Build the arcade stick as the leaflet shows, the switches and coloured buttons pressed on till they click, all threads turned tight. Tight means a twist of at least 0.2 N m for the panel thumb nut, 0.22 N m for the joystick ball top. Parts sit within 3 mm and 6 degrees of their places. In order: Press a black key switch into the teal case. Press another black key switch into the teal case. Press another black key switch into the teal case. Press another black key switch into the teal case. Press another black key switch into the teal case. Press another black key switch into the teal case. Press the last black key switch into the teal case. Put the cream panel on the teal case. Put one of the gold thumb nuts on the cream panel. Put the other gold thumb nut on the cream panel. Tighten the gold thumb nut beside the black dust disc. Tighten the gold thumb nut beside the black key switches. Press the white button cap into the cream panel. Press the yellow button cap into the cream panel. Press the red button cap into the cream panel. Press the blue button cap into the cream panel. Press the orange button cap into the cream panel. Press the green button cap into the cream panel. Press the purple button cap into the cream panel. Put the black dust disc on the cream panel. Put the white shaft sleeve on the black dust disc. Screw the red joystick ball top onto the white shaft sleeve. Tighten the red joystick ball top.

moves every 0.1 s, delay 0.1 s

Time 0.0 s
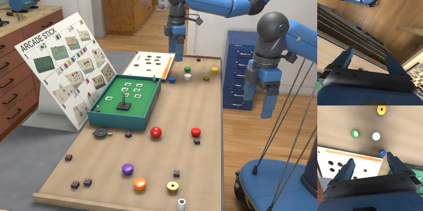C530 R518609539500600500521500402094e595559560 L572609436500600500521500402094e644573461

hold
R504498497 L502494498499500502500
R510495493500501500500 L504485495497500506500
R518493486500505500500 L509477489495500509500
R526492480499508499460 L516471482493500511500
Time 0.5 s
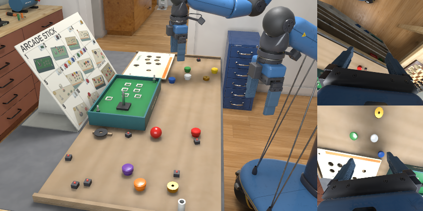C530 R521607537500600500520500402094e596560560 L573604434494600497521498402094e646574461

R535492474498512499460 L522468476492500512500
R542492468498516499460 L526466473493500511500
R547492463498520499464 L525469474494500510500
R548493461497523500500 L521477478494500509500
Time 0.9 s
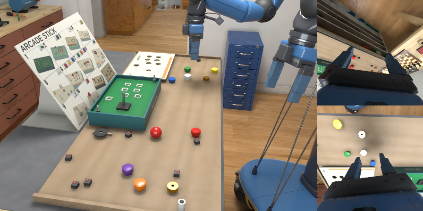C530 R538604524500600497498497400054e606565558 L583590424477596486522491403094e656576462

R549495461496524500500 L515486484495500506500
R549496461495525500500 L509493490497500503500
R548496460494526500500 L505497495
R548496460495526499500 L502500498499499501500
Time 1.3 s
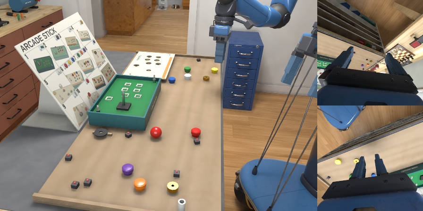C530 R560601507497600491461491408030e620571556 L589584418469593480523487404094e661577464

R549497460497525498500
R550498461498524497500 L500500500500500500500
R546499464498521498500
R541500467498517499500
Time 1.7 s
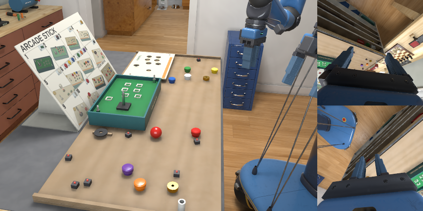C530 R582600490496599489430489429030e630573554 L589584417468593480524487404094e662577464

R534500473498513500500
R525500480499509500500
R517501486499506500500
R510501491
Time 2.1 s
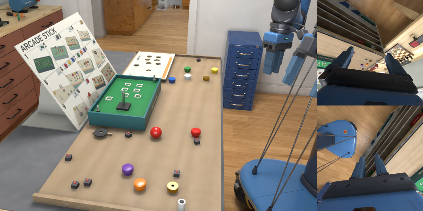C530 R596600480493599488418488443030e635573551 L589584417468593480524487404094e662577464

R505501496
R502500498
hold
R500500500
hold
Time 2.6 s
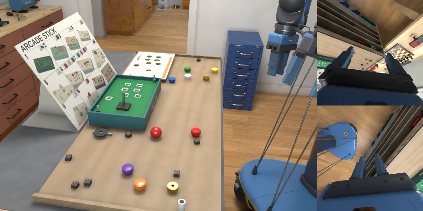C530 R598601478493599487418487444030e636573551 L589584417468593480524487404094e662577464

B501502499
B505508495
B511516490
B516523486
B520530482
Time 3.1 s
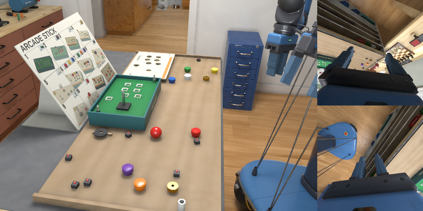C530 R596600476493599487417487446030e634573547 L587584416468592480522487403094e660577460

B525536477
B529542473
B532546471
B535549469
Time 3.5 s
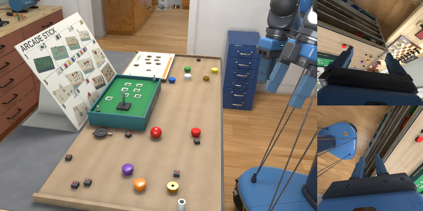C530 R585601463492599488413487452030e628573533 L571584404467593482515487402094e648577444

B537552467
B538554465
B539555465
B538554466
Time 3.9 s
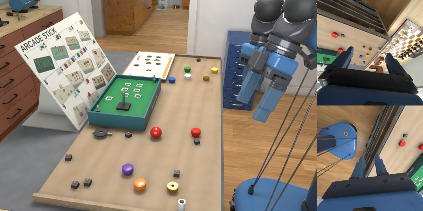C530 R567601448491599489409487461030e618573512 L548584390465593486505487401094e628577422

B537553466
B535550468
B533546471
B529541473
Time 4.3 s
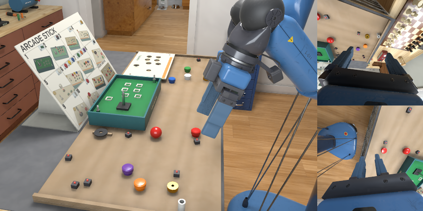C530 R547601433490599490405488470030e605573492 L522585377464593490495487401094e605577402

B525537476
B521531481
B516524485
B511517489
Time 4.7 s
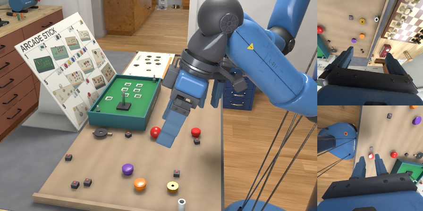C530 R532601424490599491403488477030e594573479 L503585371463593493488487402094e588577389

B506509494
hold
hold
hold
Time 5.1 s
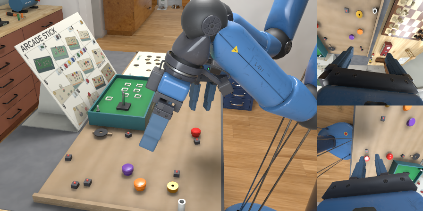C530 R528601422489599491403488480030e591573476 L498585369463593493485487402094e583577385

hold
hold
hold
hold
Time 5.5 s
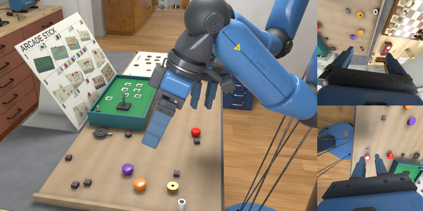C530 R529601423489599491403487480030e591573476 L498584370463593493485487402094e583577386

hold
hold
R501501501 L501501501
R500507500e500507500 L500507500e500507500
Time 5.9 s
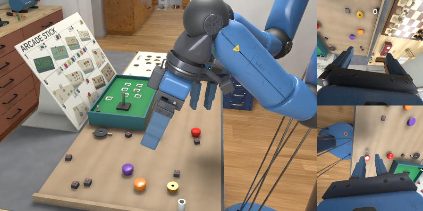C530 R529601423489599491403487480030e591573476 L498584370463593493485487402094e583577385

R500515499e500516500 L500515499e499516500
R500522499e500521500 L500522499e501521500
R499526500e501521501 L499526500e503521501
R500524501e501520501 L500524501e502520500
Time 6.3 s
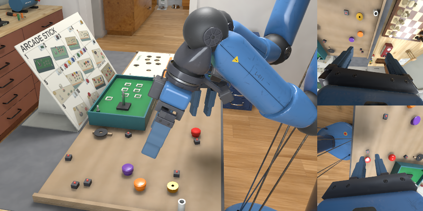C530 R529607422489599491403487480030e592579476 L498591370463593493485487402094e584583386

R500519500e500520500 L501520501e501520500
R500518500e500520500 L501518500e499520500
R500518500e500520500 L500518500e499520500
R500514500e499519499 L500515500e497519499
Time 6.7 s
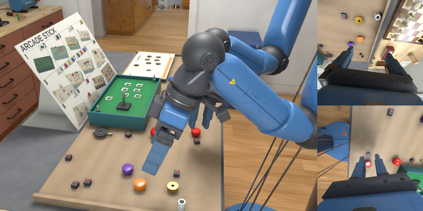C530 R529617423489599491403487480030e592588476 L498601370463593493485487402094e585592386

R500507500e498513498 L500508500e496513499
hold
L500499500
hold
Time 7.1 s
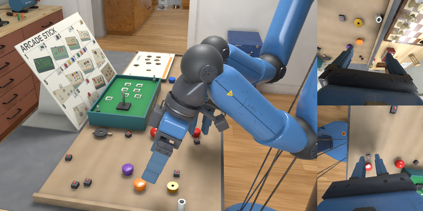C530 R529621423489599491403487480030e591594476 L498605370463593493485487402094e583598385

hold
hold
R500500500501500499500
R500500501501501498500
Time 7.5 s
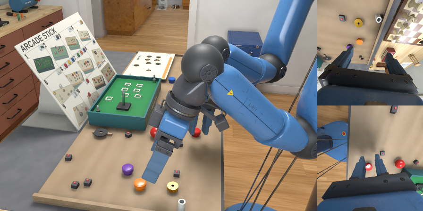C530 R529621423489599491403487480030e591594476 L498605370463593493485487402094e583598385

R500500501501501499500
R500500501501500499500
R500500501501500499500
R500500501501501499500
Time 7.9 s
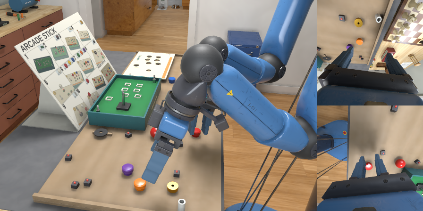C530 R529621423491599493403490480030e590593475 L498605370463593493485487402094e583598385

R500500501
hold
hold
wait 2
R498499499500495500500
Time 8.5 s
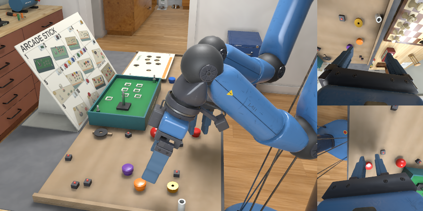C530 R529621423492599494402491481030e590593475 L498605370463593493485487402094e583598385

R496497499499489501500
R495496499499484502500
R494496499501479502500 L499499500
R492497498502472502500 L494499502500500499500
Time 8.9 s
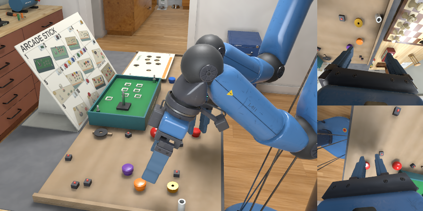C530 R527620423492599492406489466030e589593475 L498605370463593493485487402094e583598385

R490498498502467502500 L486501503500500498500
R490498498503464501500 L477503505501501496500
R490499498504463501500 L468505507501501494460
R490501499504463501500 L459509509501502491460
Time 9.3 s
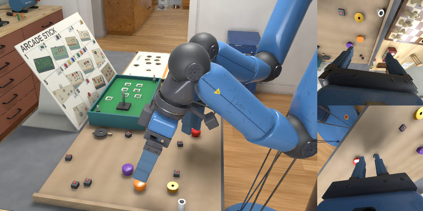C530 R523619422493599491434489426030e585591472 L492605371466594494484488402094e576596385

R490501499505463501500 L454512511502502489460
R491502499505466500500 L451514512502502487500
R492502499504470500500 L451516512502502487460
R493503500503476500500 L456517510502502489460
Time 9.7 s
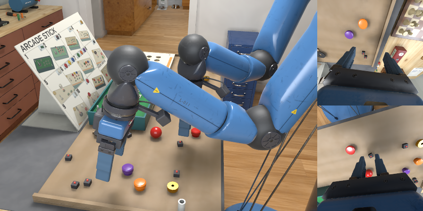C530 R519620421496600496483495402030e581589469 L472611375483598497480494402075e553588384

R495502500502482500500 L464517509501502491470
R498502500501489500500 L473514507501501494500
R499502500500494500500 L480511505501501496500
R500501500500497500500 L488509502
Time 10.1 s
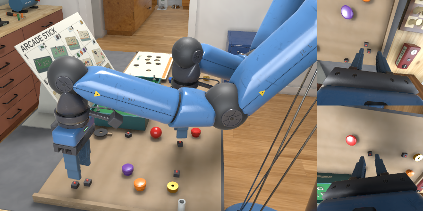C530 R516621421497600498512498401030e579588468 L455618379498600500477499403031e535576384

L495506501500500500500
L499503501
L499501500
hold
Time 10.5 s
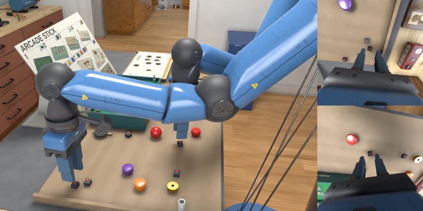C530 R516621421497600498515498401030e579588468 L452621380500600500477500403030e531573384

hold
hold
R501505500501500499500
R501510499501501498500
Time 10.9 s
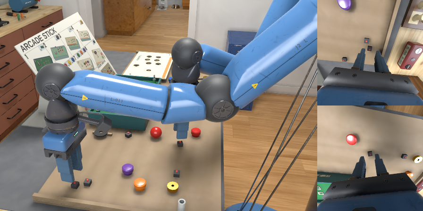C530 R516622421498600498515499401030e579588468 L452621380500600500477500403030e531573384

R501512499501501498500
R500513500
R500512500
R501509500
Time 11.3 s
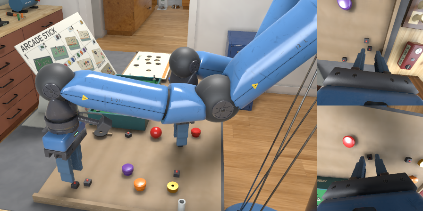C530 R517627421500600500514500401030e579588468 L452621380500600500477500403030e531573384

R501506500500500500500
R500504500
R500502500
hold
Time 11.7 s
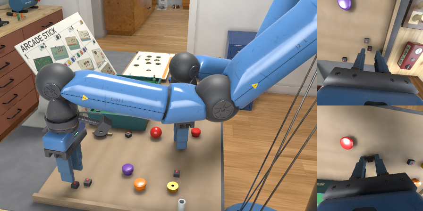C530 R517630421500600500514500401030e579588468 L452621380500600500477500403030e531573384

hold
R500499500500500500470
hold
hold
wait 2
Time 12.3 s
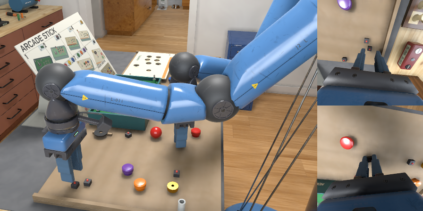C530 R517630421500600500514500401014e579588468 L452621380500600500477500403030e531573384

hold
R500497501
R500491501
R497486505500501501500
R492483514498501503500
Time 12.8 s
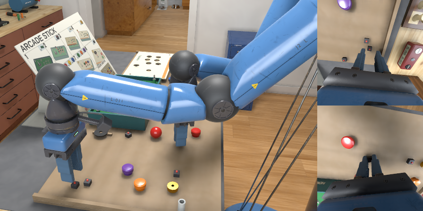C530 R516628421500600500514500401014e579588468 L452621380500600500477500403030e531573384

R487481523497502504500
R482481532497503504500
R477482540498504505500
R472484548499506505500
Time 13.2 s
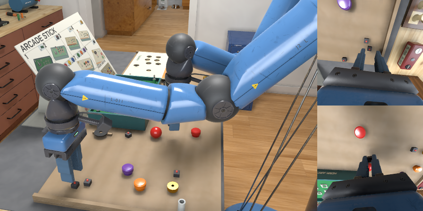C530 R511620431495600496511496401014e578589472 L452621380500600500477500403030e531573384

R470487554500507504500
R469490556500507503500
R469492556501507502500
R469494556502508500500
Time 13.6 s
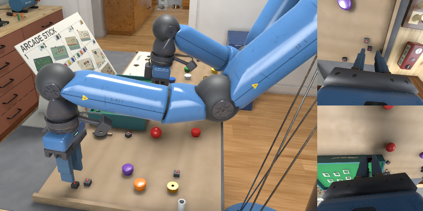C530 R497614454488599495501495400014e574588480 L452621380500600500477500403030e531573384

R470496557502508498500
R471498557502507496500
R473500553502506495500
R476503548501505495500
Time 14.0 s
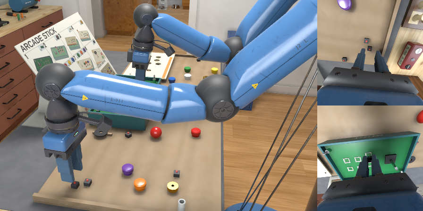C530 R484612479491600498490497401014e563583488 L452621380500600500477500403030e531573384

R481505539501504495500
R486505529501503496500
R490504519501502497500
R494504511
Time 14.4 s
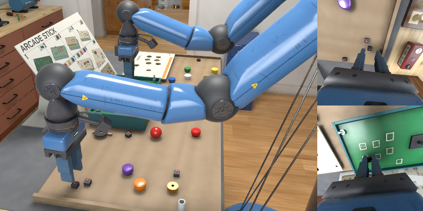C530 R475614497499600500483500401014e553576495 L452621380500600500477500403030e531573384

R497503505
hold
hold
hold
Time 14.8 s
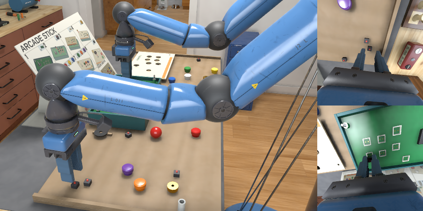C530 R473616500500600500483500402014e551574496 L452621380500600500477500403030e531573384

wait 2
R501504500 L501504501
R501508501 L501510501500501500500
R501509501 L501513501
R501507500 L501513501500501500500
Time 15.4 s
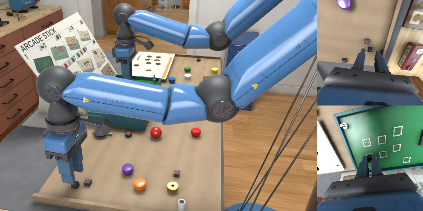C530 R473618500500600500483500402014e551574496 L452624380500600500476500403030e531573384

R501506500 L501511500
R500505500 L500509500
R500506500 L500506500
R501508500 L500503500
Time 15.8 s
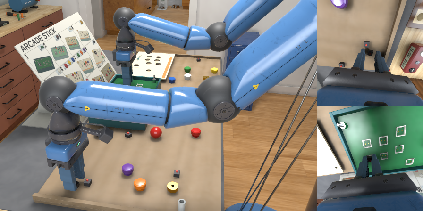C530 R473621500500600500483500402014e552575496 L452629380500600500475500403030e532573384

R501512500
R501515500
R501516500499501499500
R501514500
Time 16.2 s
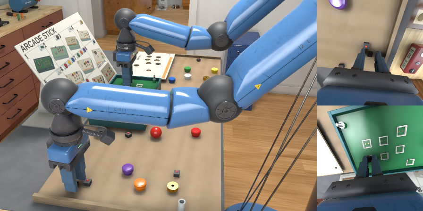C530 R473621500499600501483501402014e552575497 L453629380500600500475500403030e532573384

R501510500
R501505499
R501501499
R501498499
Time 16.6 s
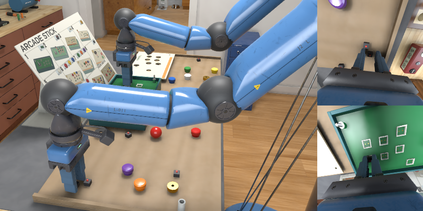C530 R473621500499600500482500402014e552575497 L452630380500600500475500403030e532574384

hold
R501497499500500500500
hold
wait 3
L502499499
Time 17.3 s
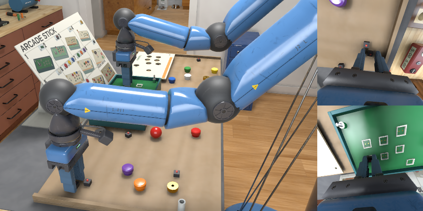C530 R473621500500600500482500402014e552575496 L452630380500600500475500403030e532573384

hold
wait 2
R501499499
R501500499500500500510 L501499500500500500470
hold
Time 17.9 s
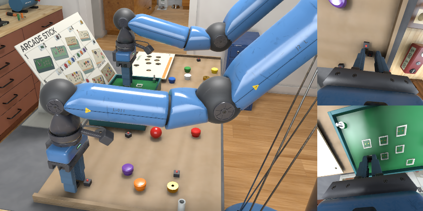C530 R473621500500600500482500402014e552575497 L452630380500600500475500403030e532574384

hold
hold
hold
hold
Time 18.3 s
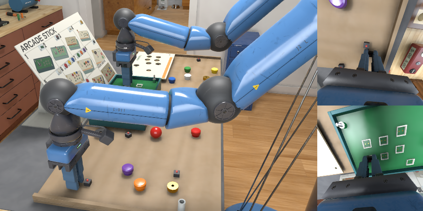C530 R473621500500600500482500402014e552575496 L452630380500600500475500403014e532574384

hold
hold
R500499500 L500499500
R500494501 L500495500
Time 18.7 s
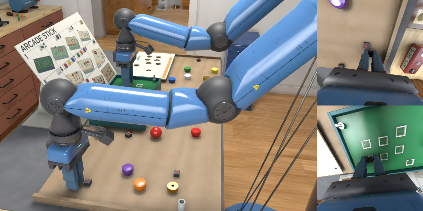C530 R473621500500600500482500402024e552575496 L452630380500600500475500403014e532574384

R502489501 L499489502
R510486502500500501500 L497485509
R520486504500500503500 L497483518
R528486507501500507500 L498482528500499500500
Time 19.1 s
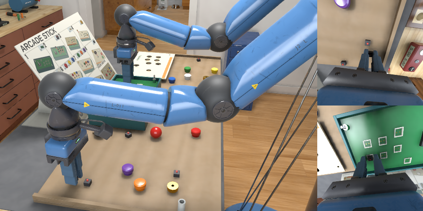C530 R475617501499600500482500402024e553576497 L451626382500600500475500403014e531573385

R536488509502500510500 L499481538
R546493510502500511500 L502482549
R554498512502500511500 L504484558500499500500
R553502512502500508500 L508488561
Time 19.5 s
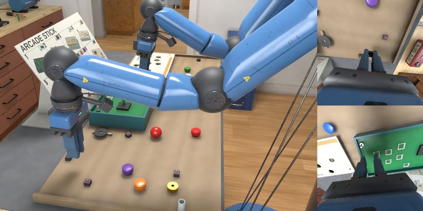C530 R490612504485599502482499402024e571588497 L451618399500600500476500403014e530571393

R548504510501500504500 L510491562501499500500
R538505507501500502500 L512493563501498500500
R527506506501500502500 L513494562
R517505504 L514495562500499500500
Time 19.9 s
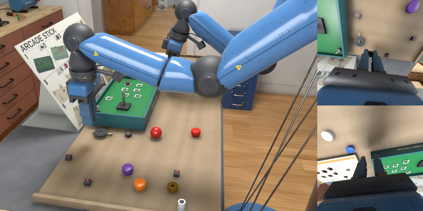C530 R511613509476597504483500402024e594596496 L455613427500600500479500402014e530569405

R510504502500501501500 L516496562500498500500
L518498562
L519500560501499500500
L520503553501499500500
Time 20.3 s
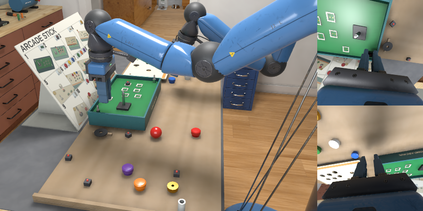C530 R516615510474597504482500402024e600597496 L462612455500600499481499402014e532566419

L520505544
L517505534
L514504524
R501500500 L511505514
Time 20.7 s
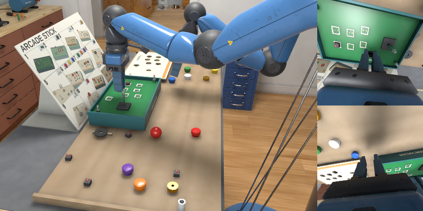C530 R516615510474597504482500402024e600597496 L470614475500600500482500402014e535562429

L507504507500499500500
L504502502
hold
hold
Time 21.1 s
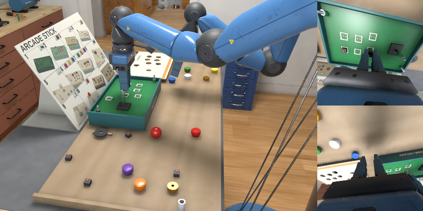C530 R517615510474597504482500402024e600597496 L473615479500600500482500402014e537563431

hold
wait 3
L499500500
hold
hold
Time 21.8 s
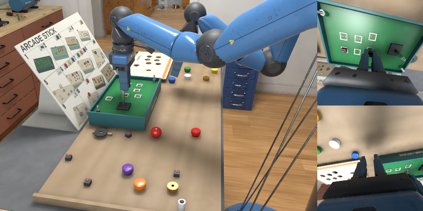C530 R517615510474597504482500402024e600597496 L473615479500600500482500402014e537562431

hold
L500504500
L499508500
L500509500
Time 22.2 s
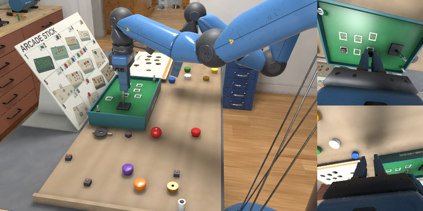C530 R517615510474597504482500402024e600597496 L473617479500600500482500402014e536562431

L500508500
L500507500
L500505500
L500506500
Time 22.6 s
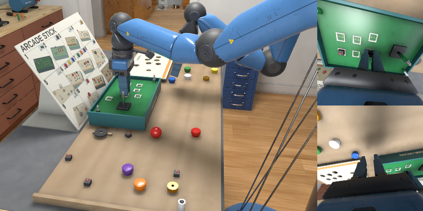C530 R517615510474597504482500402024e600597496 L472620479500600500482500402014e536562431

L501510500
L501514500
L501517500
L500517500
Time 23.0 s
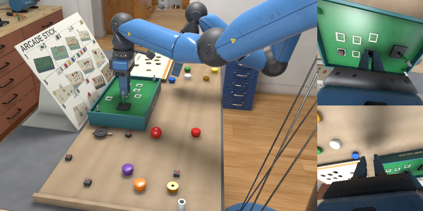C530 R517615510474596505482500402024e600597496 L473620479499600500483500402014e536562431

hold
L500511500
L500506500
L500502500500500499500
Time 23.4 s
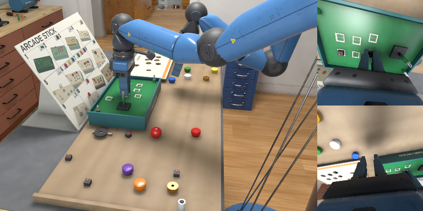C530 R517615510474597504482500402024e601597496 L473621479499600500483500402014e536562431

L500499500
L500498500
hold
L500499500
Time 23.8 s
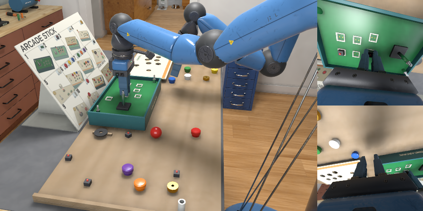C530 R516615510474597504482500402024e600597496 L473620479500600500483500402014e537563431

hold
hold
L500496500
L500493500
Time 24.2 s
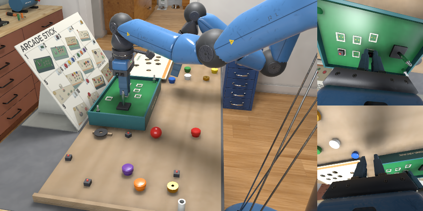C530 R517615510474597504482500402024e600597496 L473620479500600500483500402014e536562431

L501492500
L501492500
L500495500
hold
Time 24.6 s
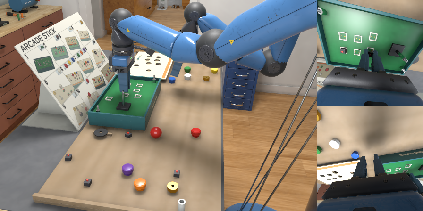C530 R517615510474597504482500402024e600597496 L473617479500600500483500402014e537563431

hold
hold
hold
R503497508 L501493500
R507496517501500499500 L501486500
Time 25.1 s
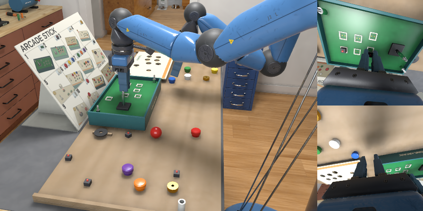C530 R517615510474597504482500402024e600597496 L473616479500600500483500402014e536562431

R511496527502500499500 L503485499
R513496536503500499500 L507486499
R516498543504500499500 L517486497
R517500545504501498500 L526486496501500501500
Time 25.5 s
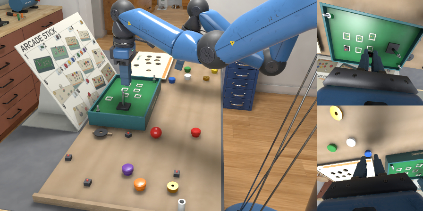C530 R522613524476597507482503402024e601597497 L475610479500600500483500402014e537563431

R515502538503501498500 L536494494502500502500
R512503529503500499500 L543504493502500502500
R508503519 L544516492502500502500
R504502511 L542525492501500500500
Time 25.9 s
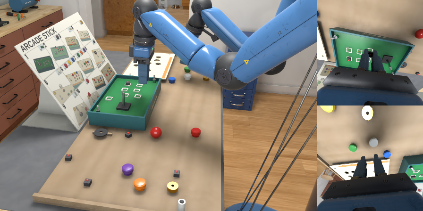C530 R527614540477597511482507402024e601597500 L491609476496600503483503402014e548576426

R502501505501501500500 L535530493498500497500
L527531495497500496500
L517529497498500497500
L509524499
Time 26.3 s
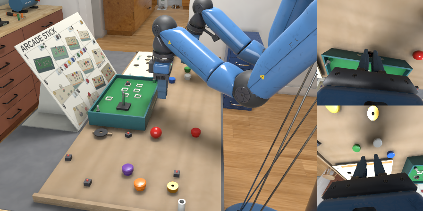C530 R528615542477597512481508402024e602597500 L506622474499600501483501402014e560585420

L504516499499500500500
L502510499
L501507500500500500500
L500505500
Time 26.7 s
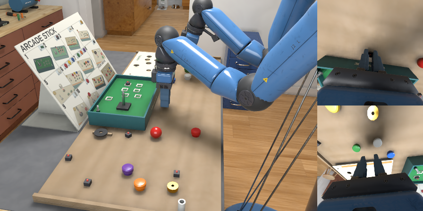C530 R528615542478597513481508402024e602597500 L507628474500600500483500402014e563587419

L500502500
hold
hold
L500500500500500500516
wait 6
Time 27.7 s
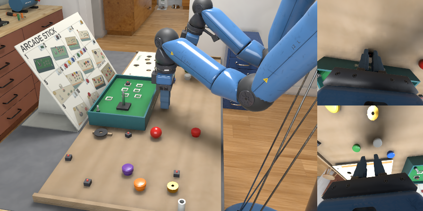C530 R528615542478597512481508402024e602597500 L507630474500600500483500402014e563587418

hold
hold
hold
L500495500
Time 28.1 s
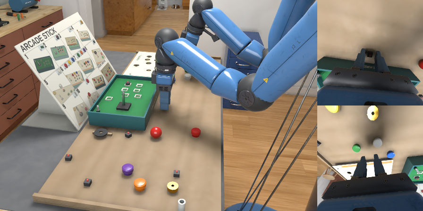C530 R528615542478597512481508402024e602597500 L507630474500600500483500402030e563587418

L500488500
L500485500501500500500
L500488500
L500490499500500501500
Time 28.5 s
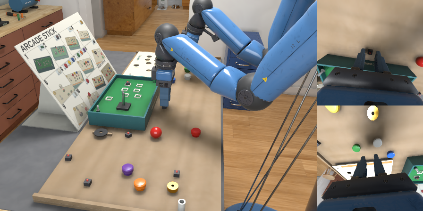C530 R528615542478597512481508402024e602597500 L507625474500600501483501402030e562586419

L500490500500500501500
L500491500
hold
hold
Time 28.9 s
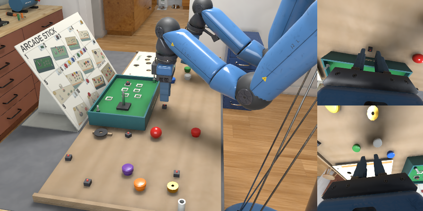C530 R528615542478597512481508402024e602597500 L507621474499600501483501402030e562586419

hold
hold
hold
L500505500
L500510501
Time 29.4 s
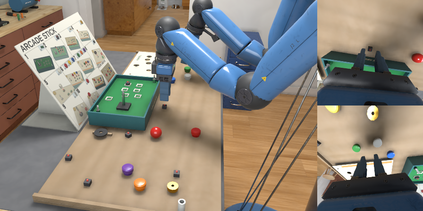C530 R528615542478597512481508402024e602597500 L507621474499600501483501402030e562586419

L499513500499500499500
L499514500
L500512500
L500509500
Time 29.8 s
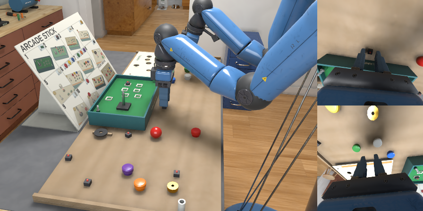C530 R528615542478597512481508402024e602597500 L507627474500600500483500401030e562586419

L500506500
L500504500
hold
hold
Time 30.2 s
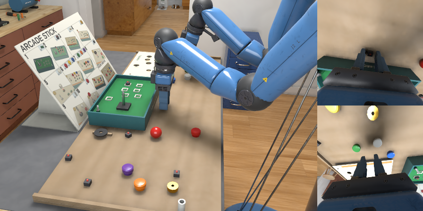C530 R528615542478597512481508402024e602597500 L507630474500600500483500402030e562587419

hold
L501500499500499500470
hold
L500499500
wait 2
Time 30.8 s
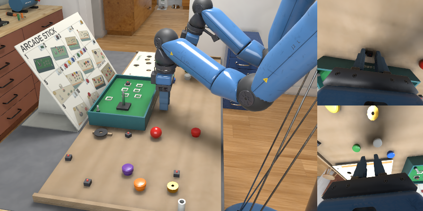C530 R528615542478597512481508402024e602597500 L507630474500600500484500401030e563587419

hold
hold
hold
L500496500
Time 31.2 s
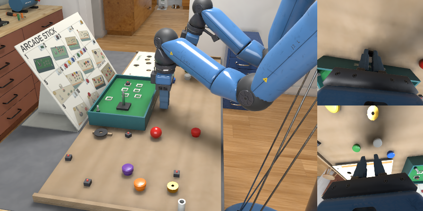C530 R528615542478597512481508402024e602597500 L507630474500600500484500401014e563587419

L500488500
L500481500
L500479500
L493478501501500501500
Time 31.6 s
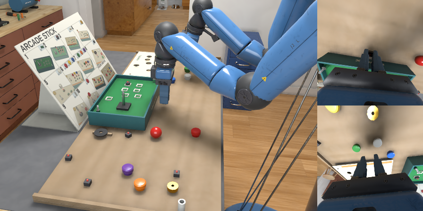C530 R528615542478597512481508402024e602597500 L507624474500600500484500401014e562586419

L482476504503500503500
L472478505
L463486506499501499500
L457494507498501498500
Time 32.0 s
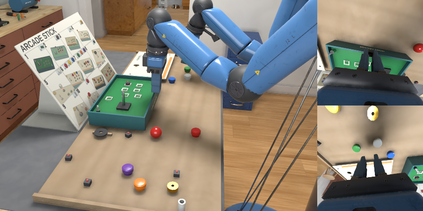C530 R528615542477597513481508402024e602597500 L497614475498600503483502401014e557582422

L454499508498500498500
L458501507
L466502506
L477503504
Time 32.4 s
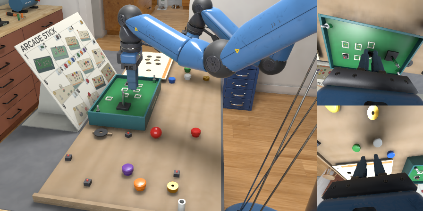C530 R528615542478597512481508402024e602597500 L478614478501600500483500401014e541569429

L487503502
L494503501
hold
hold
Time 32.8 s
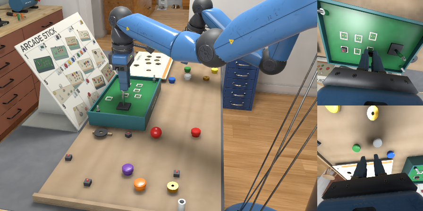C530 R528615542478597513481508402024e602597500 L473615479500600500483500401014e536562431

L500500500
hold
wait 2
L500504500
L500509500
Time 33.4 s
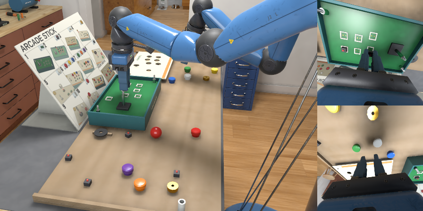C530 R528615542478597512481508402024e602597500 L473616479500600500483500401014e536562431

L500509500
L500508500
L501506500
L501505500
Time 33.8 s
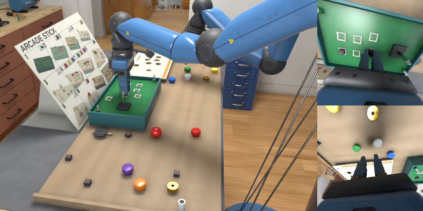C530 R528615542478597512481508402024e602597500 L473620479500600500483500401014e536562431

L500506500
L500508500
L500512500
L500515500
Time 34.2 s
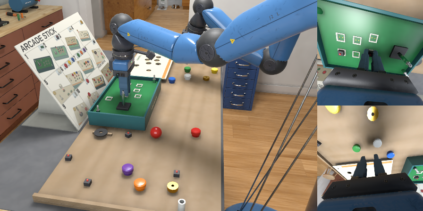C530 R529614541477597513481508402024e602597500 L473620479499600500483500401014e536562431

L500516499
L499514500
L499510500
L499505500
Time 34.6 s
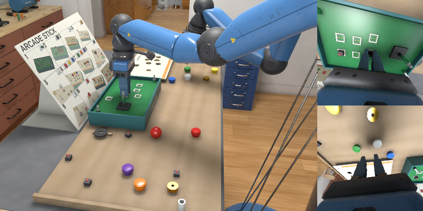C530 R529615541477597513481508402024e602597500 L473621479500600500483500401014e536562431

R497501501 L499501500
L499498500
hold
hold
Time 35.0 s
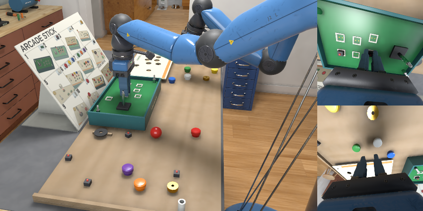C530 R528615542478597512481508402024e602597500 L473621479500600500483500401014e536563431

hold
L499499500500500500510
L499500500
hold
hold
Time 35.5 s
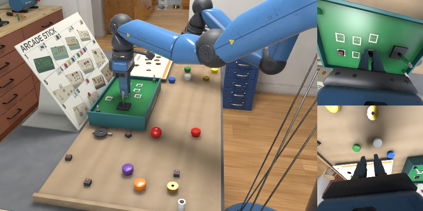C530 R528615542477597513481508402024e602597500 L473621479500600500483500401014e536562431

hold
L500500500
R500498500501500501500 L501498500
R499491501504500506500 L501491500
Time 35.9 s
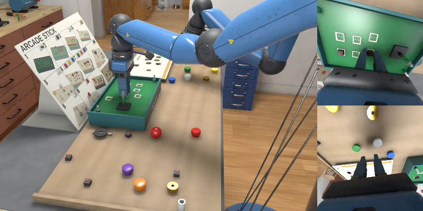C530 R528615542477597513481508402024e602597500 L472621479500600500483500401024e536562431

R497483500507500512500 L501484499500500501500
R495479495506500511500 L500479495502500502500
R494477489503500507500 L500476488503500504500
R489474480501502505500 L500474477503500505500
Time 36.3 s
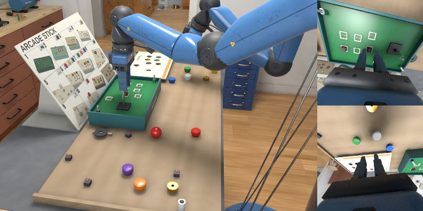C530 R526607540464591520479513403024e606598497 L472613478498600502483502401024e537564430

R483473469499503505500 L501475467502500506500
R479476458497504505500 L500480456502500507500
R476481449495505505497 L501486446502500507500
R473486443493505504500 L502492439501500508500
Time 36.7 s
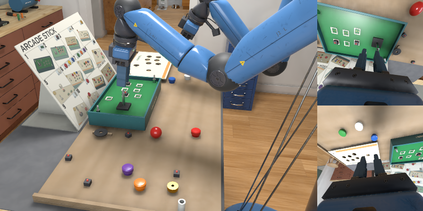C530 R518596525458589520473509404024e602597497 L473603462487599506483504402024e542574421

R472490441492506504500 L502497437500499508500
R471494440490506503500 L502502435498499507500
R471497439489506502500 L502505435497500505500
R472500438488506500500 L503507435496500503500
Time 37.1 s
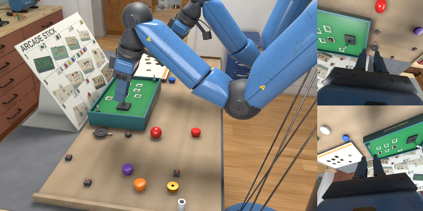C530 R506592498456589513464495407021e592596494 L474602433476597506483502402024e551585406

R472503439487506499500 L503509435496499502500
R473506439488507496500 L503510435496499501500
R474509439490507492500 L504510435496499500500
R475513440491506489500 L504512436496500499500
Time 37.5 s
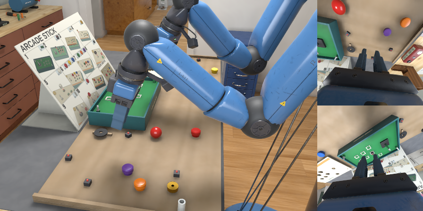C530 R494594471461592502453482413021e579592486 L476606405473596501483496401024e558591394

R476517442493506487500 L504513437497500497500
R477523446495507486500 L504513443498499496500
R479529449496507486500 L504513450498499496500
R483532458498505489500 L504511461499500497500
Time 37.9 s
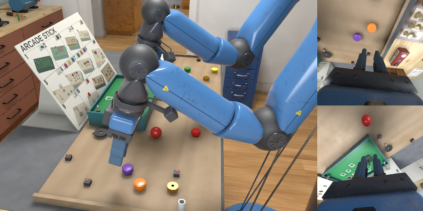C530 R484603445480598497441486420021e564582475 L478612378478597498484494402024e561592386

R487533469499504491500 L503508472499500497500
R492530479499504493500 L502505483
R495525487500503494500 L501503491
R498519494501501494500 L501501496
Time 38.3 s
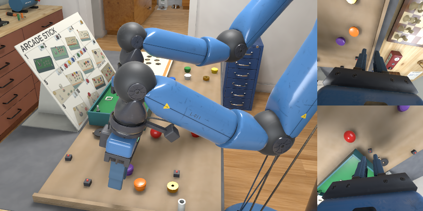C530 R479617432494600498434494425021e555573467 L479615367481598497483494402024e561592382

R500512499502500494500 L500500499
hold
R500501501
hold
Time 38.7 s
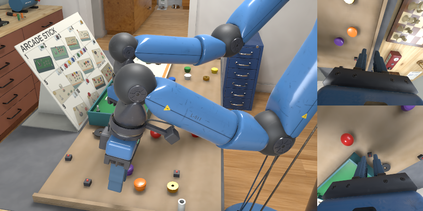C530 R479621431500600500434500425021e551568465 L479615366481598497483493402024e562592381

hold
hold
R500505500500501500500
R500510501
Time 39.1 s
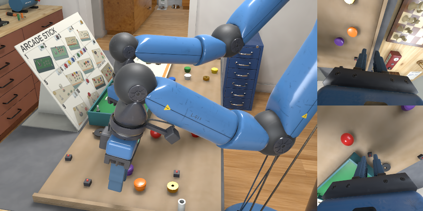C530 R479621431500600500434500425021e551568465 L479615366481598496483493402024e562592382

R500513501500501500500
R500513501
R501511501
R501509501
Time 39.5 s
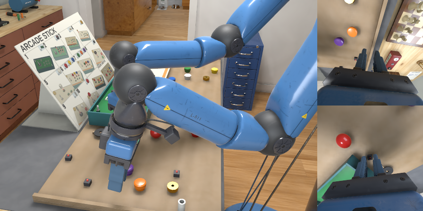C530 R479627432500600500433500426021e551568465 L479615366481598496483493402024e562592382

R500506500
R500504500
hold
hold
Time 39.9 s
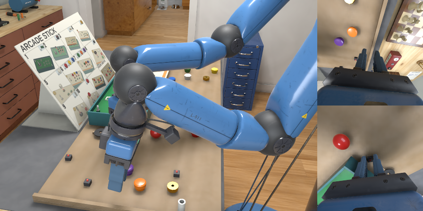C530 R479630432500600500433500426021e552568465 L479615366481598496483493402024e562592382

hold
R500500500500500500479
hold
hold
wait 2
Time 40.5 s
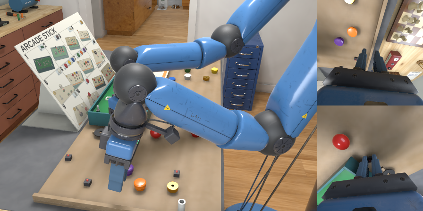C530 R479630432500600500433500426014e552568465 L479615366481598496483493402024e562592382

hold
R500495500 L498499503
R500487500 L493498508500500499500
R500482500 L486498515501499498500
R499480501 L479499521501499498500
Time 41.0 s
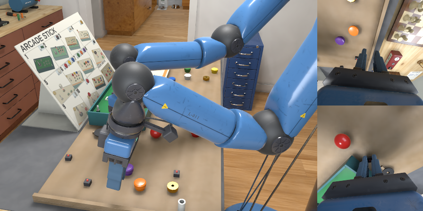C530 R479627432500600500433500426014e552568465 L478615368482598497483493402024e560591382

R493479506500499500500 L472499528501498497506
R485476514500495500500 L466501535501497495500
R479478523500490499500 L462503540501497494500
R475486532500487499500 L460505543501497494500
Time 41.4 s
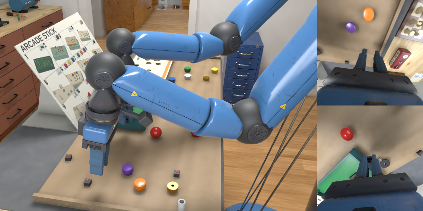C530 R476617434499600500435500424014e549566466 L466615380487599498486496401024e548585385

R472493542500483500500 L462506541502497494500
R472497550500479500500 L466506536502497495500
R477499551500479500500 L472506529501498497500
R485501547500482501500 L479506522501499498500
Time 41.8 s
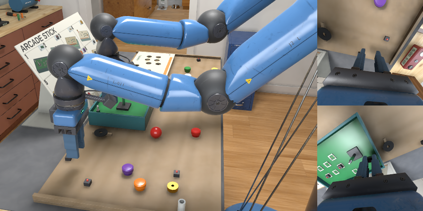C530 R463614452501600500457500409014e540559474 L449618398497600499491499400030e529571392

R492503539500485501500 L487505514501499499500
R497503529501489500500 L493504508
R500503518501493500500 L496503504
R503502509
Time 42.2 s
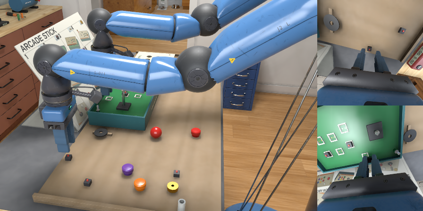C530 R459615470501600500480500402014e537557482 L442621405500600500492500400030e521561396

R504502504500499500500
R503501501
hold
hold
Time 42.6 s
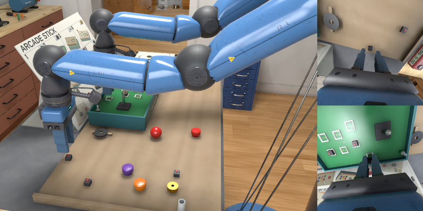C530 R460616473500600500483500401014e539559484 L441621405500600500492500400030e521561396

hold
hold
R500503500 L501505500
R500507500500501501500 L501510500500499499500
R500509500 L501513500
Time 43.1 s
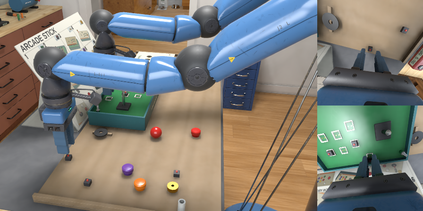C530 R460617473500600500483500402014e539559483 L442623405500600500492500400030e521561396

R500508500 L500513500500499500500
R500506500 L501512500
R500505500 L501509500
R500506500 L501506500
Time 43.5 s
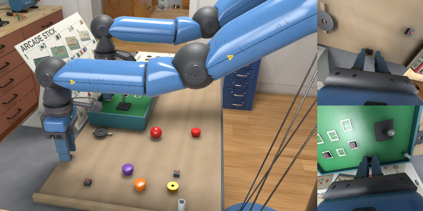C530 R459620473500600500482500402014e539560483 L442628405501600500494500400030e520560396

R501507500 L500503500
R501510500
R501514500 L499501500
R501515500
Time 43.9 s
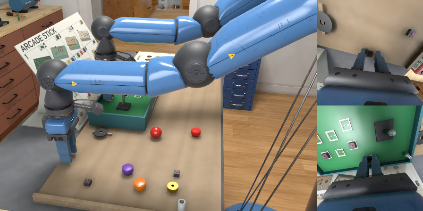C530 R459621473499600500482500402014e539559484 L442629405500600500494500400030e520559396

R501514500
R501509500
R501504500
R501500500
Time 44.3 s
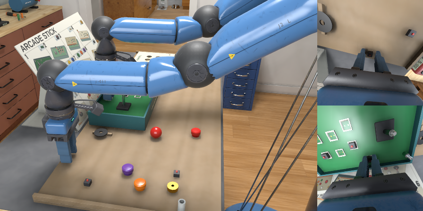C530 R459621473499600500482500402014e539559483 L442629405500600500494500400030e520559396

R501497499
hold
hold
hold
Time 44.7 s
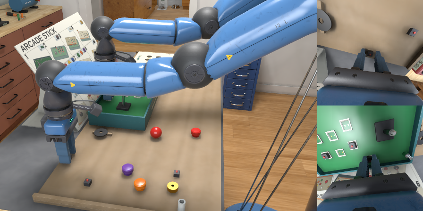C530 R459621473500600500482500402014e539560483 L441630405500600500494500400030e520560396

hold
hold
L502499499
hold
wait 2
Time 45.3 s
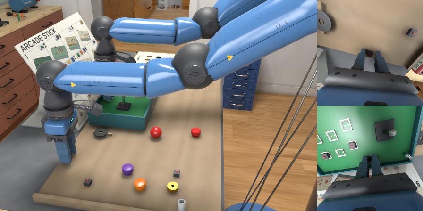C530 R459621473500600500482500402014e539560483 L442630405500600500494500400030e520560396

R501498500
R501499500500500500510 L501499500500500500470
hold
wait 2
R501500499
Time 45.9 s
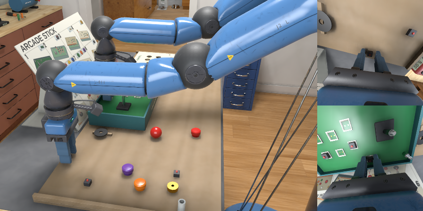C530 R459621473499600500482500402024e539560483 L442630405501600500494500400025e520560396

hold
R500499500 L500499500
R500494501 L500494500
R502488502 L501488502
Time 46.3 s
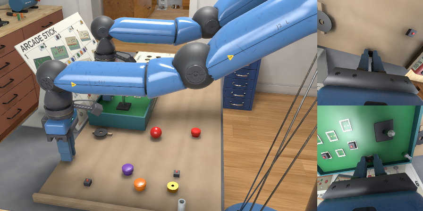C530 R459620473500600500482500402024e539560483 L442629405501600500494500400014e520560396

R508485508500499500500 L505483510
R516485515 L510479519500501500500
R523485523501498502500 L513476527500502500500
R528486529501497504500 L517475535500502500500
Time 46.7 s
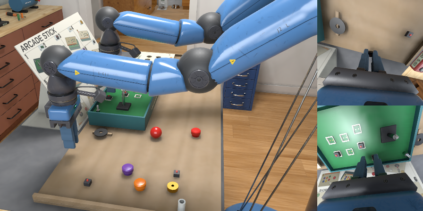C530 R464614477499600500483500401024e542564485 L445621411500600500493500400014e523563398

R535490536502496505500 L521476544500503500500
R541494543503495506506 L524478551500503499500
R544499545504494507500 L525480554500503499500
R544502546504494506500 L525482554500504500500
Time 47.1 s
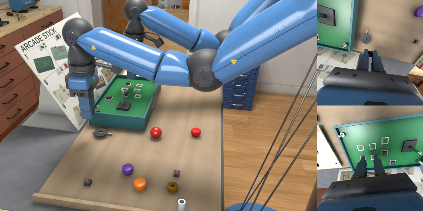C530 R480610494489599503490502401025e558580492 L454611431500600500489500401014e528567407

R545503546505493505500 L523486550500504500500
R545504546506493504500 L520489543
R545506545506493501500 L516493534501502500500
R545508545506493499500 L512496525
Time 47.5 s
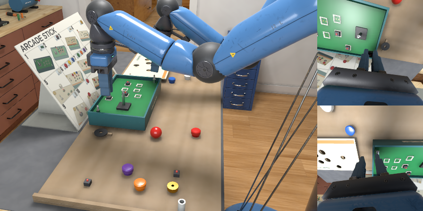C530 R500611515481598509500509400030e578591498 L463605453500600500484500401014e532567417

R545508545505493498500 L507498516
R545509545504494497500 L504499510
R545510545503494496500
R545511544502494496500 L501500501
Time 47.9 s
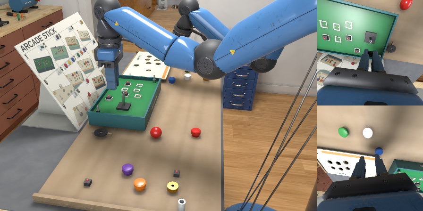C530 R520615535483598513511515402030e593596501 L466604459500600500483500401014e534566421

R541511540501495496500
R536511534500496496500
R529510527499497497500
R521509520500498499500
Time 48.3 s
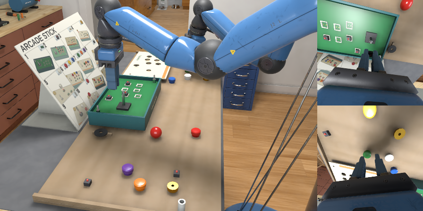C530 R537620551487598511519514403030e602597501 L466604459500600500483500401014e534566421

R513506513
R507504507
R503502503
hold
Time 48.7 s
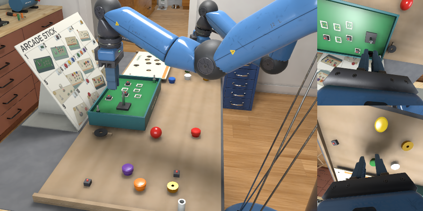C530 R542622556487598511520514403030e604597501 L466604459500600500483500401014e534566421

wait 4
L499500500
hold
hold
hold
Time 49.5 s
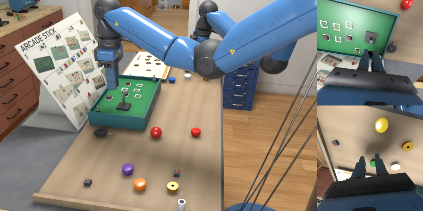C530 R542622556487598512520514403030e604597501 L466604459500600500483500401014e533566421

R501498500 L500497500
R501491500e500491500 L500491500e499490501
R500483500e500482500 L500482500e499481500
R500478500e499478501 L501477500e499477500
R501476500e499479501 L501476500e499478501
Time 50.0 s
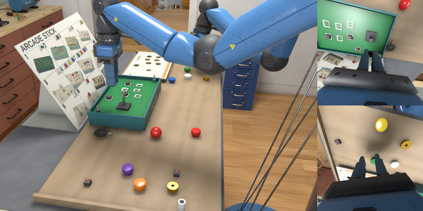C530 R542618556487598512520514403030e604594501 L466600459500600500483500401014e533562421

R500477500e499480501 L501478500e499479500
R500484500e501480499 L500484500e500480500
R500493500e501488499 L500492500e500488500
hold
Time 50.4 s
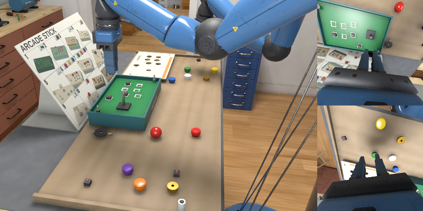C530 R542609556487598512520514403030e604584501 L466591459500600500483500401014e533552421

hold
hold
hold
hold
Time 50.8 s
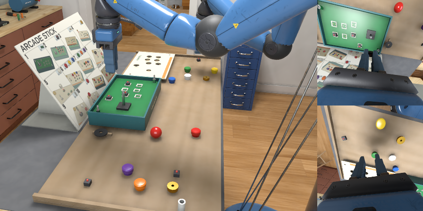C530 R542609556487598511520514403030e604583501 L466590459500600500483500401014e533552421

B500495500
B500484499
B500471499
B500461499
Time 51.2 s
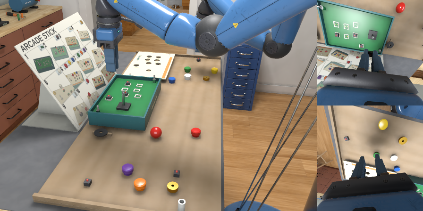C530 R543608560487598512520515403030e605583504 L466590463500600501483501401014e534552425

B501456498
B501456498
L500500500 B500461498
B500471499
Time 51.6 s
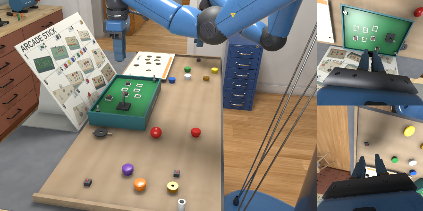C530 R547609582487599511520514403030e608583523 L470590485500600500482500402014e537552443

B500483500
hold
hold
hold
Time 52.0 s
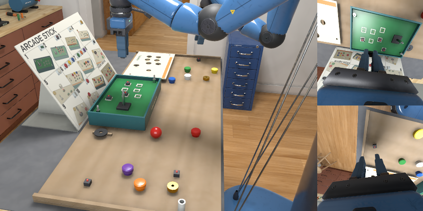C530 R548609587487598511520514403030e610583531 L471590491500600500482500402014e538552452

hold
hold
R501507502498500498500 L501506503
R502513500496500496500 L501514501
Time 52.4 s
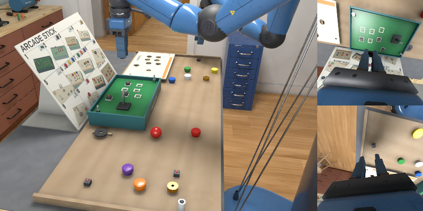C530 R548609587487599511520514403030e610583531 L471591490500600500482500402014e538552452

R502515499496500496500 L500523499
R502516498496500495500 L500530499
R502517499495500494500 L501533500
R502516500495500495500 L501533501
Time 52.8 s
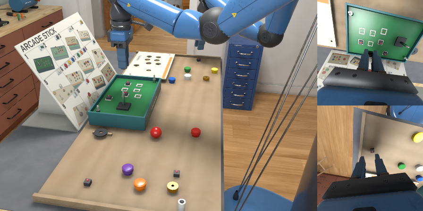C530 R549616586495600505520505402030e608583533 L471602490500600500482500402014e540554451

R501513500496500497500 L501529502
R501508500498500498500 L500523501
L500514500
L500507499
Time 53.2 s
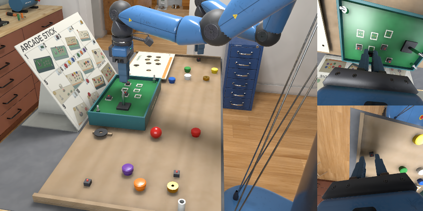C530 R549621587500600500520500402030e606583534 L471614491500600500482500402014e541555451

L501503499
R500500500
L500500501
L500500501499500500500
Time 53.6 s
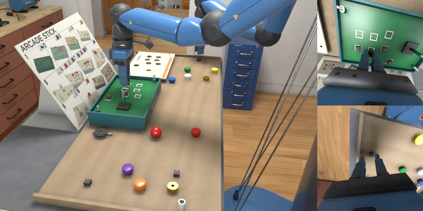C530 R549621586500600500521500402030e606583534 L471615491500600500482500402014e541555451

hold
hold
L500499499
hold
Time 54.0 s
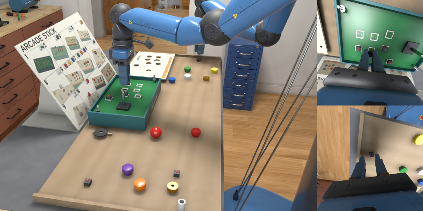C530 R549621587500600500521500402030e606583534 L471616491500600499482499402014e541555451

hold
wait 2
L500500499
hold
hold
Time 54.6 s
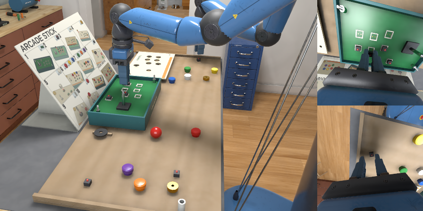C530 R549621587500600500521500402030e606583534 L471615491500600499482499402014e541555451

hold
R500505499 L500504499
R500510498 L500508498
R500512497 L500509499
R500513497500501500500 L500508500
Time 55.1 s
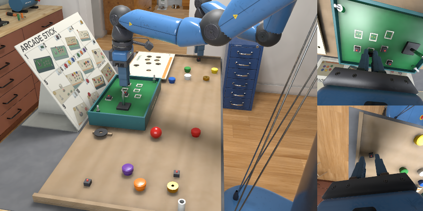C530 R549624586500600500521500402030e607583534 L471617490500600499482499402014e541555451

R501512498 L500506500
R501509500 L500505500
R500506500 L500506500501500500500
R500504500 L500508500
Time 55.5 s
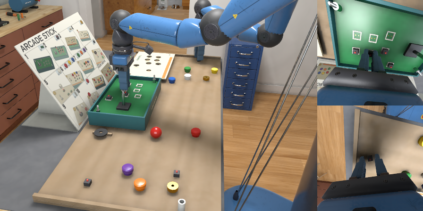C530 R549629585500600500520500402030e608583533 L471620490500600499482499402014e540554451

R499502500 L500512500
L500516500
hold
hold
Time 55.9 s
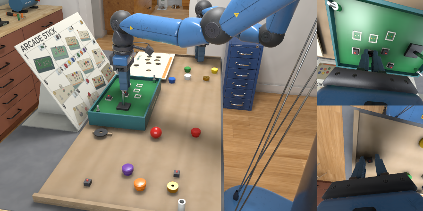C530 R550629585500600500520500402030e608583533 L471621490499600500482500402014e540554451

L500510500
L500505500
L500501500
L500498500
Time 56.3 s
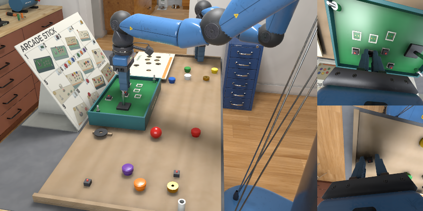C530 R549630585500600500520500402030e608583533 L471621490500600500482500402014e540554451

L500497501
hold
hold
hold
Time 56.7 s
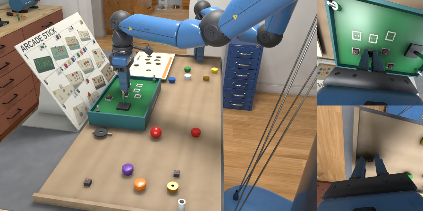C530 R549630585500600500520500402030e608583533 L471621490500600500482500402014e541555451

L499498501
R501500500500500500470 L499499501500500500510
hold
hold
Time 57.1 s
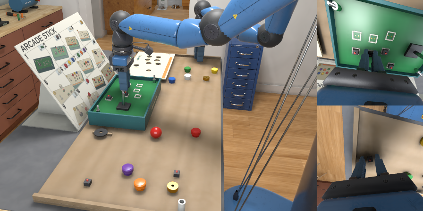C530 R549630585500600500520500402030e608583533 L471621490500600500482500402014e540554451

L500500500
hold
R500500500
R500499500 L500498500
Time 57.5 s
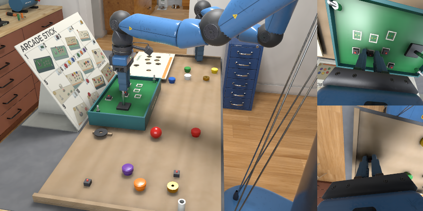C530 R549630585500600500520500402014e608583533 L471621490500600500482500402024e540555451

R500494500 L500492499
R498488498 L500485497
R492484490 L499480488
R486483481500501500500 L498478478
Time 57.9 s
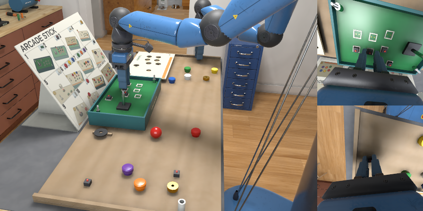C530 R549627585500600500520500402014e608583533 L471617490500600500482500402024e541555450

R480481473500503500500 L496478466
R474481466500504500500 L495479456500500500506
R467484458500504502500 L493483446
R462486452500505503500 L492490439
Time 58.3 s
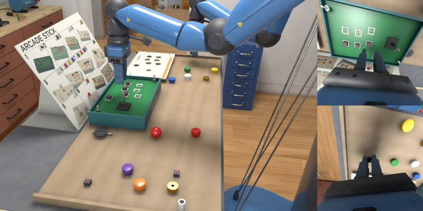C530 R540619574500600501516501401014e605583532 L470607475499600500482500402024e542560443

R460489449500507503500 L492497435499501499500
R460491448500508503500 L492501434
R459493447499507502500 L492504433500501500500
R460494447498507499500 L491506434
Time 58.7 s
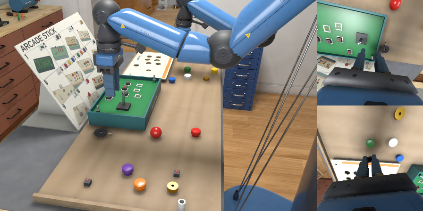C530 R523614551496600502506502400014e598582529 L466605447500600500481500402030e542564430

R460495447498508497500 L491508435
R460497447498508497500 L492510434499501500500
R460499448499507498500 L492513435
R460500449499507500500 L492515437
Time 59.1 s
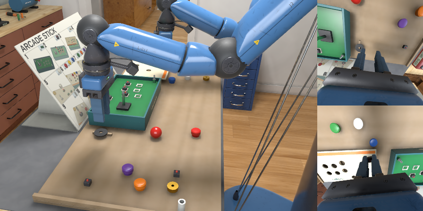C530 R506612527500600500494500400014e582577525 L463609417500600501480501402030e542564417

R464502452499506501500 L493516443
R468504458499504501500 L495517450
R475505468499503501500 L496515462
R482505477500503501500 L496512473
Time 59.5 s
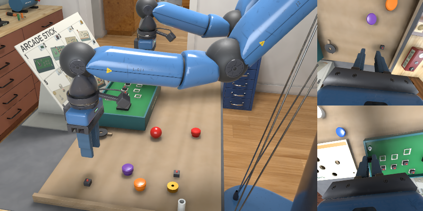C530 R490613506501600500486500401014e567568517 L460616391500600501480501402030e538560406

R488505486 L497508484
R493504493 L499506492
R498502498499500500500 L500503497500501500500
R500501500
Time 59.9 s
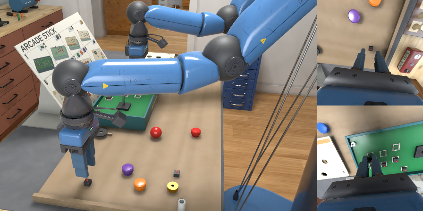C530 R484615498500600500483500401014e562564513 L459621383500600500480500402030e536558402

hold
hold
hold
hold
R500504500 L500505500
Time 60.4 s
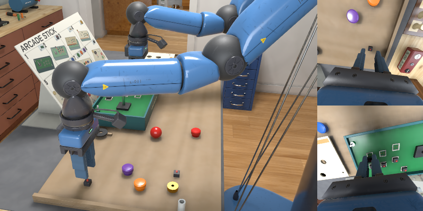C530 R484615498500600500483500401014e562564513 L459621382500600500479500402030e536557402

R501508500500501500500 L501510500
R501508500 L501512500499499500500
R500508500 L501513500
R500507500 L500512500
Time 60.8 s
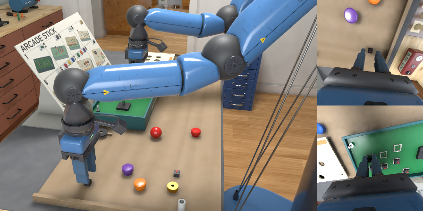C530 R484619498500600500482500402014e562564513 L459626383500600500480500402030e536557402

R500505500 L500509500
R500506500 L500506500
R500507500 L501504500
R500511500
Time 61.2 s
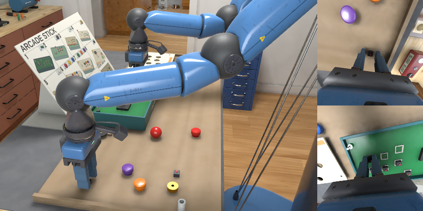C530 R484620498500600500482500402014e562564513 L459629383500600500480500402030e535556402

R500515500
hold
hold
R500509500500500499500
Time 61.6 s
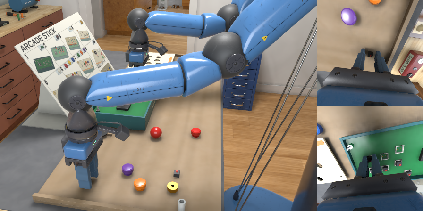C530 R484621498499600500482500402014e562564513 L460629383500600500480499402030e535556402

R500504500
R500501500
R500498500
R500497500
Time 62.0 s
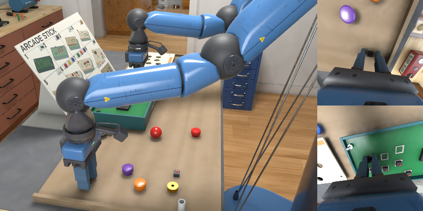C530 R484621498500600500482500402014e562565513 L459630382500600499480500402030e536557402

L500499500
hold
hold
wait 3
L502500500
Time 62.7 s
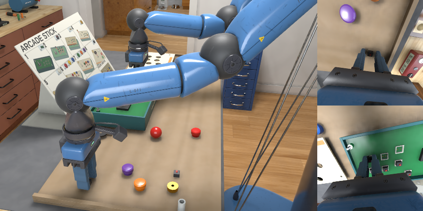C530 R484621498500600500482500402014e563565513 L459630382500600499480500402030e535556402

hold
L501499500
hold
hold
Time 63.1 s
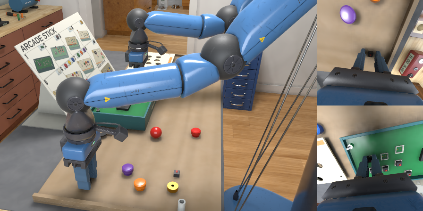C530 R484621498500600500482500402014e563565513 L459630383500600499480500402030e536557402

R500498500
R500499500500500500510 L501500500500500500470
hold
L500500500
hold
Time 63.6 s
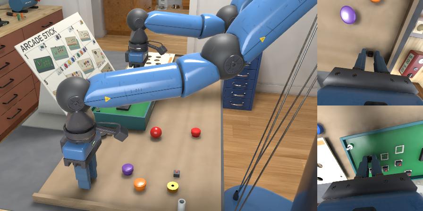C530 R484621498500600500482500402020e562564513 L459630383500600499480500402019e536557402

hold
hold
R501500500 L501498500
R501495500 L501494500
R501489502 L502490501
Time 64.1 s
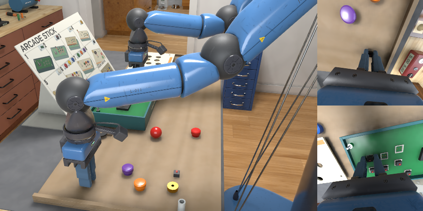C530 R484621498500600500482500402024e562564513 L459629383500600499480500402014e536557402

R502487511501496502500 L508488507
R503488520501491505500 L514487514
R504489528500486507500 L520486524
R505490534500481509510 L522485533
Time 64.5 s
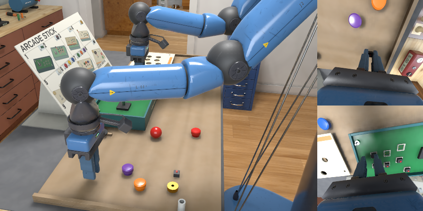C530 R484616503496600500489500401024e565567515 L462625385500600499480499402014e540562404

R505494540499475512500 L524486543
R505497543498470515500 L525488552
R505500543496468516500 L524490557501499500500
R506501540494467515500 L522491559
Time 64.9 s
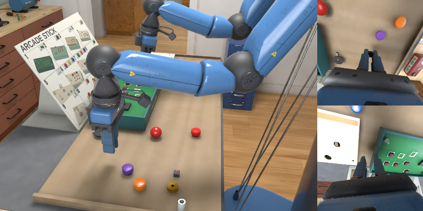C530 R486613520479598494526499403030e576574524 L473619404500600499480499402014e552571413

R506502538492467514500 L519492560
R507502537490467514500 L517492561
R508504537488467512500 L516494562
R509504538488467510500 L514495563500499499500
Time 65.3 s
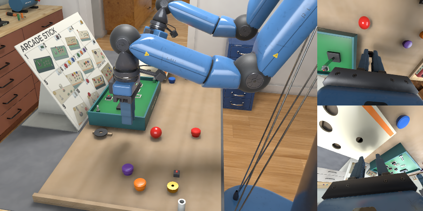C530 R489613537468589467570499429034e583576534 L481615430499600500481499402014e559575422

R510505539488470508500 L511496563
R510506536489474506500 L508498561
R508505530491480504500 L503501556
R507505523493486502500 L500503548
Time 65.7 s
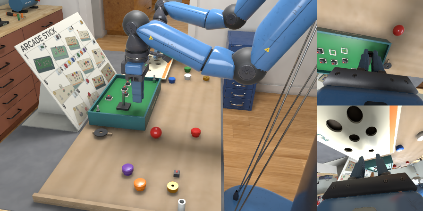C530 R493616554479576438595500467034e574568550 L486613458500600499482499402014e559574432

R505504514496491501500 L498503537
R503503508499496500500 L497503526
L496503516
R501500501 L496503507
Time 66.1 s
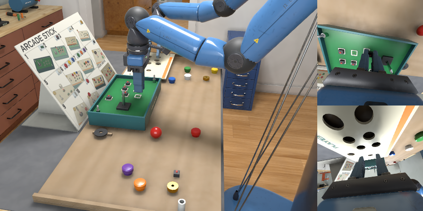C530 R495618562487570430598500482034e567560558 L485615476500600499482499402014e555570440

L498502503
L499500501
hold
hold
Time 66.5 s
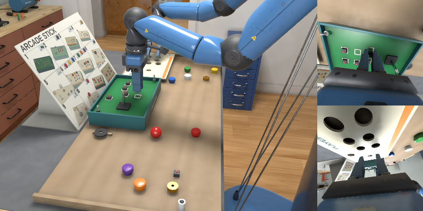C530 R495618562487571430598500482034e567560559 L484616478500600500482500402014e554569441

hold
hold
hold
R500499499
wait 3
L500504499500499500500
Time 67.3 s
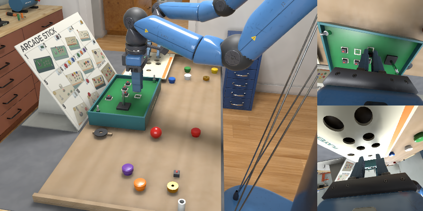C530 R495618562487571431598500482034e567560558 L484616478500600500482500402014e554569441

L500508499
L500509500501499501500
L500507500
L501506500500500500500
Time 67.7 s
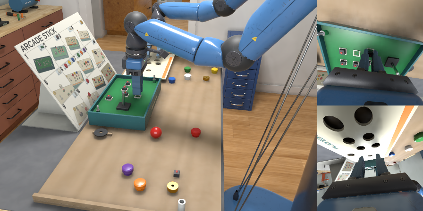C530 R495618562487571430598500482034e567560558 L484619477500600500483500401014e554569441

L501506500
L500506500
L499507500
L499512500
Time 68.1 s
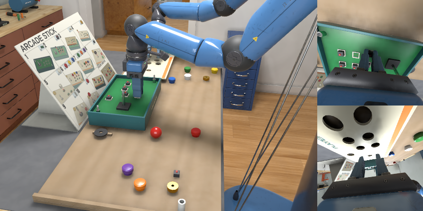C530 R495618562487571431598500482034e567560558 L484621477500600500483500401014e554569441

R498501500 L499515500
R497502500500499500500 L499515500
hold
L499510500
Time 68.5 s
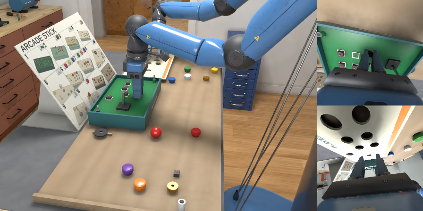C530 R496617562488571430598500483034e567560558 L484621477499600500483500401014e554569441

L499505500
L499501500
R499500500 L499498500
L499497500
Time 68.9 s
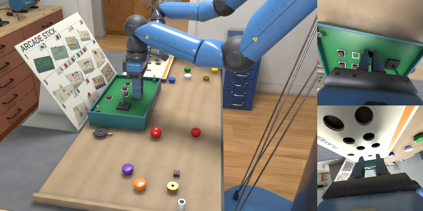C530 R495618562488571430598500483034e567560558 L484621477500600500483500401014e554569441

hold
hold
L499498500
L499500500500500500510
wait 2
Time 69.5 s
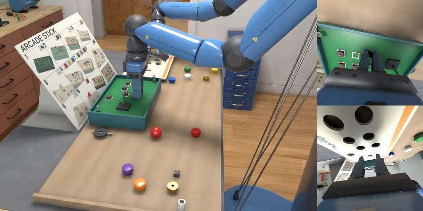C530 R495618562488571430598500483034e567560558 L484621477500600500483500402014e555569440

hold
hold
hold
hold
L500500500
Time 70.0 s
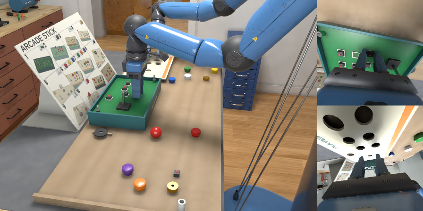C530 R495618562488571430598500483034e567560558 L484621477500600500483500401024e554569440

L501499500
L501494500
L502489498
L504487490
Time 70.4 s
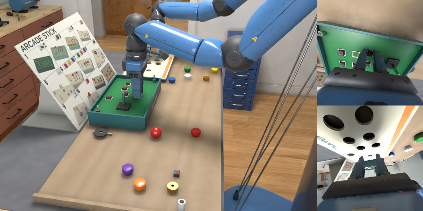C530 R495618562488571430598500483034e567560558 L484619477500600500483500401024e554569441

L507489479
L509490469
L512491461500500500506
L516494451
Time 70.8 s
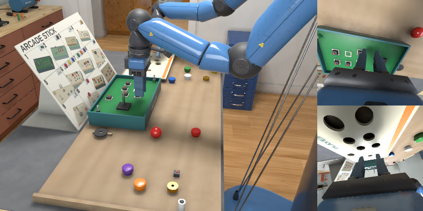C530 R495618562488571430598500483034e567560558 L487614467500600500483500401024e558572436

L519498443500499500500
L520501439500499502500
L520503438500500503500
L520505438
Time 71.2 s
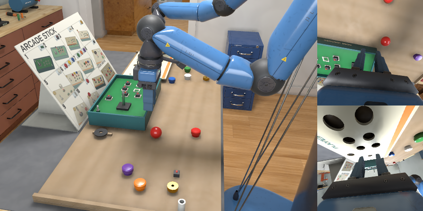C530 R495618562488571430598500483034e567560558 L496613441497600501484501401030e569579425

L520506438
L519507438498499500500
L519508439
L519509444499500498500
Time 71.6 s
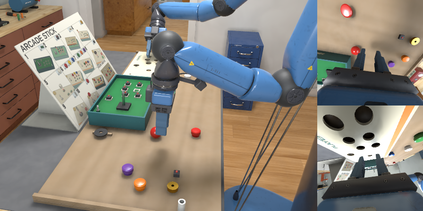C530 R495618562488571430598500483034e567560558 L505616414496600500484500401030e582583417

L517509451500500496500
L513508461
L509507471
L505505482
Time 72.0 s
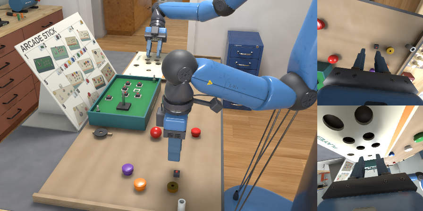C530 R495618562488571430598500483034e567560558 L512620394500600501484501401030e586583414

L503504490
L502502495
hold
L500500500
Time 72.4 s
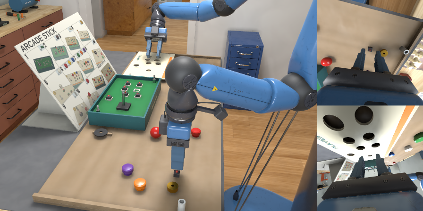C530 R495618562488571430598500483034e567560558 L513621390500600500484500401030e587583414

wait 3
L500505500500499500500
L499510500500498500500
L499513501499498500500
L500513501
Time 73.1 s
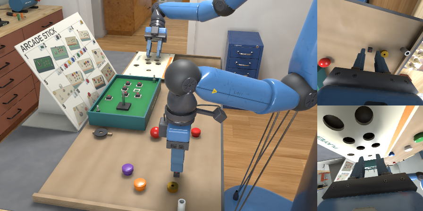C530 R495618562488571430598500483034e567560558 L513623390500600500486500401030e587583414

L501512500500499500500
L500509500
L500506500
L500503500
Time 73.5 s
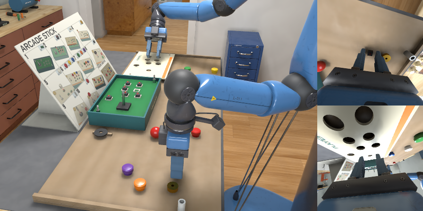C530 R495618562488571430598500483034e567560558 L513629391500600500487500401030e588583414

L500501500
hold
hold
L500500500500500500470
hold
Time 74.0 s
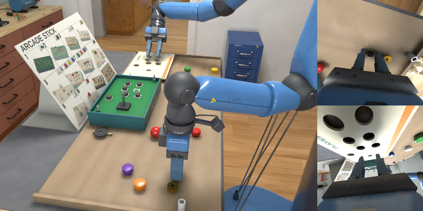C530 R495618562488571430598500483034e567560558 L513630391500600500487500401030e588584414

hold
hold
hold
hold
L500498500
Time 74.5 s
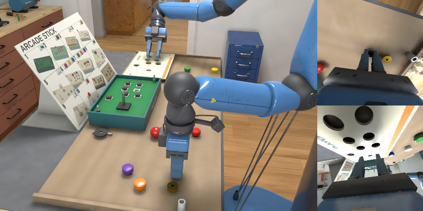C530 R495618562488571430598500483034e567560558 L513630391500600500487500401014e588584414

L500494500
L500490502
L497487509
L494487519
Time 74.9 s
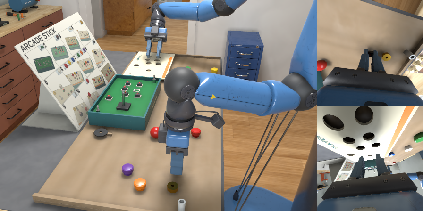C530 R495618562488571430598500483034e567560558 L513627392500600500487500401014e588583414

L491486529
L489485537
L486486547501501500500
L483488555
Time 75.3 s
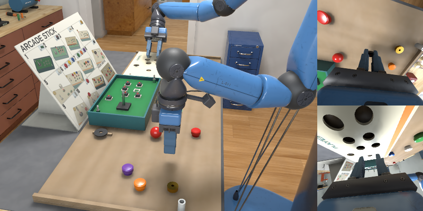C530 R495618562488571430598500483034e567560558 L508620406500600499487499401014e585583415

L482490558501501501500
L481491560
L482492561501501500500
L482493560500501499500
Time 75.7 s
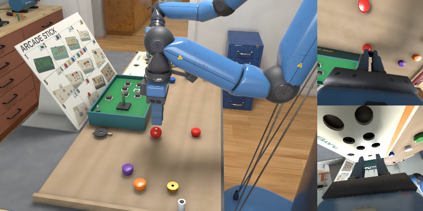C530 R495618562488571430598500483034e567560558 L500616432499600500486499401014e577581420

L482494560500501499500
L481494560501501500500
L481496560
L482497559501501500500
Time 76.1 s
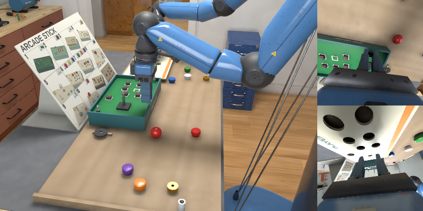C530 R495618562488571430598500483034e567560558 L491613459500600499484499401014e565577430

L483500554
L485502547
L489503537
L492504526
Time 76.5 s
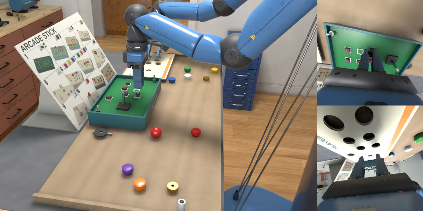C530 R495618562488571430598500483034e567560558 L484614482501600499483499401014e554568442

L494504516
L497503508
L499502503
hold
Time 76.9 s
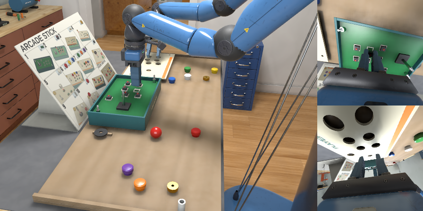C530 R495618562488571430598500483034e567560558 L482616488500600500483500401014e550564447

hold
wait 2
R500504500 L500504500500501500500
R501508500 L500508500
R501511500 L500509500
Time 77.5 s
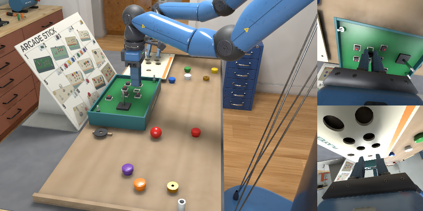C530 R495619562488571430598500483034e567559559 L482616488500600500483500401014e550564447

R501512500 L500508500
R501510500 L501506499
R500508500 L501505499
R500505500 L500506500
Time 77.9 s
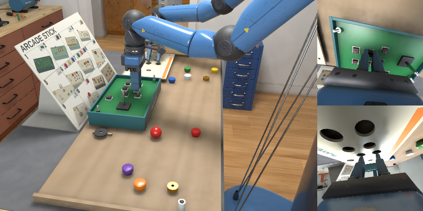C530 R495624562488571430599500483034e566558559 L482620488500600500483500402014e550564447

R500503500 L500508500
L500511500
L500515500
hold
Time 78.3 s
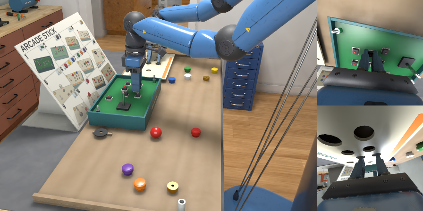C530 R496625562488571430598500483034e565557560 L482621488499600500483500402014e550564447

hold
L499509499
L499505499
L499501500
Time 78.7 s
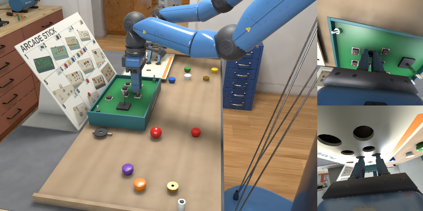C530 R496625562488571430598500483034e565557560 L482621488500600500483500402014e550564447

L499498500
L499497500
hold
hold
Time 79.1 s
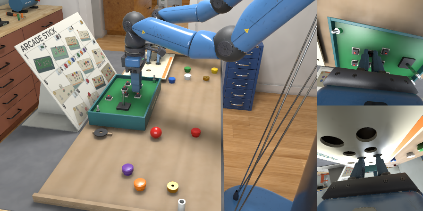C530 R495625562488571430598500483034e565557560 L482621488501600500483500402014e550564447

L499499500
R500500500500500500466 L499500500500500501510
R500500500
L499500500500500500500
hold
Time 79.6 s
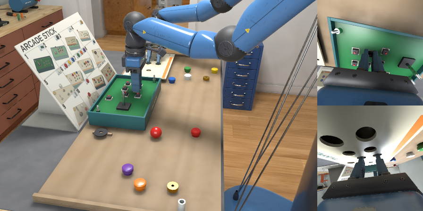C530 R495625562488571430598500483034e564557560 L482621488500600500483500402014e550564447

hold
hold
hold
hold
R500493499 L501495499
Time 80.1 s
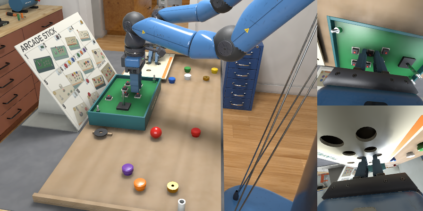C530 R495625562488571430598500483018e564557560 L482621488500600500483500402024e550564447

R500487498 L501489498
R499482492 L503487490
R497479485 L505488480500499500500
R496477478 L507488470
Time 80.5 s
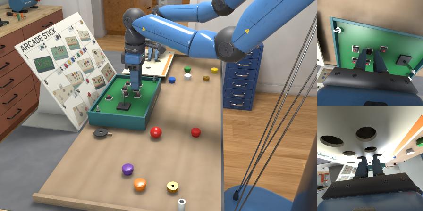C530 R495621561488571431598500483018e567560558 L482617486500600500483500402024e551565446

R495476473 L510488462500498500500
R494479468 L512491452500497500500
R493482464 L513495444500497500518
R492485461 L514498441500496500500
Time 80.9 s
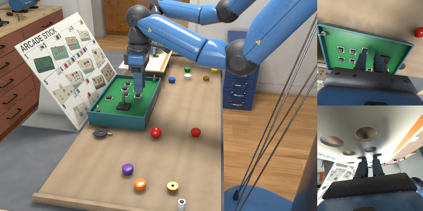C530 R493611549488571431598500483018e570565551 L486612470499600500486500401024e557572437

R492487461 L515499440500495501500
R492489461 L514500439500495503500
R492489461 L514501439500496504500
R492490460 L514502439499496502500
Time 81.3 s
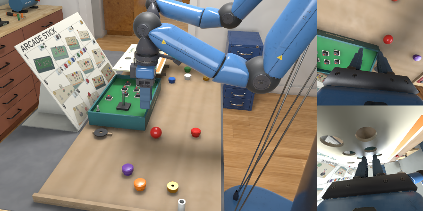C530 R489606531488571431598500483018e570568542 L493612443497600501493501400042e568579425

R492491460 L515503439499495500500
R492492461 L515505439499495500500
R492492461 L514506439498495500500
R492493460 L514507439498495499500
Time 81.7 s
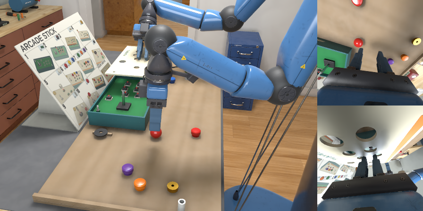C530 R485602513488571431598500483018e570569535 L500613416495600501499501400042e578582417

R492494460 L514508441499496498500
R492495460 L514510447500497497500
R491496460 L512512454500497496500
R492499462 L509511464
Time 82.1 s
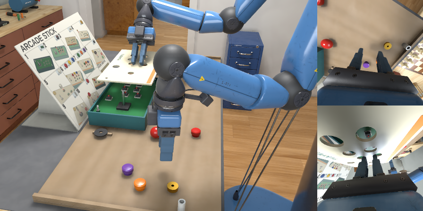C530 R482600495488571431598500483018e568569528 L506617391497600500506500400042e581582412

R493501465 L506509474499498499500
R495503473 L504507484
R496502481 L502505491
R497502488
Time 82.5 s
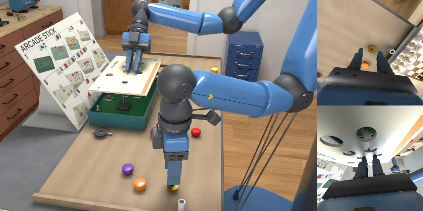C530 R479601479488571431599500483018e565567522 L509621379500600500508500400042e581582410

R499503492
R500508497
R501512500
R500513501
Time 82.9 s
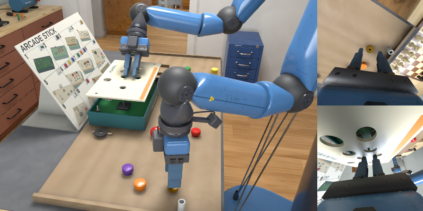C530 R478603475488571430599500483018e565567520 L510622378500600500508500400042e581582409

R501513500
R500510500
R501507500
R500503501
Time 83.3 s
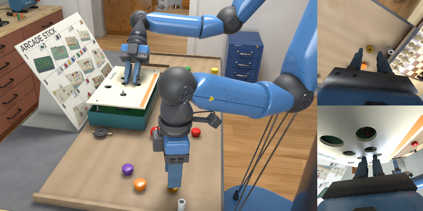C530 R478609475488571430599500483018e565567521 L509622378500600500508500400042e581582409

R500502501
hold
R501499500
hold
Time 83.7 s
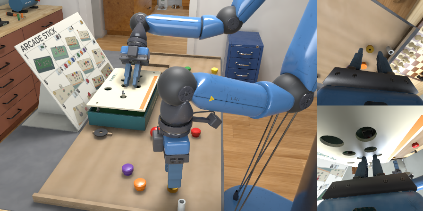C530 R478611476488571430598500483018e565567521 L509622378500600500508500400042e581582409

hold
hold
R500500500 L501505500
R500501501499499501500 L501510500
R500502501 L500512500
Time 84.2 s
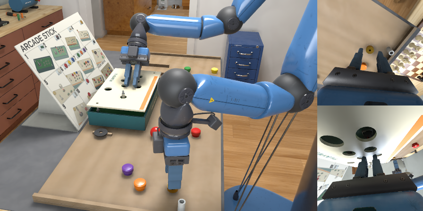C530 R478611475488571430599500483018e565567521 L510624378500600500508500400042e581582410

R500504501500500500500 L500513500
R500504500 L501512501
R500502500 L501509501
L500506500
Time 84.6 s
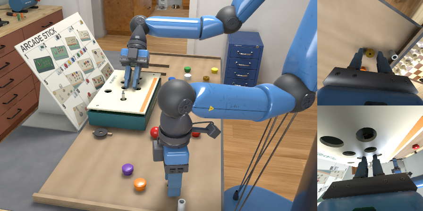C530 R478613476488571430599500483018e564567521 L510629378500600500508500400042e582582410

L500504500
hold
L501500500
R501499500
hold
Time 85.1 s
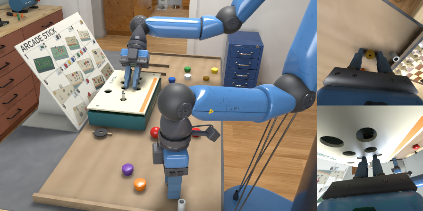C530 R478613476488571430599500483018e564567521 L510630378500600500508500400042e582582410

hold
R500499500
R500500500
R500502500
R501503500499500501500
R500504500
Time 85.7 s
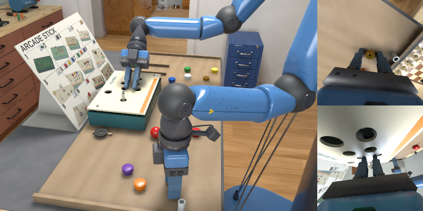C530 R478614476488571430599500483018e564566521 L510630378500600500508500400042e582582410

R500504500
R500502500
R501502500
hold
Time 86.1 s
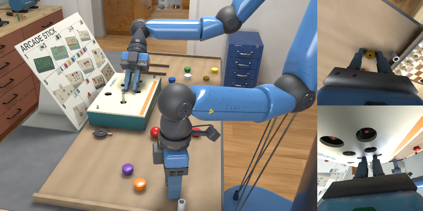C530 R477616476488570430599501483018e564567521 L510630378500600500508500400042e582582410

hold
R500499500
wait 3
R500500500500500500510 L500499500501500500460
L500500500501500500460
L500500500500500500460
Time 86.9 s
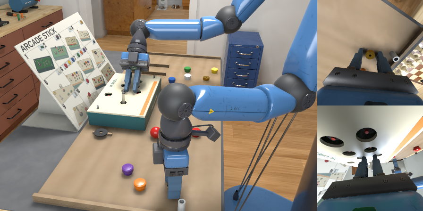C530 R477616476488570429599500483018e564566521 L510630378500600500508500400042e582582410

hold
hold
L500500500500500500469
R501499500
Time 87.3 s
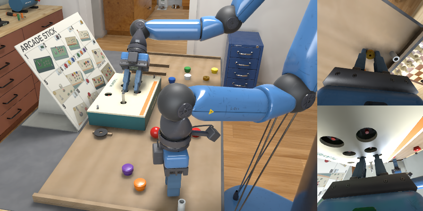C530 R477616476488570429599500483028e564566521 L510630378500600500508500400026e582582410

R501495500 L500495500
R501491500 L500489500
R507489504501500500500 L495485507500496500500
R515489510502501499500 L488483516500491500500
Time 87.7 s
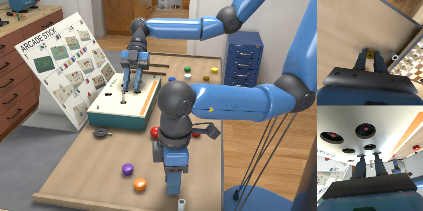C530 R478614476488570430599501483028e565567521 L509628378500600500508500400026e582582410

R523491517505503499500 L482482524500486500500
R530493523507505498514 L477481530500480500500
R538497530510507497500 L474483536500473500500
R546501535514510496500 L470485540501467500500
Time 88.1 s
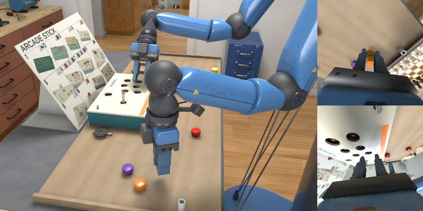C530 R487610483486575435598500479028e575574522 L502621388500600500530500405026e576581410

R551504538516511494500 L469487541501463500500
R552506540517512493500 L470488540500461500500
R552509541518513492500 L471490538500461501500
R553510540518513491500 L471491537501462501500
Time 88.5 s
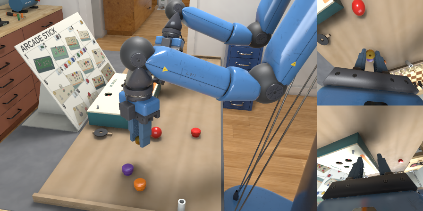C530 R509611500482589458593500462042e596581524 L488615406501600500576499435026e564577414

R553510540517512490500 L471492537501462501500
R553511540516511489500 L471492538500461500500
R549512536514510490500 L470493540500461500500
R543512532511509492500 L469495541500462501500
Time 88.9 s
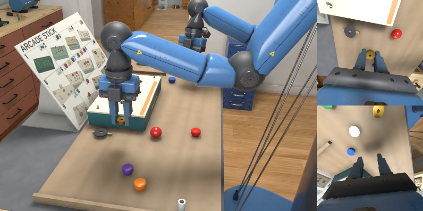C530 R532616518490598485584500445042e613584524 L475611423501600500599499488026e552571419

R535511525508506493500 L470497540500466501500
R526509519506504495500 L471499538501470501500
R517507512504503497500 L475501532501476501500
R510505507 L481502524500482501500
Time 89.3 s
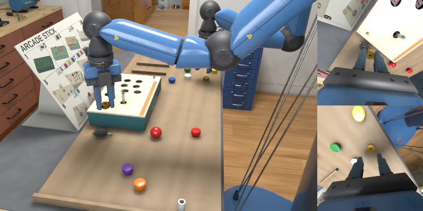C530 R548620530498600498578500437042e625584523 L461610440501600500592500540026e539561427

R505503503 L488503515500489501500
L493504508501495500500
L497502504501498500500
R500500500
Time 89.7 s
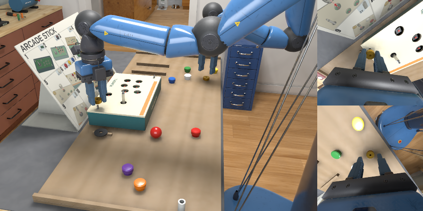C530 R550622531499600499577500436042e627584522 L455612448500600500583500556026e533554431

L500500500
hold
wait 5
R500500501
hold
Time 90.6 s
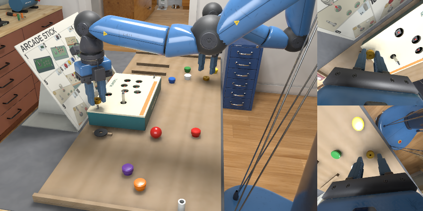C530 R550622531499600500577500436042e627584522 L455612449500600500582500557026e533554432

hold
R501504500 L500502501499499500500
R501510500500500499500 L500504501
R501513500 L500504500
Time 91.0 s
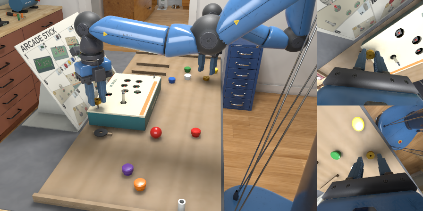C530 R550623532500600500577500436042e627584522 L455613449500600500582500558026e533554432

R500513500 L500503500
R500512500 L500503500
R500510500 L500503500
R500506500
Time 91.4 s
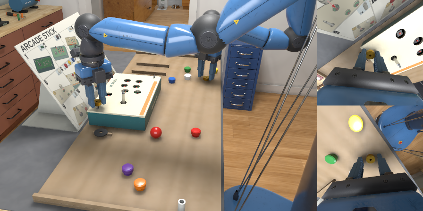C530 R550629532500600500577499436042e628584522 L455614449500600499582500558026e532554432

R500504500
hold
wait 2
R500499500500500500460
R500500500500500500460
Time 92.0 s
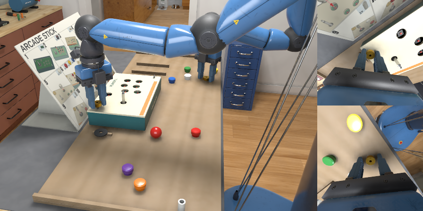C530 R550630532500600500577499436042e629584522 L455615449500600499582500558026e532554432

R500500500500500500460
hold
R500500500500500500471
hold
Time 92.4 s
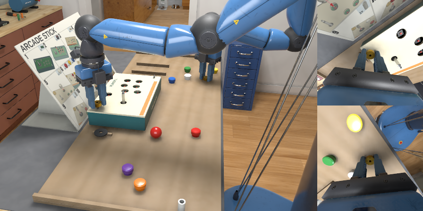C530 R550631532500600500577499436025e629584522 L455615449501600499582500558026e532554432

R500497500
R500491500
R496486498500497500500
R489484495500492500500
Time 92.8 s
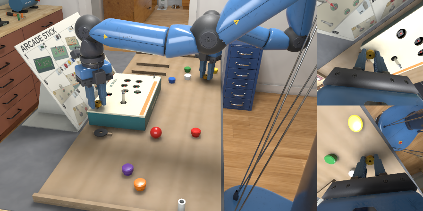C530 R550628532500600500577499436025e628584522 L455615449501600499582500558026e532554432

R483483492500486500500
R479482491500481500500
R474483489500476501500
R470485487500470503500
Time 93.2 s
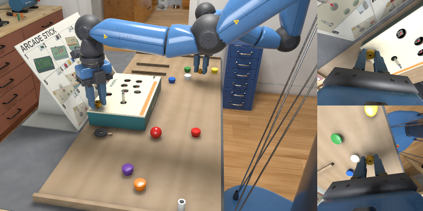C530 R542620528500600500590500457025e620584523 L455615449501600499582500558026e532554432

R469486486500466504500
R469488486501464505500
R470490487501464504500
R472492487502464502500
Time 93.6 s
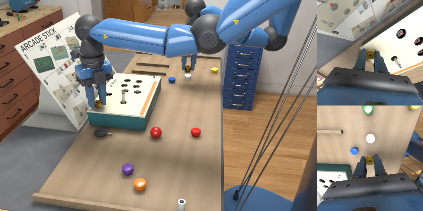C530 R528615521494600500599506509025e608584523 L455615449501600499582500558026e532554432

R472492487502465501500
R471492487502465501500
R471493486502464500500
R470494485502464499500
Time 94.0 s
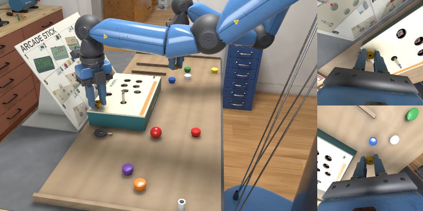C530 R516611515494600500580505560025e596581522 L455615449501600499582500558026e532554432

R470496486501467498500
R472499487501470496500
R476501489501475496500
R480502491500481498500
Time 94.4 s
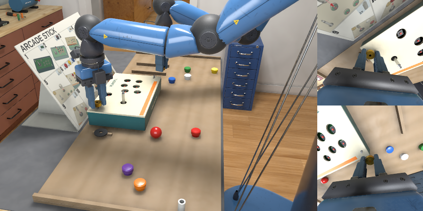C530 R503610509499600500542501591025e581576519 L455615449501600499582500558026e532554432

R486502493500488500500
R492503496500493500500
R496503498
hold
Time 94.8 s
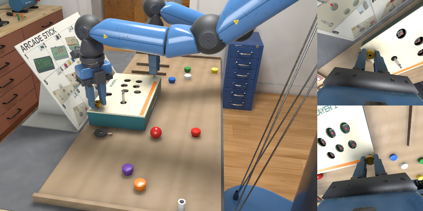C530 R497612506501600500525500597025e574572517 L455615449501600499582500558026e532554432

hold
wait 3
R500502501
R501504501
R501504501
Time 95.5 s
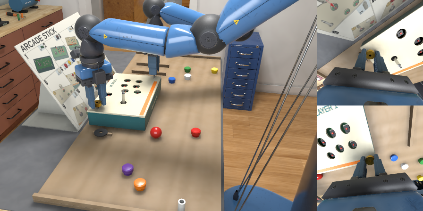C530 R497612506500600500526500597025e574572517 L455615449501600499582500558026e532554432

R500504500
R500503500
R500502500
R500502500
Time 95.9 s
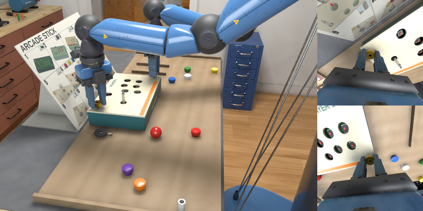C530 R497614506500600500526500597025e574573517 L455615449501600499582500558026e532554432

hold
hold
hold
R500500500 L500501500
R500501500 L500502500
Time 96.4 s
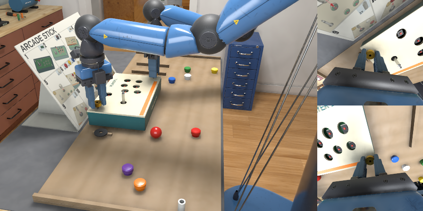C530 R497615506500600500526500597025e574573517 L455615449501600499582500558026e532554432

R500502500 L500503500
R500502500500502500500 L500502501500502500500
R500501500500512500500 L499501501500512500500
R500500500500525500500 L498500502500525500500
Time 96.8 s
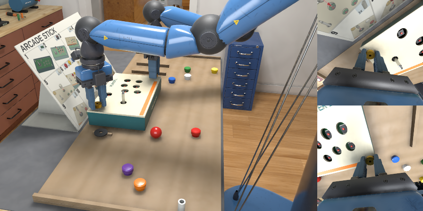C530 R497616506500600500530500596024e575573517 L455616449500600499584500554026e533554432

R500500500500539500500 L498500502501540500500
R500500500500550500500 L498500501501551500500
R500500500500555500500 L499500501501556500500
R500500500500556500500 L499500501500558500500
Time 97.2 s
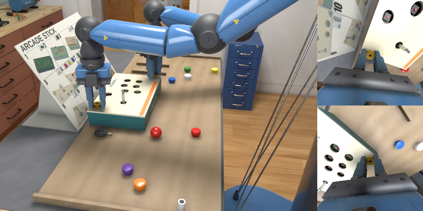C530 R497616506500600500581500558024e575573517 L455616449500600499600500493026e532553432

R500500500500556500500 L499500502500558500500
R500500500500556500500 L499500502501557500500
R500500500500555500500 L499500502500557500500
R500500500500555500500 L499500501500558500500
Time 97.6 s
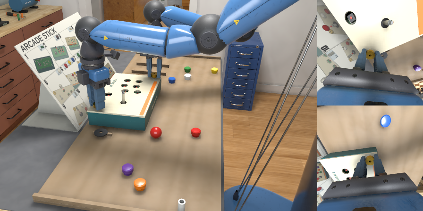C530 R497616506500600500597500476024e575573517 L454616449500600500558500419026e532554432

R500500500500556499500 L499500501500558500500
R500500500500556499500 L499500501500557500500
R500500500501556499500 L499500501500557500500
R500500500500555499500 L499500501500557500500
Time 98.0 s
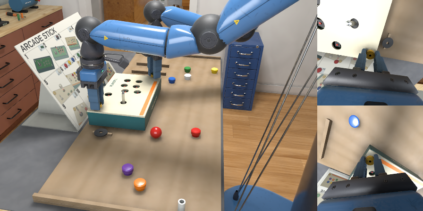C530 R497616506500600500545500411024e575573517 L454616449500600500474500403026e532554432

R500500500500555500500 L499500501500557500500
R500500500500556499500 L499500501500557500500
R500500500500556499500 L499500501500558500500
R500500500501555500500 L499500501500558500500
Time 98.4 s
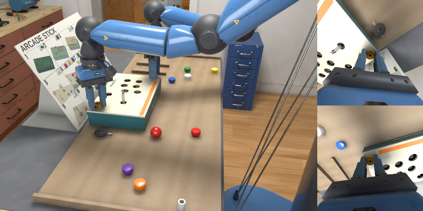C530 R497616506500600500462500407024e575573517 L455616449500600500409500458026e533554432

R500500500501555500500 L499500501500557500500
R500500500500556499500 L499500501500557500500
R500500500500556499500 L499500501500558500500
R500500500501556499500 L499500501500557500500
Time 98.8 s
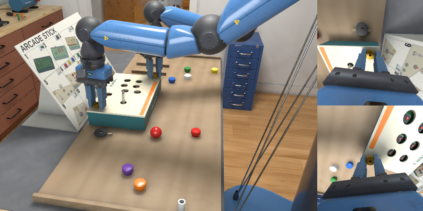C530 R497616506500600500405500468024e575573517 L455616449500600500410500543026e533554432

R500500500501556499500 L498500501500557500500
R500500500500555499500 L498500501500556500500
R500500500500555500500 L498500501500545500500
R500500500500554500500 L498500501500532500500
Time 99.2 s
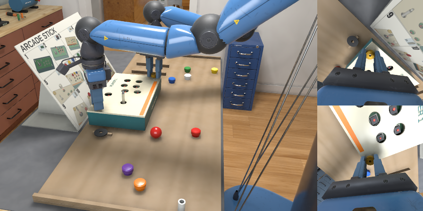C530 R497616506500600500414500551024e575573517 L455616449500600500472500596026e532554432

R500500500500544499500 L498500501500518501500
R500500500500531499500
R500500500500517500500
hold
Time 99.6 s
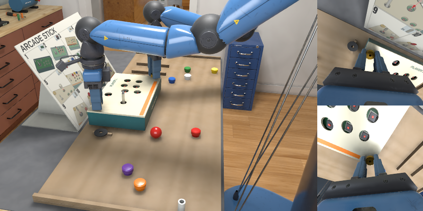C530 R497616506500600500457500590024e575573517 L455616449500600500493500600026e532554432

hold
L500500500500500500500
hold
hold
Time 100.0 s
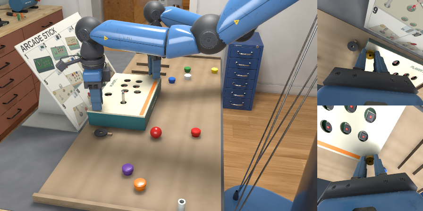C530 R497616506500600500459500591024e575573517 L455616449500600500493500600026e532554432

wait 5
R500500500500500500510 L500500500500500500510
L500500500500500500509
hold
hold
hold
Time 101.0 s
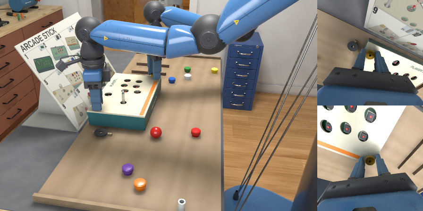C530 R497616506500600500459500591034e575573517 L455616449500600500493500600035e533554432

hold
hold
R501500500500493500500 L500499500500493500500
R501499500500482500500 L499499501500481501500
R500499500500467500500 L499500501500466501500
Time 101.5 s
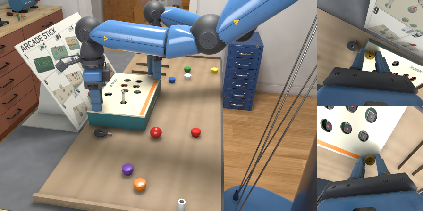C530 R497616506500600500455500589034e575573517 L455616449500600500489500599035e532554432

R500499500500454500500 L500500500500452500500
R500500500500448500500 L500499500500445500500
R500500500500446500500 L500499500500444500500
R500500500500445500500 L500500500500444500500
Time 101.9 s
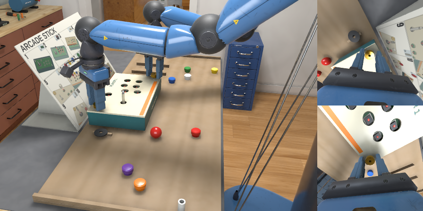C530 R497616506500600500410500544034e575573517 L454616449500600500429500570035e532554432

R500499500500445500500 L500500500500443500500
R501499500499446500500 L500500500500443500500
R501500500499446500500 L500499500500444500500
R500500500500445500500 L500499500500444500500
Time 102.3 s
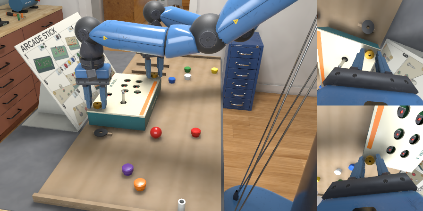C530 R497616506500600500408500462034e575573517 L454616449500600500400500491035e532553432

R500500500500445500500 L500499500500443500500
R500500500500445500500 L501500500500443500500
R500500500500446500500 L501500500500443500500
R500499500500446500500 L500500500500443500500
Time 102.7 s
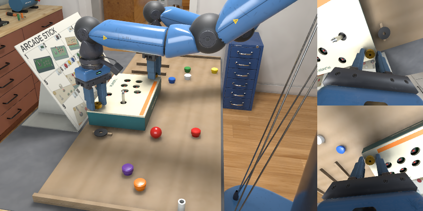C530 R497616506500600500467500405034e575573517 L454616449500600500443500418035e532553432

R501499500500445500500 L500499500500444500500
R501500500500445500500 L500499500500444500500
R500500500500446500500 L501500500500443500500
R500499500500446500500 L500500500500443501500
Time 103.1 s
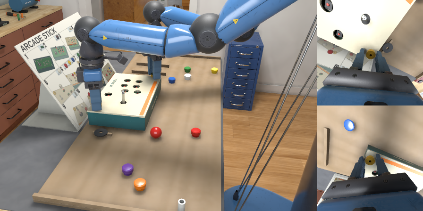C530 R497616506500600500549500413034e575573517 L454616449500600500527500404035e532553432

R500499500500445500500 L500500500500443500500
R500500500500445500500 L500500500500443500500
R500500500500445500500 L500499500500443500500
R500500500500445500500 L501499500500444500500
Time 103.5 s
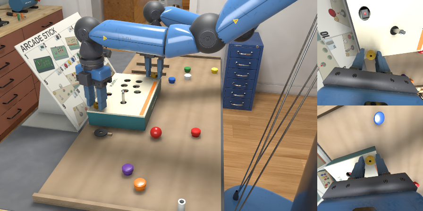C530 R497616506500600500598500479034e575573517 L454616449500600500591500460035e532553432

R501499500499446500500 L500499500500444500500
R501499500499446500500 L500500500500443500500
R500500500500446500500 L500500500500443501500
R500500500500453500500 L501500500500451500500
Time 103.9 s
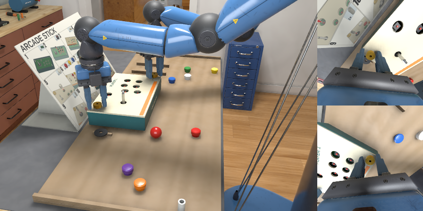C530 R497616506501600500581500559034e575573517 L454616449500600500590500545035e532553432

R500500500500464500466 L501500500500463500466
R500500500500478501500 L500499500500477500500
R500499500500491501500 L500500500500491500500
R501499500
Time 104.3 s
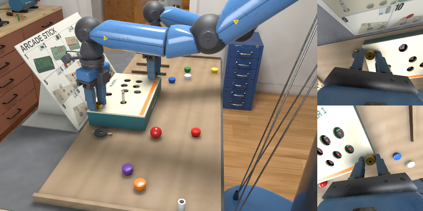C530 R497616506500600500537500593034e575573517 L454616449500600500550500586035e532554432

hold
hold
hold
R501500500500507499500 L500499500500508500500
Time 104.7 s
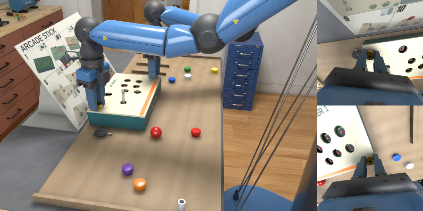C530 R497616506500600500535500594024e575573517 L454616449500600500549500587024e532553432

R501501500500519499500 L500500500500520500500
R501501500500533500500 L500500500500534500500
R501501500500546500500 L500500500500547500500
R500501500500553500500 L500500499500554500500
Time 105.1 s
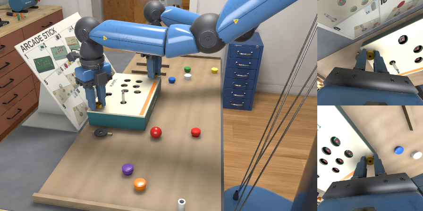C530 R497616506500600500568500574024e575573517 L454616449500600500579500561024e532553432

R500501500500555500500 L500500499500556500500
R500501500500555500500 L499500499500557500500
R500501500500554500500 L499500499500557500500
R500501500500555500500 L498500499500557500500
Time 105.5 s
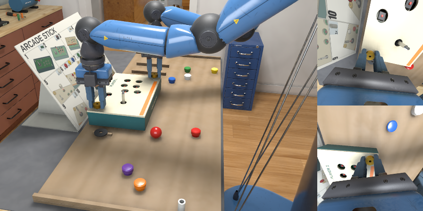C530 R497616506500600500600500499024e575573517 L455616449500600500598500479024e532553432

R500501500500555500500 L498500499500557500500
R500501500500554499500 L498500499500556500500
R500501499500555499500 L497500499500557500500
R500501499500555500500 L497500500500557500500
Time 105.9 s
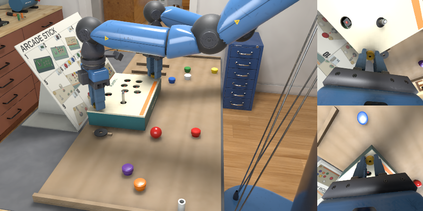C530 R498616506500600500565500424024e575573517 L455616449500600500547500412024e533554432

R500501500500554500500 L497500500500557500500
R500501500500555499500 L497500500500557500500
R499501500500555500500 L497500501500557500500
R499501500500554500500 L497500501500557500500
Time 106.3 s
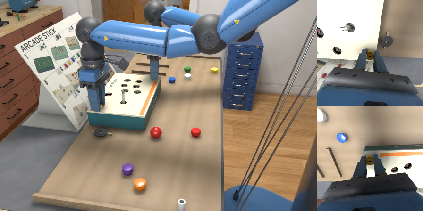C530 R498616506500600500486500401024e575573517 L455616449501600500461500408024e532554432

R499501500500554500500 L497500502501556500500
R499501500500555500500 L497500502501556500500
R500501500500555500500 L497500502501557500500
R500501500500555500500 L498500503501557500500
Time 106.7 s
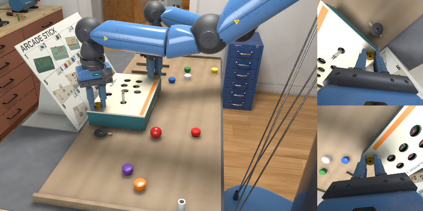C530 R497616506500600500417500444024e575573517 L455616448500600499405500470024e532554432

R500501500500555499500 L498500503501557500500
R500501500500554500500 L499500503501557500500
R500501500500554500500 L499500503501557500500
R500501501500555500500 L499500503501557500500
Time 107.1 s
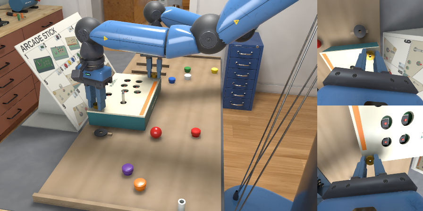C530 R497616506500600500403500525024e575573517 L454616448500600499416500555024e532554432

R500501501500555500500 L500500503501557500500
R500501501500547500500 L500500502500549499500
R500501501500536500500 L500500502500537499500
R500501501500522500500 L501500502500523500500
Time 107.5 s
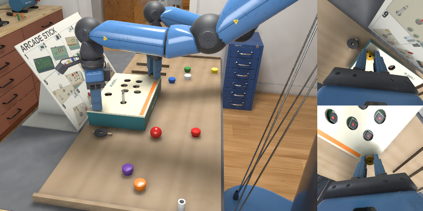C530 R497616506500600500447500585024e575573517 L454616449500600499480501598024e532553432

R500501500500509500500 L501500501500510500500
hold
hold
R500500500500500500500
hold
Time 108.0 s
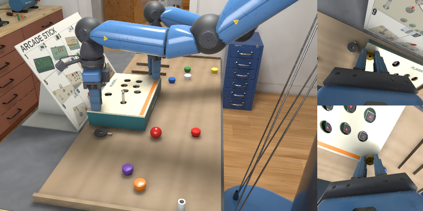C530 R497616506500600500460500592024e575573517 L454616449500600499494501600024e532554432

hold
hold
hold
L501500501
hold
hold
R500500500500500500510 L501500501500499500510
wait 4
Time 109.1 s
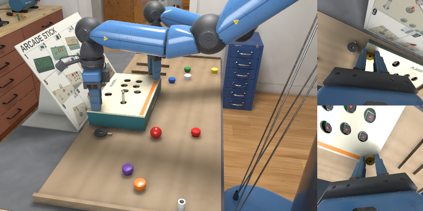C530 R497616506500600500460500592034e575573517 L454616449500600499494501600027e532554432

hold
hold
R501499500500491500500 L500500500500491500500
R501500500500479500500 L500499500501480500500
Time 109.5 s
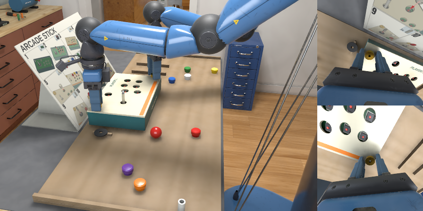C530 R497616506500600500458500591034e575573517 L454616449500600499492501600034e533554432

R500501500500465500500 L500499500501466500500
R500500500500453500500 L500500500500453500500
R500499500500448500500 L500500500500447500500
R501500500500446500500 L500499500500445500500
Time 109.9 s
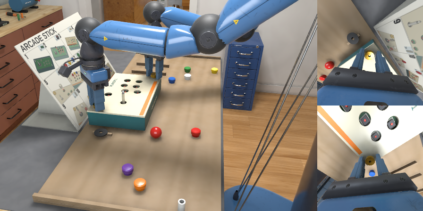C530 R497616506500600500414500551034e575573517 L454616449500600500438500578034e532554432

R501500500500445500500 L500499500500445500500
R500499500500445500500 L500499500500445500500
R500499500500445500500 L501500500500445500500
R500500500500445499500 L501500500500445500500
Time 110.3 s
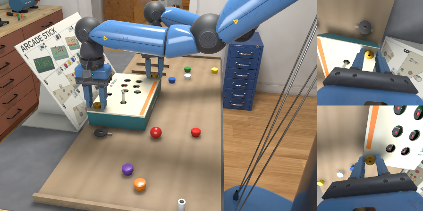C530 R497616506500600500405500470034e575573517 L454616449500600500400500504034e532553432

R500500500500446499500 L500500500500446500500
R500500500499446500500 L500499500500446500500
R501500500499445500500 L500499500500445500500
R501499501500446500500 L500500500500445500500
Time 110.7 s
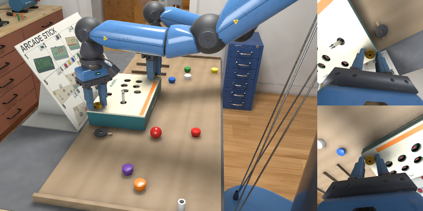C530 R497616506500600500459500409034e575573517 L454616449500600500430500428034e532553432

R500499500500446500500 L500500500500445500500
R500500500500445500500 L501499500500445500500
R500500500500445500500 L501499500500445500500
R500500500500446500500 L500500500500446500500
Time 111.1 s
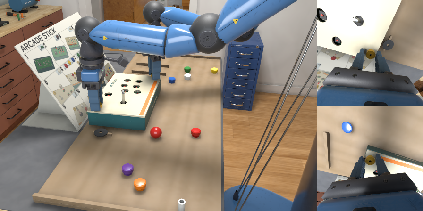C530 R497616506500600500542500409034e575573517 L454616449500600500508500400034e532553432

R500500500500446500500 L500500500500446500500
R500499500500445500500 L500500500500445501500
R501499500500445500500 L501500499500445501500
R501500500499445500500 L501500500500445500500
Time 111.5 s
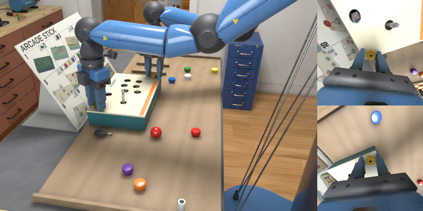C530 R497616506500600500596500471034e575573517 L454616449500600500580500440034e532553432

R500500500499445500500 L500499500500445500500
R500499500500446500500 L500499500500446500500
R500500500500446501500 L500500500500446500500
R500500500500446501500 L500500500500445501500
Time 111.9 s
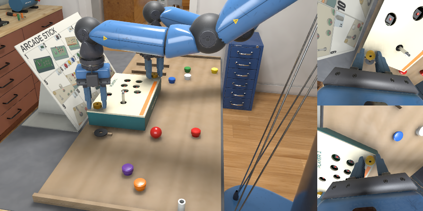C530 R497616506501600500585500552034e575573517 L454616449501600500598500520034e532553432

R500500500500454500500 L500499500500453501500
R501499499500465500466 L501499500500466500466
R501499500500479500500 L500499500500480500500
L500500500500492500500
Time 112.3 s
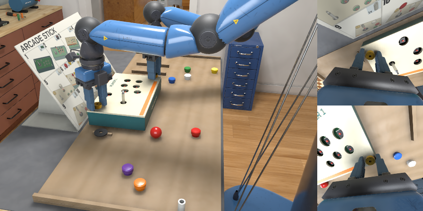C530 R497616506500600500538500592034e575573517 L454616449500600500567500574034e532553432

hold
R500500500
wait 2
R500500500500508500500 L500500500500509500500
R500500500500520500500 L500501500500521500500
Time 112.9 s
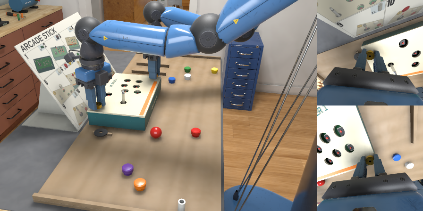C530 R497616506500600500536500593024e575573517 L454616449500600500565500576024e532553432

R500501500500535500500 L500501500500534500500
R500501500500547500500 L500501500500547500500
R500501500500553500500 L500501499500553500500
R500501500500554500500 L499501499500554500500
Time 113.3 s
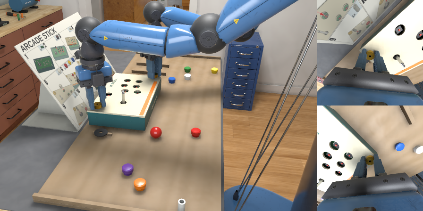C530 R497616506500600500576500565024e575573517 L454616449500600500594500535024e532553432

R500501500500554500500 L499501499500555500500
R500501500500555500500 L498501499500555500500
R500501500500555500500 L498501499500555500500
R500501500500554500500 L498501499500555500500
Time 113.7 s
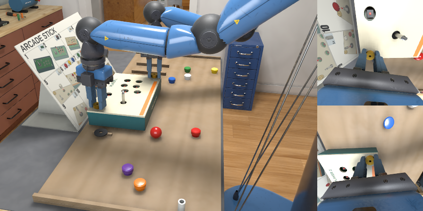C530 R497616506500600500599500486024e575573517 L455616449500600500588500453024e533554432

R500501500500554500500 L497501499500555500500
R500501500500555499500 L497501500500555500500
R500501500500555499500 L497501500500555500500
R500501500500555499500 L497501500500555500500
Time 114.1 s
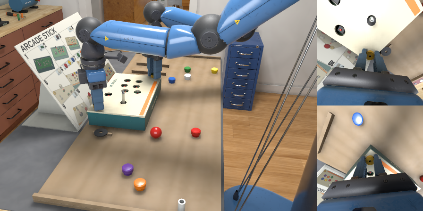C530 R497616506500600500555500417024e575573517 L455616449500600500523500403024e533554432

R500501500500555499500 L497501501500555500500
R500501500500554499500 L497501501500555500500
R500501500500555499500 L497501501500555501500
R500501500500555499500 L497501502500555501500
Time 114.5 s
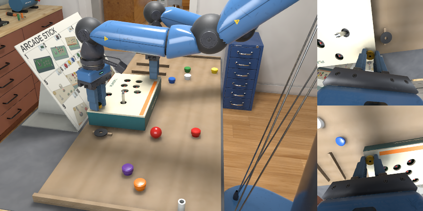C530 R497616506500600500474500403024e575573517 L455616449501600500442500418024e532554432

R500501500500554499500 L497501502500555500500
R500501500500554499500 L498501502501555500500
R500501500500555500500 L498501503501555500500
R500501500500555500500 L498501503501555500500
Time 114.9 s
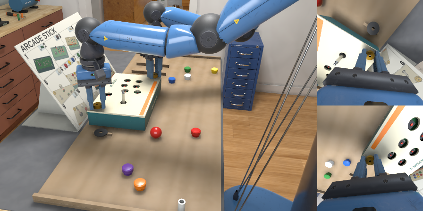C530 R497616506500600500411500455024e575573517 L455616448500600499401500489024e532553432

R500501500500555500500 L499501503501555500500
R500501500500555500500 L499501503501555500500
R500501500500554500500 L499501503501555500500
R500501500500554500500 L500501502501555500500
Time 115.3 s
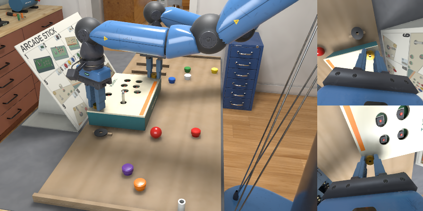C530 R497616506500600500407500537024e575573517 L454616448500600499426500567024e532554432

R500501500500547500500 L500501502500547499500
R500501500500535500500 L500501502500535499500
R500501500500520500500 L500501502500520500500
R500501500500507500500 L500501501500507500500
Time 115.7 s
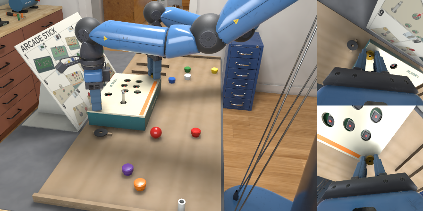C530 R497616506500600500453500588024e575573517 L454616449500600499487501599024e532553432

hold
R500501500500500500500
hold
R500501500500500500510 L500501501500500500510
hold
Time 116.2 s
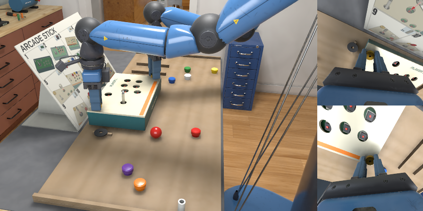C530 R497616506500600500459500591024e575573517 L454616449500600499494501600024e532553432

hold
R499500500500499500500
hold
hold
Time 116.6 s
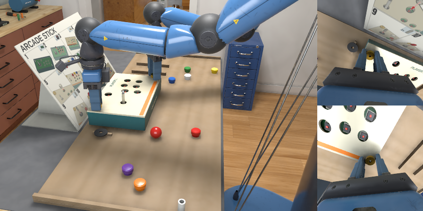C530 R497617506500600500459500591034e575573517 L454616449500600499494501600024e532553432

hold
hold
hold
R501499500500492500500 L501499500500491500500
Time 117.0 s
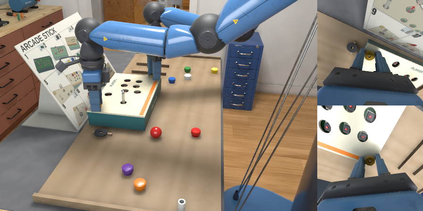C530 R497617506500600500459500591034e575573517 L454617449500600499494501600034e532553432

R501499500500480500500 L501499500500480500500
R500500500500466500500 L500499500500466500500
R500500500500453500500 L500499500500453500500
R500500500499447500500 L500500500500447500500
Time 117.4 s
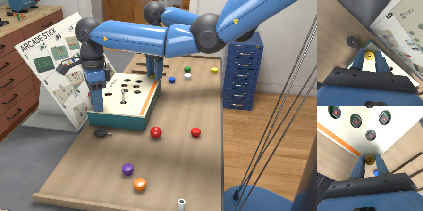C530 R497617506500600500427500568034e575573517 L454616449500600499455501589034e532553432

R500500500499445500500 L500500500500445500500
R500500500500445500500 L500499500500445501500
R501499500500446500500 L501500500500446501500
R501499500500445500500 L501500500500446500500
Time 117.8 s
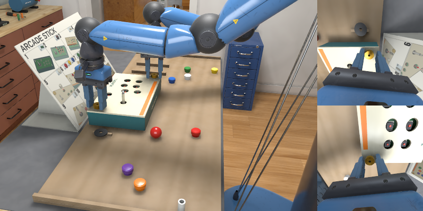C530 R497617506500600500400500491034e575573517 L454616449500600499403500526034e532553432

R500500500500445500500 L500499500500445500500
R500500500500446500500 L500499500500445500500
R500500500500446500500 L500500500500446500500
R500500500500445500500 L500500500500445500500
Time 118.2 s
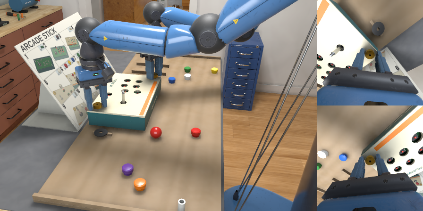C530 R497617506500600500441500419034e575573517 L454616449500600499416500445034e532553432

R500499500500445500500 L500500500500445500500
R501499500500446500500 L501500500500446500500
R501500500500445500500 L501500500500446501500
R500500500500445500500 L501500500500445501500
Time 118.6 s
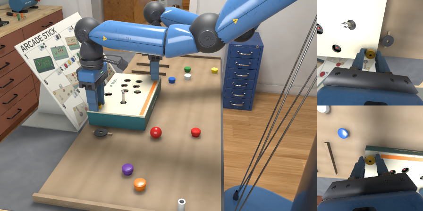C530 R497617506500600500521500402034e575573517 L454617449500600499485500401034e532553432

R500500500500445500500 L500499500500445500500
R500499500500446500500 L500499500501445500500
R500500500500446500500 L500499500500445500500
R500500500500445500500 L500500500500446500500
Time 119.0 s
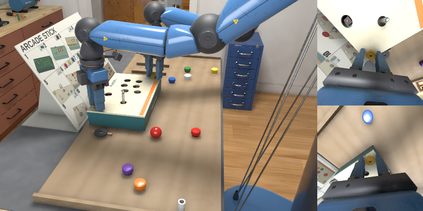C530 R497617506500600500587500451034e575573517 L454616449500600500565500424034e532553432

R500500500500445500500 L500499500500446501500
R500499500500445500500 L501500500500445500500
R501499500500446500500 L500500500500445500500
R501500500500446500500 L500499500500446500500
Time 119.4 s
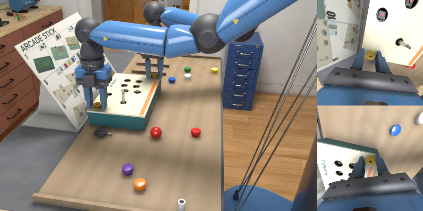C530 R497617506500600500594500533034e575573517 L454616449500600500600500498034e532553432

R500500500500446500500 L500500500500446500500
R500499500500454500500 L500500500500454501500
R500499500500465500466 L500500500500466501466
R500500500500479500500 L501500500500480500500
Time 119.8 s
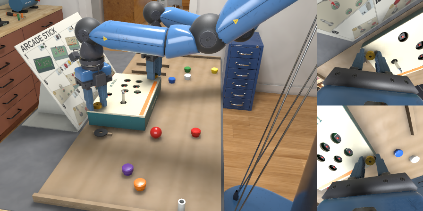C530 R497616506500600500547500588034e575573517 L454617449500600500575500566034e532553432

L500499500500492500500
L500499500
hold
hold
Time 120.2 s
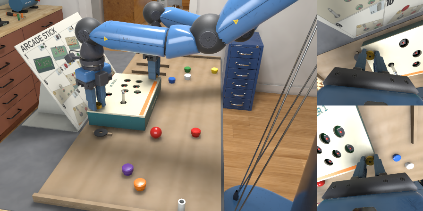C530 R497617506500600500536500593024e575573517 L454617449500600500566500575025e532554432

hold
R501500500500508500500 L500500500500509500500
R501500500500520500500 L500500500500520500500
R501500500500534500500 L500500500500534500500
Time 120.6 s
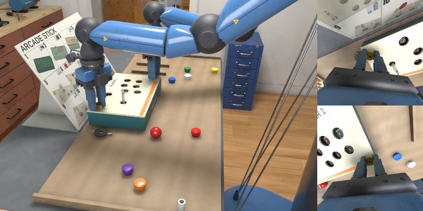C530 R497617506500600500544500590024e575573517 L454617449500600500573500568024e532553432

R501500500500547500500 L500500499500547500500
R501500500500554500500 L500500499500553500500
R501500499500555500500 L499500499500555500500
R500500499500555500500 L499500499500555500500
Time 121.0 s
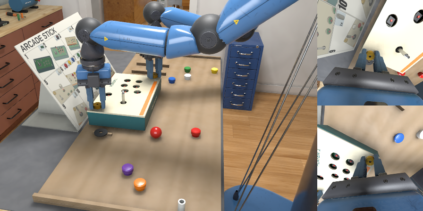C530 R497617506500600500593500538024e575573517 L455617449500600500600500503024e532554432

R500500499500555500500 L498500499500555500500
R500500499500555500500 L498500499500555500500
R500500499500554500500 L498500499500555500500
R500500499500554500500 L497500499500555500500
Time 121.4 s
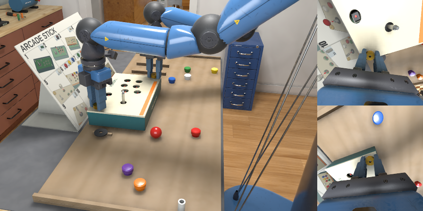C530 R497617506500600500590500456024e575573517 L455617449500600500569500427024e533554432

R500500499500555500500 L497500500500555500500
R500500499500555499500 L497500500500555500500
R499500500500554499500 L497500500500555500500
R499500500500554500500 L497500501500555500500
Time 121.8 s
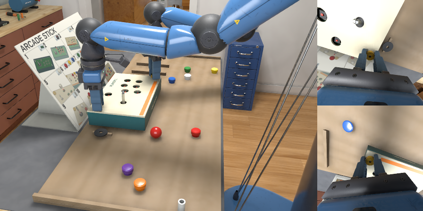C530 R498617506500600500526500404024e575573517 L455617449501600500491500400024e533554432

R499501500500555500500 L497500501500555501500
R499501500500555499500 L497500501500555501500
R499501500500555499500 L497500502500555500500
R499501500500555500500 L497500502500555500500
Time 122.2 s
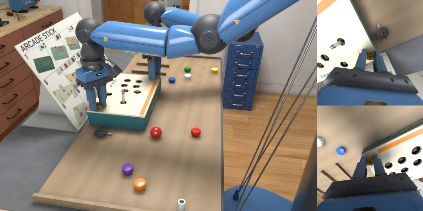C530 R498617506500600500445500416024e575573517 L455617448500600499420500440024e532554432

R499501500500555500500 L498500502501556500500
R499501500500554500500 L498500503501555500500
R500501501500554500500 L498500503501555500500
R500501501500555500500 L499500503501556500500
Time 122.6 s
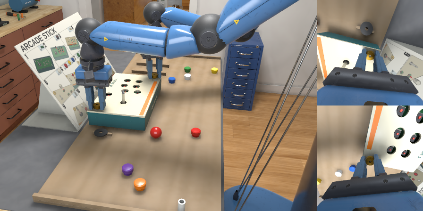C530 R497617506500600500401500485024e575573517 L454617448500600499402500520024e532554432

R500501501500555500500 L499500503501555500500
R500501501500555499500 L500500502501555500500
R500501501500554499500 L500500502500555499500
R500501501500546500500 L500500502500547499500
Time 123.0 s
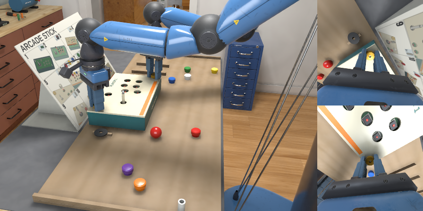C530 R497617506500600500423500564024e575573517 L454617449500600499451500587024e532554432

R500501501500535499500 L500500502500535500500
R501501501500521499500 L500500502500521500500
hold
hold
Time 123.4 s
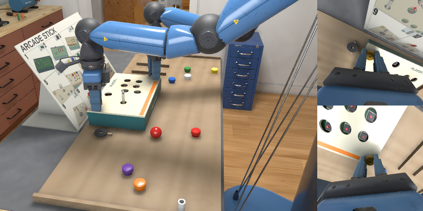C530 R497617506500600500459500591024e575573517 L454617449500600500494500600024e532554432

R501501500500500500510 L501500501500500500510
hold
hold
hold
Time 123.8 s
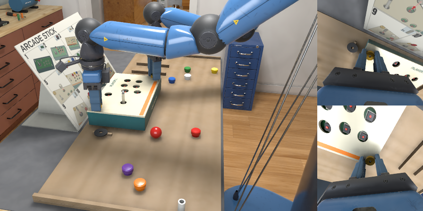C530 R497617506500600500459500591034e575573517 L454617449500600500494500600031e532554432

R500499500 L500500500500499500500
R500499500500491500500 L500500500500491500500
R500499500500479500500 L500499500500479500500
R500499500500465500500 L500499500500465500500
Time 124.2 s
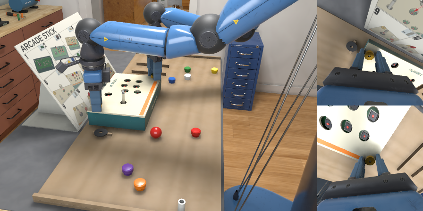C530 R497617506500600500450500587034e575573517 L454617449500600500484500599034e532554432

R500499500500453500500 L500499500500453500500
R500499500500447500500 L501500500500447500500
R500499500500445500500 L501500500500445500500
R500500500500444500500 L500500500500444500500
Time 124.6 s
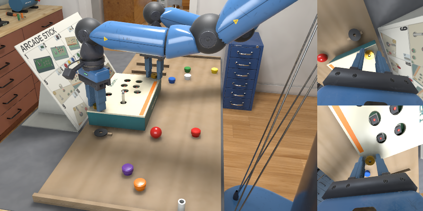C530 R497617506500600500405500531034e575573517 L454617449500600500422500563034e532553432

R500500500500445500500 L500499500500445500500
R500500500500445500500 L500499500500445500500
R501500500500445500500 L500500500500445500500
R501500500499445500500 L500500500500445500500
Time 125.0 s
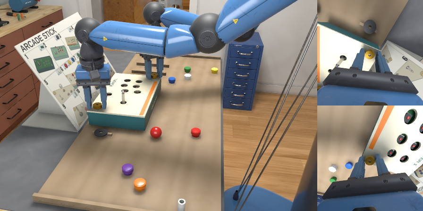C530 R497617506500600500414500449034e575573517 L454617449500600500402500482034e532553432

R500499500499444500500 L501500499500444500500
R500499500500444500500 L501500499500444500500
R500500500500445500500 L500500500500445500500
R500500500500445500500 L500499500500445500500
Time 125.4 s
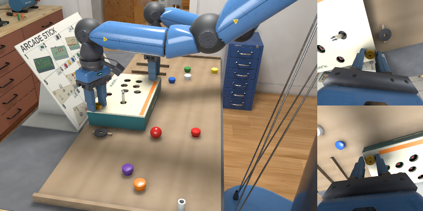C530 R497617506500600500483500401034e575573517 L454617449500600500449500414034e532553432

R500499500500445500500 L500499500500445500500
R501499500500444500500 L501500500500445500500
R501500500500444500500 L501500500500444501500
R500500500500445500500 L500500500500444501500
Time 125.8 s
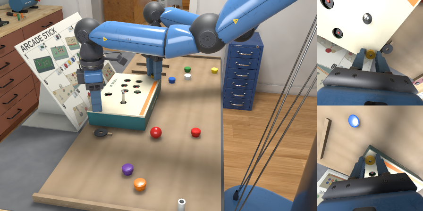C530 R497617506500600500564500423034e575573517 L454617449500600500532500405034e532553432

R500500500500445500500 L500499501500445500500
R500500500500445500500 L500499500500445500500
R500500500500445500500 L500500500500445500500
R500499500500453500500 L500500500500453500500
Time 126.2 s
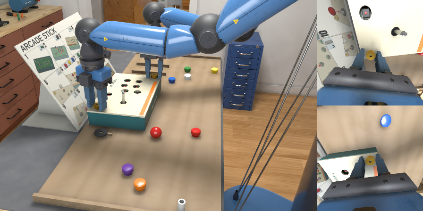C530 R497617506501600500600499497034e575573517 L454617449500600500593500462034e532553432

R501499500500465500466 L500499500500465500466
R501500500499479500500 L501499500500479500500
hold
L500500500
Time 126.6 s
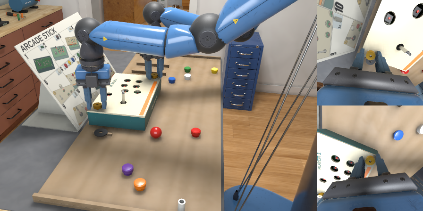C530 R497617506501600500591500541034e575573517 L454617449500600500600500507034e532553432

hold
L499500500500500501500
hold
R500500500501508500500 L499500500500509501500
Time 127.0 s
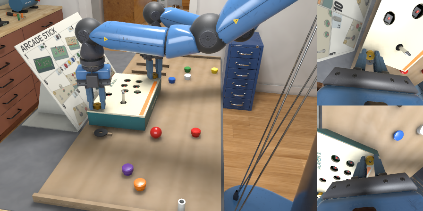C530 R497617506501600499591500541024e575573517 L455617449501600500600499507024e532553432

R500500500501519500500 L499500500500520501500
R500500500500533500500 L499500500500534501500
R500500500500546500500 L499500500500547500500
R500500500501551500500 L498500500500554500500
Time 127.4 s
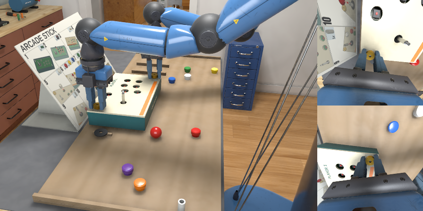C530 R497617506500600500600500503024e575573517 L455617449501600500594499467024e532553432

R500500500501552500500 L498500500501556500500
R500500500500553500500 L498500500501556500500
R500500500500553500500 L498500500500555500500
R500500500500553500500 L498500500500555500500
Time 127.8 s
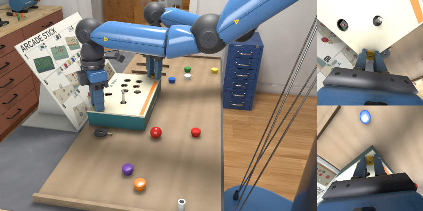C530 R497617506500600500571500430024e575573517 L455617449501600500538499407024e532554432

R500500500500553500500 L498500500500555500500
R500500500500553500500 L497500501500556500500
R500500500500553500500 L497500501500556500500
R500500500500553499500 L498500501501555500500
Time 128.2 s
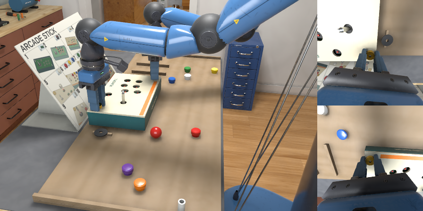C530 R497617506500600500497500400024e575573517 L455617449501600499456500410024e532553432

R500500500500553499500 L498500501501555500500
R500500500500545500500 L498500502501547500500
R500500500500533500500 L498500502501536500500
R500500500500526500500 L498500502501528500500
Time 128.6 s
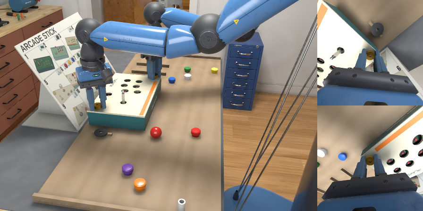C530 R497617506500600500431500427024e575573517 L455617449501600499406500465024e532553432

R500500500500522500500 L498500502501523500500
R500500500500520500500 L498500502501520500500
R500500500500519500500 L498500502501520500500
R500500500500520499500 L499500502501520500500
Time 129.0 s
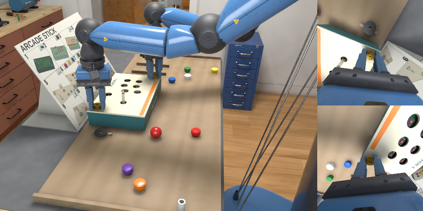C530 R497617506500600500411500454024e575573517 L455617448500600499400500498024e532553432

R500500500500520499500 L499500502501520500500
R500500500500520500500 L499500502501521500500
R500500500500520500500 L499500502501521500500
R500500500500520500500 L499500502501521500500
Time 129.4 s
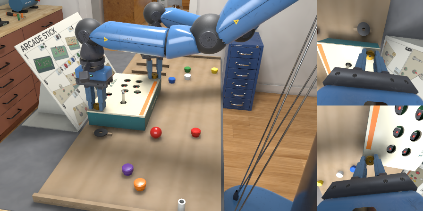C530 R497617506500600500402500483024e575573517 L454617449500600499404500528024e532553432

R500500500500521500500 L499500502500521500500
R500500500500515500500 L499500502500515500500
hold
L499500502501503501500
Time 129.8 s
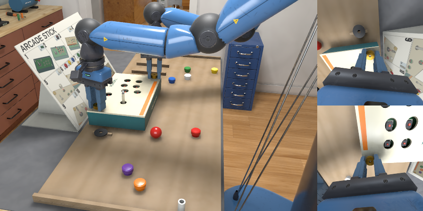C530 R497617506500600500400500505024e575573517 L454617449501600499413501549025e532553432

hold
hold
R500500501 L499500501500511500500
R500500501500502499500 L499500501500518500500
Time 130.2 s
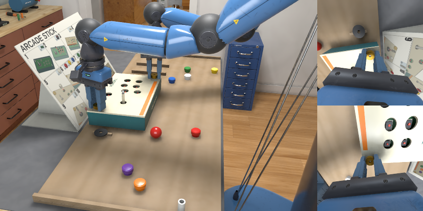C530 R497617506500600500400500505024e575573517 L454617449500600499414501551025e532553432

L499500501501513500500
hold
L499500501500503501500
hold
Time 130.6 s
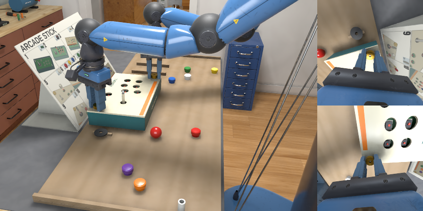C530 R497617506500600500400500506024e575573517 L455617449501600500422500563025e532553432

hold
hold
R500501501500501500510 L499500501500502500510
hold
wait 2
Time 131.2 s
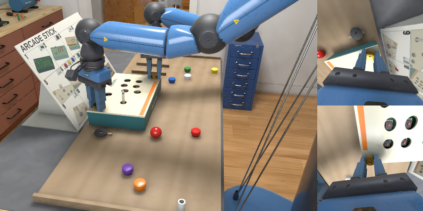C530 R497617506500600500400500506024e575573517 L455617449500600500423500563025e532553432

L499500501500501500500
hold
R500498499 L501499500
R501494500 L502492500
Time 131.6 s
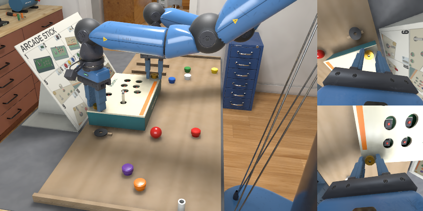C530 R497618507500600500400500507034e575573517 L454617449500600500423500564035e532553432

R501489502 L502485501
R503486511500497500500 L507482507500498500500
R506486521500494500500 L513481515500495500500
R510487532500490502500 L521480523500492500500
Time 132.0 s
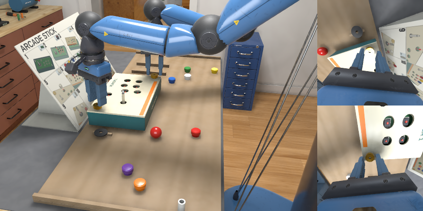C530 R498613508500600500400500505034e575573518 L455612450500600500422500563035e533555432

R512488541500485503500 L527480529500490500509
R515491552501479504500 L534485536500486500500
R517494559503474504500 L540491542500482499500
R518498563504471503500 L543498546500480499500
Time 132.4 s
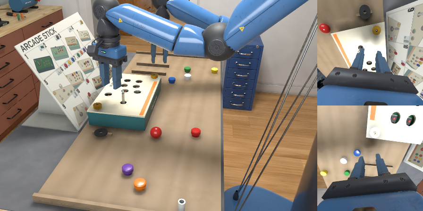C530 R503608526495600500402495482034e581576525 L467603463499600500413499550035e541561437

R518501564504469501500 L543502547500478499500
R519504563503469498500 L543506546500477499500
R519506562502471496500 L542508546500476500500
R518509556501474495500 L543509546500476500500
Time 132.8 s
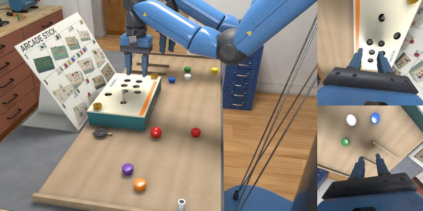C530 R511608555493600501420495440034e586578533 L486604484500600500402500518044e552566445

R516511549500478495500 L543510546501476499500
R512511538500484496500 L542512545501476499500
R508509527500490498500 L542513545500477500500
R505508517501494499500 L542514545500479500500
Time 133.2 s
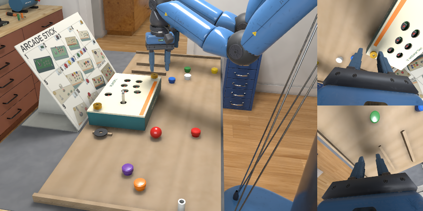C530 R517613577500600499445499417034e585576541 L504608505500600500402500481044e561569452

R503506509501497500500 L540514543501480500500
L536514539501483500500
L532514534501487500500
L525512527501490499500
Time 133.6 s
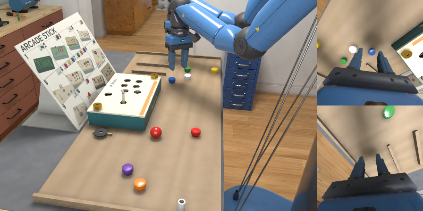C530 R519616582500600500450500413034e586576542 L522615524499600499412499453044e568568460

L518510520501493499500
L511507512500496500500
L507505506
R500500500
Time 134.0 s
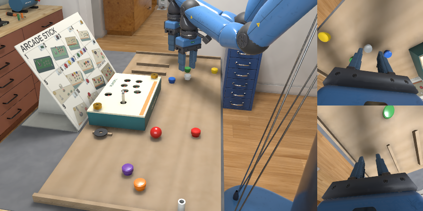C530 R519616582500600500450500414034e586576542 L531620533500600499418499443044e571566465

hold
L500500500
hold
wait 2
L500504500
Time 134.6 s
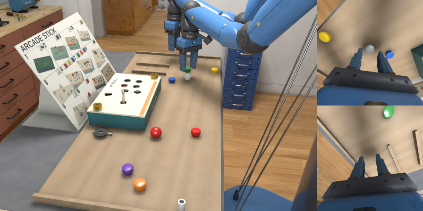C530 R519616582500600500450500414034e586576542 L531621534500600499418500443044e571566465

L501509500501500500500
L501512500
L501513499
L501512499
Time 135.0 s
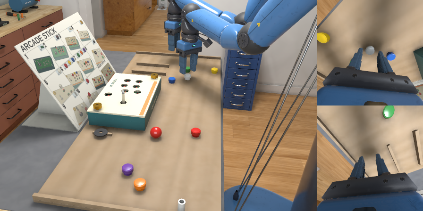C530 R519616582500600500450500414034e586576542 L531624534500600500418500443044e571566465

L501509500
L500506500
L500503500
hold
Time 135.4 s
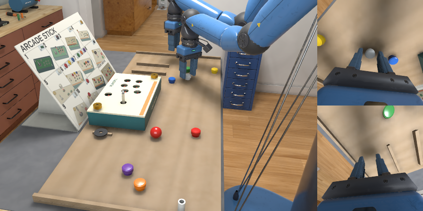C530 R519616582500600500450500414034e586576542 L532628534500600500418500443044e572566465

hold
L500500500
hold
L500500500500500500460
L500500500500500500460
L500500500500500500460
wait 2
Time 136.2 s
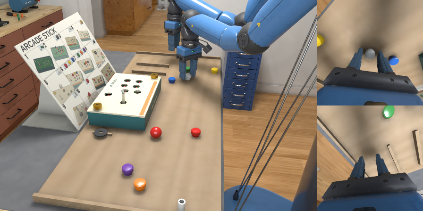C530 R519616582500600500450500414034e586576542 L532629534500600500418500443044e571566465

L501499500500500500470
L501498499
L500492499
R501499499 L497485498
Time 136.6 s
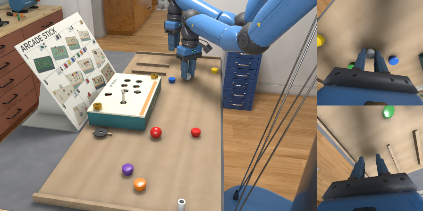C530 R519616582500600500450500414034e586576542 L532629534500600500418500443028e572566465

R506498496 L490480492
R512498491 L483477485
R520498485500499501500 L474475478
R527498480501498502510 L467474472
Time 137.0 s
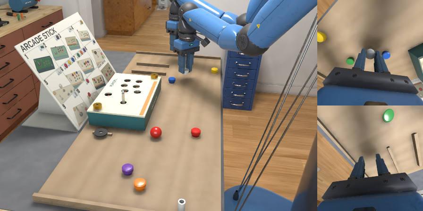C530 R522615580500600500450500414034e588577541 L527620531500600500418500443028e570567463

R536500474502498502500 L460477466
R542501470502497503500 L453482461
R545503468501497502500 L450487459
R545505467500497500500 L449491458
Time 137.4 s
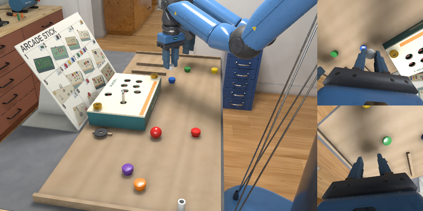C530 R537615569496600502453500412044e605583531 L510610516500600501418501443028e563567457

R542507470499497498500 L449494458
R537508474498498496500 L448496458
R529507480498498496500 L448500458
R521506485 L449502459
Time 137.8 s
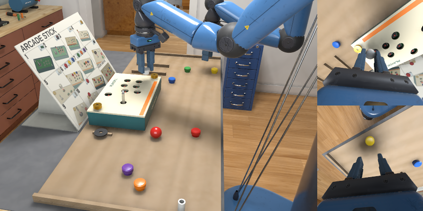C530 R556618556498600501456500410044e624584520 L487607496501600500418501443028e551563451

R513505491499499499500 L454504462
R507504495499500499500 L460506467
R503502498 L468507474
L477506482
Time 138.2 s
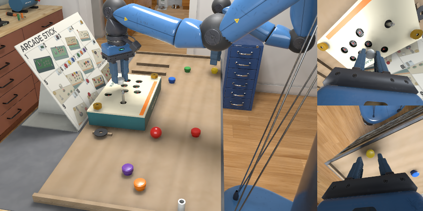C530 R562620551500600500458500409044e631583517 L467609479501600500418501443028e539555445

L486506489
L493505494
L497502498
hold
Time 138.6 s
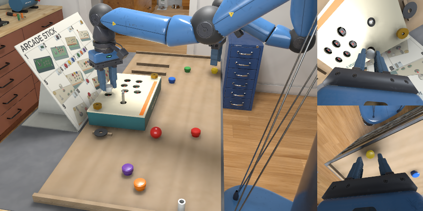C530 R562620551500600500458500409044e631583517 L459612473500600500418500443028e534551443

hold
hold
hold
R500505500 L501503499
R500510499 L501507499
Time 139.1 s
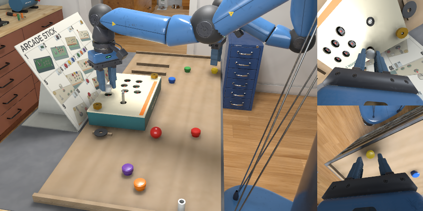C530 R562620551500600500458500409044e631583517 L459612473500600500418500443028e533551443

R500513499 L500507499500499500500
R500514500 L499504500
R500512500 L500503500
R500509500 L501502500
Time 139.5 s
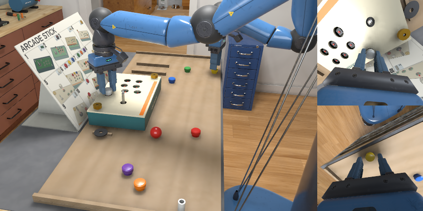C530 R562626551500600500458500409044e632583516 L459615473500600500418500442028e533551443

R501507500 L501501500
R501504500
hold
hold
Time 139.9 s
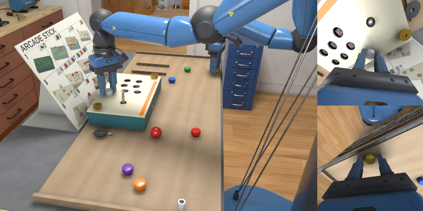C530 R562629551500600500457500409044e633583516 L459616473500600500418500442028e533551443

L500501500
L500502501
L500502501
L500502500
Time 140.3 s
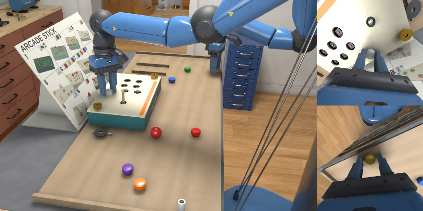C530 R562629551500600500458500409044e633583516 L459616473500600500418500442028e533551443

hold
hold
L500503500
L500505500
L500507500
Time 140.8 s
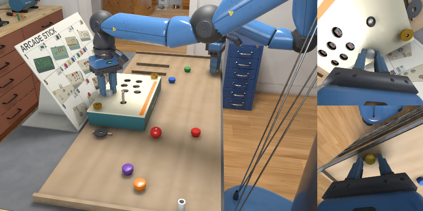C530 R563629551500600500458500409044e633583516 L459617473500600500418500442028e533550443

L500508500
L500508500
L500507500
L500504500
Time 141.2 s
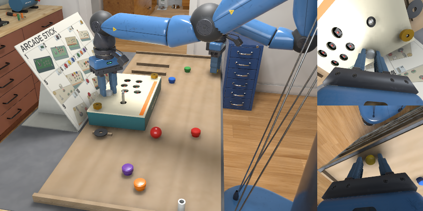C530 R563629551500600500458500409044e633583516 L459617473500600500418500442028e533550444

L500501500
L500499500
L500497500
hold
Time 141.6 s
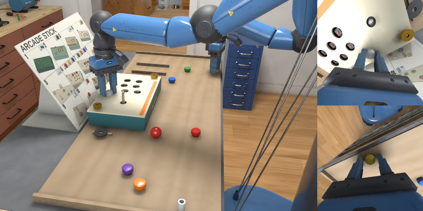C530 R562629551500600500458500409044e633583516 L459617473500600500418500442028e533551443

hold
L500498500
R500500500500500500460 L500500500500500500510
R500500500500500500460 L500500500500500500504
R500500500500500500460
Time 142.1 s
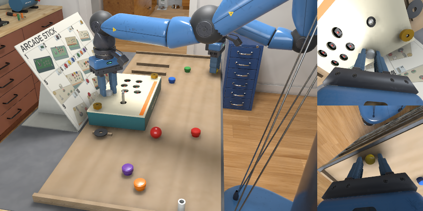C530 R562629551500600500457500409044e633583516 L459617473500600500418500442028e533551443

hold
R500500500500500500464
hold
R501499499 L501499500
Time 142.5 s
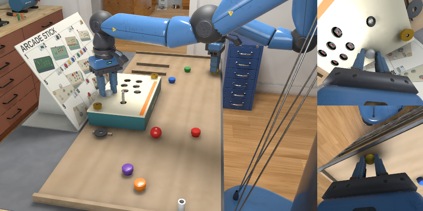C530 R562629551500600500458500409027e633583516 L459617473500600500418500442032e533551443

R500493499 L501492499
R498487498 L503484498
R490484494 L510480494500499500500
R480482488 L519479489500498500500
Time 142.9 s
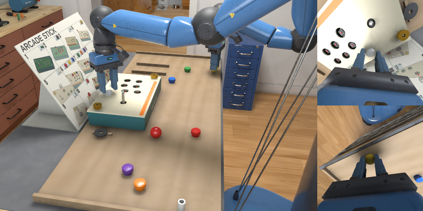C530 R561625550500600500457500409027e633583517 L460612472500600500418500442032e534552443

R471480482501500502500 L528480483501497502500
R465481477501500505500 L535483479502497504513
R456483471500500506500 L545490474502496504500
R449485467500500506500 L553497469502494504500
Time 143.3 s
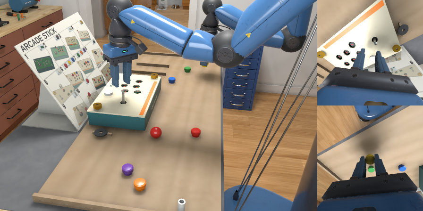C530 R547617541496600502457500410027e625584522 L474604465495600502421498439032e546565437

R445487465499499504500 L557506467502493504500
R444489464 L558512466501493503500
R444491463498500500500 L558516466500493501500
R444493463498500499500 L557519467500493499500
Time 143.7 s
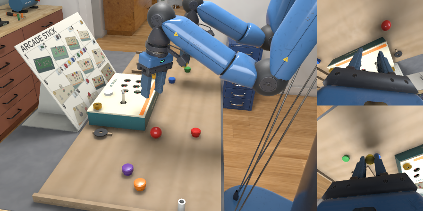C530 R523612525492600501458497409027e605583524 L499607450489599504428495431045e572580426

R445495464499500497500 L553521469499494496500
R445495464500500495500 L548521473498495494500
R445497464500500496500 L539518478498497494500
R445499464500500497500 L529515484498498494500
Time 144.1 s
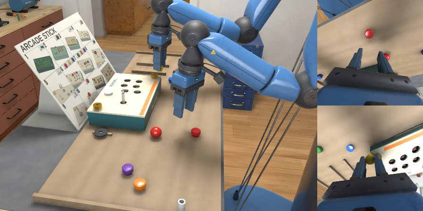C530 R499609508498600500458500409027e579575519 L522616438494600502434497425045e596584418

R449501467 L519511489499498495500
R455503472 L510507494499499497500
R464505478499500501500 L505504498
R473505483 L502501500500500499500
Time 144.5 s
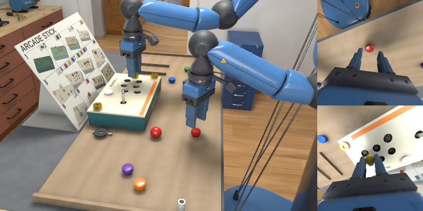C530 R478610494501600501458501409027e557560511 L529620433500600500436500424045e604584416

R483505490 L501500500
R491504495
R496503499
hold
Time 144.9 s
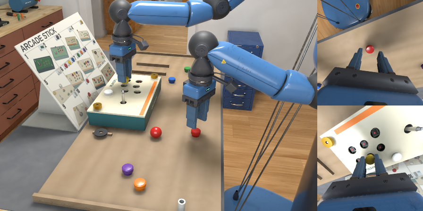C530 R471612490500600500458500409027e549551508 L529620433500600500436500424045e604584416

hold
hold
hold
R500503500 L500504500
R499506500 L500510501
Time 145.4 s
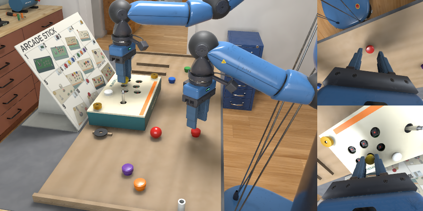C530 R471612490500600500458500409027e549550508 L529620433500600500436500423045e604584416

R499506500 L501513501
R500505500 L500513501
R500503500 L500511500
R500502500 L501509500
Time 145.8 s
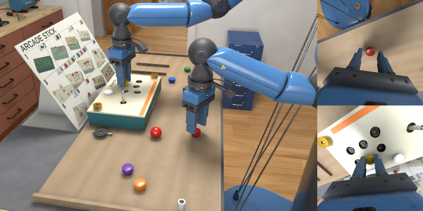C530 R471615490500600500458500409027e549550508 L529626434500600500436501423045e605584416

L501506500
L500503500
L500501500
hold
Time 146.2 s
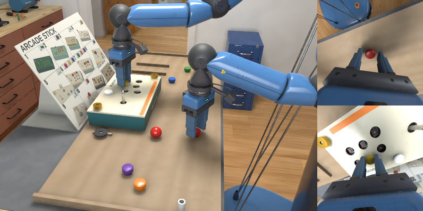C530 R471616490500600500458500409027e548550508 L529629434500600500436500423045e606584416

hold
R501501501
R501502501
R501503500
R500502500
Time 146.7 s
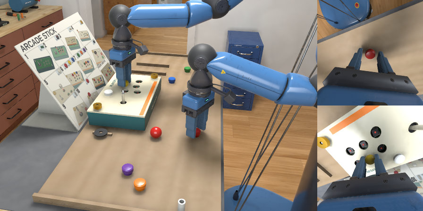C530 R471616490500600500458500409027e549550508 L529629434500600500436500423045e606584416

R500501500
hold
hold
R500503500 L500500500
R500506500
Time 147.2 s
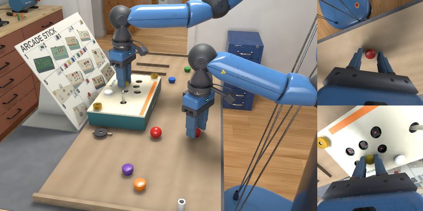C530 R471617490500600500458500409027e549550508 L529629434500600500436500423045e606584416

R500508500
R500509500
hold
R500508500
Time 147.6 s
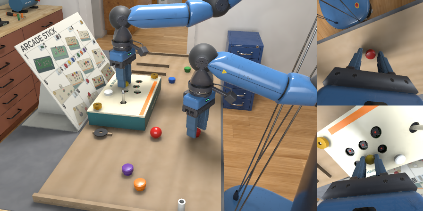C530 R471617490500600500458500409027e548549508 L530628434500600500436500424045e606584416

R500505500
R500502500
R500500500
R500498500
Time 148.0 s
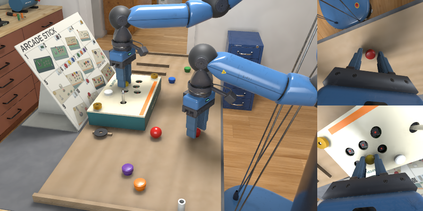C530 R471617490500600500458500409027e548549508 L530629434500600500436500423045e606584416

R500497500
hold
hold
R500499500
R500500500500500500510 L501500500500500500460
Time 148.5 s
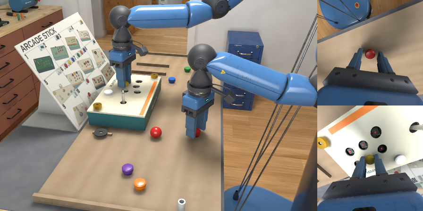C530 R471617490500600500458500409027e549550508 L529629434500600500436500423045e606584416

R500500500500500500504 L500500500500500500460
L500500500500500500460
hold
L500500500500500500464
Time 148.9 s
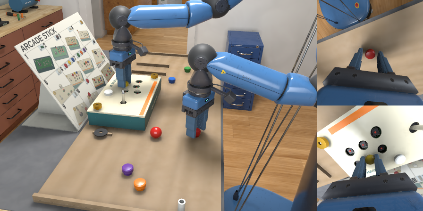C530 R471617490500600500458500409028e548550508 L529629434500600500436500423037e606584416

hold
R501499500 L500499500
R501494500 L500493500
R502489501 L499487501
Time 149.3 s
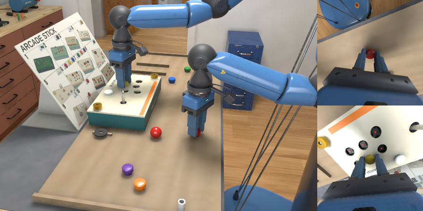C530 R471617490500600500458500409031e548550508 L529629434500600500436500423027e606584416

R508487506 L493484507
R515488512500500500513 L485482513500501500500
R523489519 L476481519500501502500
R530491525 L469481525501501504500
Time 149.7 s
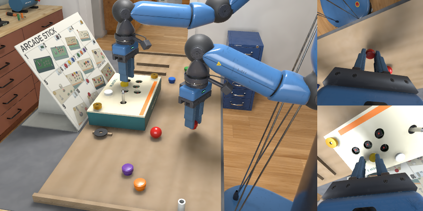C530 R474612493500600500458500409031e553555509 L526622437500600500435500424027e600584417

R538496531 L463482531501502503500
R545501536 L457485536501502502500
R548506538 L454489539500502500500
R547510538 L453492539500503498500
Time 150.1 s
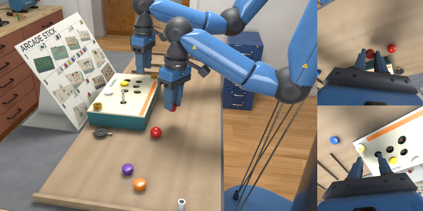C530 R490609506499600500458499409044e568569517 L509614450496600501433498425027e582582423

R542515534 L453494539500503497500
R536517528 L454495538499502498500
R528516521 L458497534500502500500
R520513515 L463499530
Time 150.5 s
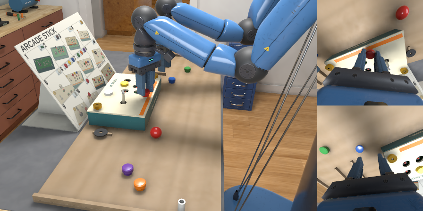C530 R509615521499600499458499409044e586578523 L488612467500600500431500428027e559573435

R512510509 L471500524501501501500
R506507504 L479501517500501500500
R502504501 L486502510
L492502506
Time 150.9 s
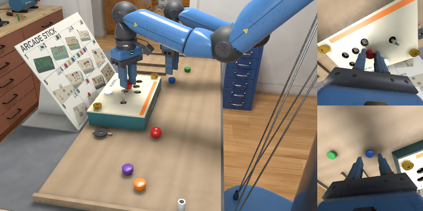C530 R515620526500600500458500409044e592580524 L475612478501600500429500429027e546562443

L497501503
hold
hold
hold
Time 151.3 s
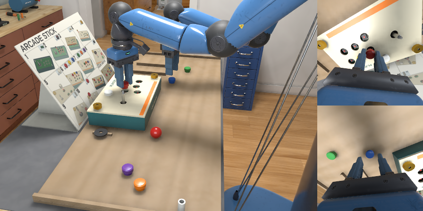C530 R515620526500600500458500409044e592580524 L473612480500600500429500429027e544560444

hold
R501505500 L500504499
R501510500 L500507498
R501513500 L500507498
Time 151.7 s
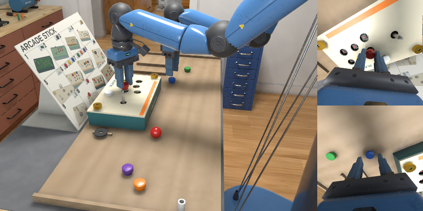C530 R515622526500600500458500409044e593581524 L473613479500600500429500429027e544561444

R501513500 L500505500
R500512500 L500503500500500501500
R500509500 L501502500
R501506500 L501501500
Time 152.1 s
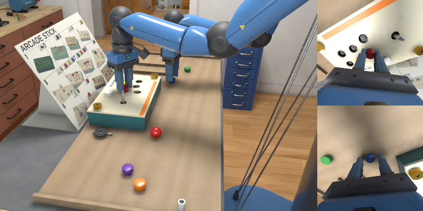C530 R515627526500600500458500409044e594581524 L472615479500600500429500429027e544561444

R501503500
R500502500
hold
hold
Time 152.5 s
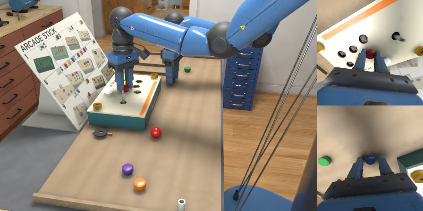C530 R515629526500600500458500409044e594581524 L473616479500600500429500429027e545561444

R500499500
hold
L501501501
L501502501
L501503500
L500502500
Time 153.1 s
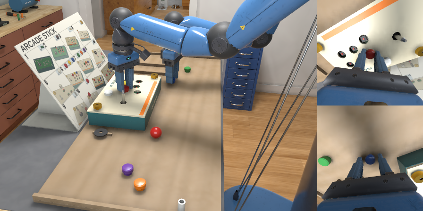C530 R515629526500600500458500409044e594581524 L473616479500600500429500429027e545561444

L500501500
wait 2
L500503500
L500506500
L500508500
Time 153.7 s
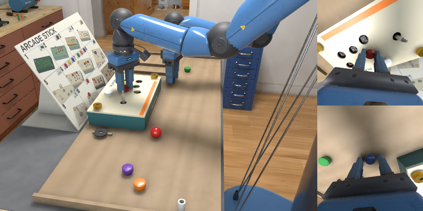C530 R515629526500600500458500409044e594581524 L473617479500600500429500429027e545561444

L500508500
L500508500
hold
L500505500
L500502500
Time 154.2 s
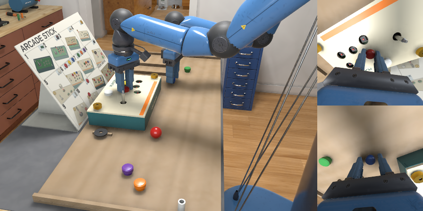C530 R515629525500600500458500409044e594581524 L473617479499600500429500429027e544561444

L500500500
L500498500
L500497500500500500500
hold
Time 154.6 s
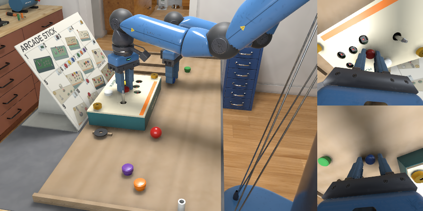C530 R515629526500600500458500409044e594581524 L473617479500600500429500429027e545562444

hold
L500498500
R501500500500501500460 L500499500500500500510
R501500500500501500460 L500500500499500500504
R500500500500500500460
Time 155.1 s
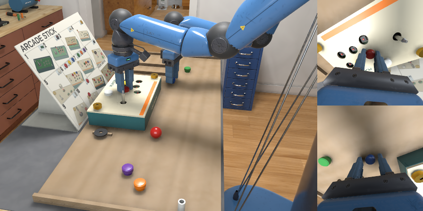C530 R515629526500600500457500410044e594581524 L473617479500600501429501429029e545561444

hold
R500500500500500500467
hold
R500498500 L500499500
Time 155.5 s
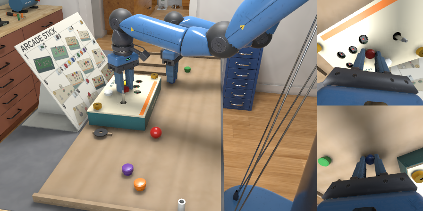C530 R515629526500600500457500410027e594581524 L473617479500600500429500429031e544561444

R500491499 L500492499
R498482498500501500500 L501485498
R490476494500505500500 L502481490
R481473489500510500500 L504480481
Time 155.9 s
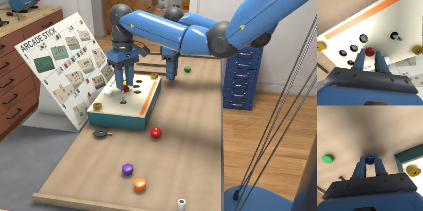C530 R514624525500600500456500410027e593581524 L473612479500600500429500429031e544561444

R472471484500515500500 L505480470501499501500
R464471478500519500500 L505481460501499501513
R455477473500522500500 L507487450501499502500
R448485470500524500500 L508493443501499504500
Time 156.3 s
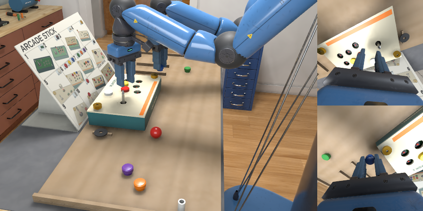C530 R500611517500600500435500424027e579576522 L475604464498600501430499429031e548566437

R449494470500523500500 L509500439500498505500
R456501473500520501500 L509504437500498504500
R465505480500515501500 L510507437499498501500
R474506486499511501500 L511510437498498499500
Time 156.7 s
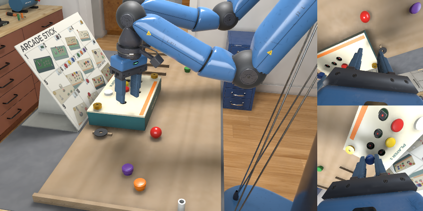C530 R479609504501600501414501450027e559562515 L479604436492600502432496427044e557574425

R485507492499507501500 L511512438498498498500
R493507496500503501500 L511513438499499497500
R497504498 L511515439499499496500
L511517440499498495500
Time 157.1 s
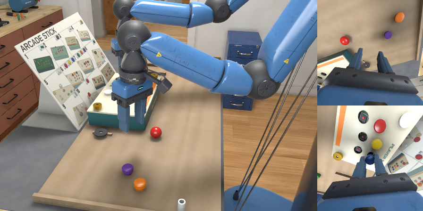C530 R473612501501600500409501458027e552555513 L485609409495600501433497425044e563577415

L510516446
L508515453500499498500
L507514463
L505511473499499500500
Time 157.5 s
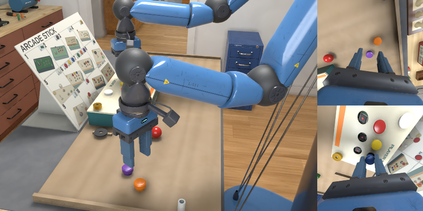C530 R473612500500600500409500458027e552555513 L489617386500600501435501424044e564577408

L503508484
L502505492
L500502496
hold
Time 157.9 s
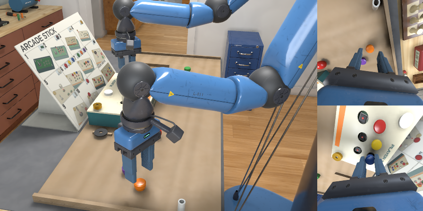C530 R473612500500600500409500458027e552555513 L490620379500600500435500424044e564577405

hold
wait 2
R500503500500501500500 L501505501
R499506500 L501510501
R499507499 L500513501
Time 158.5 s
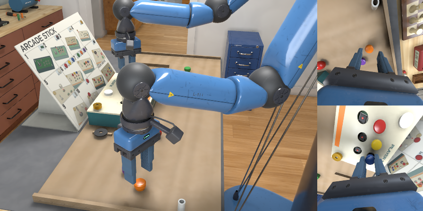C530 R473613500500600500409500458027e552555513 L490621379500600500435500424044e564577405

R500505499 L500513500
R500503500 L501512500
R501502501 L500509500
L500506500
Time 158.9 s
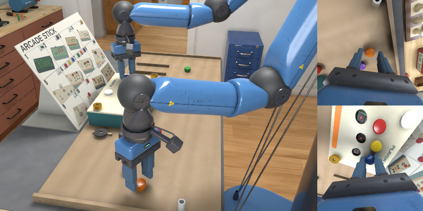C530 R473616500500600500409500458027e551554513 L490627379500600500435500424044e565577406

L500503500
hold
hold
hold
R500501500
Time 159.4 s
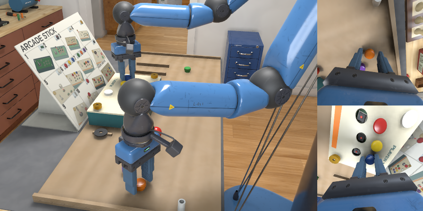C530 R473616500500600500409500458027e552554513 L490629379500600500435500424044e565577406

R500502500
R500502500
R500502500
hold
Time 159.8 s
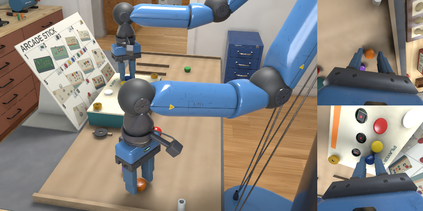C530 R473617500500600500409501458027e551554513 L490629379500600500435500424044e565577406

hold
R500503500
R500506500
R500507500
R500508500
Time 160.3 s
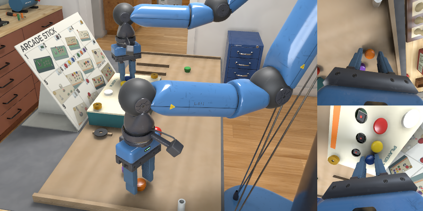C530 R473617500500600500409500458027e551554513 L491629379500600500435500424044e565577406

R500508500500500500500
hold
R500505500
R500502500
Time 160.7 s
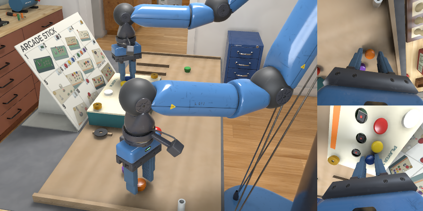C530 R473617500500600500409500458027e551554513 L491629379500600500435500424044e566577406

R500500500
R500498500
R500497500
hold
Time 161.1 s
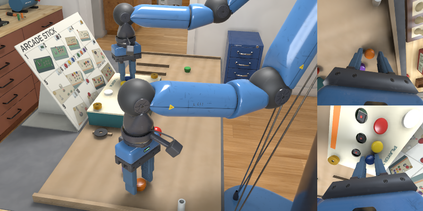C530 R473617500500600500409500458027e552555513 L490629379500600500435500424044e565577406

hold
R500498500
R500499500500500500510 L501500500500500500460
R500500500500500500504 L501500500500500500460
L500500500500500500460
L500500500500500500460
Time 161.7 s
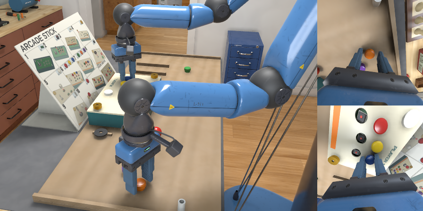C530 R473617500500600500409500458029e552555513 L490629379500600500435500424042e566577406

R500500500 L500500500500500500472
hold
R501499500 L500499500
R501494500 L500495501
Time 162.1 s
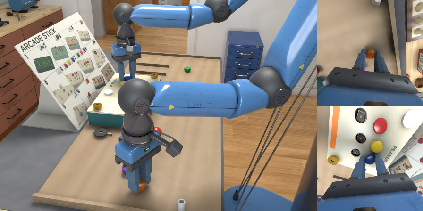C530 R473617500500600500409500458031e552554513 L490629379500600500435500424028e565577406

R502489502 L500489502
R509488508500499500500 L500485509
R518489515500498500500 L499484519
R527490523500496500500 L499482529
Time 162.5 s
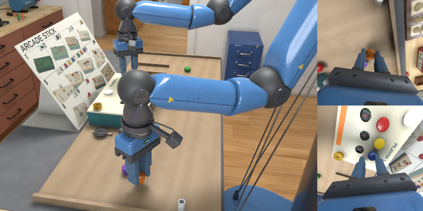C530 R475613503500600500410500457031e554557514 L490624382500600500435500424028e565577406

R534493529500494500513 L498480537
R541497536500492500500 L497479547
R547501542500490499500 L497480555500500501500
R551505544500488500500 L496482559500500503500
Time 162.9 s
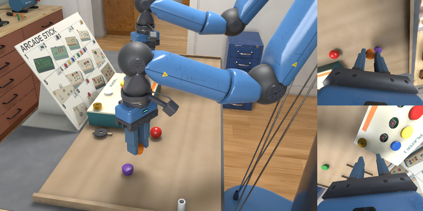C530 R491610517499600500414499448043e567568520 L488615401499600500435499424028e565577411

R552507544501487501500 L495484560501500505500
R551509544501488501500 L495485560502501505500
R550511544501489501500 L496486560502501504500
R546512540501490500500 L495488561502500502500
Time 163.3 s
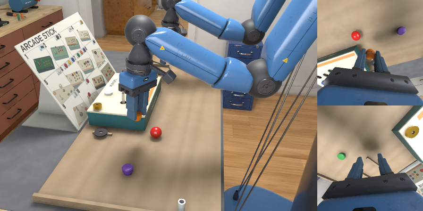C530 R514613537497600500426498433044e588579526 L486608428493600500435495424028e565578420

R540512535501491498500 L495489562
R532511528500493497500 L495491562502500499500
R524510520500496497500 L496495561502500498500
R515508513501498498500 L497499560500500496500
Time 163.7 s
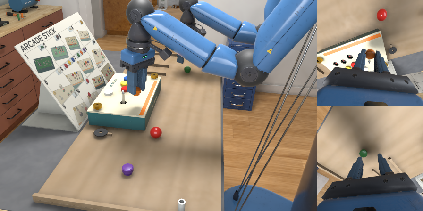C530 R530618551499600499434499425044e603583528 L484604455493600502435497424028e560575429

R508505507 L497503559499500495500
R504502503500499500500 L497508551499500496500
L498512541499501497500
R500500500 L499514531
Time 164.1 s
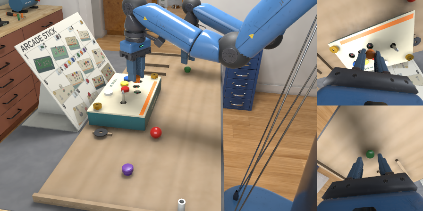C530 R533620554500600500436500423044e606583528 L483606480500600500435500424028e552567442

L499513522
L499510512
L499508504
hold
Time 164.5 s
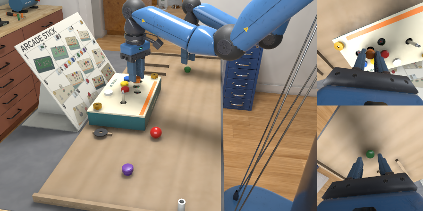C530 R533620554500600500436500423044e606583528 L482611488500600500435500424028e550564447

L500501500
hold
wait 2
R500505500 L500503499500499500500
R501510500 L500507498500498500500
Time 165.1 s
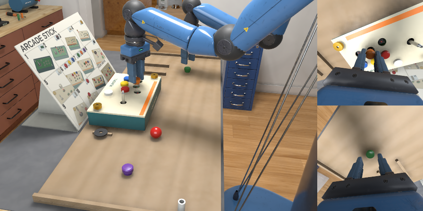C530 R533620554500600500436500423044e606583528 L482612488500600500435500424028e550564447

R501513499 L500507498
R500514499 L500505499
R500512500 L500503500
R501510500 L500502500
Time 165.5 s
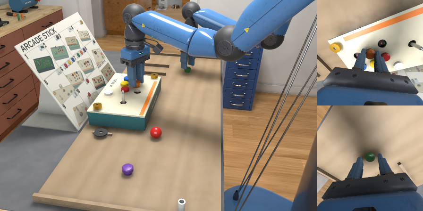C530 R533626553500600500436500423044e607583527 L482615488500600500436500423028e550564447

R500506500
R500503500 L501500500
R500501500
hold
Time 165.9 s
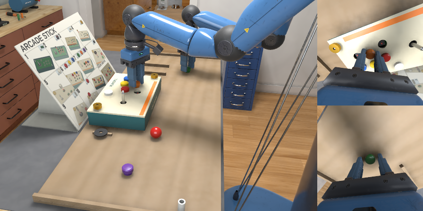C530 R533629554500600500436500423044e607583527 L482616488500600500436500423028e550564447

hold
L500501501
L500502501
L500502500
L500502500
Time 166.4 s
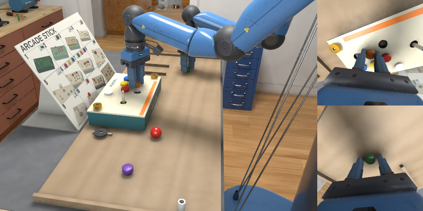C530 R533629554500600500436500423044e608583527 L482616488500600500436500423028e550564447

L500502500
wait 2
L500503500
L500506500
L500507500
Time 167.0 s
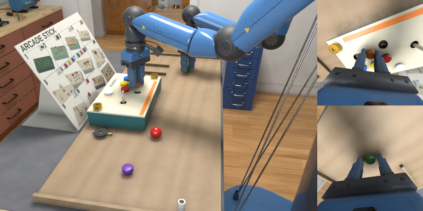C530 R533629553500600500436500423044e608583527 L482617488500600500436500423028e550564447

L500508500
R499501500
R499501500500500499500
L500505500
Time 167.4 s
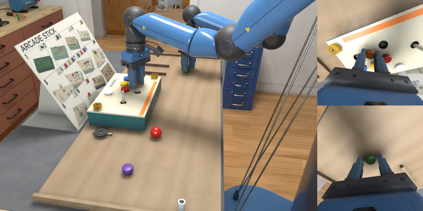C530 R534629553500600500436500423044e608583527 L482617488500600500436500423028e550564447

L500502500
L500499500
L500498500
L500497500
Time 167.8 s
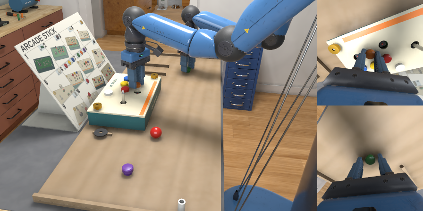C530 R533629553500600500436500423044e607584527 L482617488500600500436500423028e550564447

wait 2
R500500500 L500498500
R500500500500500500460 L500499500500500501510
R501500500500500500460 L500499500500500501504
R501500500500500500460
hold
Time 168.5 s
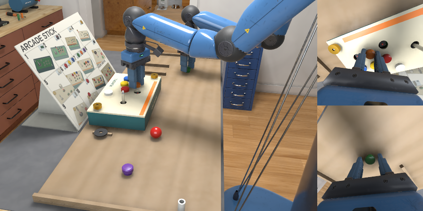C530 R533629553500600500436500423044e607583527 L482617488500600501436500423028e550565447

R500500500500500500461
hold
R500499500 L500499500
R500494500 L500492499
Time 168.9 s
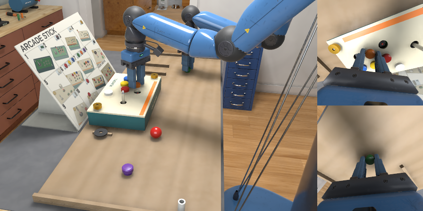C530 R533629553500600500436500423027e607583527 L482617488500600500436500423032e550564447

R499488498 L500484497
R494485490 L500481488
R488483482500501500500 L500480477
R482481473500501501500 L500480465500500501500
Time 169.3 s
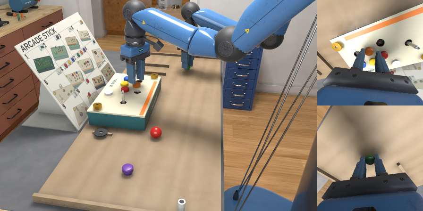C530 R532625552500600500436500424027e606583527 L482611486499600500436500423032e550565446

R476480465500501502500 L499482456501500502512
R471481457500501503500 L498489445502500503500
R466482451500501504500 L498495436501500504500
R464483447499502503500 L499502432500500503500
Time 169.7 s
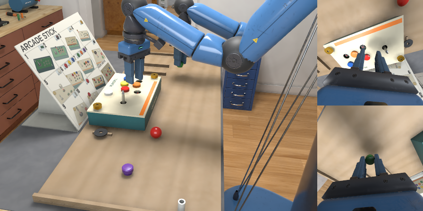C530 R522616537498600501434499425027e599582526 L482603467496600502436499423032e554570436

R464485446 L499507432499500501500
R464488446499502499500 L500511432498500498500
R464490446499502498500 L500514432498500496500
R464492446499502498500 L500517433498500496500
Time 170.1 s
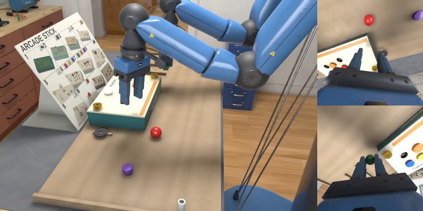C530 R506610512496600501432498427027e583577520 L482606436494600502436498423044e559575424

R465495447499502497500 L500518435498500496500
R469501452 L500518440
R473506459500501500500 L500517447
R479508468 L500516459
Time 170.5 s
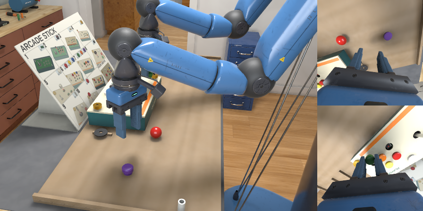C530 R491608489501600500430501428027e566567509 L482614408500600501436500423044e559575414

R485507478499501501500 L500512471
R491507488 L500508481
R495507495 L500506490
R498504499500500500500 L500503496
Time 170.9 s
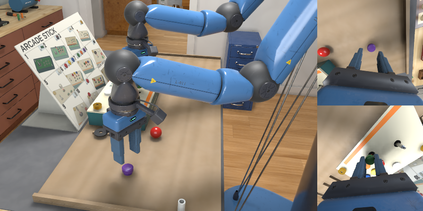C530 R484611478500600500429500429027e560560503 L482619393500600500436500423044e559575409

hold
hold
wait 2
R500504500 L500504501
R499507499500501500500 L500510501
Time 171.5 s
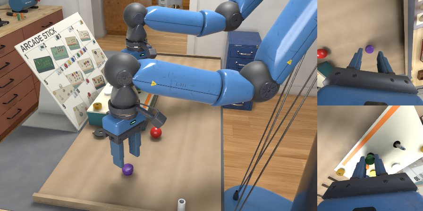C530 R484612477500600500429500429027e559559503 L482620392500600500436500423044e559575409

R499506499 L501513501500501499500
R500505500 L501513501
L500511500
R501502500 L500509500
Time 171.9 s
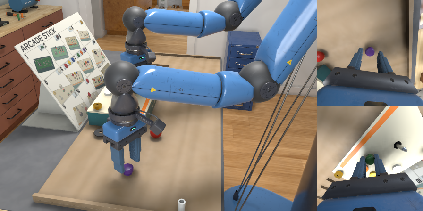C530 R483615477500600500429500430027e559559503 L482626393501600500435500424044e560575409

L501506500
L501504500
hold
hold
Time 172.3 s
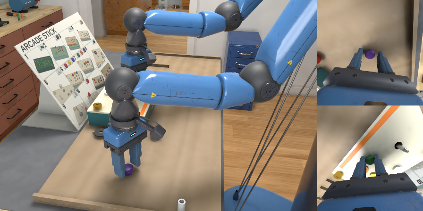C530 R483616477500600500429500430027e559559503 L482629393500600500435500424044e560575409

hold
R501501501
R501502501
R500503501
R500502500
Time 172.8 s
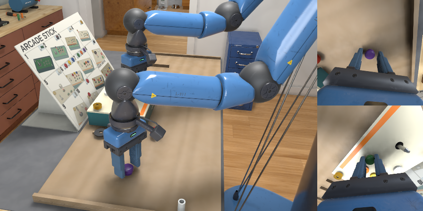C530 R484616477500600500429500430027e559560503 L482629392500600500435500424044e560575409

hold
hold
R500503500
R500506500
R500507500
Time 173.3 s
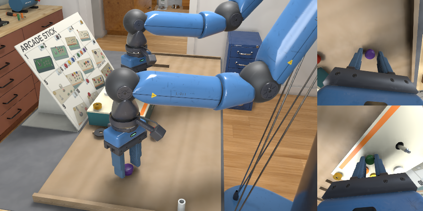C530 R484617477500600500429500430027e559559503 L482629393500600500435500424044e560575409

R501508501
hold
hold
R501505501
R501502500
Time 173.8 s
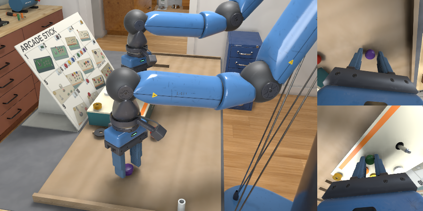C530 R484617477500600500429500430027e559559503 L483629392500600500435500424044e560575409

R501499500
R501497500
hold
hold
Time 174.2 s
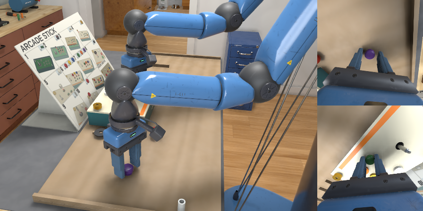C530 R484617477500600500429500430027e560560503 L482629392501600500435500424044e560575409

R500499500
R500500500500500500510 L501499500500500500460
R500500500500500500505 L500500500501500500460
L500500500501500500460
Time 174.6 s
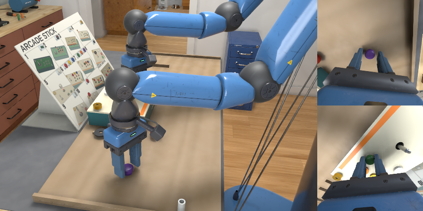C530 R484617477499600500429500430027e559560503 L482629392500600500435500424044e560575409

hold
L500500500500500500463
R501500501
R501499501 L500499501
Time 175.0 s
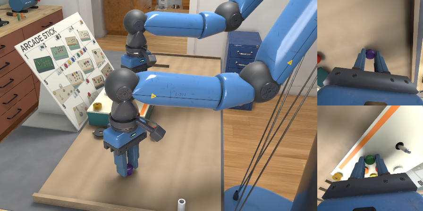C530 R483617477500600500429500430032e559560503 L482629392501600501435501424028e560575409

R501494500 L500494501
R503489501 L500488503
R512487505500499500500 L501484512500501500500
R522487509 L501482522500503500500
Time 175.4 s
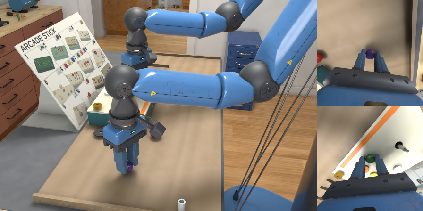C530 R484615478500600500429500430032e560560503 L482626393500600501435501424028e560575409

R532489514500498501500 L502480533500506500500
R541491518500497502500 L502478543500508500500
R551495523500496503500 L502478553500511500500
R558499526499495503500 L502479560500514500500
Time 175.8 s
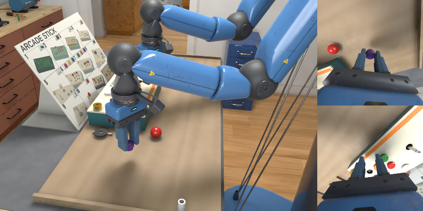C530 R497610483498600500431498428032e572570508 L482618407500600500429500429028e560576414

R562504526499494504500 L502480564500516502500
R562506526500494504500 L501482566501517504500
R557508525500495502500 L501485566502517503500
R550509522500496500500 L501486566501518502500
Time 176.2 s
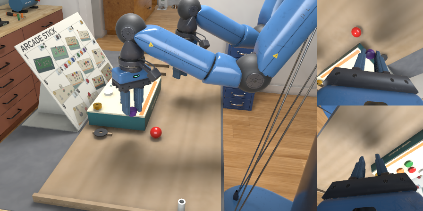C530 R523610495491600498438493422032e600582518 L483609435497600500414497448028e560575423

R540509517501497499500 L501489567500518500500
R530508512501497498500 L502492567500518498500
R519506508 L502496566500517497500
R511504505 L502500564499516497500
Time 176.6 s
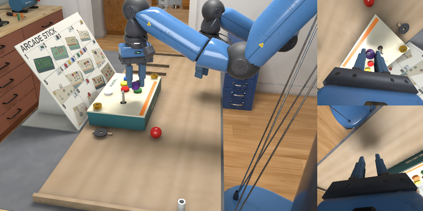C530 R542614503491600498442493419032e619584524 L483604465497600501404497474028e555571436

R505502502 L502507556500514498500
L502512547501511500500
L501514536501508500500
L500513526500505500500
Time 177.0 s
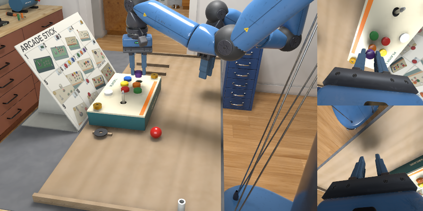C530 R545615505492600498442494419032e622584524 L484606491500600500400500495028e550563448

L500511514500503501500
R500500500 L499509506
L500506501
hold
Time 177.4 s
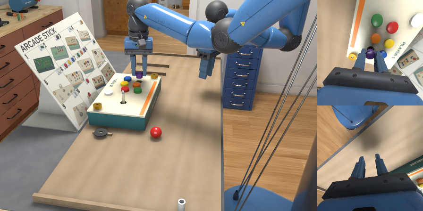C530 R545615504492600498442494419032e622584524 L484612499500600500400500501028e549561453

hold
hold
hold
L500504499
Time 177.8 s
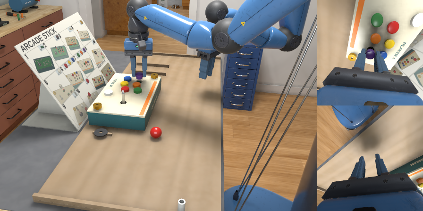C530 R545615504492600498442494419032e622584524 L484612498500600500400500501028e549561453

L499507499501500499500
L499507499
L500505500
L501504500
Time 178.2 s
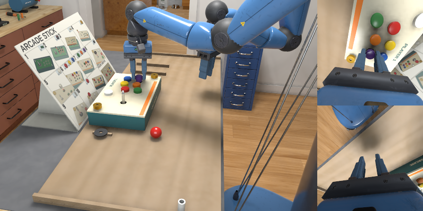C530 R545615504492600498442494419032e622584524 L484615498501600501400501501028e549561452

hold
hold
L500500500
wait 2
L500501500
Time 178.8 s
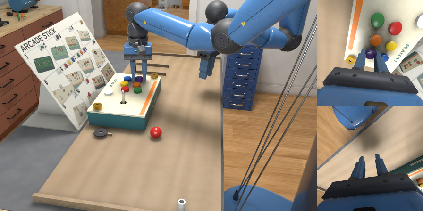C530 R545615504492600498442494419032e622584524 L484616498501600501400501501028e549561452

L501502501
L501502501
L500502500
hold
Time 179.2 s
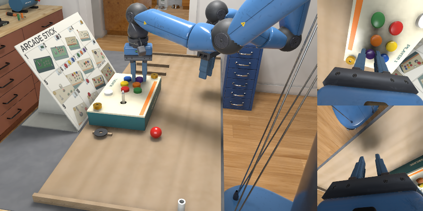C530 R545615504492600498442494419032e622584524 L484616498501600501400501500028e549561452

hold
L500503500
L500506500
L500507500
L500508500
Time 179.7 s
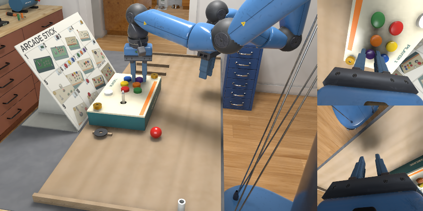C530 R545615504492600498442494419032e622584524 L484617498500600501400500500028e549561452

L500508500
hold
L500505500
L500502500
L500500500
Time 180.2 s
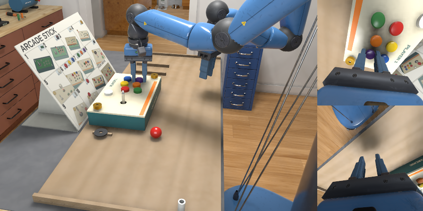C530 R545615504492600498442494419032e622584524 L484617498500600501400500500028e549561452

L500498500
L500497500
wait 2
L500498501
L500499501500500501510
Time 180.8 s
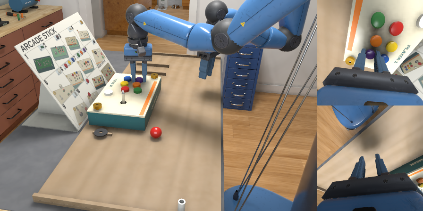C530 R544615505492600498442494419032e622584524 L484617498501600500400501500028e549561452

L500499500500500501504
L500498500
L500490500501500502500
L499479500503499504500
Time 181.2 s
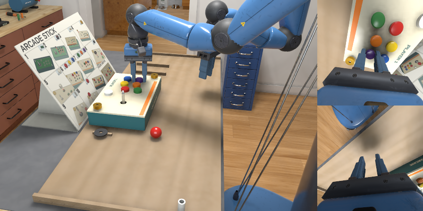C530 R544615504492600498442494419032e622584524 L484617498501600500400501500028e549561452

L498470496504498505500
L495463489503497505500
L491459480503495504500
L486458471503493504519
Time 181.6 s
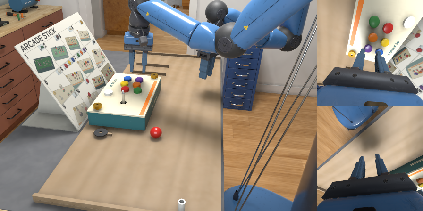C530 R545615504492600498442494419032e622584524 L483604496493600505400493498032e551563450

L482464460503490504500
L479473451502488504500
L477487444501487502500
L476499440500486500500
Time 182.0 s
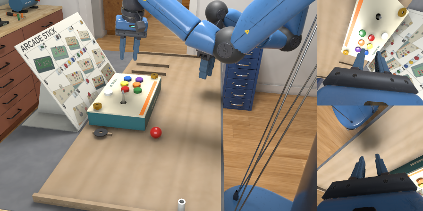C530 R545615505492600498442494419032e622584524 L475588479485599508402487483032e548565442

L476512440499486498500
L478522443498486496500
L481532448498486495500
L483540454498487494500
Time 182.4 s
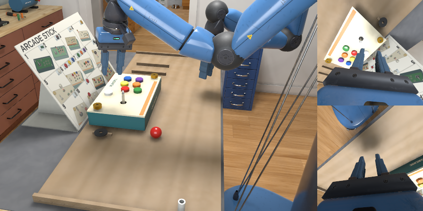C530 R545615504492600498442494419032e622584524 L465592453487599505408490462041e544564432

L487543464499489494500
L491542474499491495500
L495537483499494496500
L498530490499496496500
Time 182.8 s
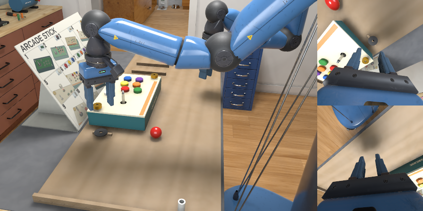C530 R545615504492600498442494419032e622584524 L459611436496600502415498447051e540562425

L499520495499497497500
L500512499
L500505500
hold
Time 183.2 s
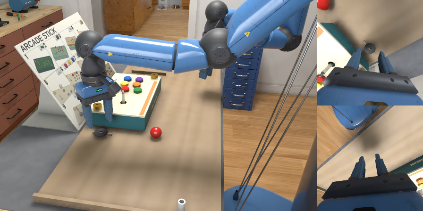C530 R545615504492600498442494419032e622584524 L458621433501600500418501443051e537560424

hold
hold
hold
L500505501
L501510501
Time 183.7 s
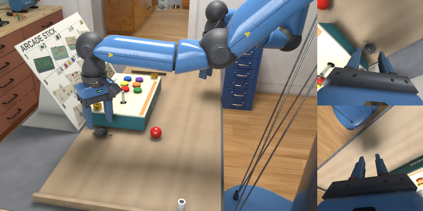C530 R545615504492600498442494419032e622584524 L458621433501600500418501443051e538560424

L501512500
L500513500
L500512500
L500509500
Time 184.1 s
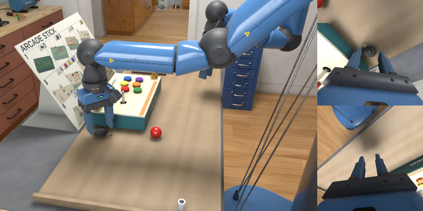C530 R545615504492600498442494419032e622584524 L458627433501600500418501443051e537560424

L500506500
L500503500
hold
L500500500
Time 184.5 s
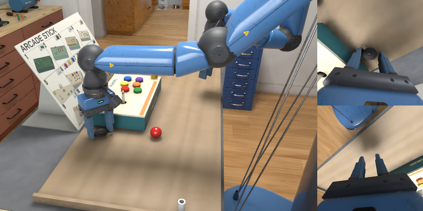C530 R545615504492600498442494419032e622584524 L458630433501600500418501443051e537559424

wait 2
L500499500500500501460
L500499500500500500460
L501500500500500500460
hold
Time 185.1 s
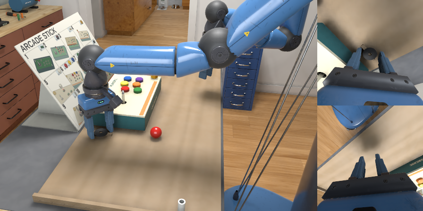C530 R545615504492600498442494419032e622584524 L458630433500600500418500443051e537560424

hold
L498500498499500500460
L498499498
L499493498
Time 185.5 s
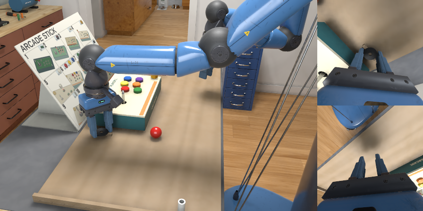C530 R545615505492600498442494419032e622584525 L459630434501600500418501442039e537560424

L499484498500501501500
L500475499
L503471502
L506467510
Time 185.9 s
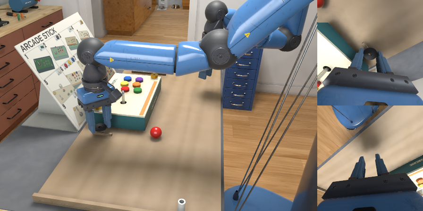C530 R544615504492600498442494419032e622584524 L458623433500600500418500443039e538561424

L510465518
L515470525
L519477531
L521485534
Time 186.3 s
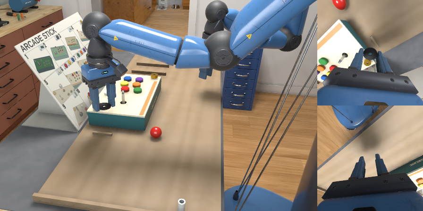C530 R545615504492600498442494419032e622584524 L463609440499600500418500443039e541563427

L521492534
L518497529
L513500522
L508502513
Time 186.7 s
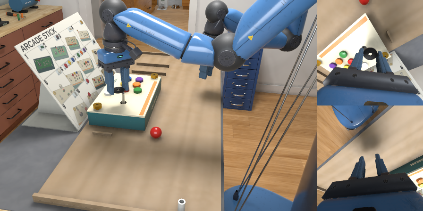C530 R545615504492600498442494419032e622584524 L471605455500600500418500443039e546565433

L504503507
L502502503
hold
hold
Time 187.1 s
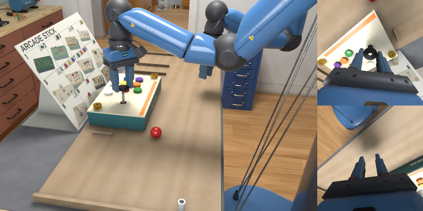C530 R545615504492600498442494419032e622584524 L474606459500600500418500443039e547566434

hold
hold
L499503500
L499506500500499500500
L500506500
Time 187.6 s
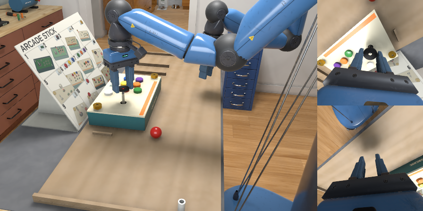C530 R545615504492600498442494419032e622584524 L473607459500600500418500443039e547566434

L500505500
L500504500
L500503500
L501502500
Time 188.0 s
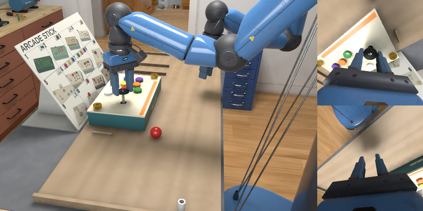C530 R545615504492600498442494419032e622584524 L473609459500600500418500442039e548566434

hold
hold
hold
L500503500
L500506500
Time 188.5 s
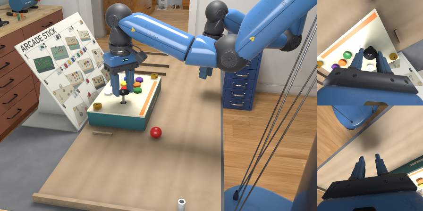C530 R545615504492600498442494419032e622584524 L473609459500600500418500442039e548567434

L500509500
L500513500
L500513500
L500511500
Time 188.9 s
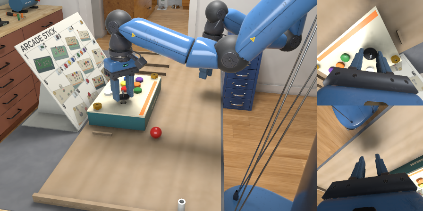C530 R545615504492600498442494419032e622584524 L473614459500600500418500442039e548567434

L500508500
L500505500
L501503500
hold
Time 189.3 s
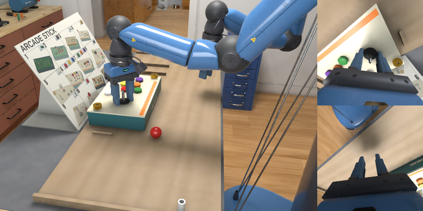C530 R545615504492600498442494419032e622584524 L473618459500600500418500442039e549567434

hold
L500500500500500500510
L500500500500500500508
hold
hold
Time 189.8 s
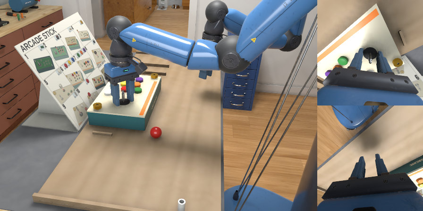C530 R545615504492600498442494419032e622584524 L473618459500600500418500442048e549567434

hold
hold
L500497500
L500493499
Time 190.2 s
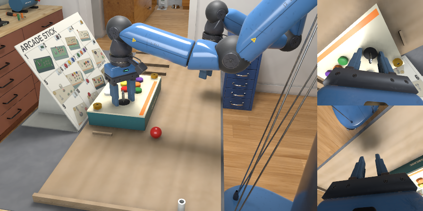C530 R545615504492600498442494419032e622584524 L473617459500600500418500442047e549567434

L503490494500501500500
L507491485500502500500
L510493474500503500500
L514494466500505500500
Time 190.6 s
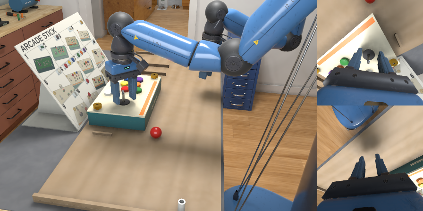C530 R545615505492600498442494419032e622584524 L475614454500600500417500444047e550569432

L518496457500508499487
L521498448500511499500
L523500443500514500500
L524502442499515502500
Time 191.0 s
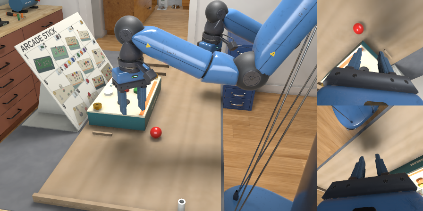C530 R545615504492600498442494419032e622584524 L484612434500600501410500456040e559574424

L524502441499516502500
L523502441499517502500
L523503441498517501500
L524504440498516500500
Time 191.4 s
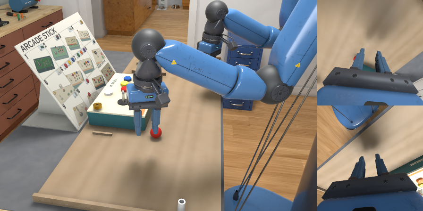C530 R545615504492600498442494419032e622584524 L495613408497600501402497480034e571580415

L524505441498516500500
L524505441498516499500
L523506444499514497500
L520506450500511497500
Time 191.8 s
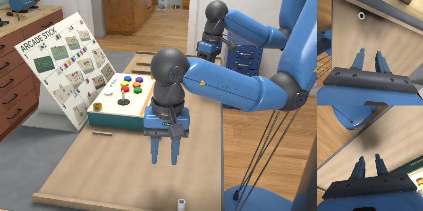C530 R545615504492600498442494419032e622584524 L506615382498600500400498505034e578581410

L516506458500508498500
L513506467499506499500
L509505478499504500500
L505503487
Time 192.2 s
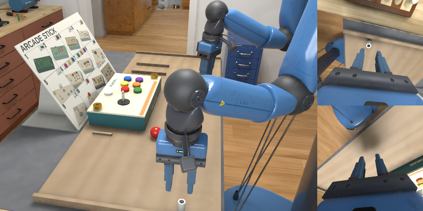C530 R545615504492600498442494419032e622584524 L513618365500600501401500516034e578581405

L502501494499501500500
L501501498
L500501500500500500500
L500500500
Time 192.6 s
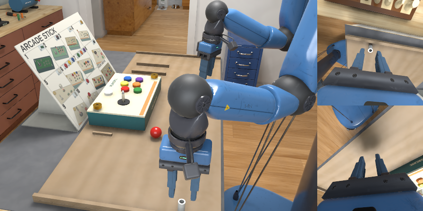C530 R545615504492600498442494419032e622584524 L514619363500600500402500518034e579581404

hold
hold
L500504501
L500510502
L500513502
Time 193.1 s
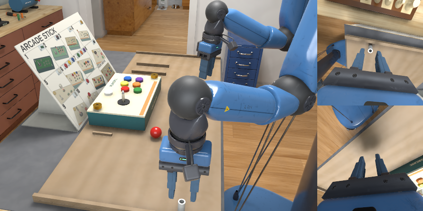C530 R545615504492600498442494419032e622584524 L514620363500600500402500518034e579581405

L500513502
L500512501
L500510500
L500506500
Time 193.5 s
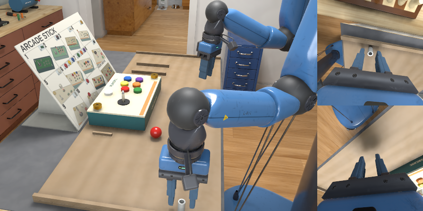C530 R545615504492600498442494419032e622584524 L514626363500600500402500518034e580581406

L501503500
L500501500
hold
hold
hold
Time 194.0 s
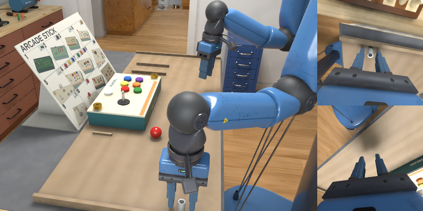C530 R545615504492600498442494419032e622584524 L514627363500600500402500518034e580582406

L500500500500500500466
hold
hold
hold
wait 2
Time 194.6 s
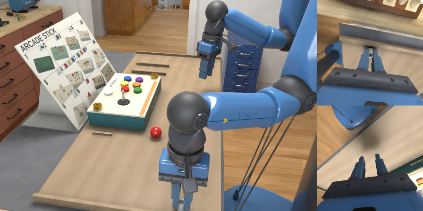C530 R545615504492600498442494419032e622584524 L514627363500600500402500518014e580582406

L500496500
L500490500
L498486506
L494483515500499500500
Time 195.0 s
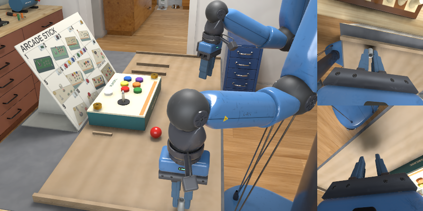C530 R545615504492600498442494419032e622584524 L514625363500600500402500518014e580581406

L489481525500497501500
L485479533499495503500
L482479542499493504500
L478480550500491505500
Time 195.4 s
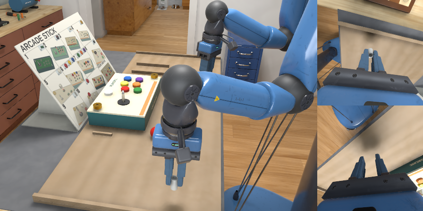C530 R545615504492600498442494419032e622584524 L509617374498600499401498513014e579582408

L476482555501490506500
L475483558502489506500
L475484559503488505500
L475486559504487503500
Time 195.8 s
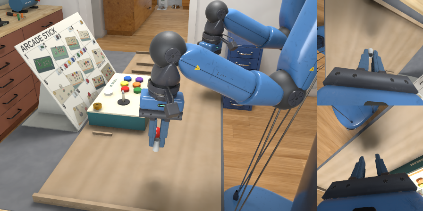C530 R545615504492600498442494419032e622584524 L499609398490599498401490498014e577581413

L475488559504487502500
L475488560504488501500
L475489560504488500500
L475491560504488498500
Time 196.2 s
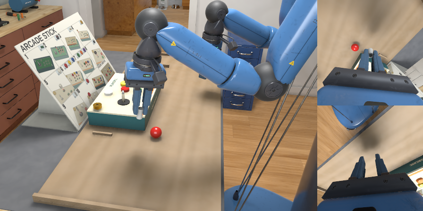C530 R545615504492600498442494419032e622584524 L487603424487599500403487478014e567579419

L477494557503490497500
L480497551502492496500
L484499541501493495500
L488500531500495494500
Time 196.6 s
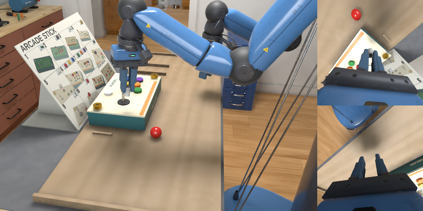C530 R545615504492600498442494419032e622584524 L477600449491600502407492463014e554572429

L492502521499497495500
L496503513499498496500
L499502506499499497500
hold
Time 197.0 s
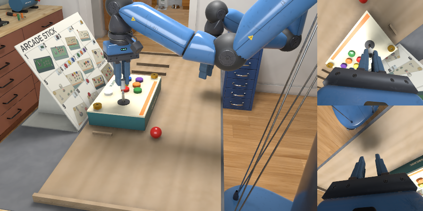C530 R545615505492600498442494419032e622584524 L473601459499600500410499457014e546565435

hold
hold
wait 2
L500502500
L499505500
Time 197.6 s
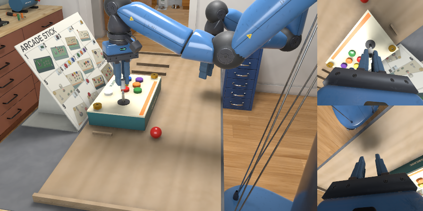C530 R545615504492600498442494419032e622584524 L473601460500600500410500457014e546565435

L500505500501501500500
L500504500
L500503500500500500500
L500502500
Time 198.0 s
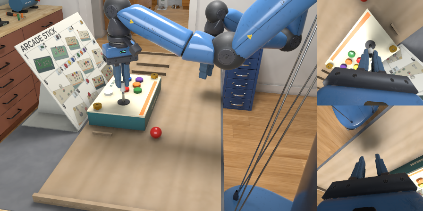C530 R545615504492600498442494419032e622584524 L473603460500600501409500458014e546565435

L500501500
hold
hold
hold
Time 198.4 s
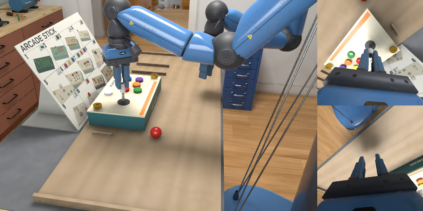C530 R545615504492600498442494419032e622584524 L473604460500600500409500458014e546565435

L500502500
L500506500
L501510500
L501512500
L500512500
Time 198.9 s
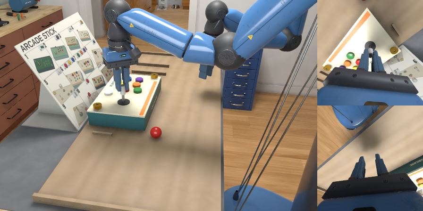C530 R545615504492600498442494419032e622584524 L473607460500600500409501458014e547566435

L500511500
L500509500
L500507500
hold
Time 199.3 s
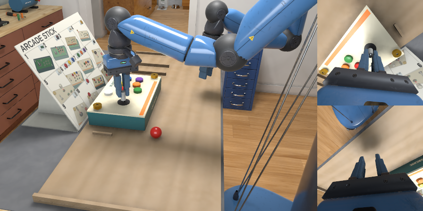C530 R545615504492600498442494419032e622584524 L473612460500600500409501458014e547566435

hold
hold
L501500500500500500512
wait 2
L500499500
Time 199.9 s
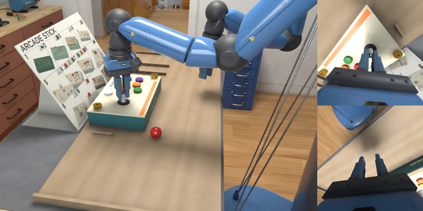C530 R545615504492600498442494419032e622584524 L473613460500600500409500458014e548567434

hold
hold
L500496500
L500489500
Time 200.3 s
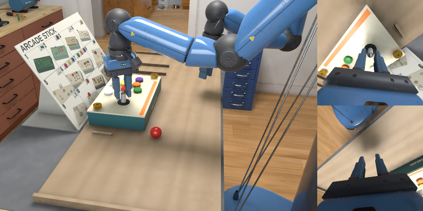C530 R545615504492600498442494419032e622584524 L473613460500600500409500458026e548567434

L501485499500499500500
L503484497500498500500
L506485492500494501500
L511487486501488503500
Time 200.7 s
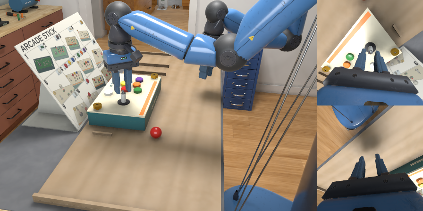C530 R545615504492600498442494419032e622584524 L473607459500600500410500457026e547566434

L516491481502482505526
L520497477503476505500
L522504474503472503500
L524509473502469501500
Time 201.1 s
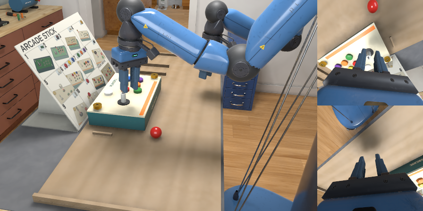C530 R545615504492600498442494419032e622584524 L480603451493600502425496434026e556573429

L524513474502467499500
L523517474502466497500
L521520476501468496500
L519521480500472495500
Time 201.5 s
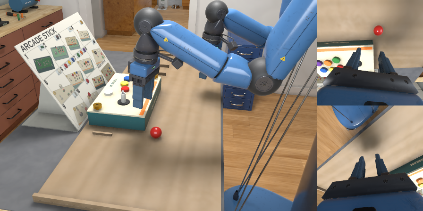C530 R545615504492600498442494419032e622584524 L491609439493600502466500406052e568579423

L516520484500477495500
L512517488499483496500
L508514492499488497500
L504510496500493499500
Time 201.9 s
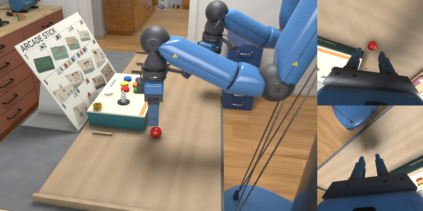C530 R545615504492600498442494419032e622584524 L498618432499600500502500400052e575581421

L502506498
hold
hold
hold
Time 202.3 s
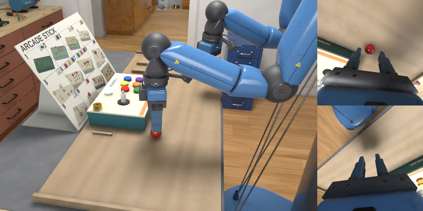C530 R545615504492600498442494419032e622584524 L499621431500600500508500400052e576581420

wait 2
L501505500
L501510501
L501513501500499499500
L500513501
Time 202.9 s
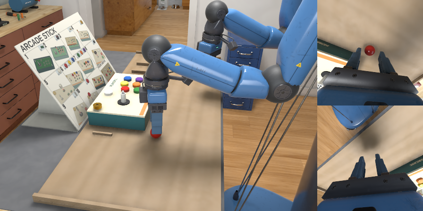C530 R545615504492600498442494419032e622584524 L499623431500600500508500400052e577581420

L500512501
L500509500
L500506500
L500503500
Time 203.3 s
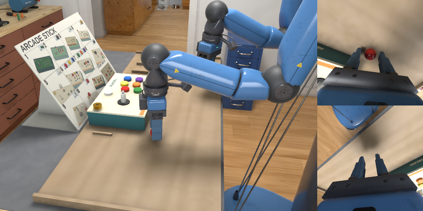C530 R545615504492600498442494419032e622584524 L499628431501600500509500400052e577582420

hold
hold
L501500500500500500460
L500500500500500500460
L500500500500500500460
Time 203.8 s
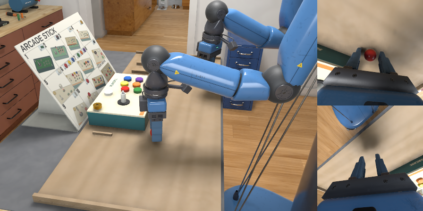C530 R545615504492600498442494419032e622584524 L500629431501600500509500400052e578582420

L500500500500500500460
L500500500500500500465
hold
L500499500
L500492500
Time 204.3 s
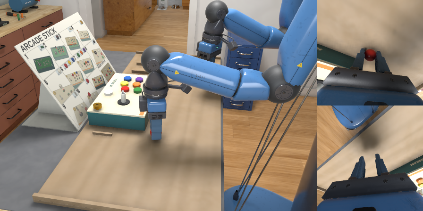C530 R545615504492600498442494419032e622584524 L499629431501600500509500400033e577582420

L500484501500498501500
L498480502500491500500
L496478504500483500500
L493475507500477502500
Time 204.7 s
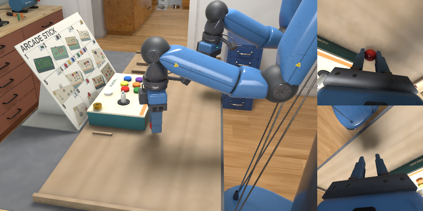C530 R545615504492600498442494419032e622584524 L499622432500600500519500402033e576581421

L491474509501473503500
L489476511502469504500
L488479513503466504500
L487484514503465503500
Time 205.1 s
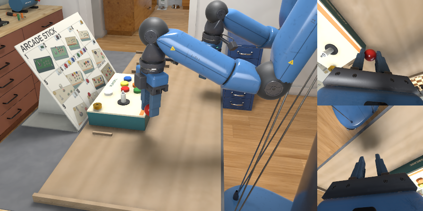C530 R545615504492600498442494419032e622584524 L495611436495600501559504420033e572580422

L486486514503465502500
L486489515504465501500
L485491516504465501500
L485492516503465500500
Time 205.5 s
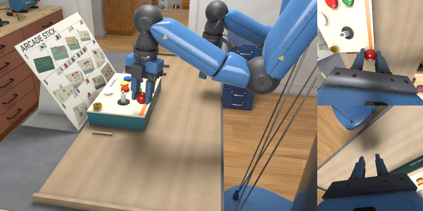C530 R545615504492600498442494419032e622584524 L488606443491600502592509463033e566578425

L485493516503465498500
L484493518503465497500
L484495518503466497500
L485497518501469497500
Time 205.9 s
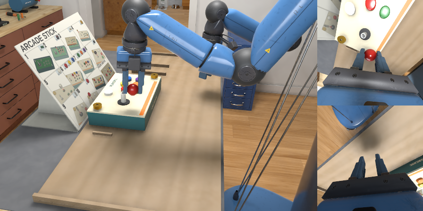C530 R545615504492600498442494419032e622584524 L481603450493600502599506516033e558574429

L486498517500473496500
L488499514500479496500
L491500511500485497500
L494501507499490498500
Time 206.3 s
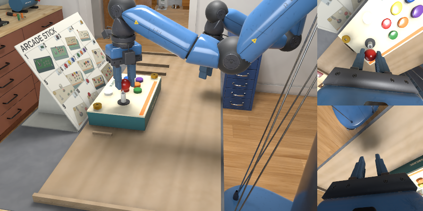C530 R545615505492600498442494419032e622584524 L475602457499600501586500551033e549568433

L496501504500495499500
L498501502500498500500
hold
hold
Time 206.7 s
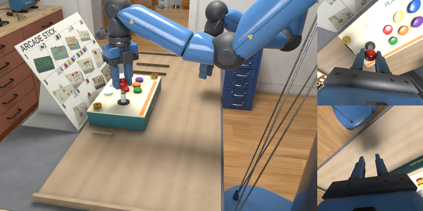C530 R545615504492600498442494419032e622584524 L473603459500600500582500557033e546565435

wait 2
L501502500
L501504499
L500505500
L500504500
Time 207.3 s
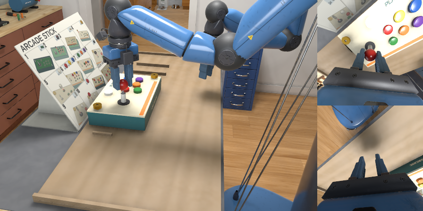C530 R545615504492600498442494419032e622584524 L473604459500600500582500557033e547566435

L500503500
L500503500
hold
hold
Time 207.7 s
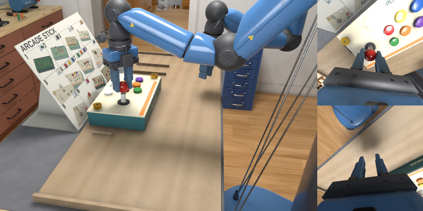C530 R545615504492600498442494419032e622584524 L473606459500600500582500557033e547566435

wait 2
L500500500500501500500
L500501500500511500500
L500501500500524500500
L500500500501538500500
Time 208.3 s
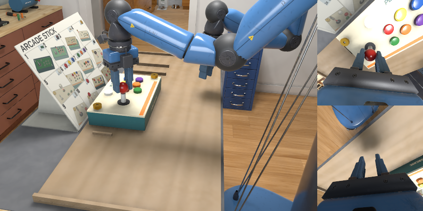C530 R545615504492600498442494419032e622584524 L473606459500600500586500551033e547566434

L500500500501548500500
L500500500500552500500
L500500500500553500500
L500500500500553500500
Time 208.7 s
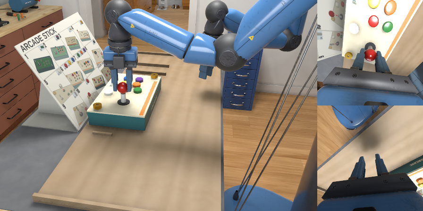C530 R545615504492600498442494419032e622584524 L473606459500600500599500486033e547566434

L500500500500553500500
L500500500500554500500
L500500500500554500500
L500500500500553500500
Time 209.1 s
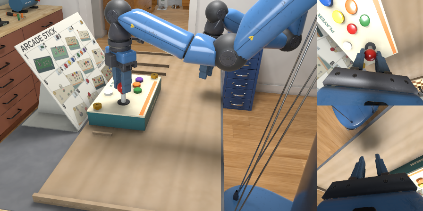C530 R545615504492600498442494419032e622584524 L473606459500600500556500417033e547566434

L500500500500553500500
L500500500500553500500
L500500500500553500500
L500500500500553500500
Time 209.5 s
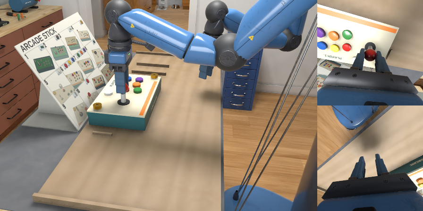C530 R545615504492600498442494419032e622584524 L473606459500600500478500402033e547566434

L500500500500554500500
L500500500500554500500
L500500500500553500500
L500500500500553500500
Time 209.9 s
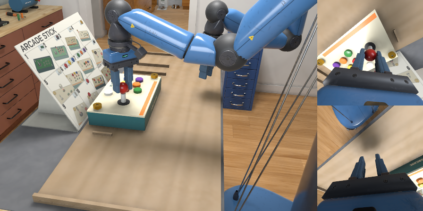C530 R545615504492600498442494419032e622584524 L473606459500600500413500450033e547566434

L500500500500554500500
L500500500500553500500
L500500500500553500500
L500500500500554500500
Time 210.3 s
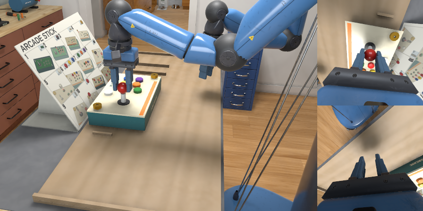C530 R545615504492600498442494419032e622584524 L473606459500600500405500530033e547566434

L500500500500553500500
L500500500500553500500
L500500500500552500500
L500500500500542500500
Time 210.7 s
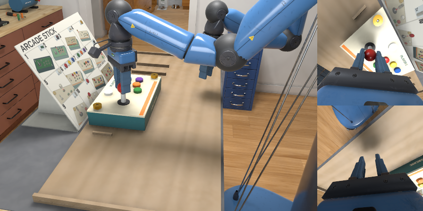C530 R545615504492600498442494419032e622584524 L473606459500600500457500590033e547566434

L500500500500529500500
L500500500500516500500
hold
hold
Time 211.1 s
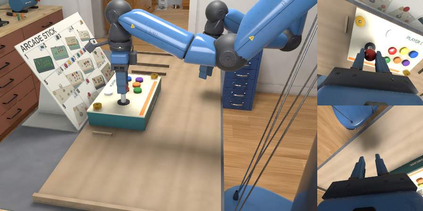C530 R545615504492600498442494419032e622584524 L473606459500600500503500600033e547566434

L500500500500500500510
hold
hold
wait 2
L500500500
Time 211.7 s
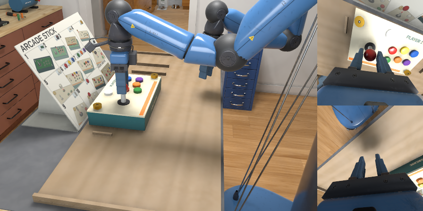C530 R545615504492600498442494419032e622584524 L473607459500600500504500600043e547566434

L500500500500498500500
L500500500500488500500
L500499500500475500500
L500499500500461500500
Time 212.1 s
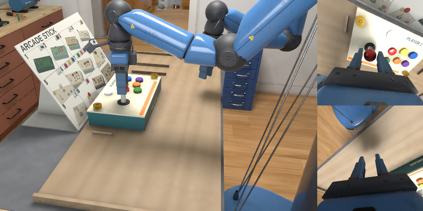C530 R545615504492600498442494419032e622584524 L473607459500600500495500600043e547566434

L500500500500449500500
L500500500500444500500
L501500500500443499500
L501500500500443499500
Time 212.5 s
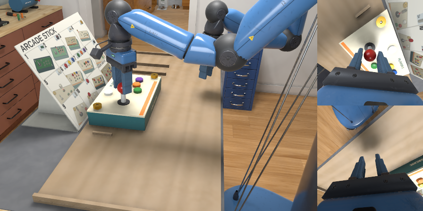C530 R545615504492600498442494419032e622584524 L473607459500600500430500572043e547566434

L500499500500443500500
L500499500499443500500
L500500500499443500500
L500500500500443500500
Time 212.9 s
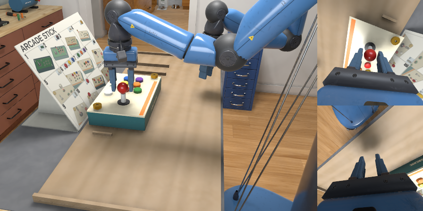C530 R545615504492600498442494419032e622584524 L473606459500600500400500492043e547566434

L500500500500443500500
L500500500500444500500
L500500500500444500500
L501499500500443500500
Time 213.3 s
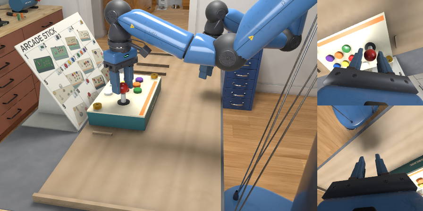C530 R545615504492600498442494419032e622584524 L473607459500600500443500418043e547566435

L500499500500443500500
L500500500500443500500
L500500500500443500500
L500500500500443500500
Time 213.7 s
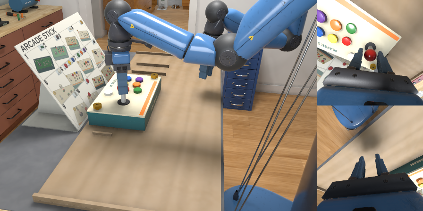C530 R545615504492600498442494419032e622584524 L473607459500600500527500404043e547566434

L500500500500443500500
L501499500500444500500
L501499500500444500500
L500500500500443500500
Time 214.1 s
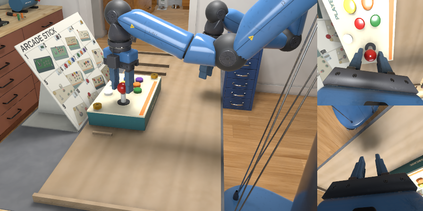C530 R545615504492600498442494419032e622584524 L473607459500600500591500459043e547566434

L500500500500443500500
L500500500500443500500
L500500500500445500500
L500500499500455500500
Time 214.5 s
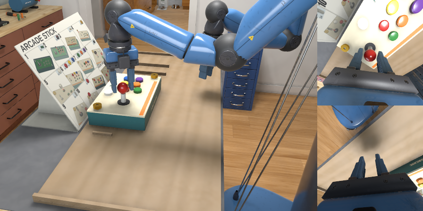C530 R545615504492600498442494419032e622584524 L473607459500600500590500545043e547566434

L500499500500468500460
L500499500500483500460
L501500500500495500460
hold
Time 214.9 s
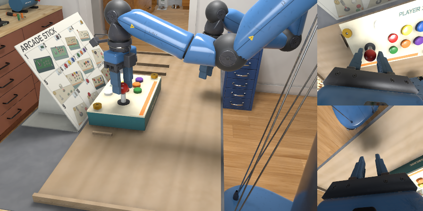C530 R545615504492600498442494419032e622584524 L473606459500600500556499583043e547566434

L500500500500500500461
hold
L500499500500503500500
L500500500500513500500
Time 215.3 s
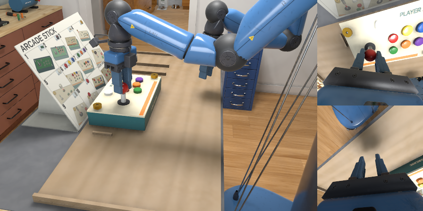C530 R545615504492600498442494419032e622584524 L473607459500600500556499583033e547566434

L500500500500525500500
L500500500500540500500
L500500500500551500500
L500500500500556500500
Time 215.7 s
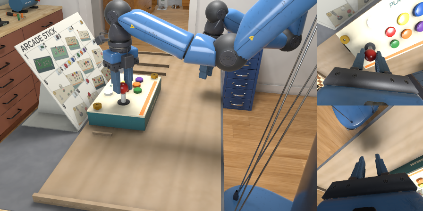C530 R545615504492600498442494419032e622584524 L473607459501600500583499556033e547566434

L500500500500557500500
L500500500500557500500
L500500500500557500500
L500500500501557500500
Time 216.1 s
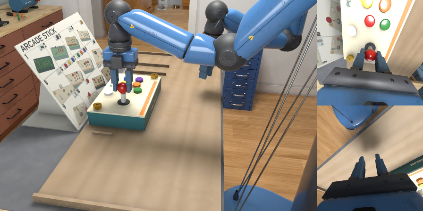C530 R545615504492600498442494419032e622584524 L473607459501600500596499473033e547566434

L500500500501557500500
L500500500500557500500
L500500500500557500500
L500500500501557500500
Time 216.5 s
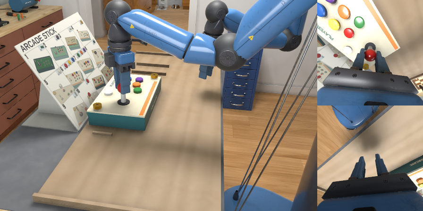C530 R545615504492600498442494419032e622584524 L473607459501600500540500408033e547566435

L500500500501557500500
L500500500501556500500
L500500500501557500500
L500500500501557500500
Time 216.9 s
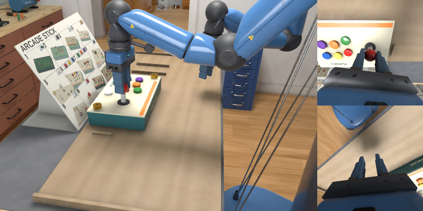C530 R545615505492600498442494419032e622584524 L473607459500600499455500411033e547566435

L500500500501557500500
L500500500501557500500
L500500500501557499500
L500500500500557499500
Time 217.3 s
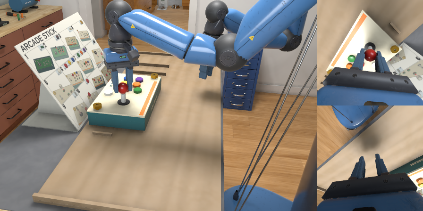C530 R545615504492600498442494419032e622584524 L473607459500600500402500478033e547566434

L500500500500557499500
L500500500500557499500
L500500500500557499500
L500500500500557499500
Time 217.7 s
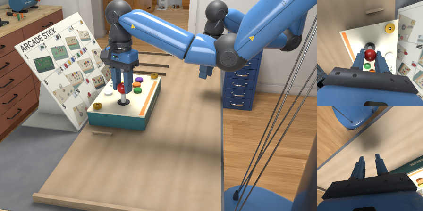C530 R545615504492600498442494419032e622584524 L473607459500600500421500561033e547566434

L500500500500555499500
L500500500500544500500
L500500500500532500500
L500500500500517500500
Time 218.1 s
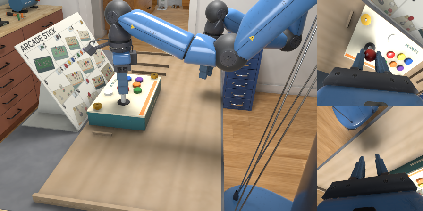C530 R545615504492600498442494419032e622584524 L473607459500600500488500599033e547566434

L500500500500505500500
hold
hold
L500500500500500500510
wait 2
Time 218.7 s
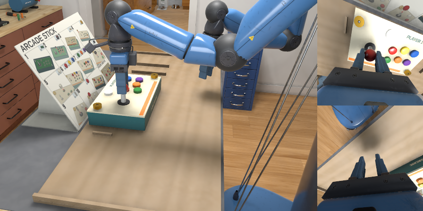C530 R545615504492600498442494419032e622584524 L473607459500600500504500600033e547566434

hold
hold
L500500500
L500500500500494500500
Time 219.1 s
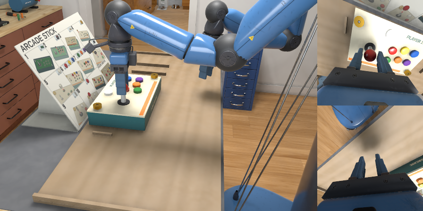C530 R545615504492600498442494419032e622584524 L473607459500600500504500600043e547566434

L500499500500482500500
L500499500500467500500
L500499500499453500500
L500500500499446500500
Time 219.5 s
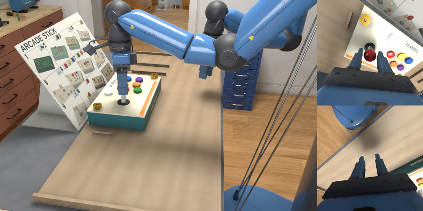C530 R545615504492600498442494419032e622584524 L473607459500600500476500597043e547566434

L500500500500444500500
L501500500500443500500
L501499500500443500500
L500500500500443500500
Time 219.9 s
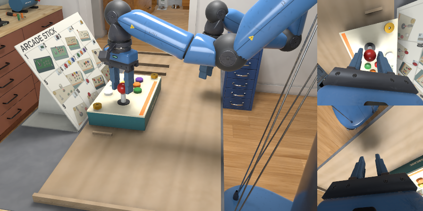C530 R545615504492600498442494419032e622584524 L473607459500600500411500545043e547566434

L500500500500443500500
L500499500500443500500
L500500500500443500500
L500500500500443500500
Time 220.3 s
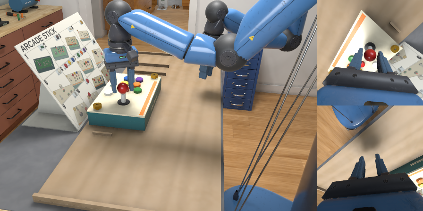C530 R545615504492600498442494419032e622584524 L473607459500600500408500460043e547566434

L501500500500444499500
L501499500500444499500
L500499500500443500500
L500500500500443500500
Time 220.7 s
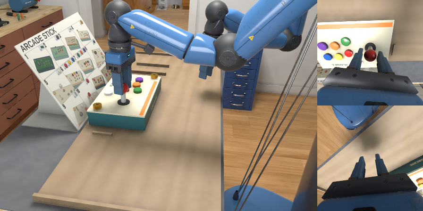C530 R545615504492600498442494419032e622584524 L473607459501600500472500404043e547566434

L500500500500443500500
L500500500500443500500
L500500500500443500500
L500500500500443500500
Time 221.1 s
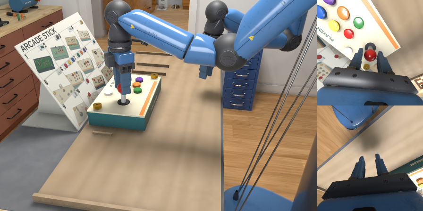C530 R545615504492600498442494419032e622584524 L473607459500600500557500418043e547566434

L500499500500443500500
L500499500500443500500
L501500500500443500500
L501500500500443500500
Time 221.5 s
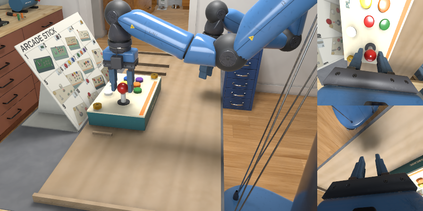C530 R545615504492600498442494419032e622584524 L473607459500600500600500491043e547566434

L500500500500443500500
L500499500500450500500
L500499500500462500500
L500500500500476500460
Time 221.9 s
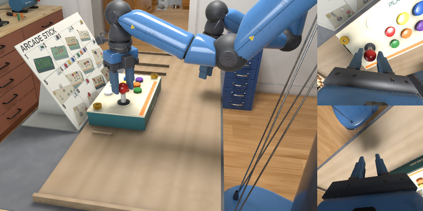C530 R545615504492600498442494419032e622584524 L473607459500600500573500568043e547566434

L500500500500490500460
L500500500500498500460
hold
L500500500500500500466
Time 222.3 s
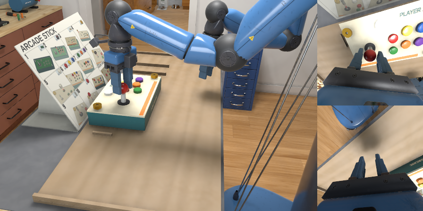C530 R545615504492600498442494419032e622584524 L473607459500600500556500583035e547566434

hold
L501500500500507500500
L501500500500519500500
L501500500500533500500
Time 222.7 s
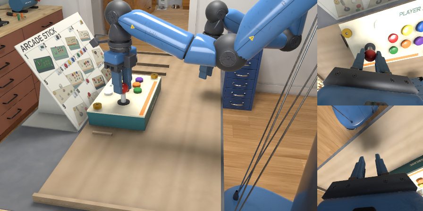C530 R545615504492600498442494419032e622584524 L473607459500600500560500580033e547566434

L500500500500546500500
L500500500500554500500
L500500500500557500500
L500500500500557500500
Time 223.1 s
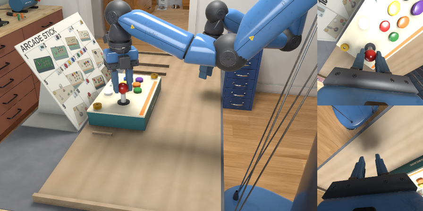C530 R545615504492600498442494419032e622584524 L473607459500600500596500527033e547566434

L500500500500557500500
L500500500500557500500
L500500500500557500500
L500500500500557500500
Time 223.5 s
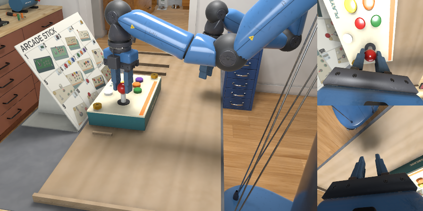C530 R545615504492600498442494419032e622584524 L473607459500600500582500443033e547566434

L500500500500557500500
L500500500500557500500
L500500500501557500500
L500500500501557500500
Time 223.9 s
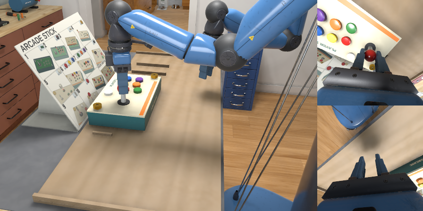C530 R545615504492600498442494419032e622584524 L474607459500600500508500400033e547566435

L500500500501557500500
L500500500501557500500
L500500500501557500500
L500500501501557500500
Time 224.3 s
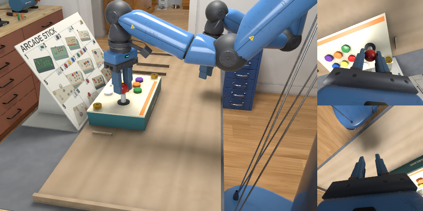C530 R545615504492600498442494419032e622584524 L473607459500600500428500430033e547566434

L500500501501556500500
L500500501501557499500
L500500500500557499500
L500500500500557499500
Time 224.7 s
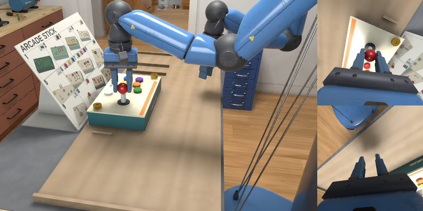C530 R545615504492600498442494419032e622584524 L473607459500600500401500511033e547566434

L500500500500557499500
L500500500500557499500
L501501500500557499500
L501501500500550500500
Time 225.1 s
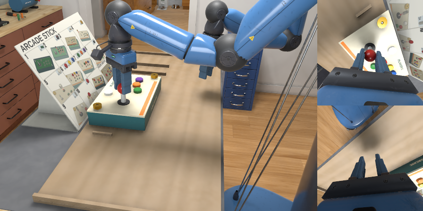C530 R545615504492600498442494419032e622584524 L473607459500600500445500584033e547566434

L501500500500539500500
L501500500500525500500
hold
L501500500500502500500
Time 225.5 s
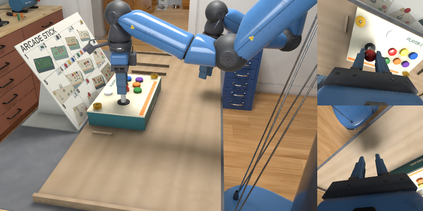C530 R544615504492600498442494419032e622584524 L473607459500600500502500600033e547566434

hold
hold
L501500500500500500510
hold
hold
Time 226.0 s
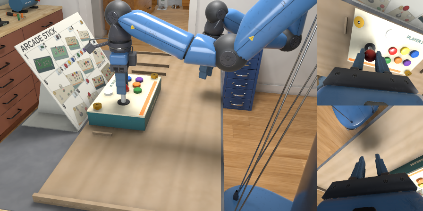C530 R544615504492600498442494419032e622584524 L473607459500600500504500600033e547566434

hold
L500500500
hold
L500499500500493500500
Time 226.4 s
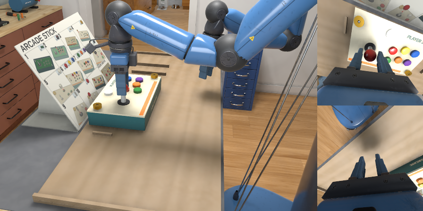C530 R545615504492600498442494419032e622584524 L473607459500600500504500600043e547566434

L500499500500481500500
L500499500500467500500
L500500500500454500500
L500500500500446500500
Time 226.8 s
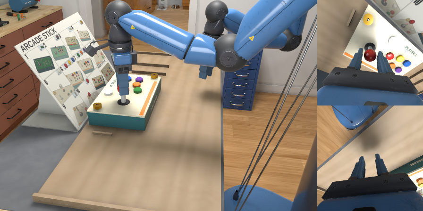C530 R545615504492600498442494419032e622584524 L473607459500600500466500594043e547566434

L500500500500444499500
L500499500500443499500
L500499500499443500500
L500500500499443500500
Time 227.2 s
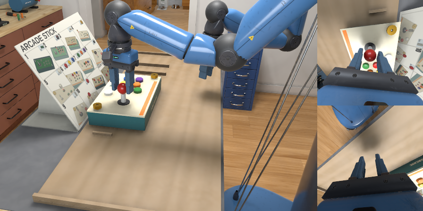C530 R545615504492600498442494419032e622584524 L473607459501600500406500535043e547566434

L500500500500443500500
L500499500500443500500
L501500500500443500500
L500500500500443500500
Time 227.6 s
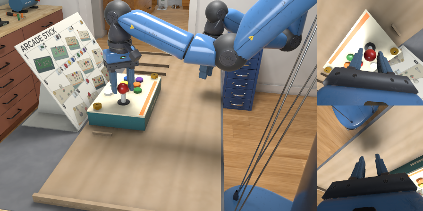C530 R545615504492600498442494419032e622584524 L473607459500600500413500450043e547566434

L500500500500444500500
L500499500500444500500
L501500500500443500500
L500500500500443500500
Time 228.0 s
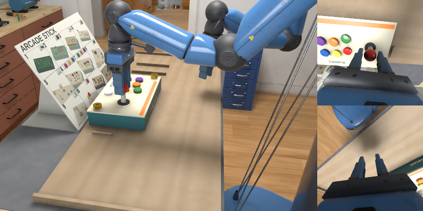C530 R545615504492600498442494419032e622584524 L473607459500600500483500401043e547566434

L500500500500443500500
L500499500500443500500
L501500500500443500500
L500500500500443500500
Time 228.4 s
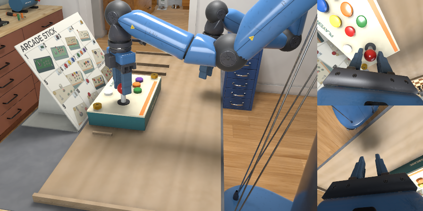C530 R545615504492600498442494419032e622584524 L473607459500600500565500424043e547566434

L500500500500443500500
L500499500500443500500
L500499500500443500500
L500499500500443500500
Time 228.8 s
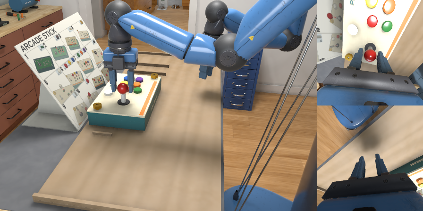C530 R545615504492600498442494419032e622584524 L473607459500600500600500502043e547566434

L501500500500444500500
L500500500500450500500
L500500500500461500500
L500500500500476500460
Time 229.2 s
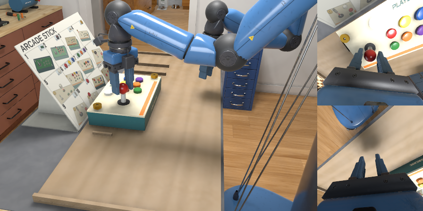C530 R545615504492600498442494419032e622584524 L473607459500600500568500573043e547566434

L501500500500490500460
L500499500500498500460
hold
L500500500
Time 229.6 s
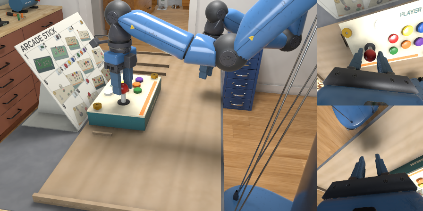C530 R545615504492600498442494419032e622584524 L473607459500600500556500583039e547566434

L501500500500500500466
hold
hold
L501500500500507500500
L501501500500518500500
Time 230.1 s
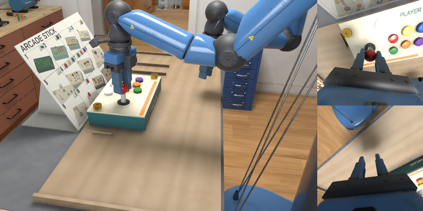C530 R544615504492600498442494419032e622584524 L473607459500600500558500582033e547566434

L501501500500532500500
L501501500500547500500
L500501500500555500500
L500501499500557500500
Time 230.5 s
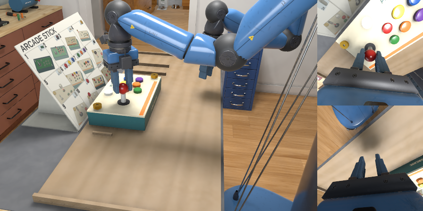C530 R545615504492600498442494419032e622584524 L473607459500600500593500538033e547566434

L500501499500557500500
L500501499500557500500
L500501500500557500500
L500501500500557500500
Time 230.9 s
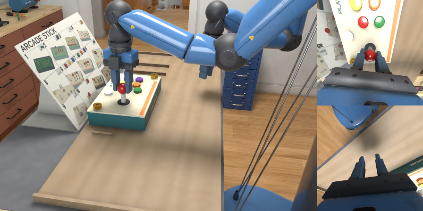C530 R545615505492600498442494419032e622584524 L473607459500600500588500452033e547566434

L500501500501557500500
L500501500501557500500
L500501500500557500500
L499501500500557500500
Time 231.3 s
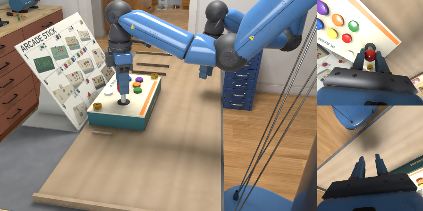C530 R545615504492600498442494419032e622584524 L474607459500600500519500402033e547566434

L499501500500557500500
L499501500501557500500
L499501500501557500500
L500501500500557500500
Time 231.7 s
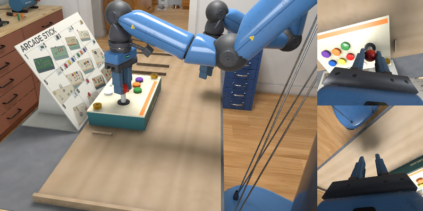C530 R545615504492600498442494419032e622584524 L473607459500600500436500423033e547566434

L500501501501557500500
L500501501501557500500
L500501501500557500500
L500501501500557499500
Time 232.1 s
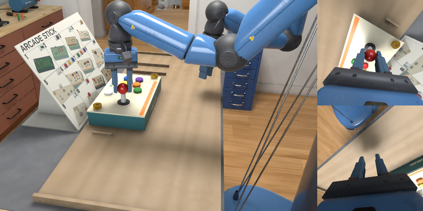C530 R545615504492600498442494419032e622584524 L473607459500600500400500500033e547566434

L500501501500557499500
L500501501500557500500
L500501501500557499500
L501501500500557499500
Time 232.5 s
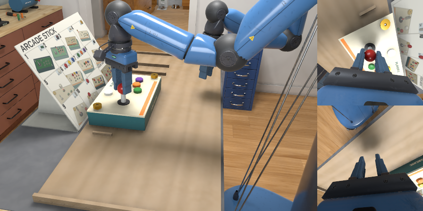C530 R545615504492600498442494419032e622584524 L473607459500600500436500577033e547566434

L501501500500551500500
L501501500500539500500
L501501500500524500500
L501501500500510500500
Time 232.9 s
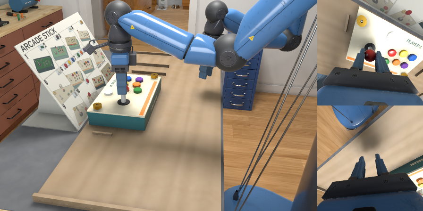C530 R545615505492600498442494419032e622584524 L473607459500600500499500600033e547566434

hold
hold
L500500500500500500500
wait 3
L500500500500500500511
hold
hold
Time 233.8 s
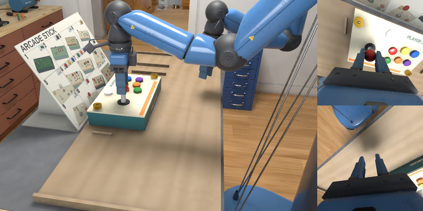C530 R545615504492600498442494419032e622584524 L473607459500600500505500600033e547566434

hold
L500499500500499500500
L501500500500490500500
L501500500500479500500
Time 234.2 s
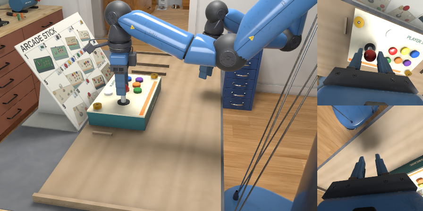C530 R545615504492600498442494419032e622584524 L473607459500600500504500600044e547566434

L501500500500465500500
L500500500500453500500
L500500500500448500500
L500500500500447500500
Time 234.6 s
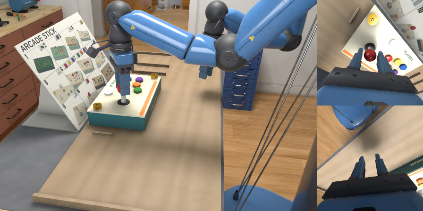C530 R545615504492600498442494419032e622584524 L473608459500600500454500589044e547566434

L500500500500447499500
L500500500500447499500
L500499500500447500500
L500499500500447500500
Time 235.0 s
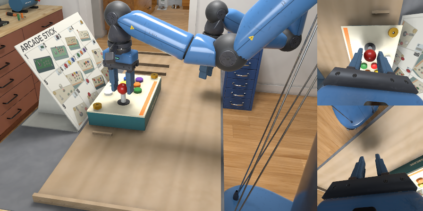C530 R545615504492600498442494419032e622584524 L473608459501600500404501527044e547566434

L501500500500447500500
L501500500499447500500
L500500500499447500500
L500499500500447500500
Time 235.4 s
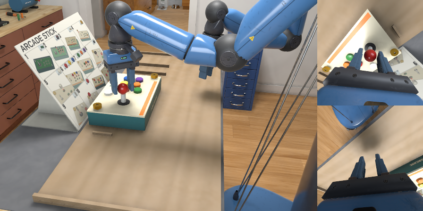C530 R545615504492600498442494419032e622584524 L473608459500600500415500448044e547566434

L500499500500447500500
L500500500500447500500
L500500500500447500500
L500500500500447500500
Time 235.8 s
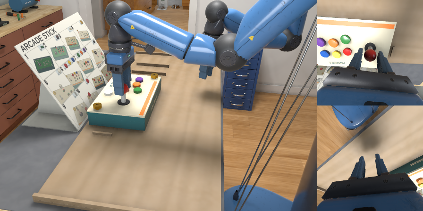C530 R545615504492600498442494419032e622584524 L473607459500600500480500402044e547566434

L500500500500456500500
L500500500500468500460
L501499500500482500460
L501499500500493500460
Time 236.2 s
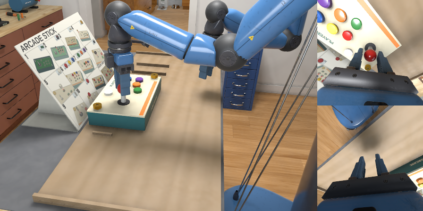C530 R545615504492600498442494419032e622584524 L473608459500600500545500411044e547566434

L500500500500499500465
L500500500
L500500500500509500500
L500500500500521500500
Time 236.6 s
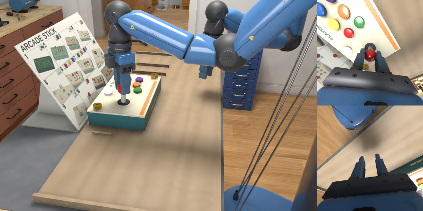C530 R545615504492600498442494419032e622584524 L473607459500600500550500414033e547566434

L500501500501534500500
L500501500501546500500
L500501500501551500500
L500501500501552500500
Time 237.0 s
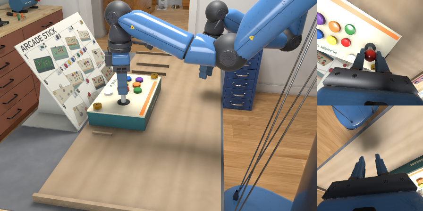C530 R545615504492600498442494419032e622584524 L473607459500600500502500400033e547566434

L500501500501552500500
L500501500501552500500
L500501500501552500500
L500501500501552500500
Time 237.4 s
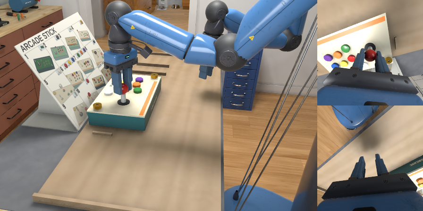C530 R545615504492600498442494419032e622584524 L473607459500600499430500429033e547566434

L500501500501552499500
L500501500500551499500
L500501500500543499500
L500501500500533499500
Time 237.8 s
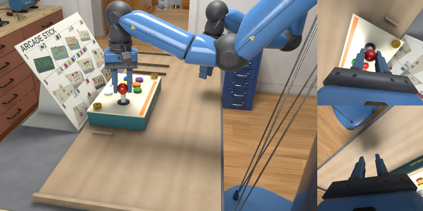C530 R545615504492600498442494419032e622584524 L473607459500600500400500501033e547566434

L500501500500525499500
L500501500500521499500
L500501500500520499500
L500501500500520499500
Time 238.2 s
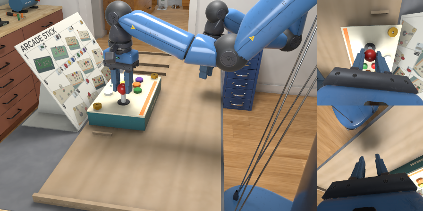C530 R545615504492600498442494419032e622584524 L473608459500600500409500542033e547566434

L500501500500520499500
L500501500500519499500
L500501500500520499500
L500501500500520499500
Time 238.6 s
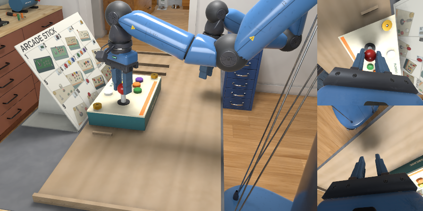C530 R545615504492600498442494419032e622584524 L473608459500600500426500567033e547566434

L500501500500520499500
L500501500500520499500
L500501500500514500500
hold
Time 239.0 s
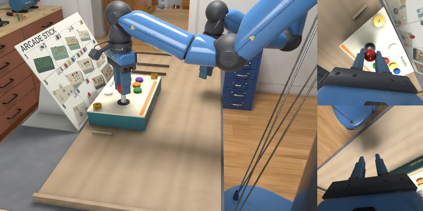C530 R545615504492600498442494419032e622584524 L473608459500600501449500586033e547566434

hold
L500501500500510500500
L500501500500517500500
L500501500500513500500
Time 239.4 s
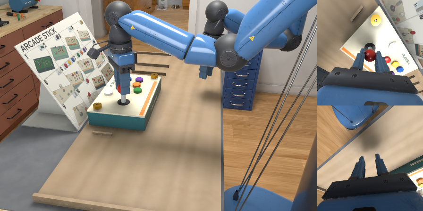C530 R545615504492600498442494419032e622584524 L473608459500600500457500590033e547566434

hold
hold
L501500500500501499511
hold
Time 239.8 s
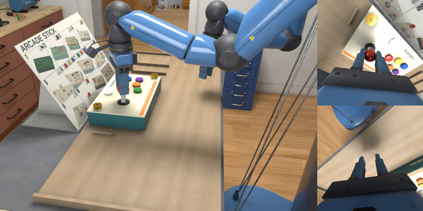C530 R545615504492600498442494419032e622584524 L473608459500600501467499594033e547566434

hold
hold
hold
L500500500
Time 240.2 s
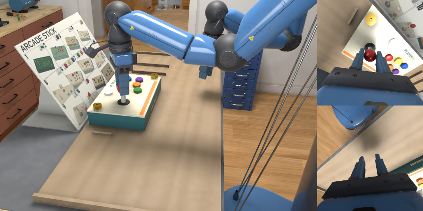C530 R545615504492600498442494419032e622584524 L473608459501600501468500595043e547566434

L499499500500500501500
L499492500501500504500
L500485500502500507500
L504482498502500507500
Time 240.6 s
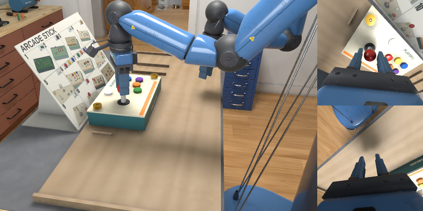C530 R544615504492600498442494419032e622584524 L473606459498600501468498595044e548567434

L510482495502500507500
L519483489502500508500
L529485483502500508500
L539490477502500508500
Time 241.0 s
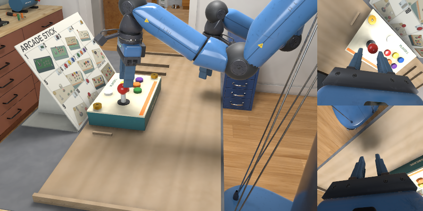C530 R545615505492600498442494419032e622584524 L478598456486599504468491594044e556572431

L548496472501500508500
L555502469500500506500
L556507468500500503500
L552511470
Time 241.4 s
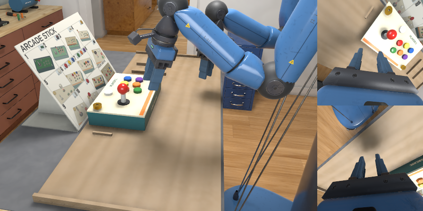C530 R545615504492600498442494419032e622584524 L498596445474596506470486594044e579582423

L545515475499500500500
L535515481498500498500
L526513486498500497500
L517510491499500495500
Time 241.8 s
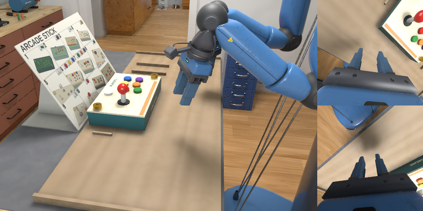C530 R545615504492600498442494419032e622584524 L518601434474596505470487594044e602584417

L509508495499500494500
L504505498
hold
hold
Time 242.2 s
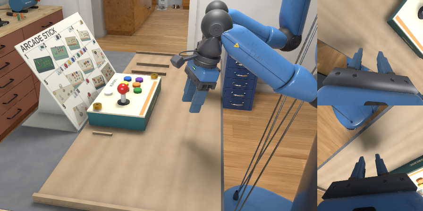C530 R545615504492600498442494419032e622584524 L524605431480598504469490595044e606584416

L500499500
hold
hold
hold
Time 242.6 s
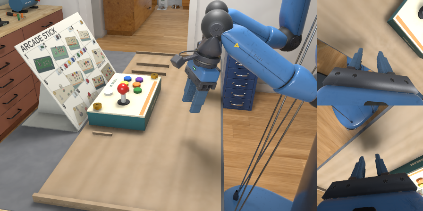C530 R545615504492600498442494419032e622584524 L524605431480598504469490595044e605584416

hold
hold
hold
hold
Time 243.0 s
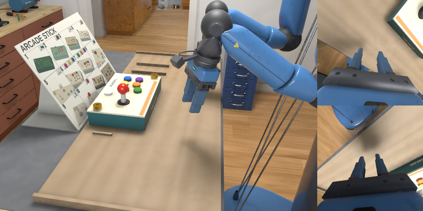C530 R545615504492600498442494419032e622584524 L523605431480598504469490595044e605584416

hold
hold
hold
hold
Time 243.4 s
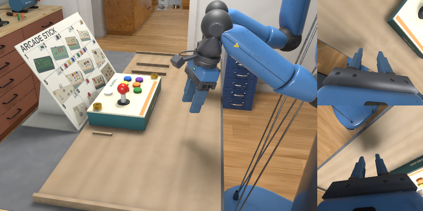C530 R545615504492600498442494419032e622584524 L524605431480598504469490595044e605584416

done
